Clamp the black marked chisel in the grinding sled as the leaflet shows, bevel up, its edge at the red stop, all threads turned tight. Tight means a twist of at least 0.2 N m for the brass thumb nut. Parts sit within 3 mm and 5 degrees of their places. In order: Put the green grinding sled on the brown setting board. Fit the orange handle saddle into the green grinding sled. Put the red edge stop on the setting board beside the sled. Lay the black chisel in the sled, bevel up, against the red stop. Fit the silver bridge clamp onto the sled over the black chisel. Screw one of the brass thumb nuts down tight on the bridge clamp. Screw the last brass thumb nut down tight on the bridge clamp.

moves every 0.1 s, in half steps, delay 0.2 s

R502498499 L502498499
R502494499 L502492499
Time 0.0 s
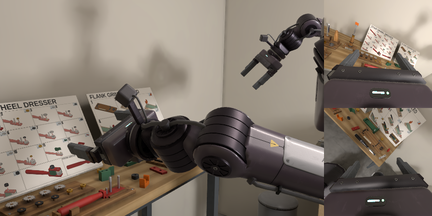C509 R587519562434573517483463591110e705480538 L469533401428507569562460568110e592544340

R502480499e500482500 L502480499e500482500
R504466498e500464500 L502466499e500466500
R504462498e500458500 L504460498e501458502
R504470498e500466500 L504470498e501466502
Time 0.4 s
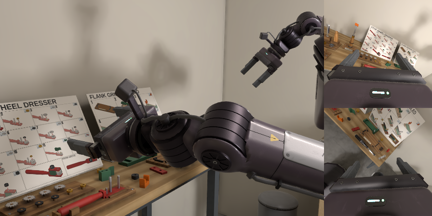C509 R587514562434573517483463591110e705476538 L469528401428507569562460568110e592540340

R502484499e500482500 L502484499e500482500
hold
hold
hold
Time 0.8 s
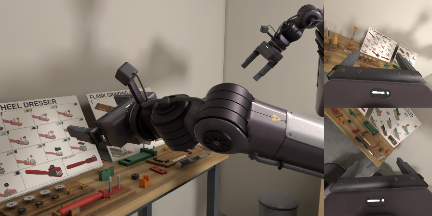C509 R587511562434573517483463591110e705472538 L469525401428507569562460568110e592535340

hold
hold
L503498503
L502498510502502499500
L501498523503504497500
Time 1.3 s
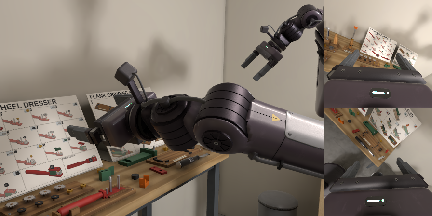C509 R587511562434573517483463591110e705472538 L469524401428507569562460568110e592535340

L504496540503506497500
L506496554505510496500e475510509
L509494566506512493500e468514512
L513494579505514491500e462512512
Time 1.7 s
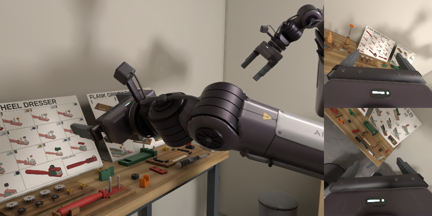C509 R587511562434573517483463591110e705472538 L470524409432507573564456564110e588536341

L518492590504516489500e456508515
L524488599504518489500e451506517
L531486606502520490500e446506517
L539486609500522489500e442504517
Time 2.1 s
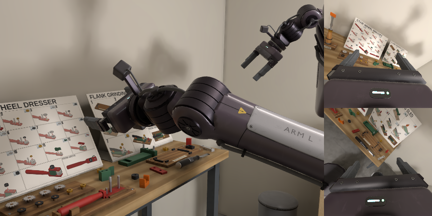C509 R587511562434573517483463591110e705472538 L473522429442509581567449554110e579539344

L546484611498522490500e436498519
L554486609495524489500e435494520
L562488606493522490500
L567492597488522492500
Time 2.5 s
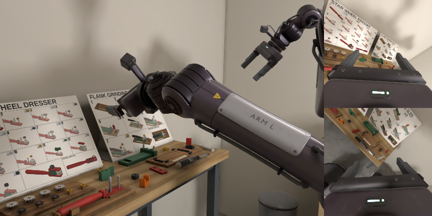C509 R587511562434573517483463591110e705472537 L482520454457515589571445543110e566539348

L570496590484520494500
L570504576482518495500e435470520
L570510565479514496500e436462517
L566516550478512499500e439458516
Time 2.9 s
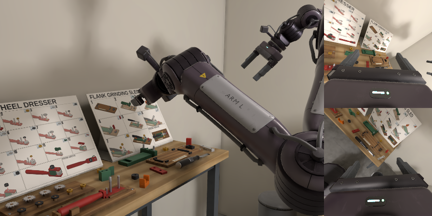C509 R587511562434573517483463591110e705472537 L497519474472527592574445539110e551534353

L559522535476508500500e444456516
L550528520473504503500e449452514
L541530508474502505500e455450511
L531534495474498505500e459448507
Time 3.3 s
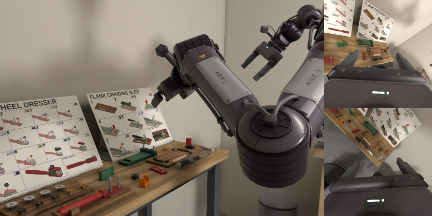C509 R587511562434573517483463591110e705472537 L510524483477544587577453544110e539524356

L520534485475494507500e465448504
L509534476475492509500e471448504
L503532468476490510500e477450501
L494528461478488510500e482452499
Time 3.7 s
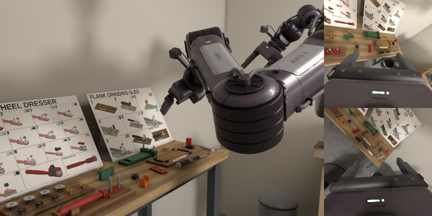C509 R587511562434573517483463591110e706472537 L514532481471559576577467555110e531513356

L490526456481486511500e487454495
L484522454482486510500e490458493
L482516453484486509500e493462494
L482512453487486510500e498466495
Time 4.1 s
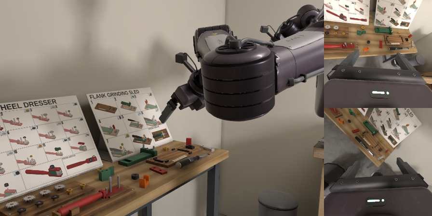C509 R587511562434573517483463591110e706472537 L512538472459566563572482567110e529503355

L483510455489486509500e499470494
L482506460491486508500e498476495
L484504463492488508500e500478496
L487502466494490507500e503482492
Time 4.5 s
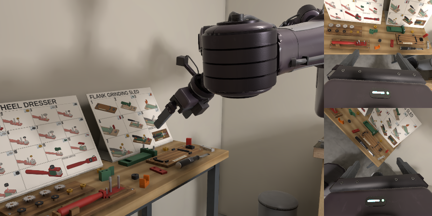C509 R587511562434573517483463591110e705472537 L507540463448568552566493575110e529496353

L489502470496492506500e503484492
Re496504502 L492502477495492504500e499488498
L495498483497494503500e500496500
L496498491e501494497
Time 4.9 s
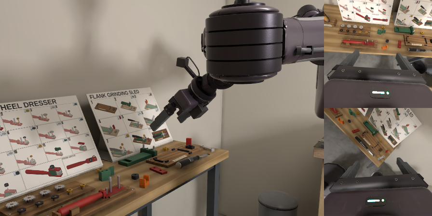C509 R587511562434573517483463591110e705473537 L505541457441567545560499580110e529492352

Re499498503 Le502498499
hold
hold
hold
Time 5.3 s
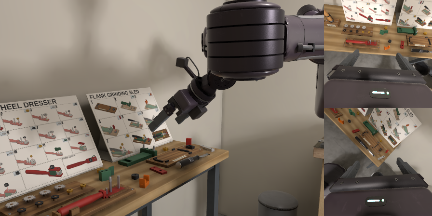C509 R587510562434573517483463591110e705472537 L504541456440567544560500580110e530491351

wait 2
L504498498
L505498496
hold
L501498497
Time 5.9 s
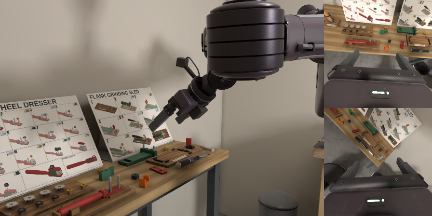C509 R587511562434573517483463591110e705472537 L504541456441567544560500580110e530491351

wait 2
B501499498
B507496491
B517490479
B527483466
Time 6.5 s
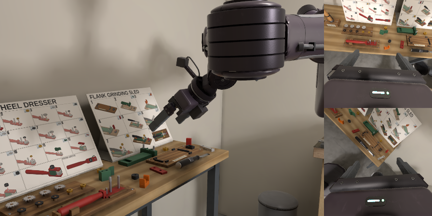C509 R587510562434573518483463591110e706472538 L504541456441567545560500580110e528491353

B535477454
B542472446
B547468439
B549467436
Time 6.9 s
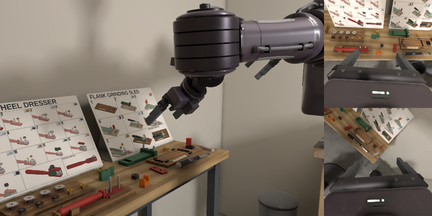C509 R595510580437573525494463593110e711472543 L501541484446567551569499573110e511492383

B548467436
B546469439
B542472444
B536476452
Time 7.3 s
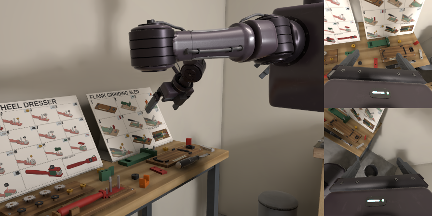C509 R614511609443573537512463592110e720472549 L502541534457567561582500558110e493491431

B528481463
B519488475
B509495488
hold
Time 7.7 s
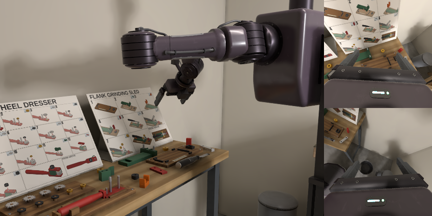C509 R631511627448573544524464590110e727472551 L510541567466567566589500546110e487491462

hold
hold
hold
hold
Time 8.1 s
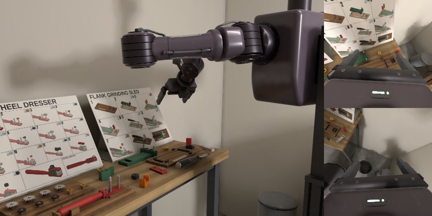C509 R631510626449573545525463589110e727472552 L510541567466567566589500545110e486491463

hold
hold
hold
hold
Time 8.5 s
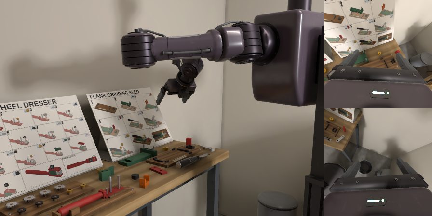C509 R632511628449573545525463590110e727472552 L510541569467567566589500545110e486491463

L494508496497508499462
L486520497495514498500
L480528494492520497500
L477532493492526497500
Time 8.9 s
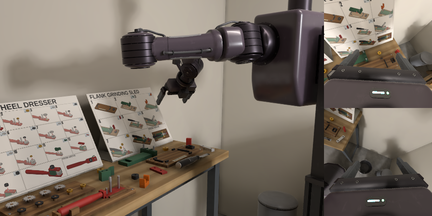C509 R632511627449573545525463589110e727472552 L509542568469568566591500542110e487491459

L474536490492530497500
L469540489489532496500
L467544490488534497500
L467544490488536499500
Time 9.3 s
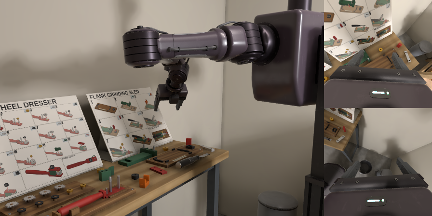C509 R632511627449573545525463589110e727472552 L504550567484573566597500523072e490490450

L467544488488536499500
L467544488487534501500
L468544488487534501500
L468544488487534501500
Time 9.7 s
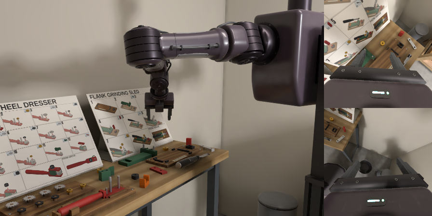C509 R631511627449573545525463589110e727472552 L496560565503579561600499496072e490491450

L468544488488534503500
L467544488487534506500
L467544488487534506500
L467544488489534505500
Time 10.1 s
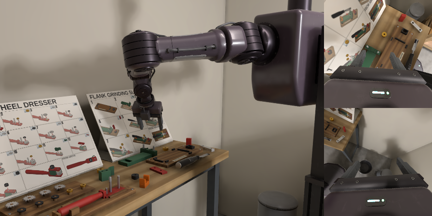C509 R631511627449573545525463589110e727472552 L489570563516585550596500471072e488494457

L468542488489532505500
L471536489492528506500
L479528492493522505500
L486520493495514504500
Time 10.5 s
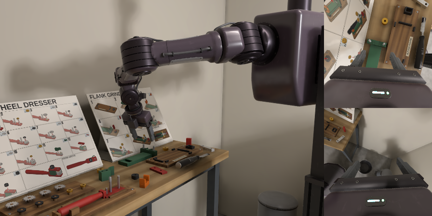C509 R631511627449573545525463589110e727472552 L481580561524589538585499448072e486496467

L494510496
L498502496
hold
hold
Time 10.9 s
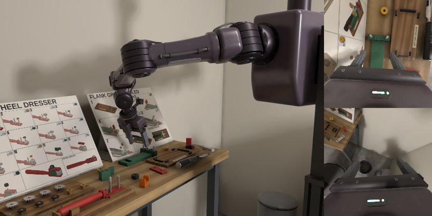C509 R631511627449573545525463589110e727472552 L478584560525591533580500441072e486497470

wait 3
L502500499
hold
hold
L502498499
hold
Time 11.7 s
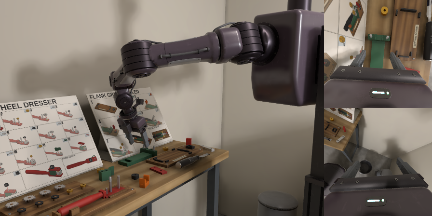C509 R631511627449573545525463589110e727472552 L478584560525591534581500441072e486497470

L503500501500502500494
L503504503
L503506503
hold
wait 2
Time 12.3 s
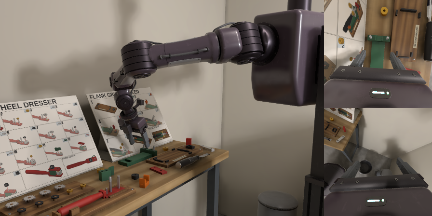C509 R631511627449573545525463589110e727472552 L479585561525591533580500440072e486498471

hold
hold
hold
L502514499499500503500
L501530497
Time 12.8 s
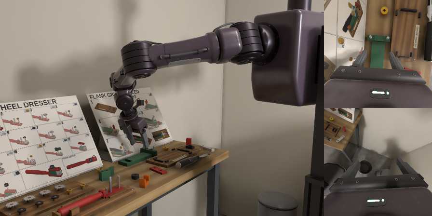C509 R631511627449573545525463589110e727472552 L479585561525591533580500440066e486498471

L503540497e501508513
L502542499
L502536499
L501530497
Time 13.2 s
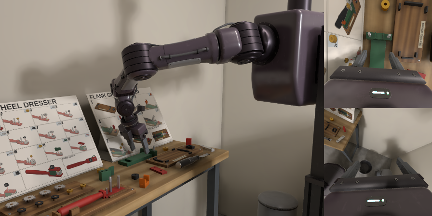C509 R631511627449573545525463589110e727472552 L479593561524591533580500440066e486500474

L501516497
L502504499
hold
hold
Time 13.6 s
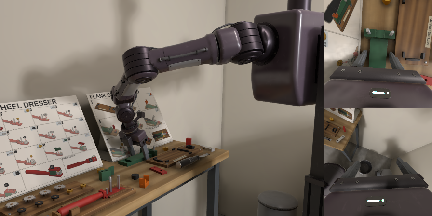C509 R631511627449573545525463589110e727472552 L479598561524591533580500440066e487501475

L501498497500500500460
L501498497500500500460
L499498498500500500460
hold
L502498499
L502498499500500500460
L502498499500500500490
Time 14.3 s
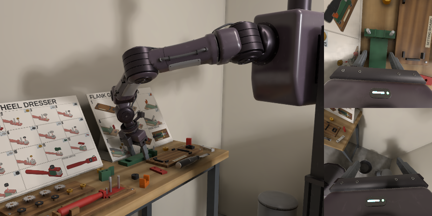C509 R631511627449573545525463589110e727472552 L479598561524591533580500440051e487501475

L502498499500500500490
L504490498500500500490
L504474498
L514452503
L532438503
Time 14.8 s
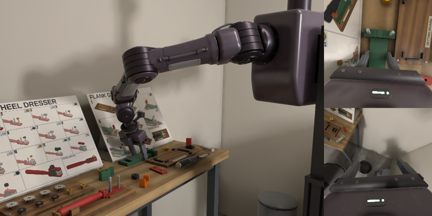C509 R631511627449573545525463589110e727472552 L479597561524592532580500440050e486501474

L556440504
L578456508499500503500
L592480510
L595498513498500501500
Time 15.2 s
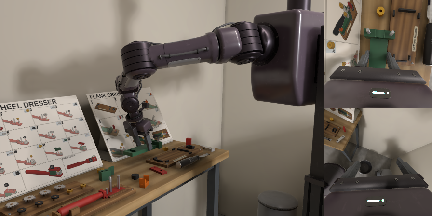C509 R631510627449573545525463589110e727472552 L488585562524592532580500440050e486497470

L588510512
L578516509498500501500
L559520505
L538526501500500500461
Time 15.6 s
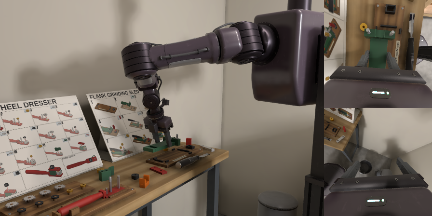C509 R631511627449573545525463589110e727472552 L507586565522592531580501440050e486500473

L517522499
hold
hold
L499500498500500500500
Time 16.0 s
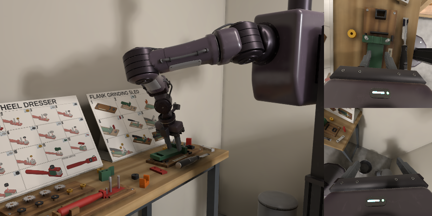C509 R632511627449573545525463589110e727472552 L514590566522593531580501441033e487502475

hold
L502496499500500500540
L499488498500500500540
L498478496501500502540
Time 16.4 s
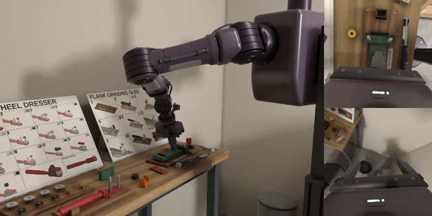C509 R631511627449573545525463589110e727472552 L514591566522593531580501441000e487502475

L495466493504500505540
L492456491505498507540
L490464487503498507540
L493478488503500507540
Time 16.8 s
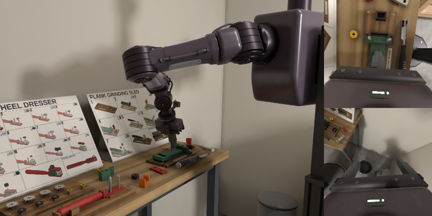C509 R632511627449573545525463589110e727472552 L514585565520593532580504441000e486500472

L495488493502500505540
L499496498501500502540
L499498498500500500540
L501500497500500500540
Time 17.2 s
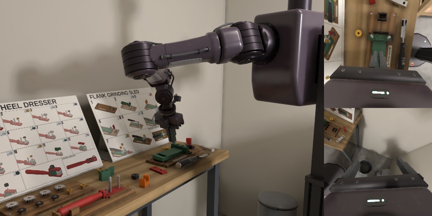C509 R632511627449573545525463589110e727472552 L512581563515593534581508441019e486498469

L501498497500500500532
hold
hold
hold
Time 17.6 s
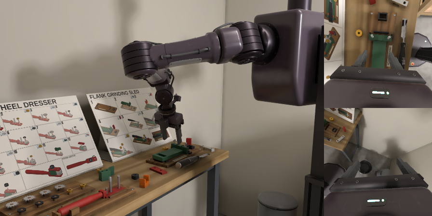C509 R632511627449573545525463589110e727472552 L512581563515593534581508441072e486498469

hold
hold
L501500497
L500500496
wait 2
L500514500502500499500
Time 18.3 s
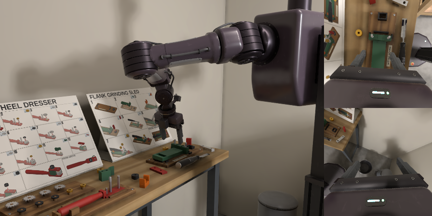C509 R632511627449573545525463589110e727472552 L512581563515593534581508441072e486498469

L500530500
L501540497
L501542497
L501538497
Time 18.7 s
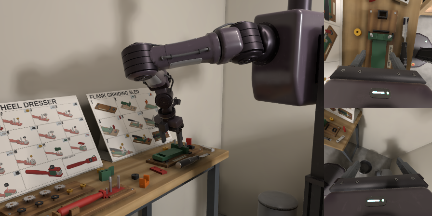C509 R632511627449573545525463589110e727472552 L512586563516593535581508442072e487500469

L499530498
L499516498
L501504497
hold
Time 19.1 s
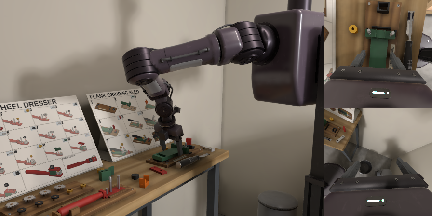C509 R632511627449573545525463589110e727472552 L512593563516592535581508441072e487503471

hold
L502498499500500500460
L502498499500500500460
L499498498500500500460
L499500498
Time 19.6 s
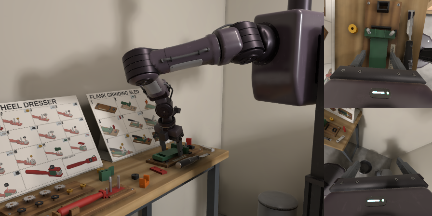C509 R632511627449573545525463589110e727472552 L512593563516593535581508441072e487503471

hold
L501498497500500500460
L501498497501500502490
L501498497501500502490
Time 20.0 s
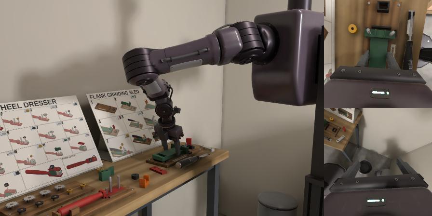C509 R632511627449573545525463589110e727472552 L512593563516593534581508441050e487503471

L502496499500500500490
L502486499
L503474503499500498500
L510470507495500493500
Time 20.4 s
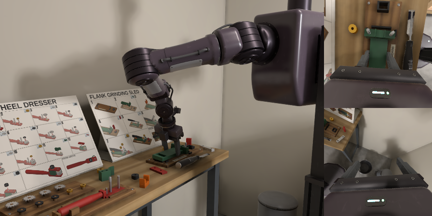C509 R631511627449573545525463589110e727472552 L512593563516593534581508441050e487502471

L513476510492502491500
L510494509494502492500
L506512504
L501512497
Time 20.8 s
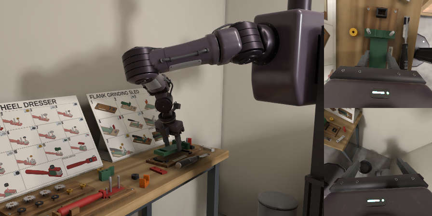C509 R632511627449573545525463589110e727472552 L514588565520593530580502441050e487502475

hold
hold
hold
L502500499499500498500
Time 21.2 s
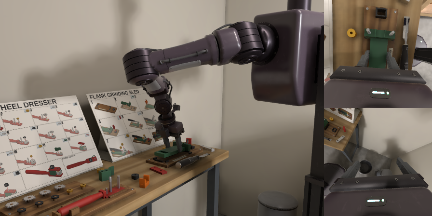C509 R631511627449573545525463589110e727472552 L514591565521593530580501440050e487503475

L502504499
L502508499
L502508499
L502502499
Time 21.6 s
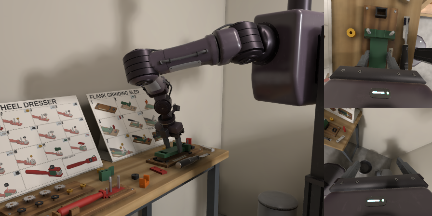C509 R631511627449573545525463589110e727472552 L514592566522593529580500440050e487504476

L503498501502498499500
L503500501504500498500
L502504499505500498500
L502504499505500496500
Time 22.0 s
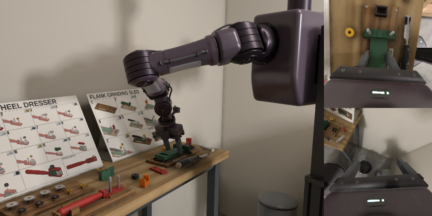C509 R631510627449573545525463589110e727472552 L515593566522593530581500441050e487504476

L501502497503500497500
hold
hold
L502500499500500500514
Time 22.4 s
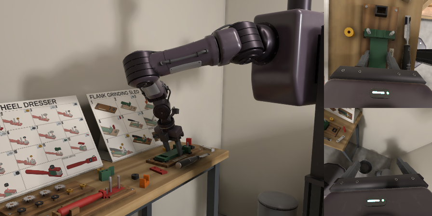C509 R631511627449573545525463589110e727472552 L515595566525591532580499441050e487504474

hold
hold
hold
hold
hold
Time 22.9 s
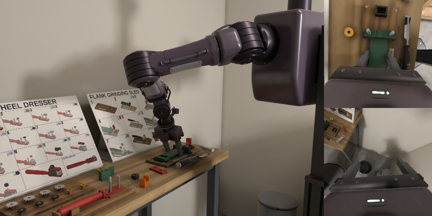C509 R631511627449573545525463589110e727472552 L515595566525591532580499440064e487505474

L498498496
L498480496
L499462494501496502500
L493460479499486503500
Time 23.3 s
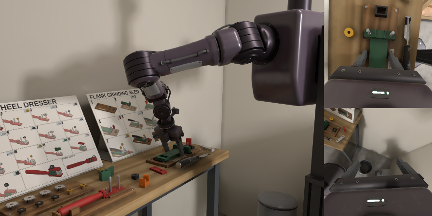C509 R632511627449573545525463589110e727472552 L515593566525591532580499440064e487504474

L486466463498474501500
L482474453498466501500
L481484447496462502500
L479490448495462502500
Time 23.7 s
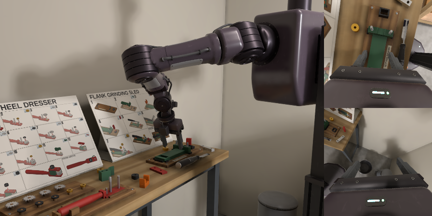C509 R632511627449573545525463589110e727472552 L512586559517592535590500456064e487500465

L479492448496462502500
L479494448496462502500
L481494447496462500500
L481496447496462500500
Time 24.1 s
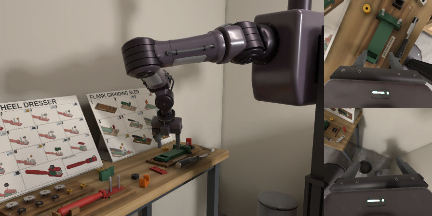C509 R631511627449573545525463589110e727472552 L507584548506593535599500484064e489495454

L481496447496462500500
L481498447496464500500
L481498447496464500500
L480498445496462500500
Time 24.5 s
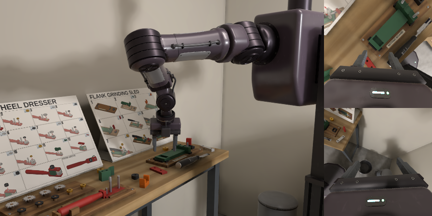C509 R631511627449573545525463589110e727472552 L503583536496595532599500513064e492491445

L482498444496462500500
L482498444495462498500
L482500444495462498500
L481500447495462498500
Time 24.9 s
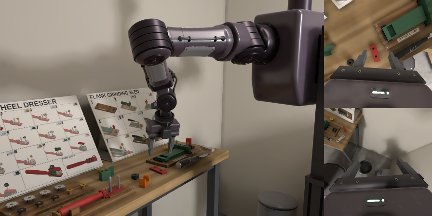C509 R631511627449573545525463589110e727472552 L498583525488596527591500541064e496486438

L483500446495462498500
L482498444497462497500
L482500444497462497500
L485500445497462497500e518490477
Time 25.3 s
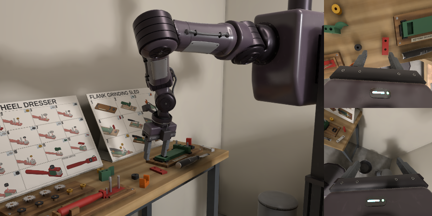C509 R631511627449573545525463589110e727472552 L494583513483597519575500566064e500482433

L485502445497464497500
L483502446497464497500
L485504445497462497500
L486504449498464496500
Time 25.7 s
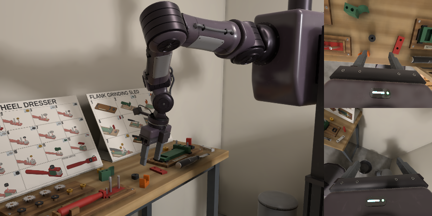C509 R631510627449573545525463589110e727472552 L490584501481598512554500584064e504479428

L487508455499470498500
L491514469499480498500
L496520482499490498500
L499514492500496500500
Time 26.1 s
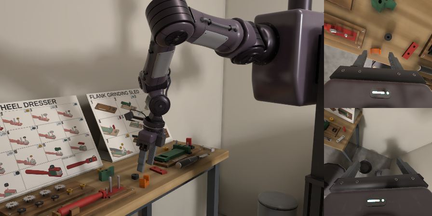C509 R631510627449573545525463589110e727472552 L488586492481598506533500594064e507476425

hold
hold
hold
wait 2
L503498501
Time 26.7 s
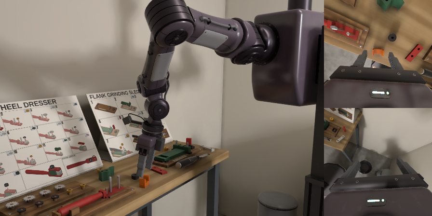C509 R631511627449573545525463589110e727472552 L487588491481598506532500595064e506477425

hold
hold
hold
L502516499500500500497
L501532497
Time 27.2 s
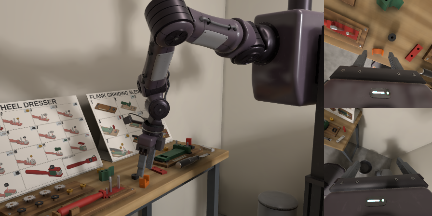C509 R631511627449573545525463589110e727472552 L487587491481598506532500595064e506477426

L501536497
L500530500
L502518499
hold
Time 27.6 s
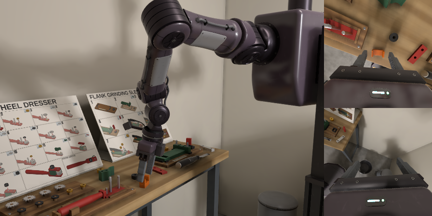C509 R631511627449573545525463589110e727472552 L487594491481598506532500595061e503479428

hold
hold
hold
hold
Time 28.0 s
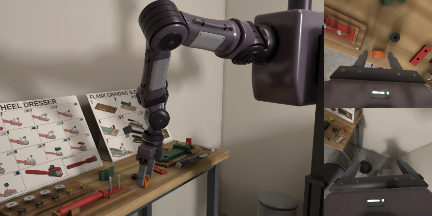C509 R631511627449573545525463589110e727472552 L487595491481598506532500595061e503479429

L500500500500500500460
L502498499500500500460
L502498499500500500460
hold
hold
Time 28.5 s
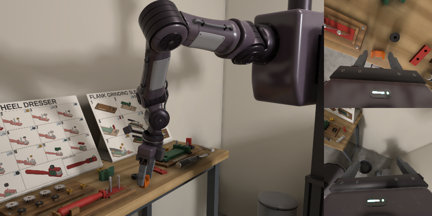C509 R631511627449573545525463589110e727472552 L487595491481598506532500595061e503479429

L501500497500500500460
L501500497500500500461
hold
L502490499
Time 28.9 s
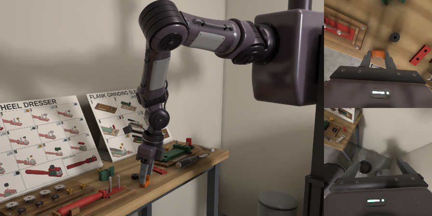C509 R631511627449573545525463589110e727472552 L487595491481598506532500595038e503479429

L503472501500502500500
L503454512500510500500
L508444523499520498500
L512446532497530497500
L512460536497536497500
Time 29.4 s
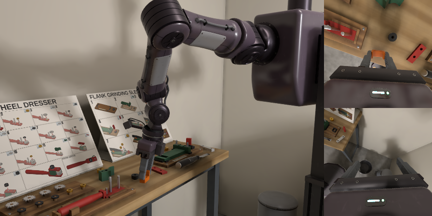C509 R631510627449573545525463589110e727472552 L488588493482598507537500593038e505477427

L511476541497538497500
L512484543497536497500
L513490540497536499500
L512494538497538499500
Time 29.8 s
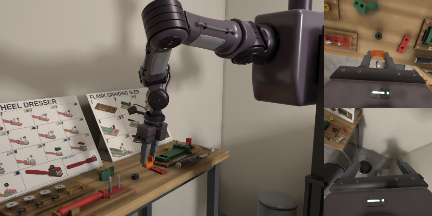C509 R631511627449573545525463589110e727472552 L490581502486599508561502580038e502480430

L512496538496538500500
L512498538496536500500
L512500538496536500500
L512502538497538499500
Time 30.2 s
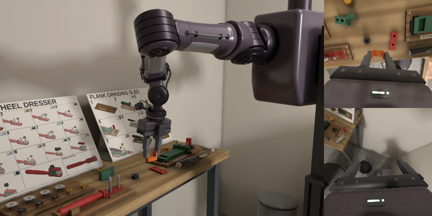C509 R631510627449573545525463589110e727472552 L493580511489599509581503559038e497485437

L513502540497538499500
L512504538496536500500
L511506539496536502500
L511506539496536502500e481516546
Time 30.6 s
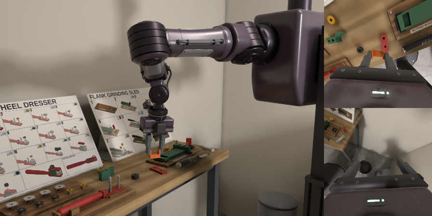C509 R631511627449573545525463589110e727472552 L495580520493599509594504534038e492490445

L512506538496538502500
L512504538496538502500
L512506538496536502500
L511506539497536503500
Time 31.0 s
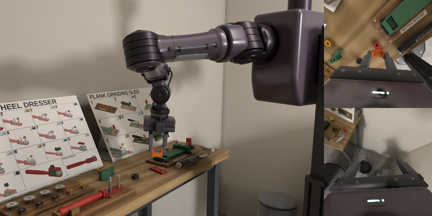C509 R631511627449573545525463589110e727471552 L498582528494600507600506505038e489494455

L511506539497538503500
L512506536497538503500
L512506538499536503500
L511506539499536503500e495502548
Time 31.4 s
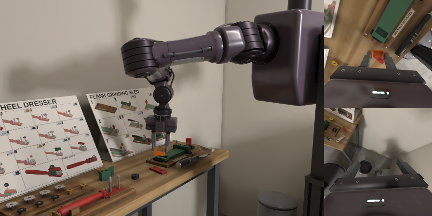C509 R631511627449573545525463589110e727471552 L500583537494600506597507477038e487498465

L510508537497536503500e493494549
L511508535499534503500e497494547
L509506526498526501500e498498536
L505504517499518503500e499494527
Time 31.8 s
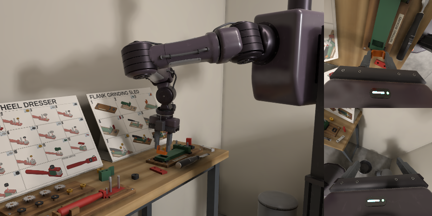C509 R632511627449573545525463589110e727472552 L502585546493600506587509451038e486498475

L502504510501512502500
hold
hold
hold
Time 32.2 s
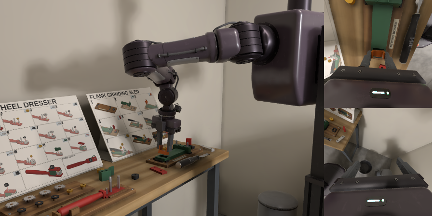C509 R632511627449573545525463589110e727472552 L503587550493600507580509440038e486497479

hold
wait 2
L500500496
hold
hold
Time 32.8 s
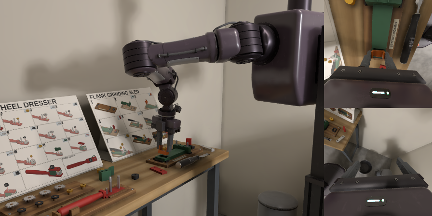C509 R632511627449573545525463589110e727472552 L503587550493600507580509440038e486497478

L499498498
hold
L500502500
L498506501
L500508500
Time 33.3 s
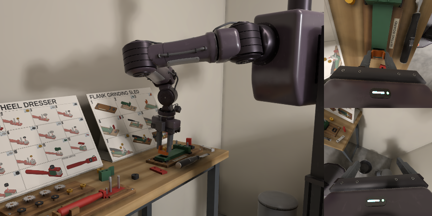C509 R632511627449573545525463589110e727472552 L503587550493600507580509440038e486497478

L502508499
L505504498
L508502499499500498500
L505504498504500489500
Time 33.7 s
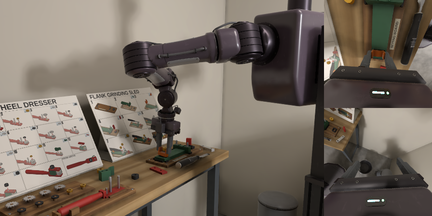C509 R632511627449573545525463589110e727472552 L503589550493600507580509440038e486498479

L501506497509500481500
L497508497512500477500
L497508497510500483500
L497508497508500488500
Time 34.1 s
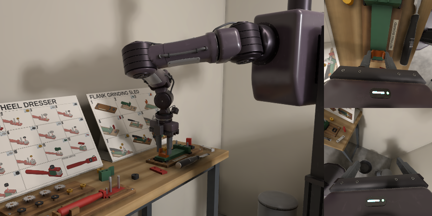C509 R631511627449573545525463589110e727472552 L503590550505599512580503441038e486498473

L497506499505500491500
hold
hold
hold
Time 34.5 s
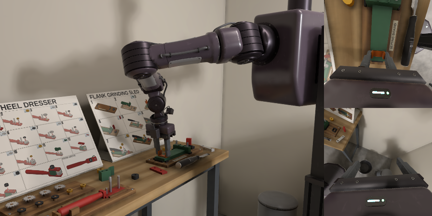C509 R632511627449573545525463589110e727472552 L503591550512598515580500441038e486498470

L499500498500500500514
hold
hold
hold
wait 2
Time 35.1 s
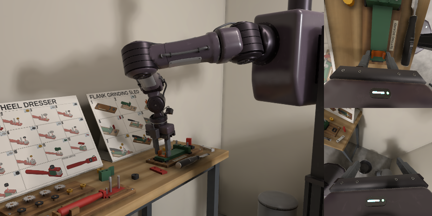C509 R632511627449573545525463589110e727472552 L502592550512598515580500441052e486498470

L504490498
L504472500
L508450514502498499500
L518436536504496498500
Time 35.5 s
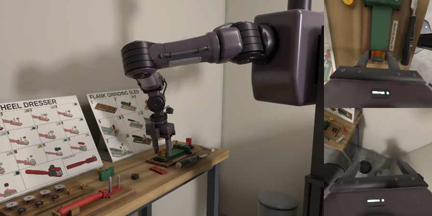C509 R631511627449573545525463589110e727472552 L503589550512598515580500441052e486497470

L532440558505494496500
L542460582508492494500
L550482594510490493500
L551498598510490493500
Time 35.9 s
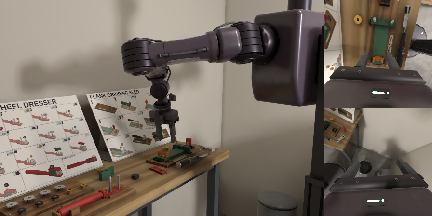C509 R632511627449573545525463589110e727472552 L509577562514597520583500444052e486496478

L550510594511490495500
L549514592513490494500e516516572
L545518587511490495500
L543518584511490495500
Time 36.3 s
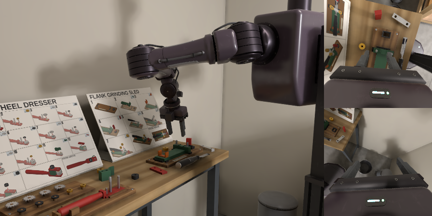C509 R632511627449573545525463589110e727472552 L520579584517594529587500451052e488500494

L543518579511492495500
L537516575511492495500
L531516561509492496500
L523514542
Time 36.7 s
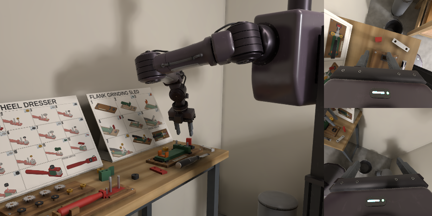C509 R632511627449573545525463589110e727472552 L529583603518591537590500457052e494505508

L513508525504498500500
hold
L499500498
hold
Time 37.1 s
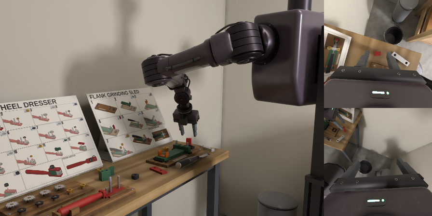C509 R632511627449573545525463589110e727472552 L533586610518590540591500459052e497507513

hold
hold
L499502498500494500494
L499508498500488500500
L499516498502484499500
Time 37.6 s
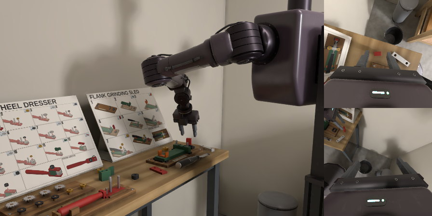C509 R632511627449573545525463589110e727472552 L533586610517590540591500459052e497508513

L499526498501484497500
L499530498500488500500
L499528498
L499516498
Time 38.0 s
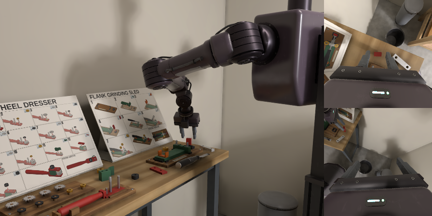C509 R632511627449573545525463589110e727472552 L533590610514590542595499470046e498511512

hold
hold
hold
L498498496500500500460
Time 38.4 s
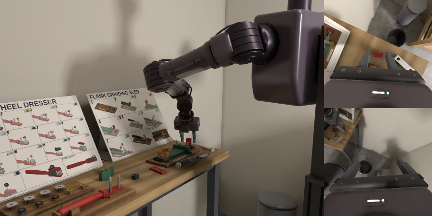C509 R632511627449573545525463589110e727472552 L533594610512590542596500471046e499512512

L498498496500500500460
L499498498502500499460
L501498497502500499460
hold
hold
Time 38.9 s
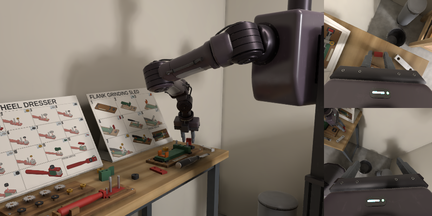C509 R632511627449573545525463589110e727472552 L533594610513590542596500471023e499512512

L498496496
L499482487500506500500
L500468476500512500500
L500462456500522500500
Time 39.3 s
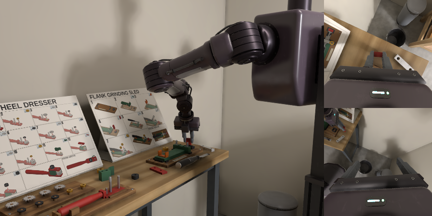C509 R632511627449573545525463589110e727472552 L533592609514590542595500469023e498511511

L500460439499530498500
L501468432499534498500
L501480436500532500500
L501500454500524500500
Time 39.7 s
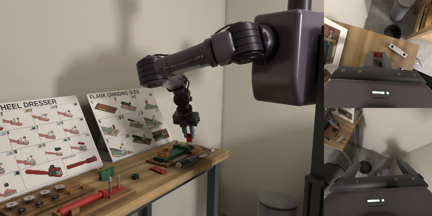C509 R632511627449573545525463589110e727472552 L533584597522590538587500451023e492506502

L501514471500514500500
L501514487
hold
hold
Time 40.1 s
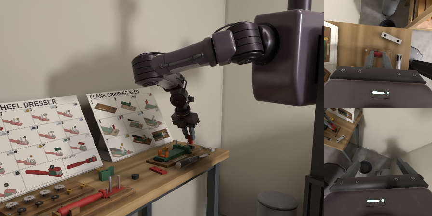C509 R632511627449573545525463589110e727472552 L533586591526590535580500440023e490506498

L500498496500500500500
hold
hold
L497502499
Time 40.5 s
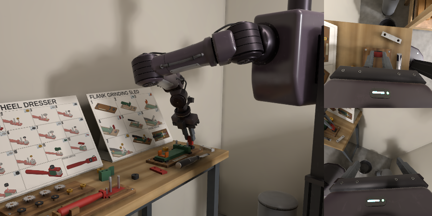C509 R632511627449573545525463589110e727472552 L533586590526590535580500440023e490506498

L497506497
L498506496
L498506496
L501508497
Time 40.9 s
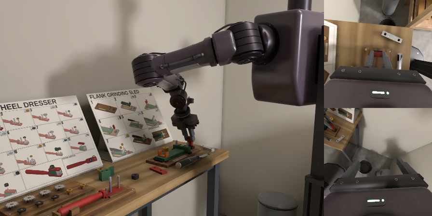C509 R632511627449573545525463589110e727472552 L533587590526590535580500440023e491506498

L501510497
L498512496
L499514498
hold
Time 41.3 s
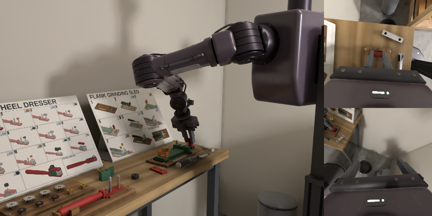C509 R632511627449573545525463589110e727472552 L533589590526590535580500440023e491507498

hold
L498500496500500500527
hold
hold
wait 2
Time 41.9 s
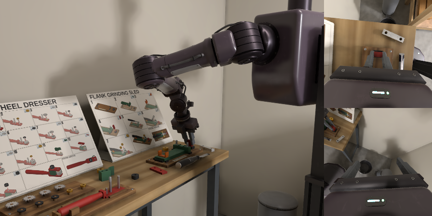C509 R632511627449573545525463589110e727472552 L533591590526590535580500440023e491508498

hold
L502498499
hold
L501496497
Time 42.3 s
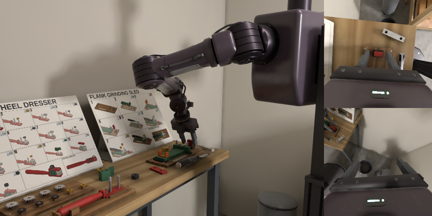C509 R632511627449573545525463589110e727472552 L533591590526590535580500441050e491508498

L499482494
L498466486
L495458459496498502500
L496460430495498502500
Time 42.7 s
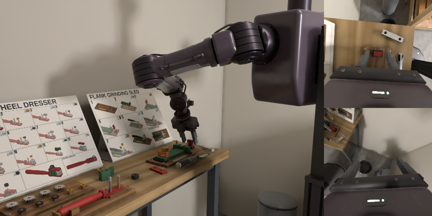C509 R632511627449573545525463589110e727472552 L532587589526590535580500440050e490506496

L493474409495498504500
L493492398495498504500
L493504398495500504500
L492508403493500503500
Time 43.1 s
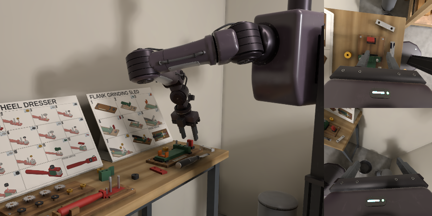C509 R632511627449573545525463589110e727472552 L531582571523592532581500442050e487502482

L495512408493498503500
L495512419495498502500
L497512438
L497510458496500502500
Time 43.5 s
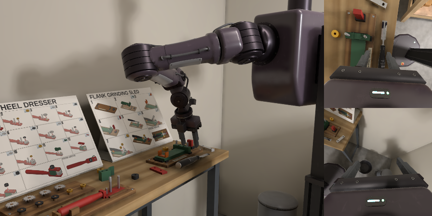C509 R632511627449573545525463589110e727472552 L530584552520594529582500443050e487499466

L499506478
hold
hold
L499498498
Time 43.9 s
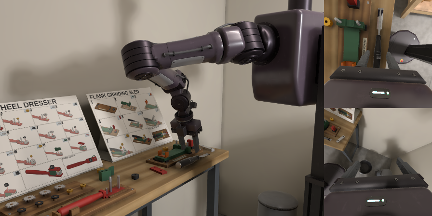C509 R631511627449573545525463589110e727472552 L529585546519594527582499443050e487498462

L499500498
L499512498503500501500
L497528499
L497538499
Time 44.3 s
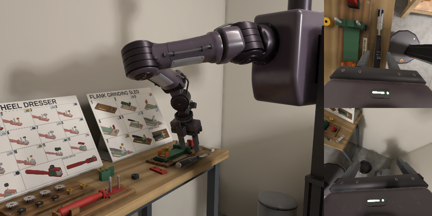C509 R632511627449573545525463589110e727472552 L529587546519594528582500443050e488499462

L501542497
L501538497
L499530498
L501516497
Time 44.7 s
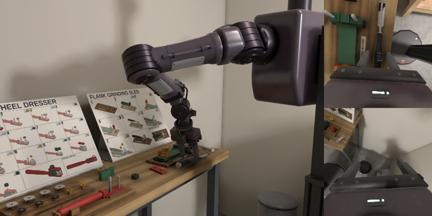C509 R631511627449573545525463589110e727472552 L529595546519594528582500443050e488502463

L501504497
hold
hold
L499498498500500500460
L501498497500500500460
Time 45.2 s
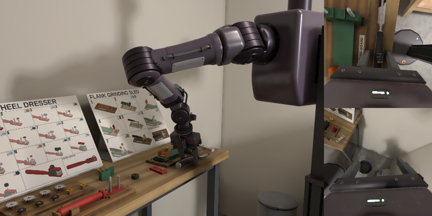C509 R632511627449573545525463589110e727472552 L529597546519594528582500443050e488503464

L501500497500500500460
hold
L500500500500500500460
L500498500500500500473
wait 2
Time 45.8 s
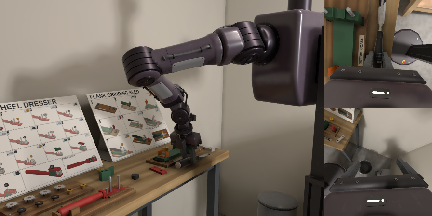C509 R632511627449573545525463589110e727472552 L529598546519594528582500443027e488503464

L499488498
L499472498e497484497
L488454503502502499500
L470438511504502498500
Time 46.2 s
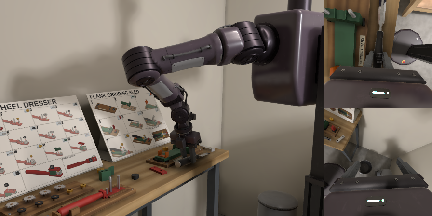C509 R631511627449573545525463589110e727472552 L529595546519594528582500443027e488501463

L450434520504502498500
L431446526505502496500
L423470529505502496500
L430498529505502498500
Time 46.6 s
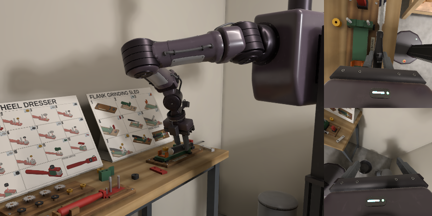C509 R632511627449573545525463589110e727472552 L518582551521593530581500441027e487496461

L450520520504502498500
L475530509
L494524501
L501510497
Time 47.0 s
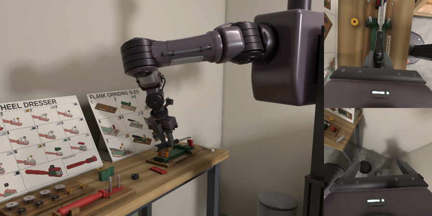C509 R631511627449573545525463589110e727472552 L507585555524592531580500440027e487497463

hold
hold
hold
L503502503500498500500
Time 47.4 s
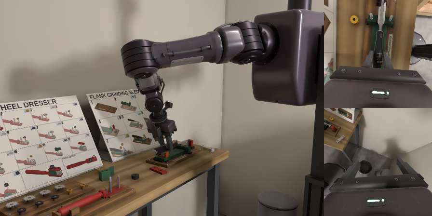C509 R632511627449573545525463589110e727472552 L507587555523592532580500440027e487497463

L507506506
L505510502500498500500
L502510499
L502508499
L502508499
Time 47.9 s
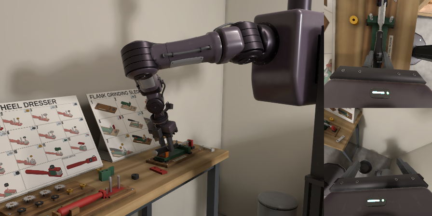C509 R631511627449573545525463589110e727472552 L507589556523592532581500442027e487499465

L504504500
hold
L503500501
hold
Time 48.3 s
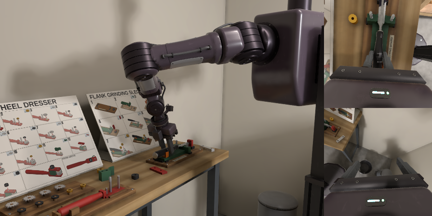C509 R631511627449573545525463589110e727472552 L508590556523592532581500442027e487499465

hold
hold
L501500497500500500514
hold
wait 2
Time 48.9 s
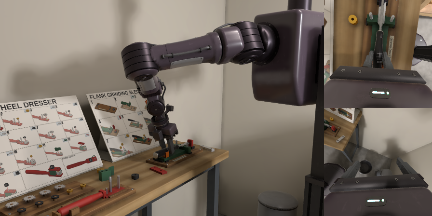C509 R631511627449573545525463589110e727472552 L508590557523592532581500442027e487499465

hold
hold
L502488499
L502470499
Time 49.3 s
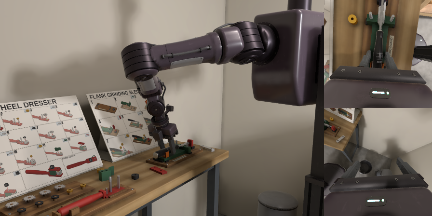C509 R631511627449573545525463589110e727472552 L508591557523592532581500442041e487499465

L505444502501498502500
L510420507501492502500
L519412514500484500500
L534416527499476498500e494480516
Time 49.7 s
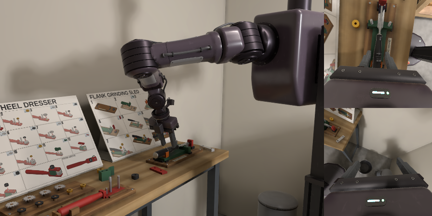C509 R631511627449573545525463589110e727472552 L509579558521592533583501444041e487496463

L545436537500468500500
L549466542500464500500
L551492541502462499500
L552508538502460499500
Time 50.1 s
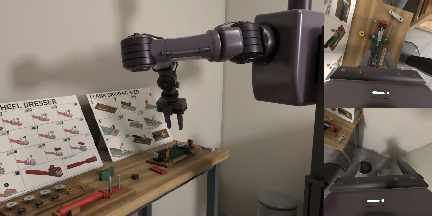C509 R632511627449573545525463589110e727472552 L518566565514592537593501464041e486494470

L550518539502460499500
L550526539502462499500
L551534537502462499500
L550536539502460499500
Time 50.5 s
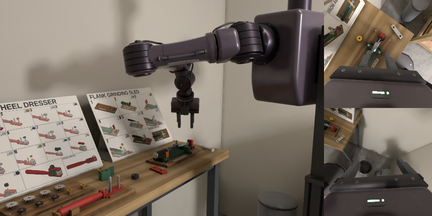C509 R632511627449573545525463589110e727472552 L529569574503592540600500493041e486499485

L550538539500460500500e531528596
L549538537501462502500e540528596
L551538537503462501500e546530589
L550538535502460499500e554526588
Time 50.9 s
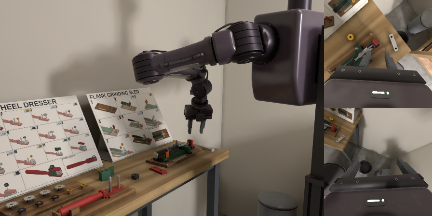C509 R632511627449573545525463589110e727471552 L540578583490591539597501522041e493506505

L548538534502462499500e558508588
L545536533503466501500e561494585
L535530526501472502500e556484574
L525522517500478500500e543484553
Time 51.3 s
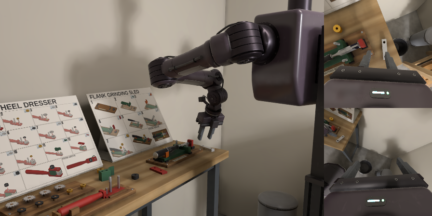C509 R632511627449573545525463589110e727472552 L551587592480591536587500549041e506508524

L514514507502488499500e525490528
L504506500502496499500e511496510
hold
L498498496
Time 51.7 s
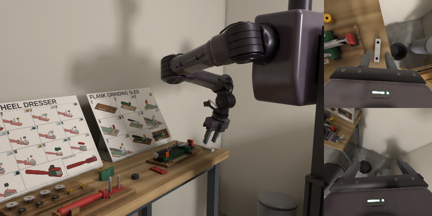C509 R632511627449573545525463589110e727472552 L554591595475591534582500558041e512506531

L499498498500500500500
L499506498
L497520497
L496530495
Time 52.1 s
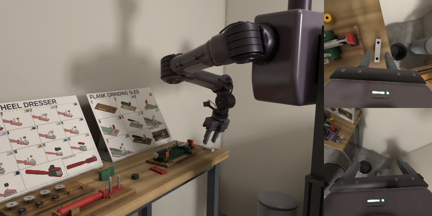C509 R632511627449573545525463589110e727472552 L554591595475591534582500558041e512506532

L496532495
L498522496
L501508497
hold
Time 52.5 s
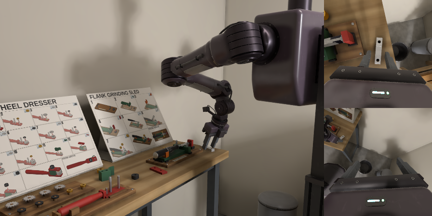C509 R632511627449573545525463589110e727472552 L554598594475591534582500558041e512509531

hold
hold
L499498498500500500460
hold
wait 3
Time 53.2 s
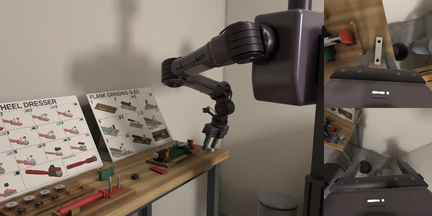C509 R632511627449573545525463589110e727472552 L554598595475591534582500558041e513509531

hold
hold
hold
L498490496
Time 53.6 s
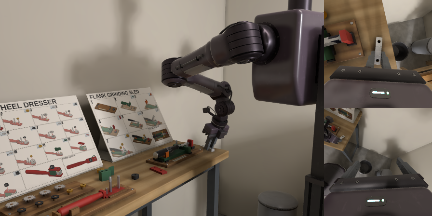C509 R632511627449573545525463589110e727472552 L554598595475591534582500558017e513509531

L498476495
L490456491500496500500
L480438485500492500500e483458501
L462434473500488500500e476428500
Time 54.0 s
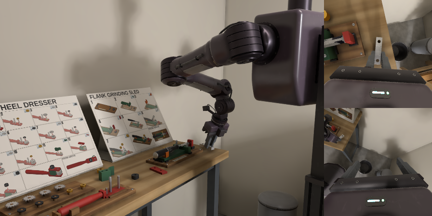C509 R632511627449573545525463589110e727472552 L553593594475591534581500559017e511507530

L441442460500482500500e467414488
L428456451500478500500e464410478
L424472446500476500500e468420472
L425484448500476500500e472440466
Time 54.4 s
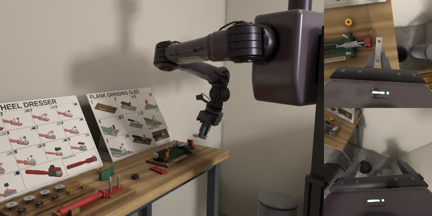C509 R632511627449573545525463589110e727472552 L541581586471591531573500568017e504490528

L431494452500478500500e470474461
L446504462500484500500e474496461
L467514475500490500500e486506482
L483516486
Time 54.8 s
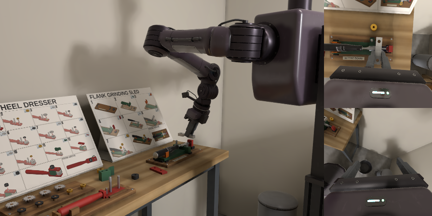C509 R632511627449573545525463589110e727472552 L527579577467591526562499579017e497482519

L494506496500498500500
hold
hold
hold
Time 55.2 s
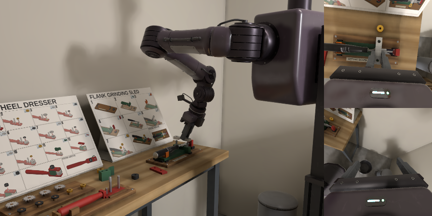C509 R632511627449573545525463589110e727471552 L525581575466591525559500580017e497483518

L498502496
L498506496
L498508496
L498506496
L501504497
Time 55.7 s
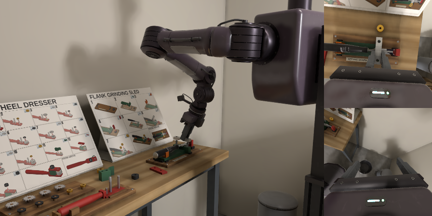C509 R632511627449573545525463589110e727471552 L524582575466591525559500580017e497484518

L502502499
L499500498
L497498497
L499498494
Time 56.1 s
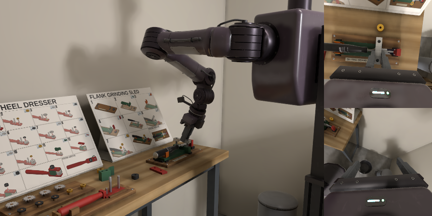C509 R632511627449573545525463589110e727471552 L524583575466591525559500580017e497484518

L502500495
L501504497
L499506498
L499510498
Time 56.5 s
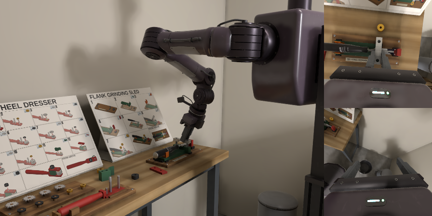C509 R632511627449573545525463589110e727471552 L524584575466591525559500580017e497484518

L499514498
L499512498
L501510497
L502504495
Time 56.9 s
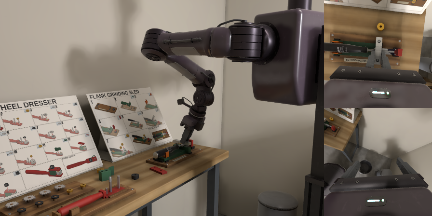C509 R632511627449573545525463589110e727471552 L524586575466591525559500580017e497486518

L502500495
L499500498
L496500500
L497502499
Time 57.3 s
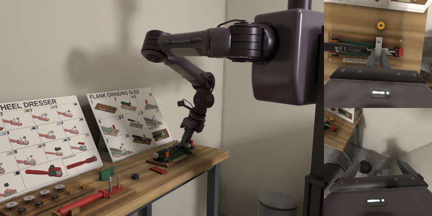C509 R632511627449573545525463589110e727471552 L524587575466591525560500580017e497486519

L501502497
hold
L501502497
hold
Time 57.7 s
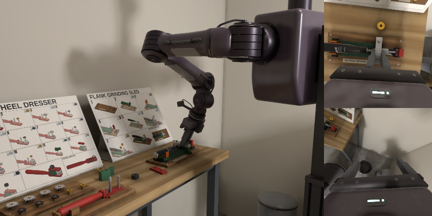C509 R632511627449573545525463589110e727471552 L524588575466591525560500580017e497487519

hold
L501504497500500500519
hold
hold
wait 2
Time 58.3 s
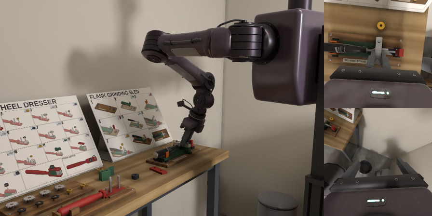C509 R632511627449573545525463589110e727471552 L524588575466591525560500580017e497487519

hold
L498498496
hold
L498488496
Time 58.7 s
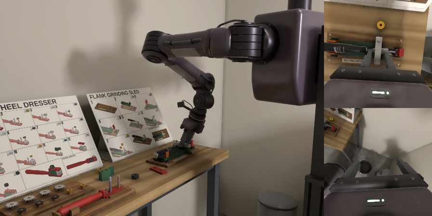C509 R632511627449573545525463589110e727471552 L524588575466591525560500580036e497487519

L497472499499496498500
L491462504498488495500
L482462510494480492500
L477472512493472488500e505478507
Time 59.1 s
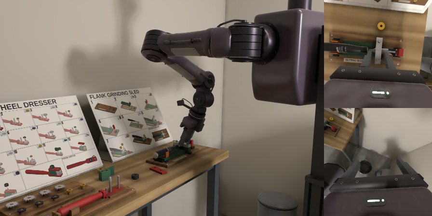C509 R632511627449573545525463589110e727471552 L524584575467591524558500582036e497485518

L474482516494468485500e509470511
L474490516494466485500e510480513
L474496516494466485500e506498508
L474500516495466485500
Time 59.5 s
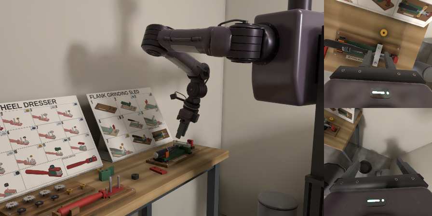C509 R632511627449573545525463589110e727472552 L519579579472595512539500592036e498480519

L474502516498466486500
L475504518500468485500
L475508518500468485500
L475512518500466485500e507510510
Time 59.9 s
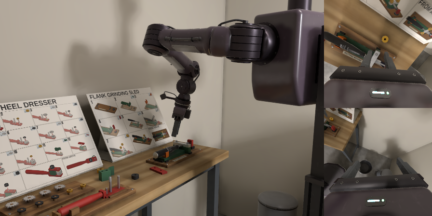C509 R632511627449573545525463589110e727472552 L513580583481598503514500599036e498482520

L477516517500466485500e511506515
L478522519502468484500e508510514
L478530519503470486500e509526511
Re499502507 L481536512504478489500e507532510
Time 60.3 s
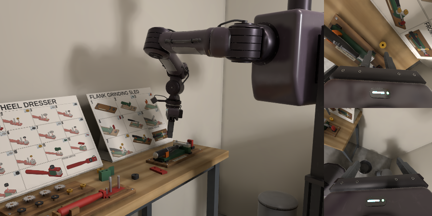C509 R632511627449573545525463589110e727471552 L508583588493600499488500599036e500484522

L492536506502488495500
L496524502501494497500
L498512496
L499502498
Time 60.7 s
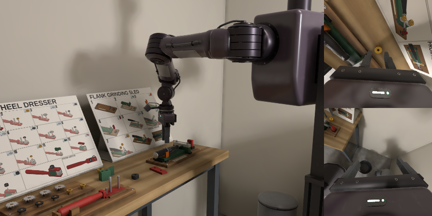C509 R632511627449573545525463589110e727471551 L505591591500600500474500597036e501490524

hold
hold
L498492496502494499512
L499484498502486499500
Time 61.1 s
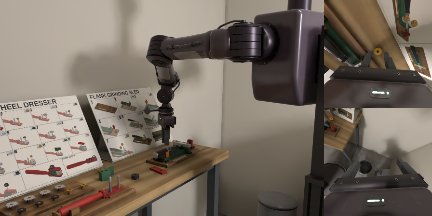C509 R632511627449573545525463589110e727472552 L505592591500600500473500596036e501490524

L501484497500476500500
L500490496500470500500
L500494496500464500500
L498496496500462500500
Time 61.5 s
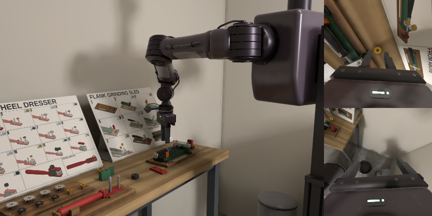C509 R632511627449573545525463589110e727472552 L505589591500600500458500591036e500490523

L498496496500462500500
L501498497500462500500
L501500497500462500500
L500500496500462500500
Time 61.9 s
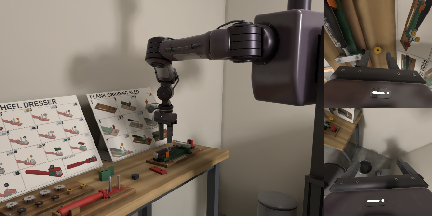C509 R632511627449573545525463589110e727472552 L505588591500600500433500574048e500492522

L498500496501462502500
L499500498501462502500
L500500496500462500500
L498500496500462500500e503502503
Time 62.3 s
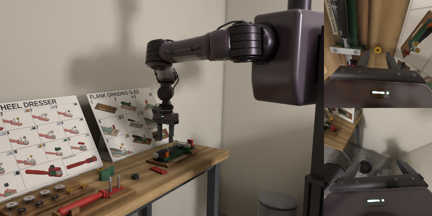C509 R632511627449573545525463589110e727472552 L505589591499600500414499552048e500494521

L498502496500462500500e504492505
L501500497500462500500
L501500497500462500500
L500502496500462500500
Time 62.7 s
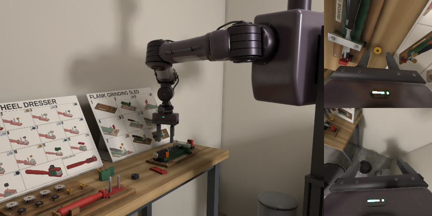C509 R632511627449573545525463589110e727472552 L505589591499600500403499525048e500494522

L498504496502464499500
L498504496502468499500e502504505
L499504498500476500500
L499502498500484500500
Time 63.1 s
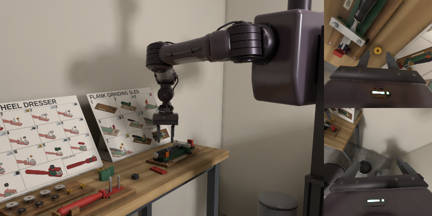C509 R632511627449573545525463589110e727472552 L505590590499600500400499497048e500495521

L500504496500492500500
L501500497
hold
hold
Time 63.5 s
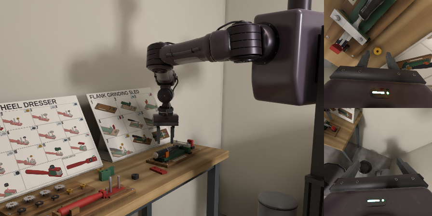C509 R632511627449573545525463589110e727471552 L505591591499600500401499490048e500496522

L498488496500496500500
L500478496500490500500e499484503
L501486497502482499500e499482503
L501502497502476499500
L500512496499478498500
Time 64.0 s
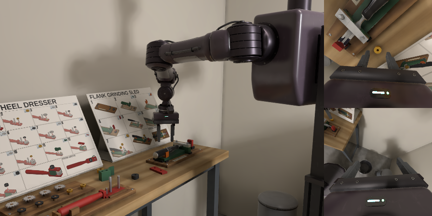C509 R632511627449573545525463589110e727472552 L505588591499600500402499482048e499493521

L500514496499484498500
L499508498
hold
hold
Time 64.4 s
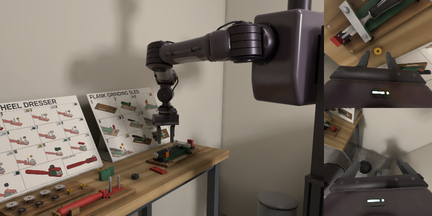C509 R632511627449573545525463589110e727472552 L505591591500600500405500470048e500495522

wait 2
L500514496
L500530496
L501534497
L499528498
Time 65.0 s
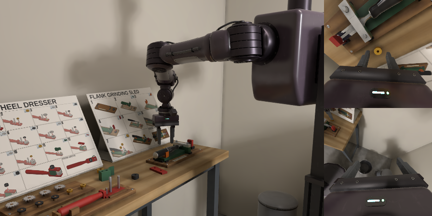C509 R632511627449573545525463589110e727472552 L505593590500600500404500470048e500497522

L501516497
L499504498
hold
hold
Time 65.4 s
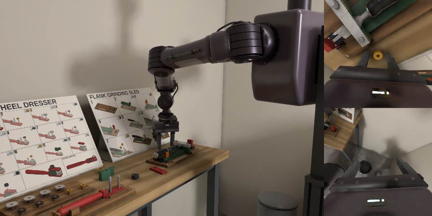C509 R632511627449573545525463589110e727472552 L505598591500600500404500471048e502499523

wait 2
L500498496500498500460
L500498496500498500460
L498500496500500500460
hold
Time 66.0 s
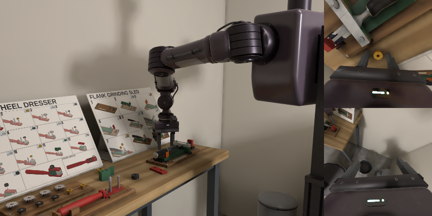C509 R632511627449573545525463589110e727472552 L505598590500600500405500470048e501499523

L501498497
L501498497501500502466
hold
hold
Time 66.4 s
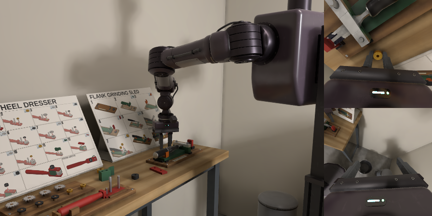C509 R632511627449573545525463589110e727472552 L505598590500600500405500470024e502499523

L498490496
L500476496
L506458493502496499500
L512440488502492499500e485468491
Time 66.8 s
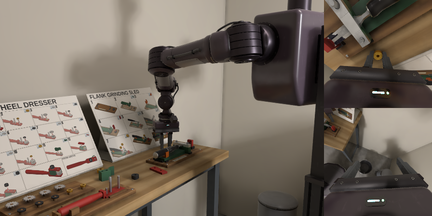C509 R632511627449573545525463589110e727472552 L505597590499600500405499470024e501498522

L522434480500484500500e485452485
L534438468499474498500e484450488
L539454463499472498500e486456484
L536472467500474500500e490470487
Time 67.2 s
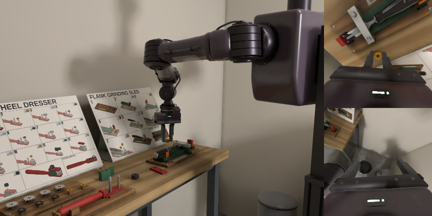C509 R632511627449573545525463589110e727472551 L509585587499600501408500461024e497489518

L527492473500478500500e497484493
L516508482499486498500
L509512490499494498500
L502508495
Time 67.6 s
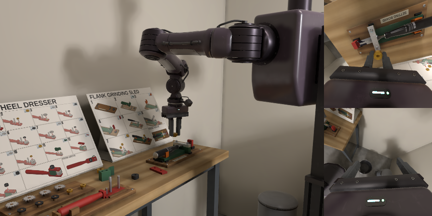C509 R632511627449573545525463589110e727472552 L516580581499600501416500445024e495485515

hold
hold
L501498497
L503500497
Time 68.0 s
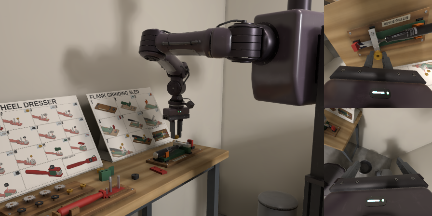C509 R632511627449573545525463589110e727472552 L516582581500600500417500444024e495485515

L505504498
L504506498
L501506497
L500508496
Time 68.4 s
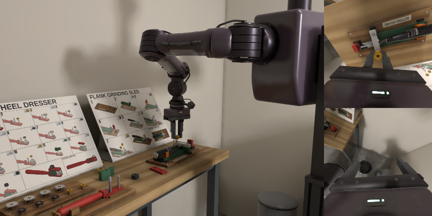C509 R632511627449573545525463589110e727472552 L517583581500600500417500444024e495486516

L500508496
L500506496
L501504497
hold
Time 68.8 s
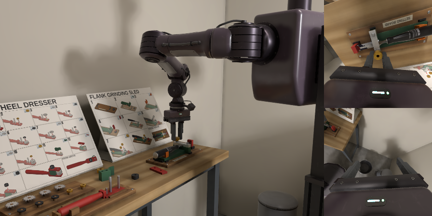C509 R632511627449573545525463589110e727472552 L517584580500600500417500444024e495487516

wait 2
L501502497500546500500
L501502497500590500500
L501502497500606500500e507478510
L501502497500608500500
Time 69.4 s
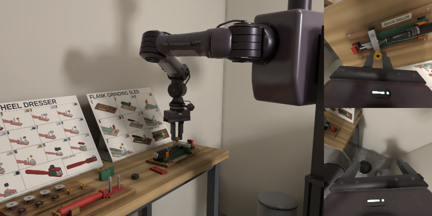C509 R632511627449573545525463589110e727472552 L517584580500600500407500464024e496485516

L501502497500610500500e510472513
L501502497500610500500
L501502497500608500500
L503502497500608500500
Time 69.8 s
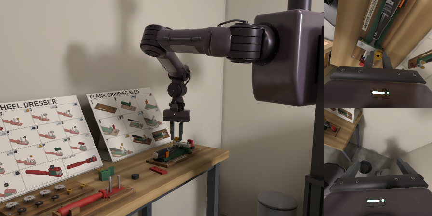C509 R632511627449573545525463589110e727472552 L517584580500600500410500543024e497479518

L503502497500610500500e517470519
L503502497500610500500e513478514
L503502497500608500500e505494507
L503502497500608500500e502504504
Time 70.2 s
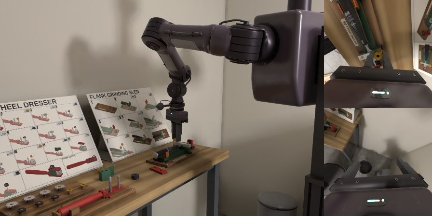C509 R631511627449573545525463589110e727472552 L517584581500600500470500595024e499474520

L503502497500610500500e502504504
L503502497500608500500e501504502
L503502497500608500500e501504502
L502502495500610500500
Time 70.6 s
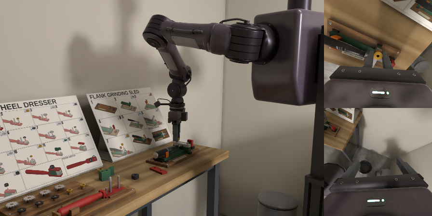C509 R632511627449573545525463589110e727472552 L517584581500600500549500587024e499474520

L502502495500608500500e501502502
L502502495498608501500e502506504
L502502495498608501500e502506504
L502500495500608500500e498510501
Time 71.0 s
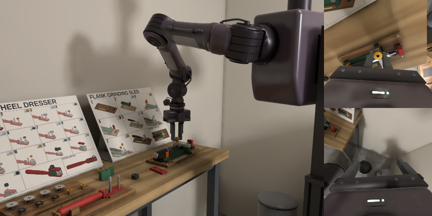C509 R632511627449573545525463589110e727472552 L517584581499600501597500524024e499474520

L502500495499608498500
L502500495498610501500e505500507
L500500496498610501500e502508504
L500500496499608498500
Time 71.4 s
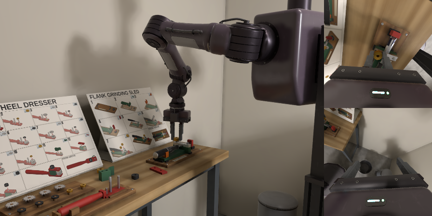C509 R632511627449573545525463589110e727472552 L517584581500600501584500446024e499474520

L500500496500606500500e502502504
L500500496500600500500
L500500496500562500500
L500500496500522500500
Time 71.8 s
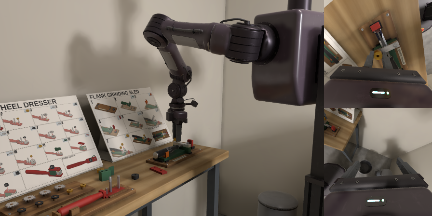C509 R632511627449573545525463589110e727471552 L517584581500600500519500402024e499473520

hold
hold
L500500496500500500511
hold
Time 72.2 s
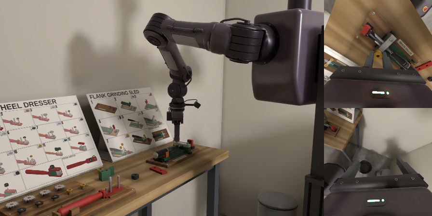C509 R632511627449573545525463589110e727471552 L517584581500600501500501400024e500473521

hold
hold
hold
hold
L499500498500492500500
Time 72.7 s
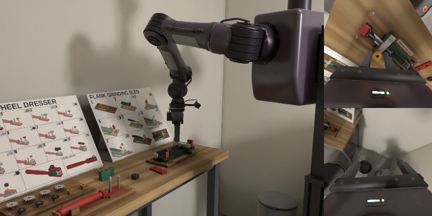C509 R632511627449573545525463589110e727471552 L517585580500600500500500400035e500473521

L499500498500456500500
L499498498500418500500
L499498498500400500500
L498498496500396500500
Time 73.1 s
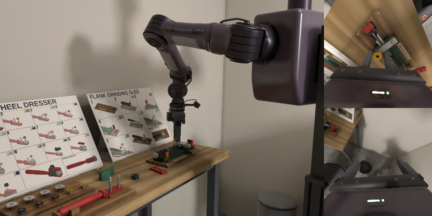C509 R632511627449573545525463589110e727471552 L517585581500600500532500405035e499475520

L498498496502398499500
L499498498502396499500
L501500497500396500500
L501500497500396500500
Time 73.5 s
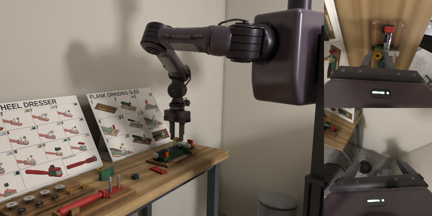C509 R632511627449573545525463589110e727471552 L517584581500600500590500456035e496481517

L499498498502398499500
L499498498502398499500
L498498496500396500500
L498500496500396500500
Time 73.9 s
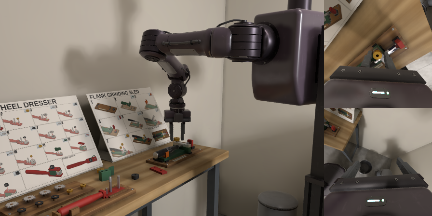C509 R632511627449573545525463589110e727471552 L517584581500600501595500532035e495487515

L501500497500398500500e501516497
Re499502507 L501498497500398500500e502502504
L499498498502398499500e501498502
Re500506509 L499498498502396499500e501504502
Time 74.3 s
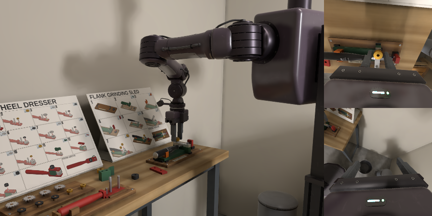C509 R632511627449573545525463589110e727471551 L517584581500600501545500589035e495490515

L501498497500396500500e503500507
Re499504507 L500500496500398500500
L499498498500396500500e503496501
Re497496508 L499498498501396497500
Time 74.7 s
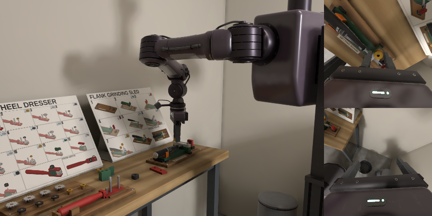C509 R632511627449573545525463589110e727472552 L517584581499600501469499595035e495491514

L501500497502398499500e502500504
L498500496500396500500e503496507
L499496498500396500500e503498507
Re499498507 L500500496499396498500e500498504
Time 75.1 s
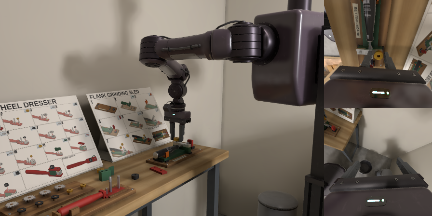C509 R632511627449573545525463589110e727472552 L517584581499600501410499545035e495490515

L500498496502398499500e501498502
L499498498502398499500e502496504
L500500496500396500500
L499498498500404500500
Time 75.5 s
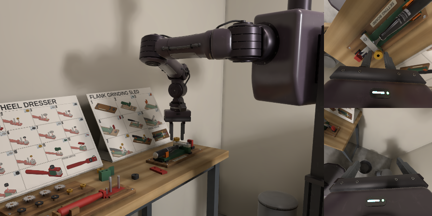C509 R632511627449573545525463589110e727472552 L517584580499600500405499468035e495490515

L499500498500440500500
hold
L501498497
hold
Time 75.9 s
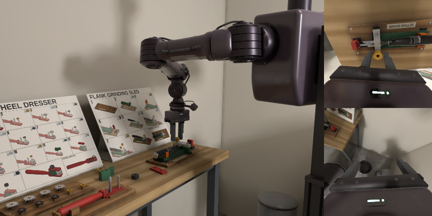C509 R632511627449573545525463589110e727472552 L517584581499600500430499429035e495492515

L501498497502500499500
hold
L498500496500500500465
hold
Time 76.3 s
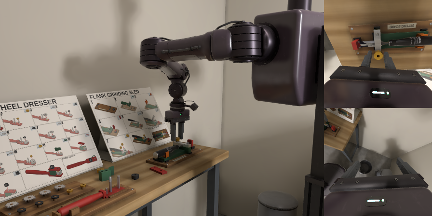C509 R632511627449573545525463589110e727472552 L517584581499600500430500429035e495492514

hold
hold
hold
hold
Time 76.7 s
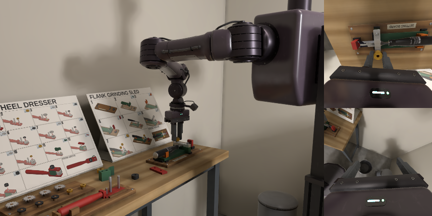C509 R632511627449573545525463589110e727472552 L517584581499600500430499429024e495492514

L501498497500524500500e502488505
L501498497499566498500
L501498497499594498500e505470511
L501498497499602498500e508462514
L501498497500604500500
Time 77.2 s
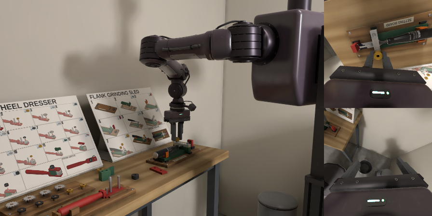C509 R632511627449573545525463589110e727472552 L517584580500600500411500455024e495488515

L501498497500602500500e507470512
L501498497497604499500
L501498497498604501500
L501498497500604500500
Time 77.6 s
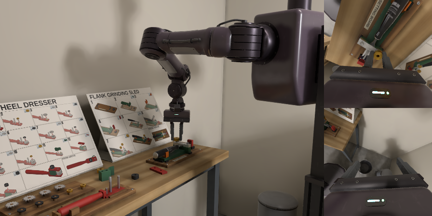C509 R632510627449573545525463589110e727471551 L517584580500600500405500531024e497481518

L503498497497602499500
L503498497497602499500
L503498497499602498500
L503498497499604498500
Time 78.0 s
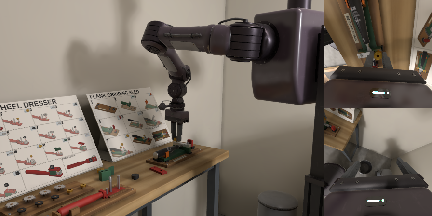C509 R632511627449573545525463589110e727471551 L517584581499600499455500589024e498477520

L503498497497604499500
L503498497497604499500e504498505
L502498495497604499500
L502498495497604499500e504500505
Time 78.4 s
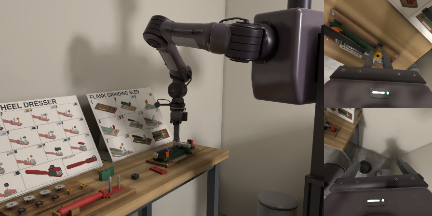C509 R632511627449573545525463589110e727471551 L517584581499600500531501595024e500474521

L502498495497604499500e502506504
L502498495498602501500
L502498495498602501500e502506504
L502498495496604502500
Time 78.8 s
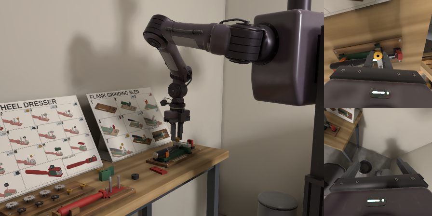C509 R632511627449573545525463589110e727471551 L517584581499600500589501545024e500473521

L500500496496604500500e506502508
L500500496497604499500
L500498496498602501500e501504502
L500498496498602501500e497508499
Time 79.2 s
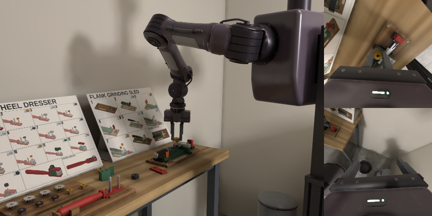C509 R632511627449573545525463589110e727472551 L517585581499600500595501468024e500473521

L500500496497604499500e502504504
L500500496497604499500e501502502
L500498496500604500500
L500498496500580500500
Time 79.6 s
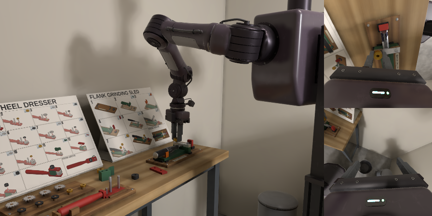C509 R632511627449573545525463589110e727472552 L517585581499600500545501411024e500474521

L500498496497538499500
hold
hold
L500498496500500500511
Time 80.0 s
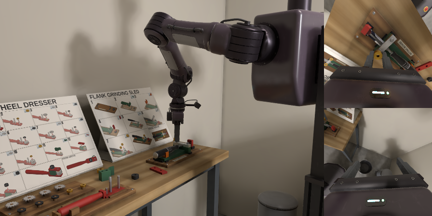C509 R632511627449573545525463589110e727472552 L517585581499600500500500400024e500472521

hold
hold
hold
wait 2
L497500499500492500500
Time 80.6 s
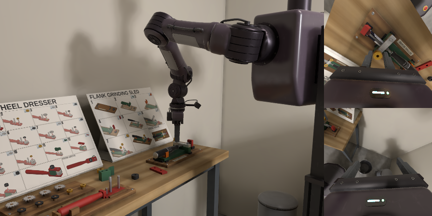C509 R632511627449573545525463589110e727472552 L517585580499600500500500400035e500472521

L497500499500456500500
L499500498500418500500
L501500497502400499500
L501498497502396499500
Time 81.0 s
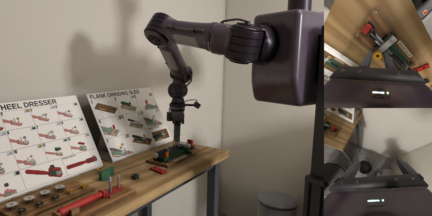C509 R632511627449573545525463589110e727472552 L517585581499600500523500403035e499474520

L498498496502396499500
L499500498502398499500
L499500498500398500500
L499498498500398500500
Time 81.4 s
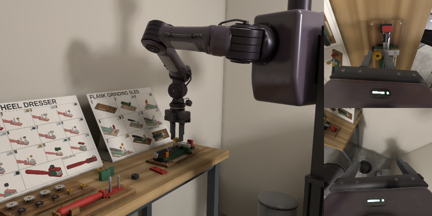C509 R632511627449573545525463589110e727472552 L517585581499600500585501447035e497481518

L500498496502396499500
L500500496502396499500
L499500498500398500500
L499498498500396500500e502516504
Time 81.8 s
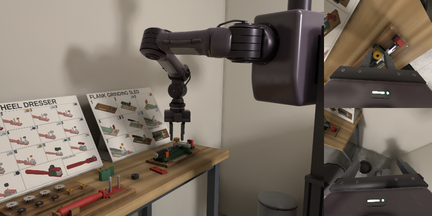C509 R632511627449573545525463589110e727472552 L517585581500600501597500523035e495487516

L501498497500396500500
L501498497503398501500
L498500496503398501500e500506500
L498500496502396499500
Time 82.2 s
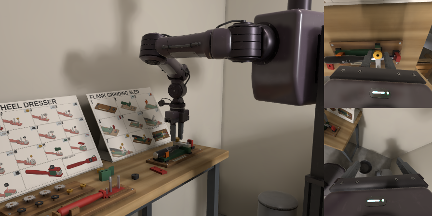C509 R632511627449573545525463589110e727471552 L517585581499600500553500585035e495491515

L501498497502396499500e502500505
L501500497500398500500e504494509
Re499502507 L500498500502398499500
L501498497502396499500e502500504
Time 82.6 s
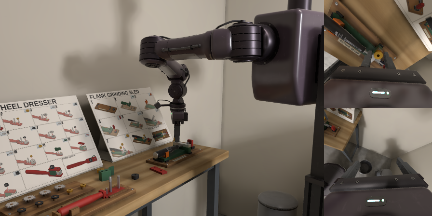C509 R632511627449573545525463589110e727472552 L517585581499600501477499597035e495490515

L498498496502396499500
L498500496501398497500e502500505
L498498496501398497500
L501498497500396500500e503498503
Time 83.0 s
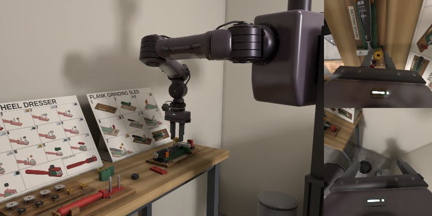C509 R632511627449573545525463589110e727472552 L517585581499600501415499553035e495490515

Re499504507 L500502496500396500500e505498507
L500498500502396499500
L498498496502396499500
L498498496500404500500e501514497
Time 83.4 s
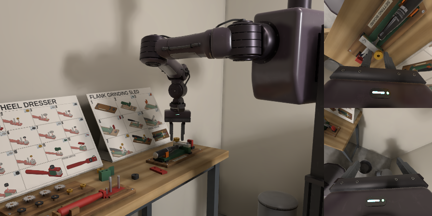C509 R632511627449573545525463589110e727472552 L517585581499600500403499478035e495491515

L500500496500442500500
L499498498500480500500
hold
hold
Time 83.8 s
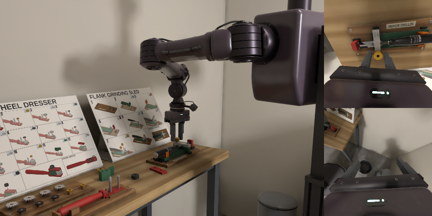C509 R632511627449573545525463589110e727471552 L517585580499600500429499429035e495493514

L501500497500500500465
hold
hold
hold
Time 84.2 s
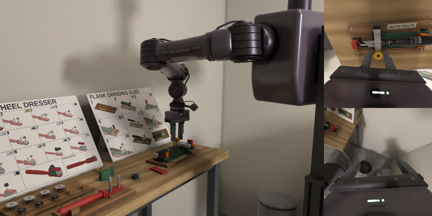C509 R632511627449573545525463589110e727471552 L517585581499600500430499429034e495493515

hold
hold
L499498498502508499500
L499498498502544499500
L501498497500582500500
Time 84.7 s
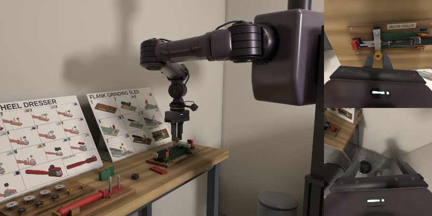C509 R632511627449573545525463589110e727471552 L517585581499600500429499430024e495493514

L501498497500600500500
L501498497500604500500e503476512
L501498497500602500500
L501498497498602501500
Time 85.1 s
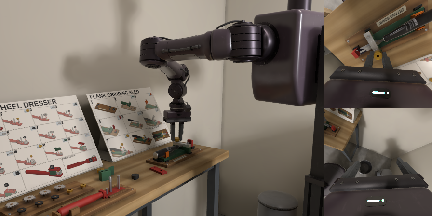C509 R632511627449573545525463589110e727472552 L517585580499600500401499483024e495490515

L501498497498604501500
L501498497497604499500e506474515
L503498497497604499500
L503498497500602500500
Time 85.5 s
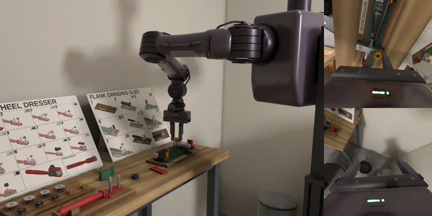C509 R631511627449573545525463589110e727472552 L517585581499600500418499558024e496485517

L503498497500602500500
L503498497497604499500e511476515
L503498497497604499500
L503498497498604501500
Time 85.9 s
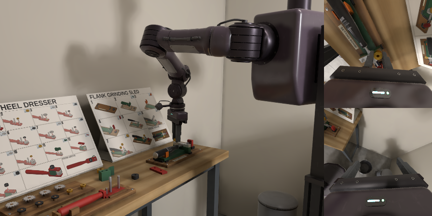C509 R631511627449573545525463589110e727471551 L517585581499600500483500598024e497480518

L503498497498604501500e516472517
L502498495497604499500
L502498495497602499500e508492509
L502498495498602501500e502506504
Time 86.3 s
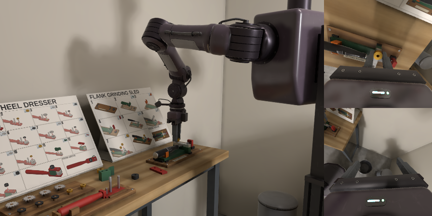C509 R632511627449573545525463589110e727471551 L517585581499600500558500581024e500474521

L502498495498604501500
L502500495498604501500e506502508
L502500495498604501500e502506504
L502500495498604501500e502506504
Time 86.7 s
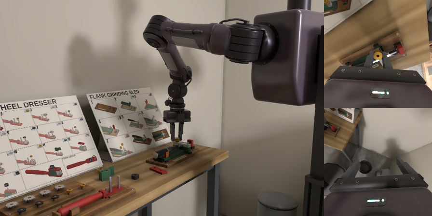C509 R632511627449573545525463589110e727471551 L517585581499600500599501517024e500474521

L500500496496602502500
L500500496496602502500e506500508
L500498496498604501500e497508499
L500498496500604500500
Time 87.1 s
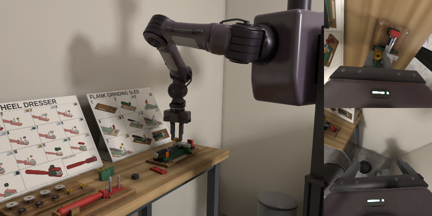C509 R632511627449573545525463589110e727471551 L517585581499600500582501442024e500473521

L500498496498602501500e501502502
L500498496498596501500
L500498496499560498500
L500498496500520500500
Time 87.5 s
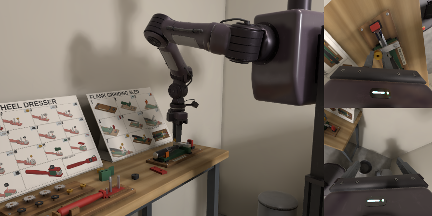C509 R632511627449573545525463589110e727471551 L517585581498600500518501402024e500473521

hold
hold
L498500496498500501511
hold
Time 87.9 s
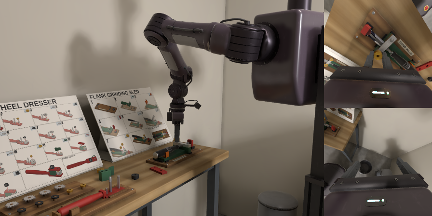C509 R632511627449573545525463589110e727471551 L517585581499600501500501400024e500473521

L500498496500500500500
hold
L499498498500492500500
L499500498500456500500
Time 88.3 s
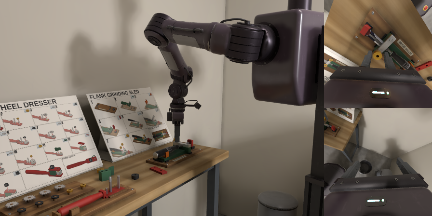C509 R632511627449573545525463589110e727471552 L517585580498600500500500400035e500473521

L499500498502418499500
L499498498502400499500
L498498496502398499500
L499498498502398499500
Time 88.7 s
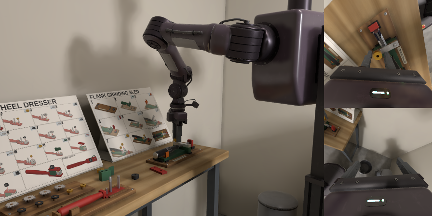C509 R632511627449573545525463589110e727471552 L517585581499600500550501413035e498477520

L499500498502396499500
L499500498502396499500
L501498497502396499500
L499498498503398501500
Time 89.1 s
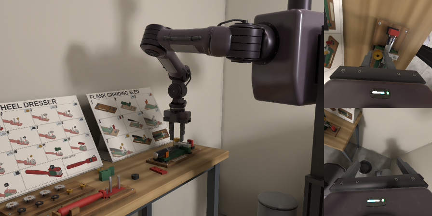C509 R632511627449573545525463589110e727471552 L517585581499600500597501474035e496483517

L498500496503398501500
L500500496502396499500e498516496
L501498497502396499500
L499498498502398499500
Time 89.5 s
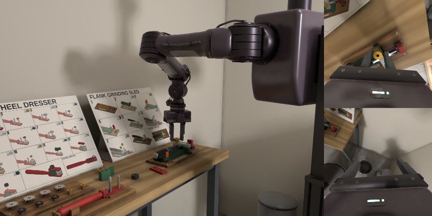C509 R632511627449573545525463589110e727471552 L517585580499600501587500550035e495488515

L498500496502398499500
L499500498502398499500e502504504
L501500497502396499500
L501496497502396499500e502498505
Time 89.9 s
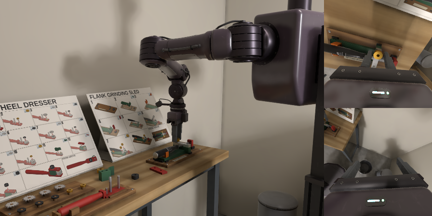C509 R632511627449573545525463589110e727472552 L517585581498600501526499596035e495491515

L499498498502398499500e503496501
Re500494504 L499498498502398499500e503502503
L500502496502396499500e503498507
L500500496502396499500e502498505
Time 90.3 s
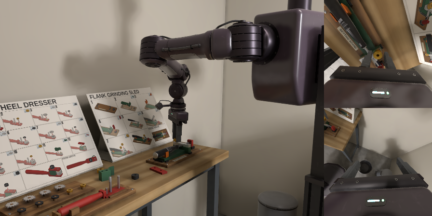C509 R632511627449573545525463589110e727471551 L517585581498600501451498587035e495491515

L499496498502396499500e503496507
L498498496502396499500
L501500497502398499500e502500505
Re499496507 L498500496502396499500
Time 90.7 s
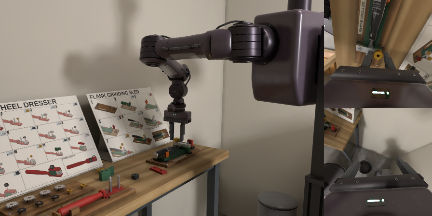C509 R632511627449573545525463589110e727472552 L517585581498600501404498526035e495491515

L499498498502396499500
L499498498502396499500e502500499
L499500494502404499500
L499498498502442499500
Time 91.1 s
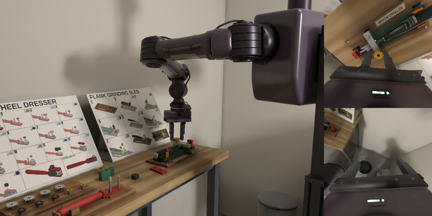C509 R632511627449573545525463589110e727471552 L517585581498600500414498450035e495491515

L500500496500480500500
hold
hold
L499498498502500499465
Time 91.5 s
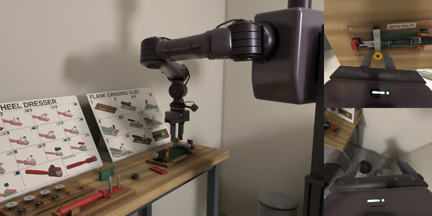C509 R632511627449573545525463589110e727471551 L517585580498600500430498429035e495492515

hold
L499500498500500500500
hold
hold
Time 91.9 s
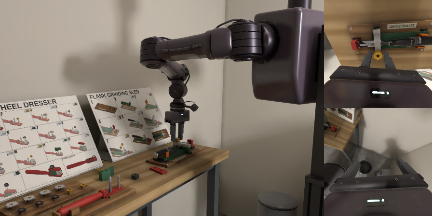C509 R632511627449573545525463589110e727471551 L517585581498600500430499429031e495492515

hold
L501498497500508500500
L501500497500544500500
L501500497498582501500
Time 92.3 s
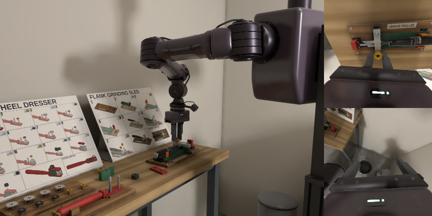C509 R632511627449573545525463589110e727471551 L517585581498600500428499431024e495492515

L501500497497600499500
L501500497497604499500e505476511
L501500497498604501500
L501500497496602502500
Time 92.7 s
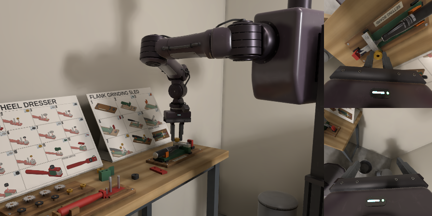C509 R632511627449573545525463589110e727471552 L517585581499600501400499493024e495488516

L501500497496602502500
L501500497498604501500e511474515
L501500497497604499500
L501500497497604499500
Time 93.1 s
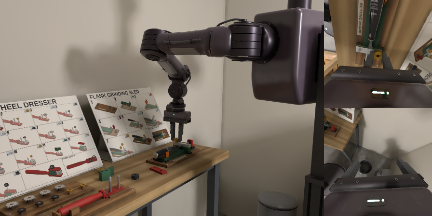C509 R632511627449573545525463589110e727471552 L517585581499600500424499565024e496483518

L501500497498604501500
L500500496498602501500e514472516
L500500496496602500500
L502500495496604500500
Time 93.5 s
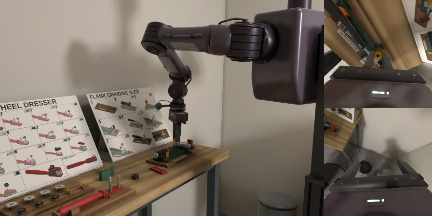C509 R632511627449573545525463589110e727471552 L517585581498600500493500600024e498478520

L500500496496604500500e509488511
L500500496496602500500
L500500496496602500500e506502508
L500500496498604501500
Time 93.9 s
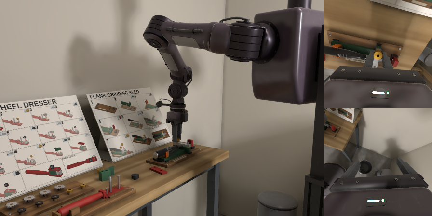C509 R632511627449573545525463589110e727470551 L517585581498600500565501576024e500473522

L500500496498604501500e505500507
L500500496496604502500e502502504
L500500496496604502500e502506504
L500500496496604502500e502506504
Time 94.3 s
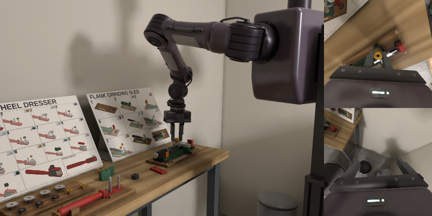C509 R632511627449573545525463589110e727470551 L517585581498600500600502507024e500473521

L500500496496602502500
L500500496496602502500e502504504
L500500496498604501500
L500500496497604499500e501504502
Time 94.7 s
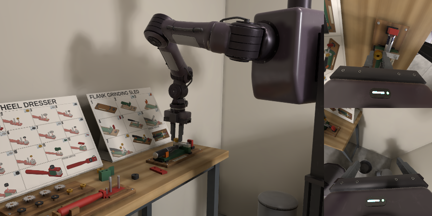C509 R632511627449573545525463589110e727470551 L517585581497600500576502435024e500473522

L500500496496602500500
L500500496497596499500
L500500496497560499500
hold
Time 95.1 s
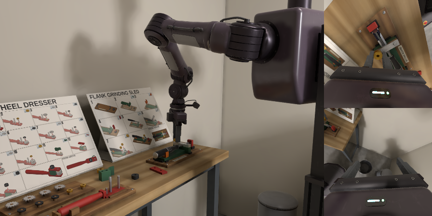C509 R632511627449573545525463589110e727471551 L517585581498600501509501400024e501471522

hold
L500498496500500500500
hold
hold
L500498496500500500511
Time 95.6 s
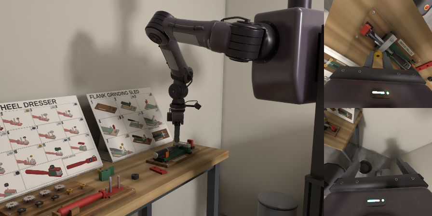C509 R632511627449573545525463589110e727471551 L517585581498600501500501400024e501471522

hold
hold
hold
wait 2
L498500501500492500500
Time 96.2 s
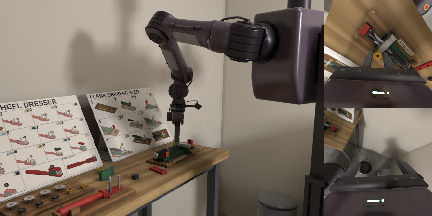C509 R632511627449573545525463589110e727471551 L517585580498600500500500400035e501471522

L500500500500456500500
L499498498502418499500
L498498496502400499500
L498500496502396499500
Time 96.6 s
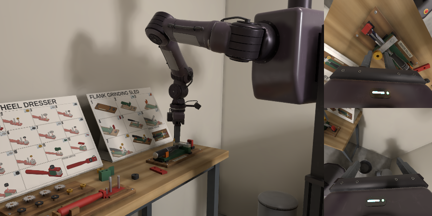C509 R632511627449573545525463589110e727471552 L517585581498600500523500403035e500473521

L500500496504396500500
L498498496503398501500
L499498498502398499500
L499500498504396498500
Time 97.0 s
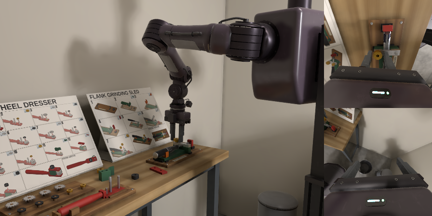C509 R632511627449573545525463589110e727471551 L517585580498600501585502447035e497480519

L499500498504396500500e495518493
L501500497502398499500
L501498497502398499500
L498500496502398499500
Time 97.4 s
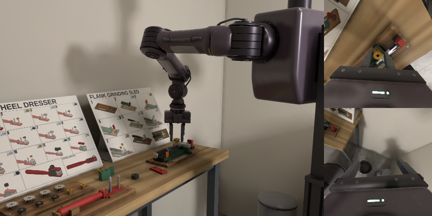C509 R632511627449573545525463589110e727471551 L517585581498600501597502522035e496484517

L499498498502396499500
L499498498503396501500
L500500496503396501500
L500500496502398499500e501512497
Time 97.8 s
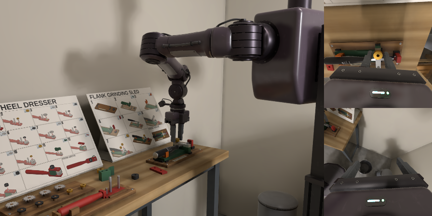C509 R632511627449573545525463589110e727471551 L517585581498600501553500585035e495490515

Re499500507 L499498498504398498500e502496504
L499498498502396499500e502496505
L501500497502398499500e503496507
L500498500503398501500
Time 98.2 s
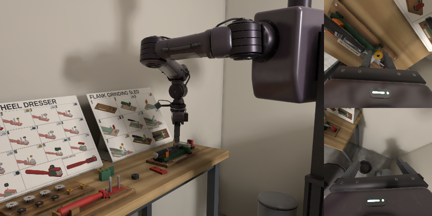C509 R632511627449573545525463589110e727471551 L517585580498600501478499597035e495491515

L499498498503396501500e503498501
Re499500507 L500500496504396498500
L500500496504396498500e501500502
L499500494502398499500e502496504
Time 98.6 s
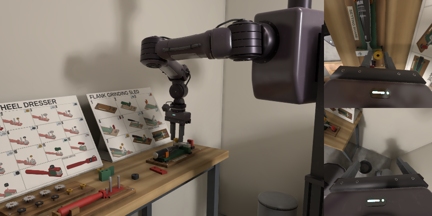C509 R632510627449573545525463589110e727470551 L517585581497600501415497553035e495492515

L498496501502398499500e503498507
L499500498502396499500e503498507
L499498498502396499500
L501498497504404498500
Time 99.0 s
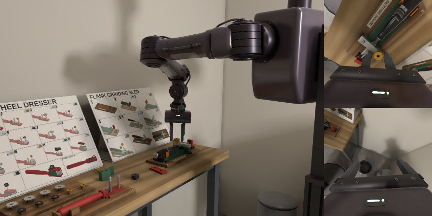C509 R632511627449573545525463589110e727472552 L517586581497600500402497478035e495491516

L499500494502440499500
hold
hold
L501500497500500500500
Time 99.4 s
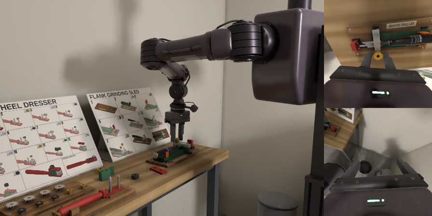C509 R632511627449573545525463589110e727471552 L517585580498600500429498429035e495493515

hold
hold
L499498498500500500465
hold
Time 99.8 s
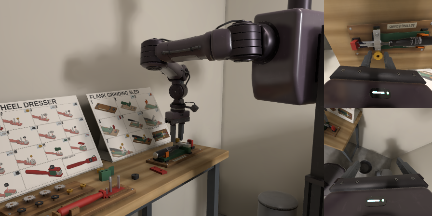C509 R632511627449573545525463589110e727471552 L517585581498600500429498429035e495493515

hold
hold
hold
hold
L501498497500508500500
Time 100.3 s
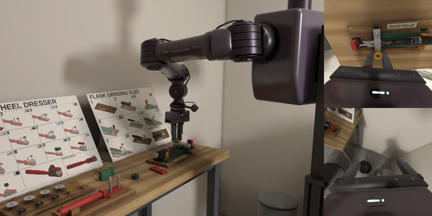C509 R632511627449573545525463589110e727471552 L517585581498600500430498429024e495493515

L501498497500546500500e502488504
L501500497498586501500
L501500497498604501500e503476507
L501500497497606499500
L501500497496606502500
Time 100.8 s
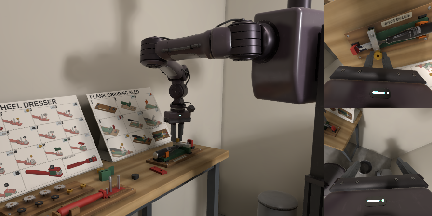C509 R632511627449573545525463589110e727470551 L517585581498600501406498466024e495490515

L501500497496606502500e507476516
L501500497496608502500
L501500497496608502500
L501500497498606501500
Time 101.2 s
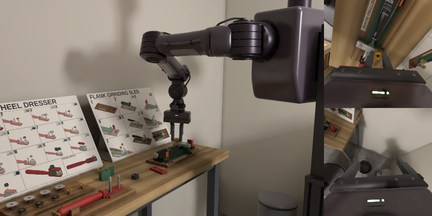C509 R632511627449573545525463589110e727471552 L517585581498600500410498544024e496485517

L501500497498606501500e511472515
L501500497498608501500
L501500497496608500500
L501500497496606500500
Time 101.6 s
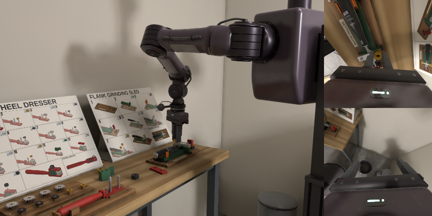C509 R632510627449573545525463589110e727471552 L517585581498600500471499596024e498479519

L500500496497606499500e515470515
L500498496497608499500e512482512
L500500496496608502500e505498507
L500500496496606502500e502506505
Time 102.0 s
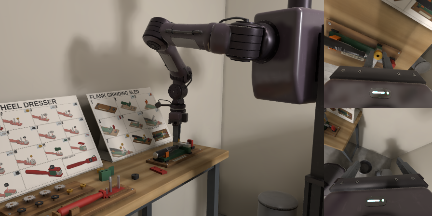C509 R632511627449573545525463589110e727471552 L517585581498600500549500587024e500474521

L500498496496598502500
L500498496496562502500e506502508
L500498496498524501500
hold
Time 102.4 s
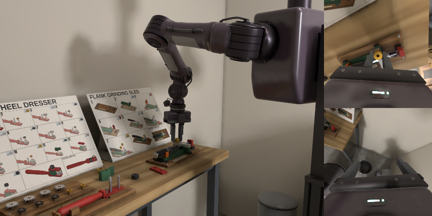C509 R632511627449573545525463589110e727471551 L517586581498600500595502532024e500474521

hold
L501498497500504500524
hold
hold
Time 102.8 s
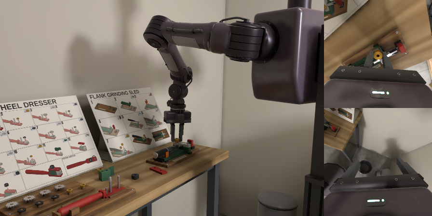C509 R632511627449573545525463589110e727471551 L517586581498600500596502528024e500474521

hold
hold
hold
L498496496
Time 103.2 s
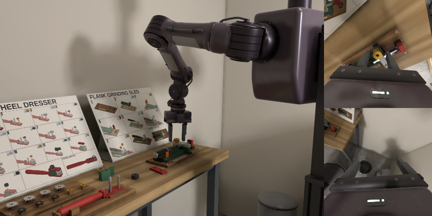C509 R632511627449573545525463589110e727471551 L517585581498600500596502527048e500474521

L498480496
L495464493500498500500
L471460473500486500500
L445466450500474500500
L427478434500466500500
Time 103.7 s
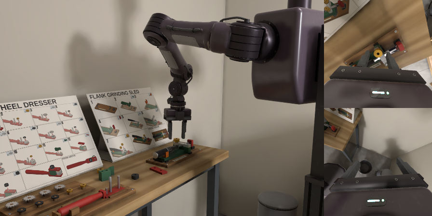C509 R632511627449573545525463589110e727471551 L516580580498600500596502528048e498471517

L420490428499462498500e460512419
L418498427499462498500
L420502426500462500500
L420504428500462500500
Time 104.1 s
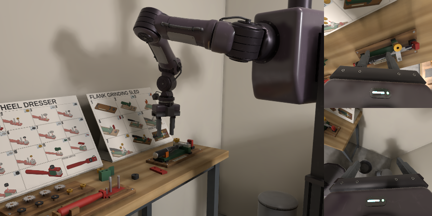C509 R632511627449573545525463589110e727471552 L500576566499600499585502553048e489472500

L420506428500462500500
L420506428500462500500e488526427
L421506430500464500500e492526432
L422508432500464500500e497516449
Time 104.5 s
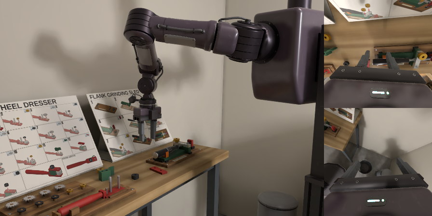C509 R632511627449573545525463589110e727471552 L482578550499600499566501575048e485476482

L425508434500464500500e500510454
L431510436500466500500e501510462
L434512439500468500500e502508469
L438512442501470502500e502512475
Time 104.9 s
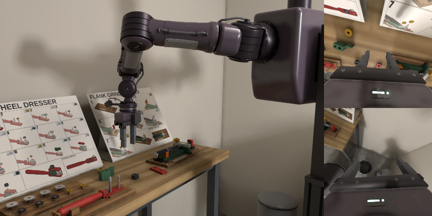C509 R631510627449573545525463589110e727471552 L465580535500600499543501590048e485479471

L439514446501472502500e501520478
L446524452500474500500
L456532460500478500500
L475534478
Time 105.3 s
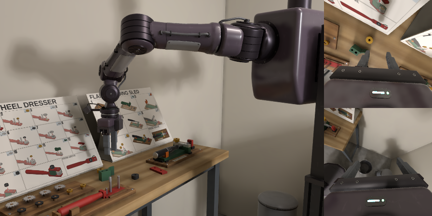C509 R631510627449573545525463589110e727471552 L451583523500600500522500598048e486482466

L495532493
L503520501
hold
hold
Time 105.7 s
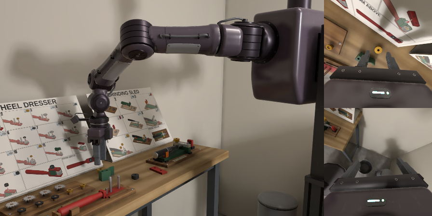C509 R631510627449573545525463589110e727471552 L446591519500600499515500599048e485485468

hold
hold
hold
hold
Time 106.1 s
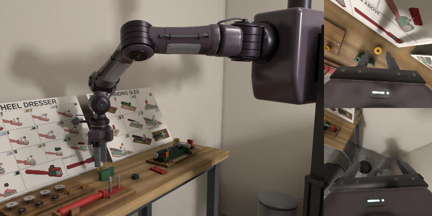C509 R631510627449573545525463589110e727471552 L446591519500600500515500599048e485485468

L504498498
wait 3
L500512500502496499500
L496528500502494499500
L497532499
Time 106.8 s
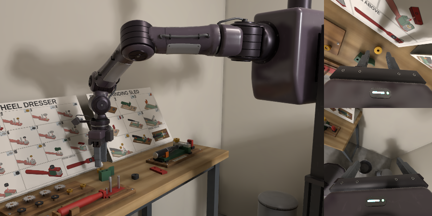C509 R631510627449573545525463589110e727471552 L446591519500600500514500599048e485485468

L500528500
L500516500
hold
hold
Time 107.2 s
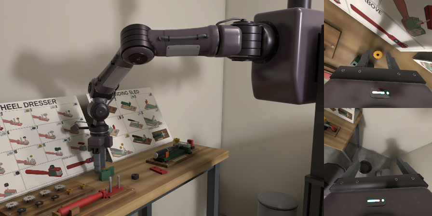C509 R631511627449573545525463589110e727471552 L446598519501600500512500599048e485488471

L502498499501500502460
L502498499500500500460
L502498499500500500460
hold
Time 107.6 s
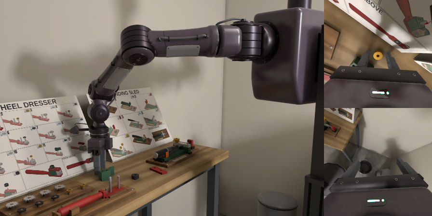C509 R631510627449573545525463589110e727471552 L446598519500600500512500599048e485488471

L502498499500500500461
hold
L501494497
L503480497
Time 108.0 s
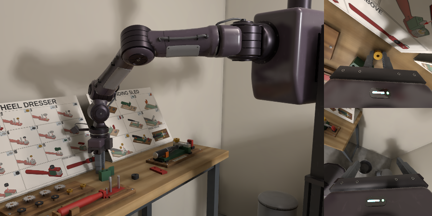C509 R631511627449573545525463589110e727471552 L446598520500600500512500599024e485488471

L504460500
L511438504500496500500
L523426512500490500500
L552444530500480500500
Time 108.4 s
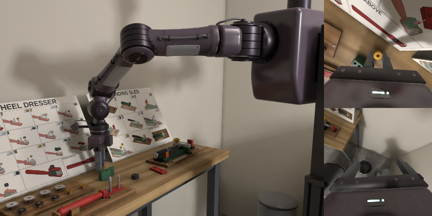C509 R631511627449573545525463589110e727471552 L446592520500600500512500599024e486485467

L577472547500470500500e499486503
L589490555500464500500
L591494558500464500500
L592496556499464498500
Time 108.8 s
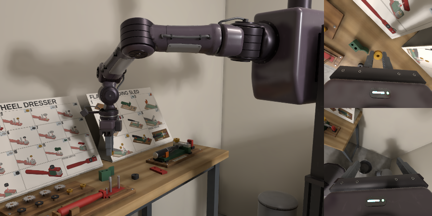C509 R631510627449573545525463589110e727470552 L459583528500600501494499600024e486482466

L592496556499462498500
L591496554500462500500
L589496555500462500500e500500555
L590496557500462500500e499498564
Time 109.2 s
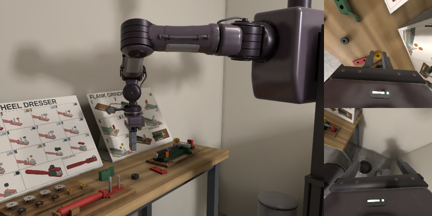C509 R631511627449573545525463589110e727470552 L478582540500600500466500594024e485484474

L590494557500462500500
L592496556500464500500
L591496554502464499500
L589496555502462499500
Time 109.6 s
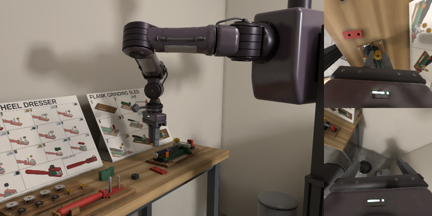C509 R632511627449573545525463589110e727471552 L498581553499600500441500581024e486484488

L589496553499462498500e521510578
L583496551499466498500e526500580
L575496546502470499500e528490575
L554502533502478499500e523492553
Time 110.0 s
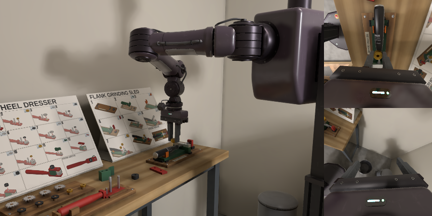C509 R632511627449573545525463589110e727471552 L518581565500600500421500562024e490486505

L531506517500486500500
L513504505500492500500
hold
hold
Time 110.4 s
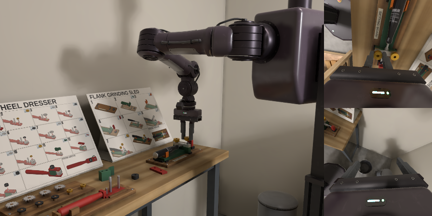C509 R632511627449573545525463589110e727471552 L529582572500600500413500550024e494485513

hold
hold
hold
hold
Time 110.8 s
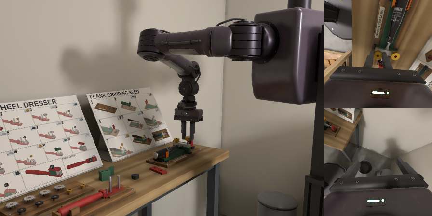C509 R632511627449573545525463589110e727471552 L529582572500600500413500549024e494486513

L498500495
hold
hold
L499498498
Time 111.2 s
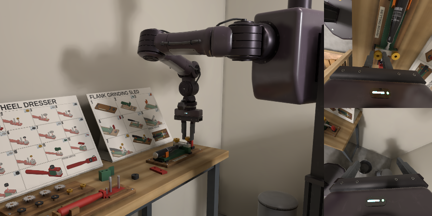C509 R632511627449573545525463589110e727471552 L528582572500600500413500549024e494486513

hold
L499500498
L497502499
L497506499
L499508498502500499500
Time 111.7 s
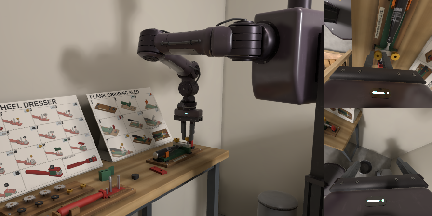C509 R632511627449573545525463589110e727471552 L528582572500600500413500549024e494486513

L499508498
L498508496
hold
L499502498
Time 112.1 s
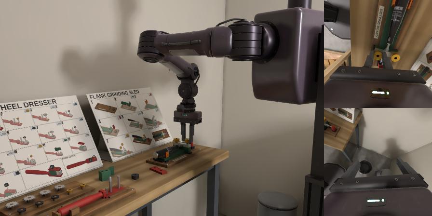C509 R632511627449573545525463589110e727471552 L528584572500600501413500549024e494487513

hold
hold
L499502498500544500500
L499502498500588500500
L499502498500602500500e505476511
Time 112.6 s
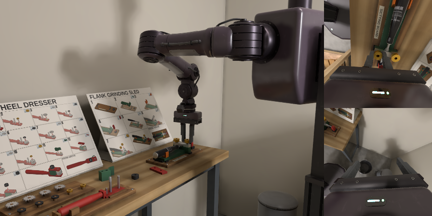C509 R632511627449573545525463589110e727471552 L528584572500600501420500560024e494486513

L499502498501604502500
L501502497501606502500
L501502497500606500500
L501502497500604500500e507474510
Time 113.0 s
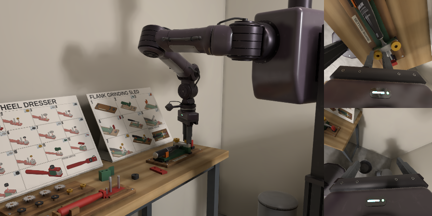C509 R632511627449573545525463589110e727471552 L528584572500600500486500599024e495482515

L500502496501604502500
L500502496500606500500
L500502496500606500500e512474512
L500502496500604500500
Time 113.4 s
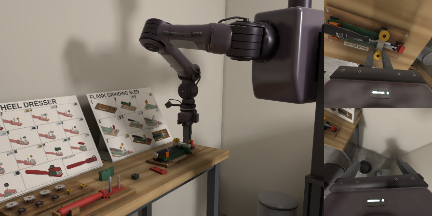C509 R632511627449573545525463589110e727470552 L528584572500600500561500580024e496476517

L500502496500604500500
L500502496500604500500e504492505
L500502496500604500500
L500502496500604500500e501500502
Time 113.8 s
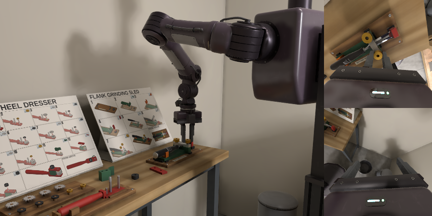C509 R632511627449573545525463589110e727471552 L528584573500600500599500513024e499472519

L498502495500604500500e497506499
L498502495500604500500e497506499
L498502495500604500500
L498502495500604500500e501502502
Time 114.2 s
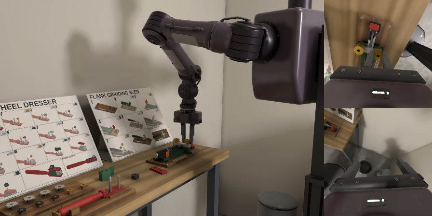C509 R632511627449573545525463589110e727471552 L528584572500600500579500439024e499472519

L498502496501604502500
L498500496500604500500e501504502
L498500496500598500500
L498500496500560500500
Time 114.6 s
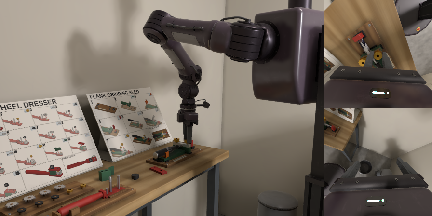C509 R632511627449573545525463589110e727471552 L528584572500600500512500401024e499471519

L497500497500520500500
hold
hold
L497500497500500500511
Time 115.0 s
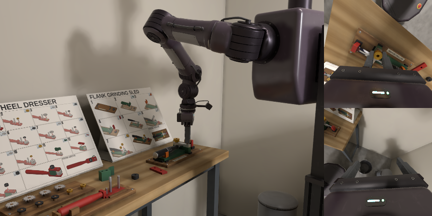C509 R632511627449573545525463589110e727471552 L528584572500600500485500401024e499470519

hold
hold
hold
L501500497500492500500
L503500497500456500500
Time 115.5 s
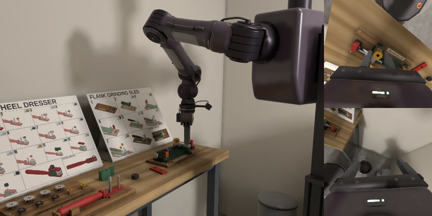C509 R632511627449573545525463589110e727471552 L528584572500600500485500401035e499470519

L501498497501418502500
L499498498501400502500
L498500496500396500500
L498498496500396500500
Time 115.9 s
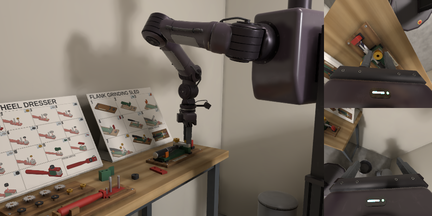C509 R632511627449573545525463589110e727471552 L528584572500600500536500407035e498474518

L499498498500398500500
L499498498500398500500
L501500497500396500500e497518497
L501500497500396500500
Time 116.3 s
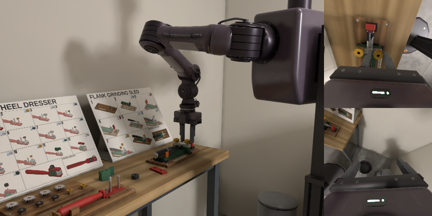C509 R632511627449573545525463589110e727471552 L528584572500600499591500460035e495480516

L498498496500398500500
L498500496500398500500
L499498498500396500500
L501498497500396500500
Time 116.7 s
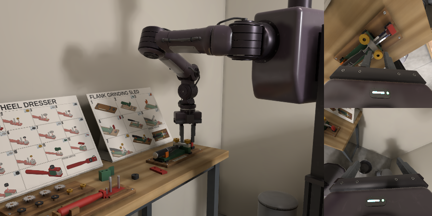C509 R632511627449573545525463589110e727470552 L528584572501600499593500536035e494485514

L501500497500398500500
L501500497500398500500e499514498
L499498498498396501500e502500505
L498498496498396501500e502500504
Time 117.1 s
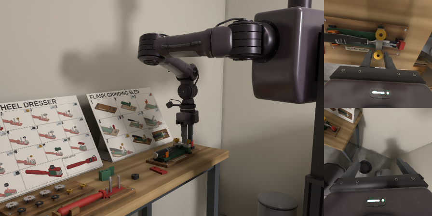C509 R632511627449573545525463589110e727471552 L528584572501600500540500591035e494489512

L501498497500398500500
L500500496500398500500e501498502
L499498498500396500500
L499498498500396500500e500504500
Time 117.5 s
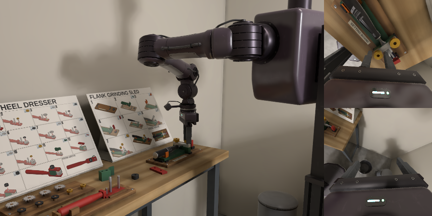C509 R632511627449573545525463589110e727471552 L528584572501600500464501593035e494489512

L500500496500398500500e501498502
L499498498500398500500e501498502
L499498498500396500500e501502502
L498500496500396500500e502498504
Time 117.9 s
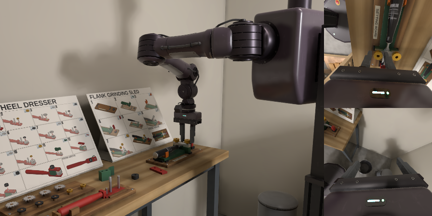C509 R632511627449573545525463589110e727471552 L528584572501600500409501541035e493489512

L501498497500396500500
L501498497500396500500
L498500496499404498500e502518499
L499498498500442500500
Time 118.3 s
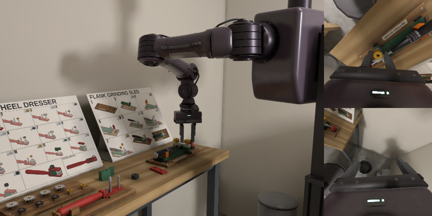C509 R632511627449573545525463589110e727471552 L528584572500600500407500463035e493491512

L499498498500480500500
hold
hold
L501500497502500499465
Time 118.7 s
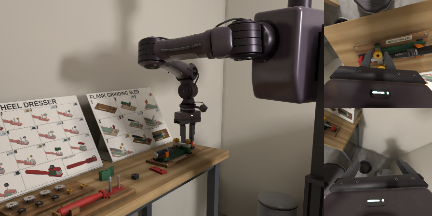C509 R632511627449573545525463589110e727470551 L528584572500600500420500440035e493492511

hold
hold
L498498496
hold
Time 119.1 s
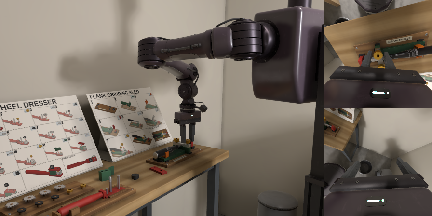C509 R632511627449573545525463589110e727470551 L528584572501600501420501440028e493492511

hold
L498498496500508500500
L498498496500544500500
L499498498500582500500e501480508
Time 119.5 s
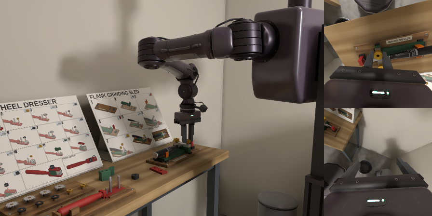C509 R632511627449573545525463589110e727470551 L528584572501600501418501442024e493492511

L499498498500600500500
L499498498500604500500
L499498498500604500500
L499500498502602499500e505474511
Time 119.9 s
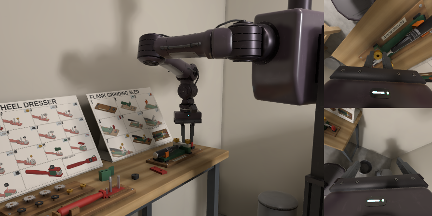C509 R632511627449573545525463589110e727472552 L528584572501600500400501508024e494489512

L501500497502602499500
L500500496500604500500
L500500496500604500500
L500500496502604499500
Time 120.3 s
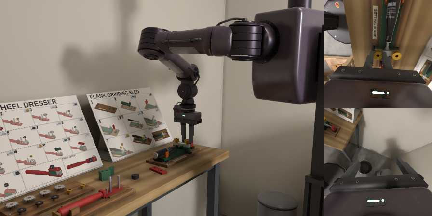C509 R632511627449573545525463589110e727471552 L528584572501600500435501576024e495483514

L500500496502604499500e506478508
L500500496500604500500
L500500496500602500500
L500500496502604499500e513474514
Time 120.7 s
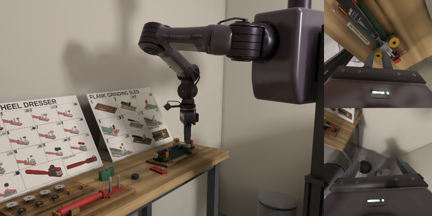C509 R632511627449573545525463589110e727471552 L528584572501600499508501600024e496479516

L500500496502604499500
L500500496500604500500
L500500496500602500500
L498500496502602499500e504492505
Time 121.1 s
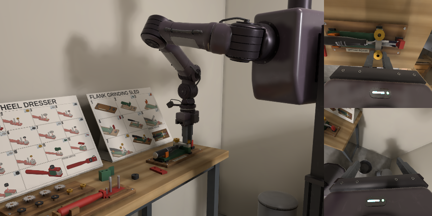C509 R632511627449573545525463589110e727471552 L528584572500600499576500565024e498473519

L498500496500604500500
L498500496500604500500e501500502
L498500496502602499500e500504500
L498500496500602500500e497506499
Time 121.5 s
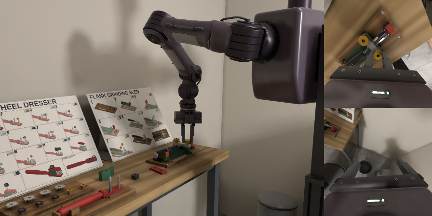C509 R632511627449573545525463589110e727471552 L528584572500600499600500492024e499471519

L498500496500604500500
L498500496500604500500e501502502
L498500496500604500500
L498500496500602500500e497504497
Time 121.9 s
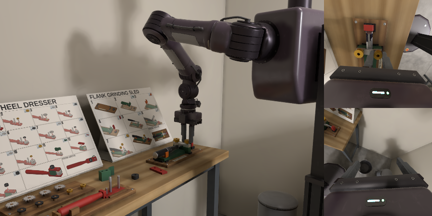C509 R632511627449573545525463589110e727471552 L528584572499600500565500424024e499471519

L498500496500604500500
L498500496500596500500
L498500496500560500500
hold
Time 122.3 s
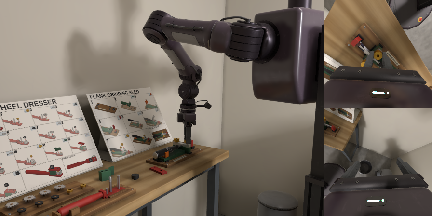C509 R632511627449573545525463589110e727471552 L528584572500600500494500400024e500470520

hold
hold
L499500498500500500511
hold
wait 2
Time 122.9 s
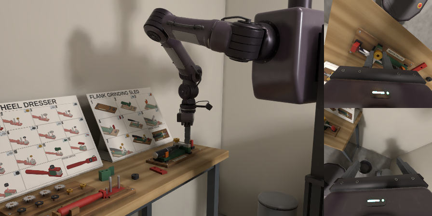C509 R632511627449573545525463589110e727471552 L528584572500600500485500401024e500469520

hold
hold
L500498496502478499500
L498498496502436499500
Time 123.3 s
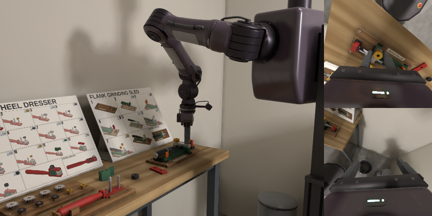C509 R632511627449573545525463589110e727471552 L528585572500600500485500401035e500469520

L499498498500406500500
L499500498500398500500
L499500498500396500500
L499498498502396499500e492522492
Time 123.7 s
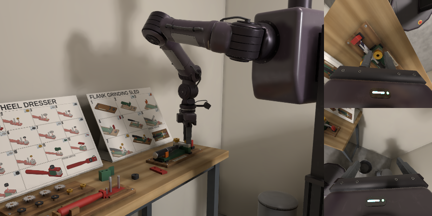C509 R632511627449573545525463589110e727471552 L528584572500600500536500407035e498474518

L499498498502396499500
L498500496500398500500
L498500496500398500500
L501498497500396500500
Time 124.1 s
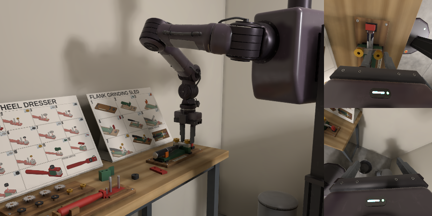C509 R632511627449573545525463589110e727471552 L528584572500600501592501460035e496479516

L501498497500396500500
L499500498502396499500e496518495
L498500496502398499500
L501498497500398500500
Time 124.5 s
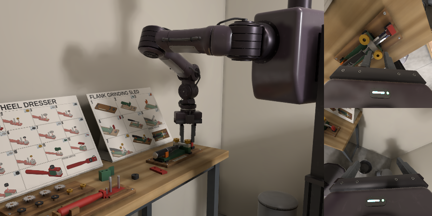C509 R632511627449573545525463589110e727471552 L528584572499600500593500537035e494484514

L498500496500396500500
L499500498500396500500
L499500498500398500500e499512498
Re498500505 L501498497500398500500e504496505
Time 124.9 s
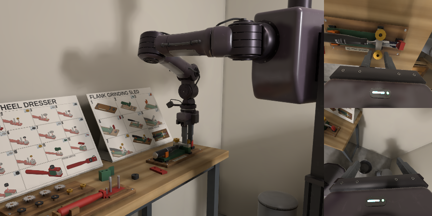C509 R632511627449573545525463589110e727471552 L528585572500600500540500592035e494489513

L501498497500396500500
L499498498500396500500e501492502
L500500496500398500500
L501498497500398500500e500502500
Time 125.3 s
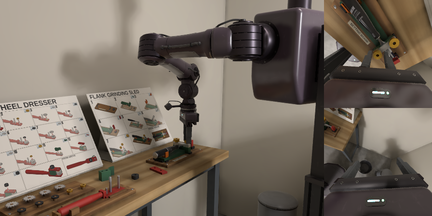C509 R632511627449573545525463589110e727471551 L528585572500600500463500593035e494489513

L498500496500396500500e500492500
L499498498502396499500
L499498498500396500500e499502498
L500500496500396500500e501496502
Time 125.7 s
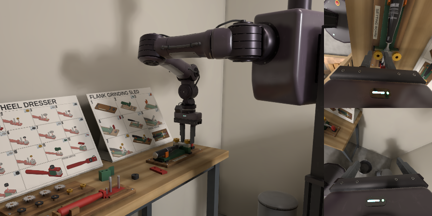C509 R632510627449573545525463589110e727471552 L528584572500600500409500540035e494489513

L501498497500398500500
L499500498500398500500
L498500496500420500500
L498498496502462499500e500500500
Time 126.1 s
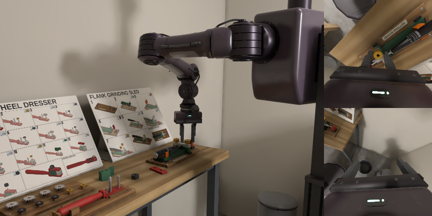C509 R632511627449573545525463589110e727471551 L528584572500600500407500464035e494491512

hold
L501498497500500500500
hold
hold
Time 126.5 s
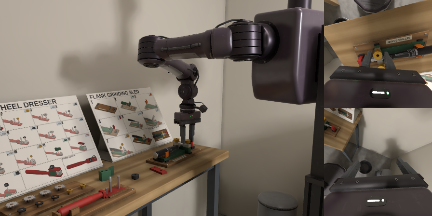C509 R632511627449573545525463589110e727471551 L528585572500600500420500440035e494491512

L499500498500500500465
hold
hold
hold
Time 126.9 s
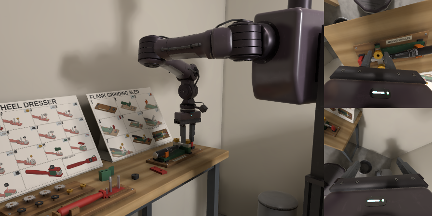C509 R632511627449573545525463589110e727471551 L528585572500600500420500440033e494491512

hold
hold
L500498496500524500500
L500498496500566500500
L500498496500594500500
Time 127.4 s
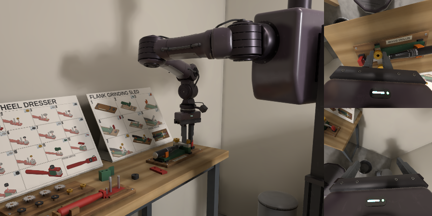C509 R632511627449573545525463589110e727471551 L528585572500600500418500442024e494491512

L500498496500602500500
L498498496500604500500e504478509
L498498496500604500500
L498498496500604500500
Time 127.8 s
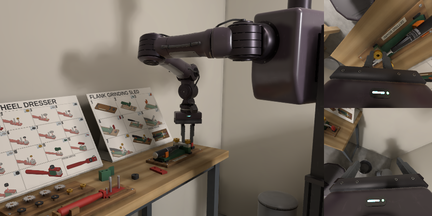C509 R632511627449573545525463589110e727470551 L528585572500600500400500508024e494487513

L498498496500602500500e507478510
L498498496500602500500
L498500496500604500500e507476510
L498500496500604500500
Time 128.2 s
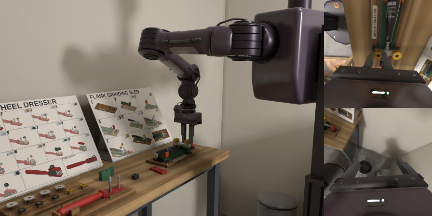C509 R632511627449573545525463589110e727471551 L528585572500600500435500576024e495482515

L498500496500602500500
L498500496500604500500e510476513
L499500498498604501500
L499500498498602501500
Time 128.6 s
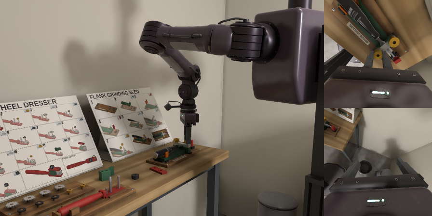C509 R632511627449573545525463589110e727470552 L528585572500600500508500600024e496477517

L499500498500602500500e515472515
L499500498500604500500e511478510
L499500498500604500500e504494505
L499500498500604500500e501500502
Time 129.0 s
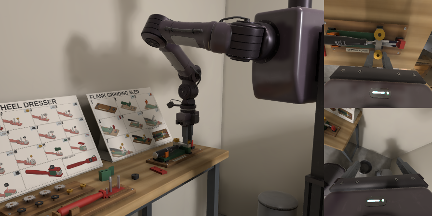C509 R632511627449573545525463589110e727471552 L528585572500600500576500565024e499472519

L499500498500604500500e501500502
L499500498500604500500e502508504
L499500498500602500500
L499500498500602500500e501502502
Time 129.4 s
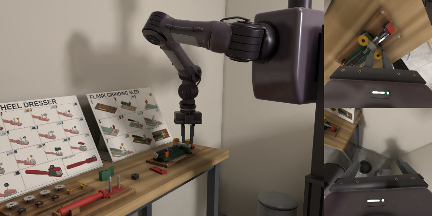C509 R632511627449573545525463589110e727470552 L528585572500600500600500492024e499472519

L499500498500604500500
L499500498500604500500e501502502
L499500498500602500500
L499500498500602500500e502506504
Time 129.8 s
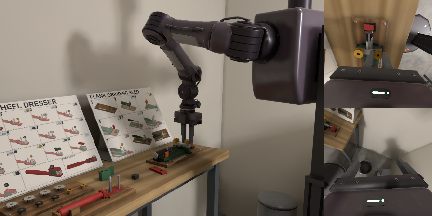C509 R632511627449573545525463589110e727471552 L528585572500600500565500424024e499471519

L499500498500604500500
L501500497500580500500
L501500497500538500500
L501500497500510500500
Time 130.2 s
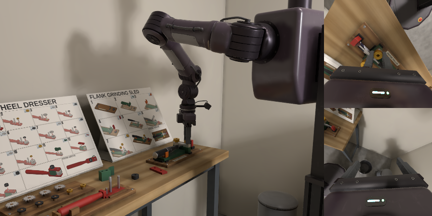C509 R632511627449573545525463589110e727470552 L528585572500600500495500400024e500470520

hold
hold
L501500497500500500511
hold
hold
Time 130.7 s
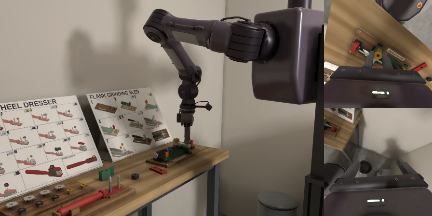C509 R632511627449573545525463589110e727470551 L528585572500600500485500401024e500470520

hold
hold
hold
L498498496500476500500
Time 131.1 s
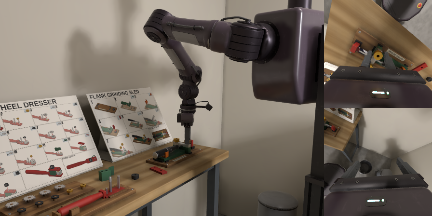C509 R632511627449573545525463589110e727470551 L528585572500600500485500401035e500470520

L498498496500434500500
L499498498502406499500
L497498499502398499500
L498500496500398500500
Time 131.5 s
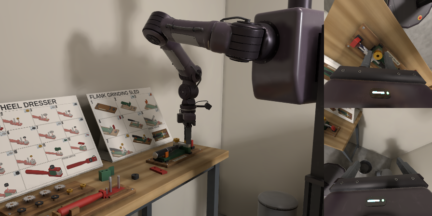C509 R632511627449573545525463589110e727470551 L528585572500600500527500404035e498473518

L498500496500398500500
L499498498500396500500
L499498498501396502500
L501500497501396502500
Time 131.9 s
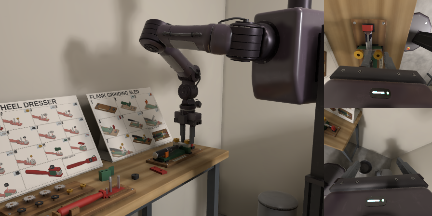C509 R632511627449573545525463589110e727470551 L528585572500600500587500451035e496479516

L501500497502398499500
L499500498502398499500e496518495
L498498496500398500500
L501498497500396500500
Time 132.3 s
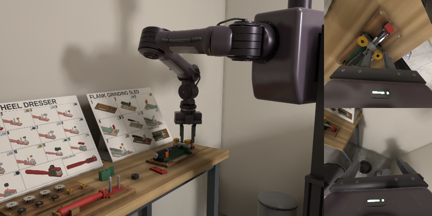C509 R632511627449573545525463589110e727470551 L528585572500600500596500527035e494484514

L499500498500396500500
L499500498500396500500
L498500496500398500500e498512496
L500498496500398500500e501498502
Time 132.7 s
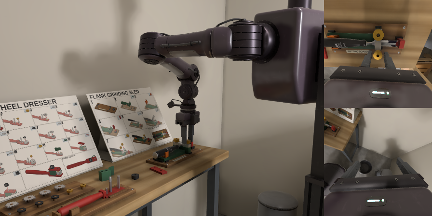C509 R632511627449573545525463589110e727470551 L528585572500600500549500587035e494489513

L501498497500398500500e502500504
L501498497501396502500e502498505
L500500496501396502500e501496502
L499498498502396499500
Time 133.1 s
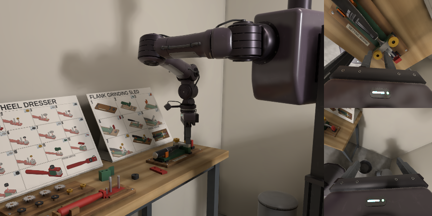C509 R632511627449573545525463589110e727471552 L528585572499600500473500596035e494490513

L499500498502396499500e500500500
L498500496500396500500
L499498498500398500500e501502502
Re500496504 L499500498500398500500e503494503
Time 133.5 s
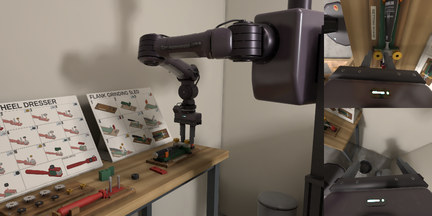C509 R632511627449573545525463589110e727471552 L528585572499600500413499549035e494490513

L501498497502398499500
L501498497502396499500e501514497
Re499502507 L500500496500396500500
L499500498500420500500e499510498
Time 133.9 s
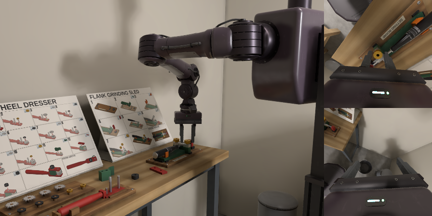C509 R632511627449573545525463589110e727470551 L528585572500600500404500473035e494491512

L498500496500462500500
hold
hold
hold
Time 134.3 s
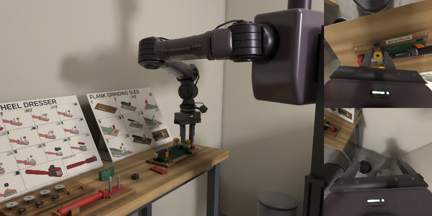C509 R632511627449573545525463589110e727471552 L528585572499600500420499441035e494492512

L501500497500500500465
hold
hold
hold
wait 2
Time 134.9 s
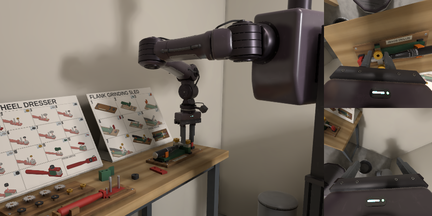C509 R632511627449573545525463589110e727471552 L528585572499600500420499441035e494492512

hold
hold
L498498496502524499500
L498498496499564498500
L498498496499594498500
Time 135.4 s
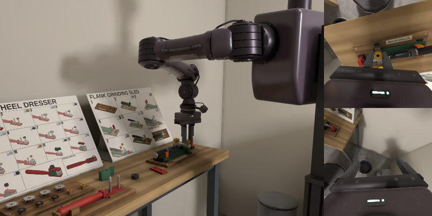C509 R632511627449573545525463589110e727471552 L528585572499600500418499442024e494492512

L498498496500602500500e505482511
L499500498500602500500
L498500496499604498500e504474509
L498500496499604498500
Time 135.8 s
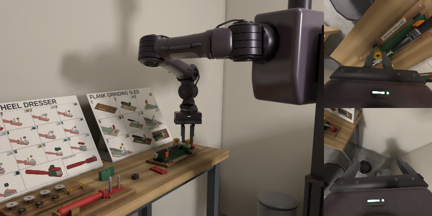C509 R632510627449573545525463589110e727470551 L528585572500600500400500508024e494488513

L498500496498602501500
L498500496498604501500
L498500496500604500500e507478510
L498500496500602500500
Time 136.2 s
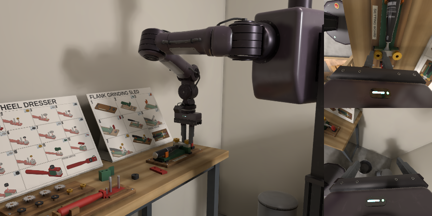C509 R632511627449573545525463589110e727470552 L528585572500600499435500576024e495484515

L498500496498602501500
L498500496498604501500e511474515
L498500496498604501500
L498500496498604501500
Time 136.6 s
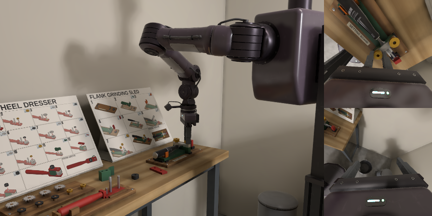C509 R632511627449573545525463589110e727471552 L528585572499600500507500600024e496478517

L498500496498602501500e514474516
L498500496498604501500
L499500498498604501500
L499500498498604501500e508494509
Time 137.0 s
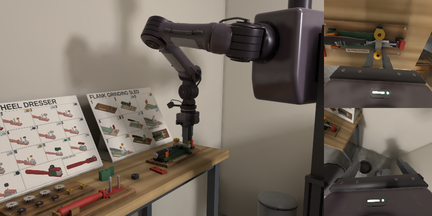C509 R632511627449573545525463589110e727470552 L528585572499600500576500565024e498473519

L499500498498604501500e505500507
L499500498498602501500e502502504
L499500498498602501500e498508501
L499500498500604500500
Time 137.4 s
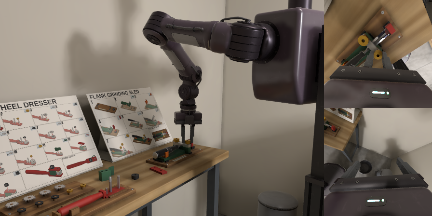C509 R632511627449573545525463589110e727471552 L528585572499600500600501492024e499471520

L499500498500604500500e501502502
L499500498500604500500
L499500498500604500500e501504502
L499500498498602501500
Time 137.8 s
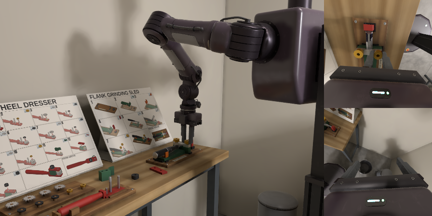C509 R632511627449573545525463589110e727471552 L528585572499600500565501424024e499471519

L499500498498602501500
L499500498500580500500
L499500498500538500500
hold
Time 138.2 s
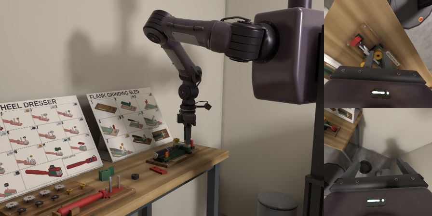C509 R632511627449573545525463589110e727471552 L528585572499600501495501400024e500469520

hold
L499500498500500500511
hold
hold
hold
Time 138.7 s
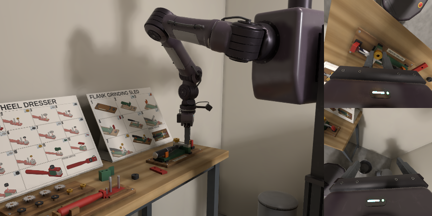C509 R632511627449573545525463589110e727471552 L528585572499600501485501401024e501468521

hold
hold
L500498496500492500500
L500498496500456500500
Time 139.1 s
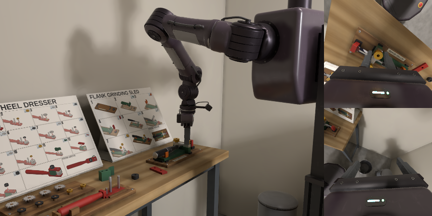C509 R632511627449573545525463589110e727471552 L528585572499600500485500401035e501469521

L500498496500418500500
L498500496500400500500
L499500498502398499500
L501500497502398499500
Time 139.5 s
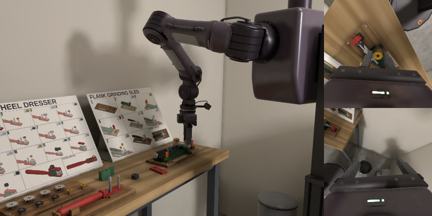C509 R632511627449573545525463589110e727471552 L528585572499600500537500407035e498473519

L498498496502396499500
L499498498502398499500
L501500497500396500500
L501500497500398500500
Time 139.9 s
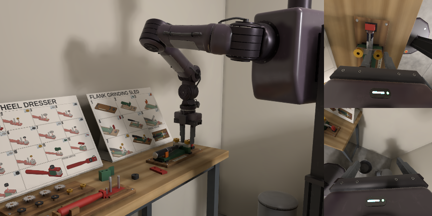C509 R632511627449573545525463589110e727471552 L528585572500600501592501460035e496479516

L499500498502398499500e495518493
L498498496502396499500
L500498496502396499500
L501500497500396500500
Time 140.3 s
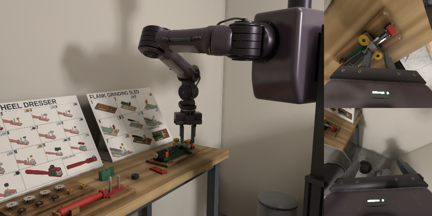C509 R632511627449573545525463589110e727470551 L528585572500600501593500536035e494484514

L499500498500398500500
L499500498502398499500
L498498496502396499500e498516495
L501498497502396499500e499506498
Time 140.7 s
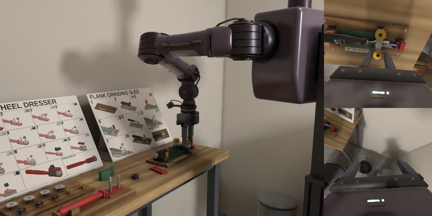C509 R632511627449573545525463589110e727470551 L528585572499600501540499591035e494489512

L501498497500398500500e502496504
L501500497500398500500
L499500498502398499500e501500502
L498500496502396499500e502496504
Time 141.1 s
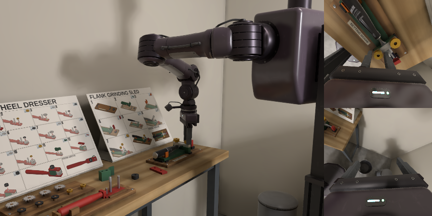C509 R632511627449573545525463589110e727471552 L528585572499600501464499593035e494490513

L499498498502396499500
L501498497499396498500e501498502
L500498496499398498500
L499498498502398499500e502496504
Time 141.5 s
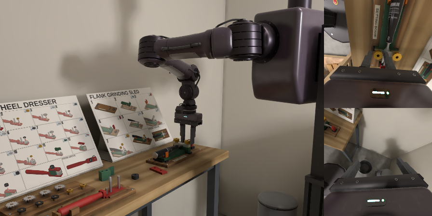C509 R632511627449573545525463589110e727471552 L528585572499600500408499540035e494490513

L500500496502396499500e502494504
L501498497502396499500
L500500496500404500500
L498500496500440500500
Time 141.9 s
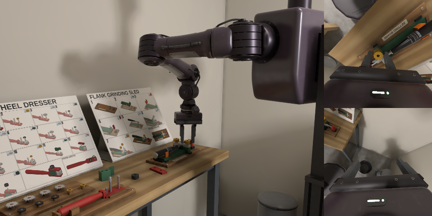C509 R632511627449573545525463589110e727471552 L528585572499600500407499464035e494491512

hold
L499498498
hold
L499498498500500500465
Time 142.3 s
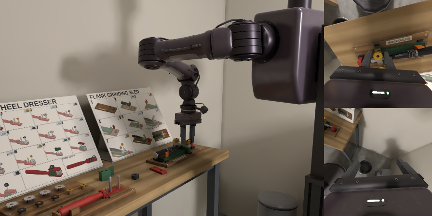C509 R632511627449573545525463589110e727471552 L528585572499600500420499441035e494492512

hold
hold
hold
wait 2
L501500497502506499500
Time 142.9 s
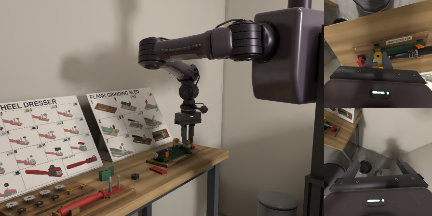C509 R632511627449573545525463589110e727471552 L528585572499600500420499441024e494492512

L501500497500542500500e503488507
L501500497500582500500
L501500497497598499500
L501500497497600499500e506480513
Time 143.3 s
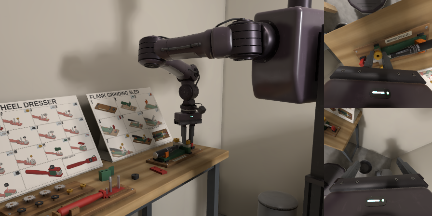C509 R632510627449573545525463589110e727470551 L528585572499600501405499469024e494490513

Re501508506 L501500497498602501500
L501500497500602500500e504478509
L501500497498602501500
L501500497498602501500
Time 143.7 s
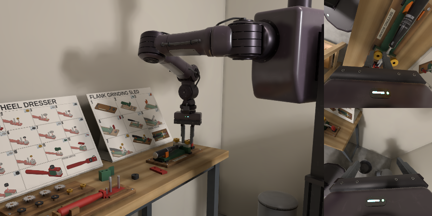C509 R632511627449573545525463589110e727471551 L528585572499600500410499543024e494486514

L501500497498602501500e508478514
L503500497497602499500
L503500497497600499500
L503500497497602499500e510474513
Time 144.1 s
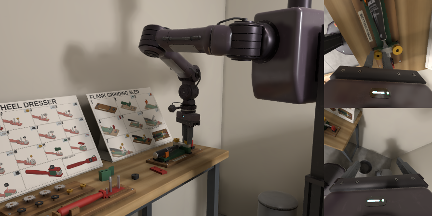C509 R632511627449573545525463589110e727470551 L528585572499600500465500594024e496481516

L503500497497602499500
L502500495497602499500
L502500495497602499500
L502500495497602499500e516472517
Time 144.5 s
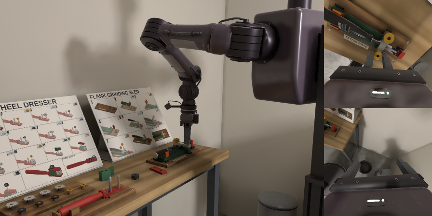C509 R632511627449573545525463589110e727471551 L528585572499600500541500591024e497476518

L502500495498600501500e513484514
L502500495498600501500e505496507
L502500495498602501500e502504504
L502500495496602502500e506500508
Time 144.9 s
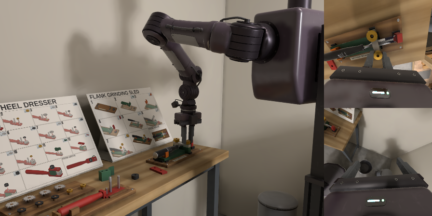C509 R632511627449573545525463589110e727471551 L528585572499600501593501538024e499472519

L502500495496602502500e502506505
L500500496498602501500
L500500496498602501500e502506504
L500500496498594501500
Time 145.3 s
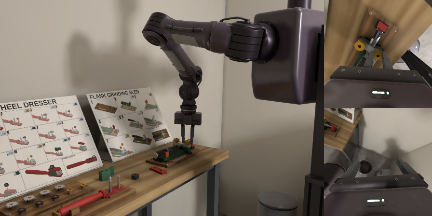C509 R632511627449573545525463589110e727470551 L528585572499600500593501462024e499472520

L500500496498558501500
L500500496500522500500
L500500496
L500500496500504500500
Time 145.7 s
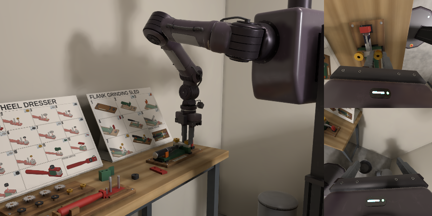C509 R632511627449573545525463589110e727471551 L528585572498600500568501427024e499471520

L500500496500504500522
hold
hold
hold
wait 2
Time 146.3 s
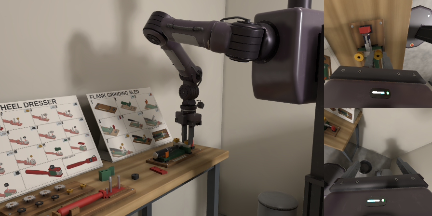C509 R632511627449573545525463589110e727471551 L528586572499600500567501426037e499471520

L499496498
L499480498
L499462498500498500500
L498444495501492497500
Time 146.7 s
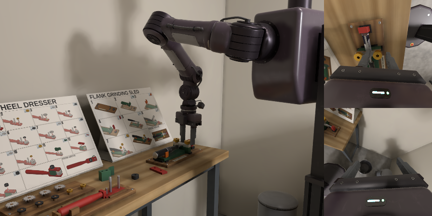C509 R632511627449573545525463589110e727471552 L528585572499600500566501425046e499470519

L496434491505484496500
L493444490508474494500
L493462488509468492500
L493476488509466492500
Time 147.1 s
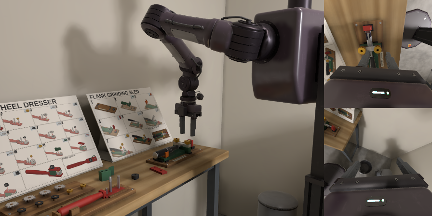C509 R632511627449573545525463589110e727471551 L528573571501600503573501431046e496465512

L493482488512466493500
L493486488512466493500
L491488489512466493500
L490490487511466495500
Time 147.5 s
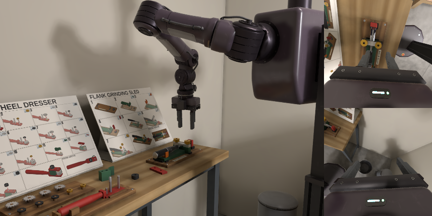C509 R632511627449573545525463589110e727471552 L526568569505599512588501453046e491466501

L490490487512466497500
L491488489514466496500
L491488489514466496500
L490488487513466499500
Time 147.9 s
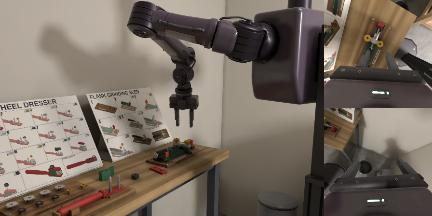C509 R632511627449573545525463589110e727471552 L524565567504598522597501477046e488468491

L488488488513466499500
L489490490513468501500e497502473
L491490489512472501500e497502479
L492492492509480500500e500498485
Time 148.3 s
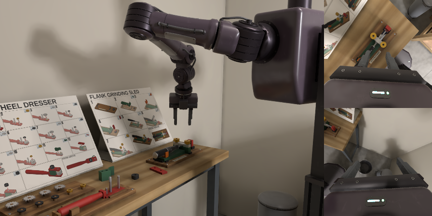C509 R632511627449573545525463589110e727471552 L522563565498595532600500504046e486470483

L495496493504486500500e499500494
hold
hold
hold
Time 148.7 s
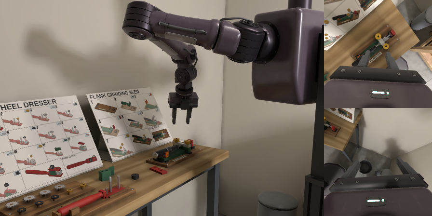C509 R632510627449573545525463589110e727471552 L520561564493593537598500518046e486470481

hold
hold
hold
hold
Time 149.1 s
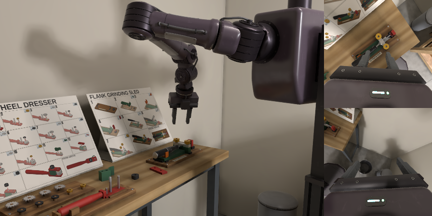C509 R632511627449573545525463589110e727471552 L520562564493593536598500518046e486470481

L499498498
hold
hold
hold
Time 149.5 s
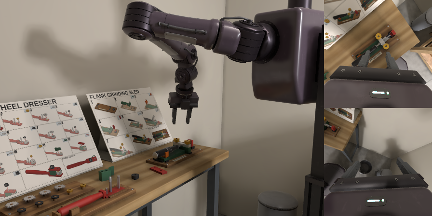C509 R632511627449573545525463589110e727471552 L520562564493593536598501518046e486470481

done
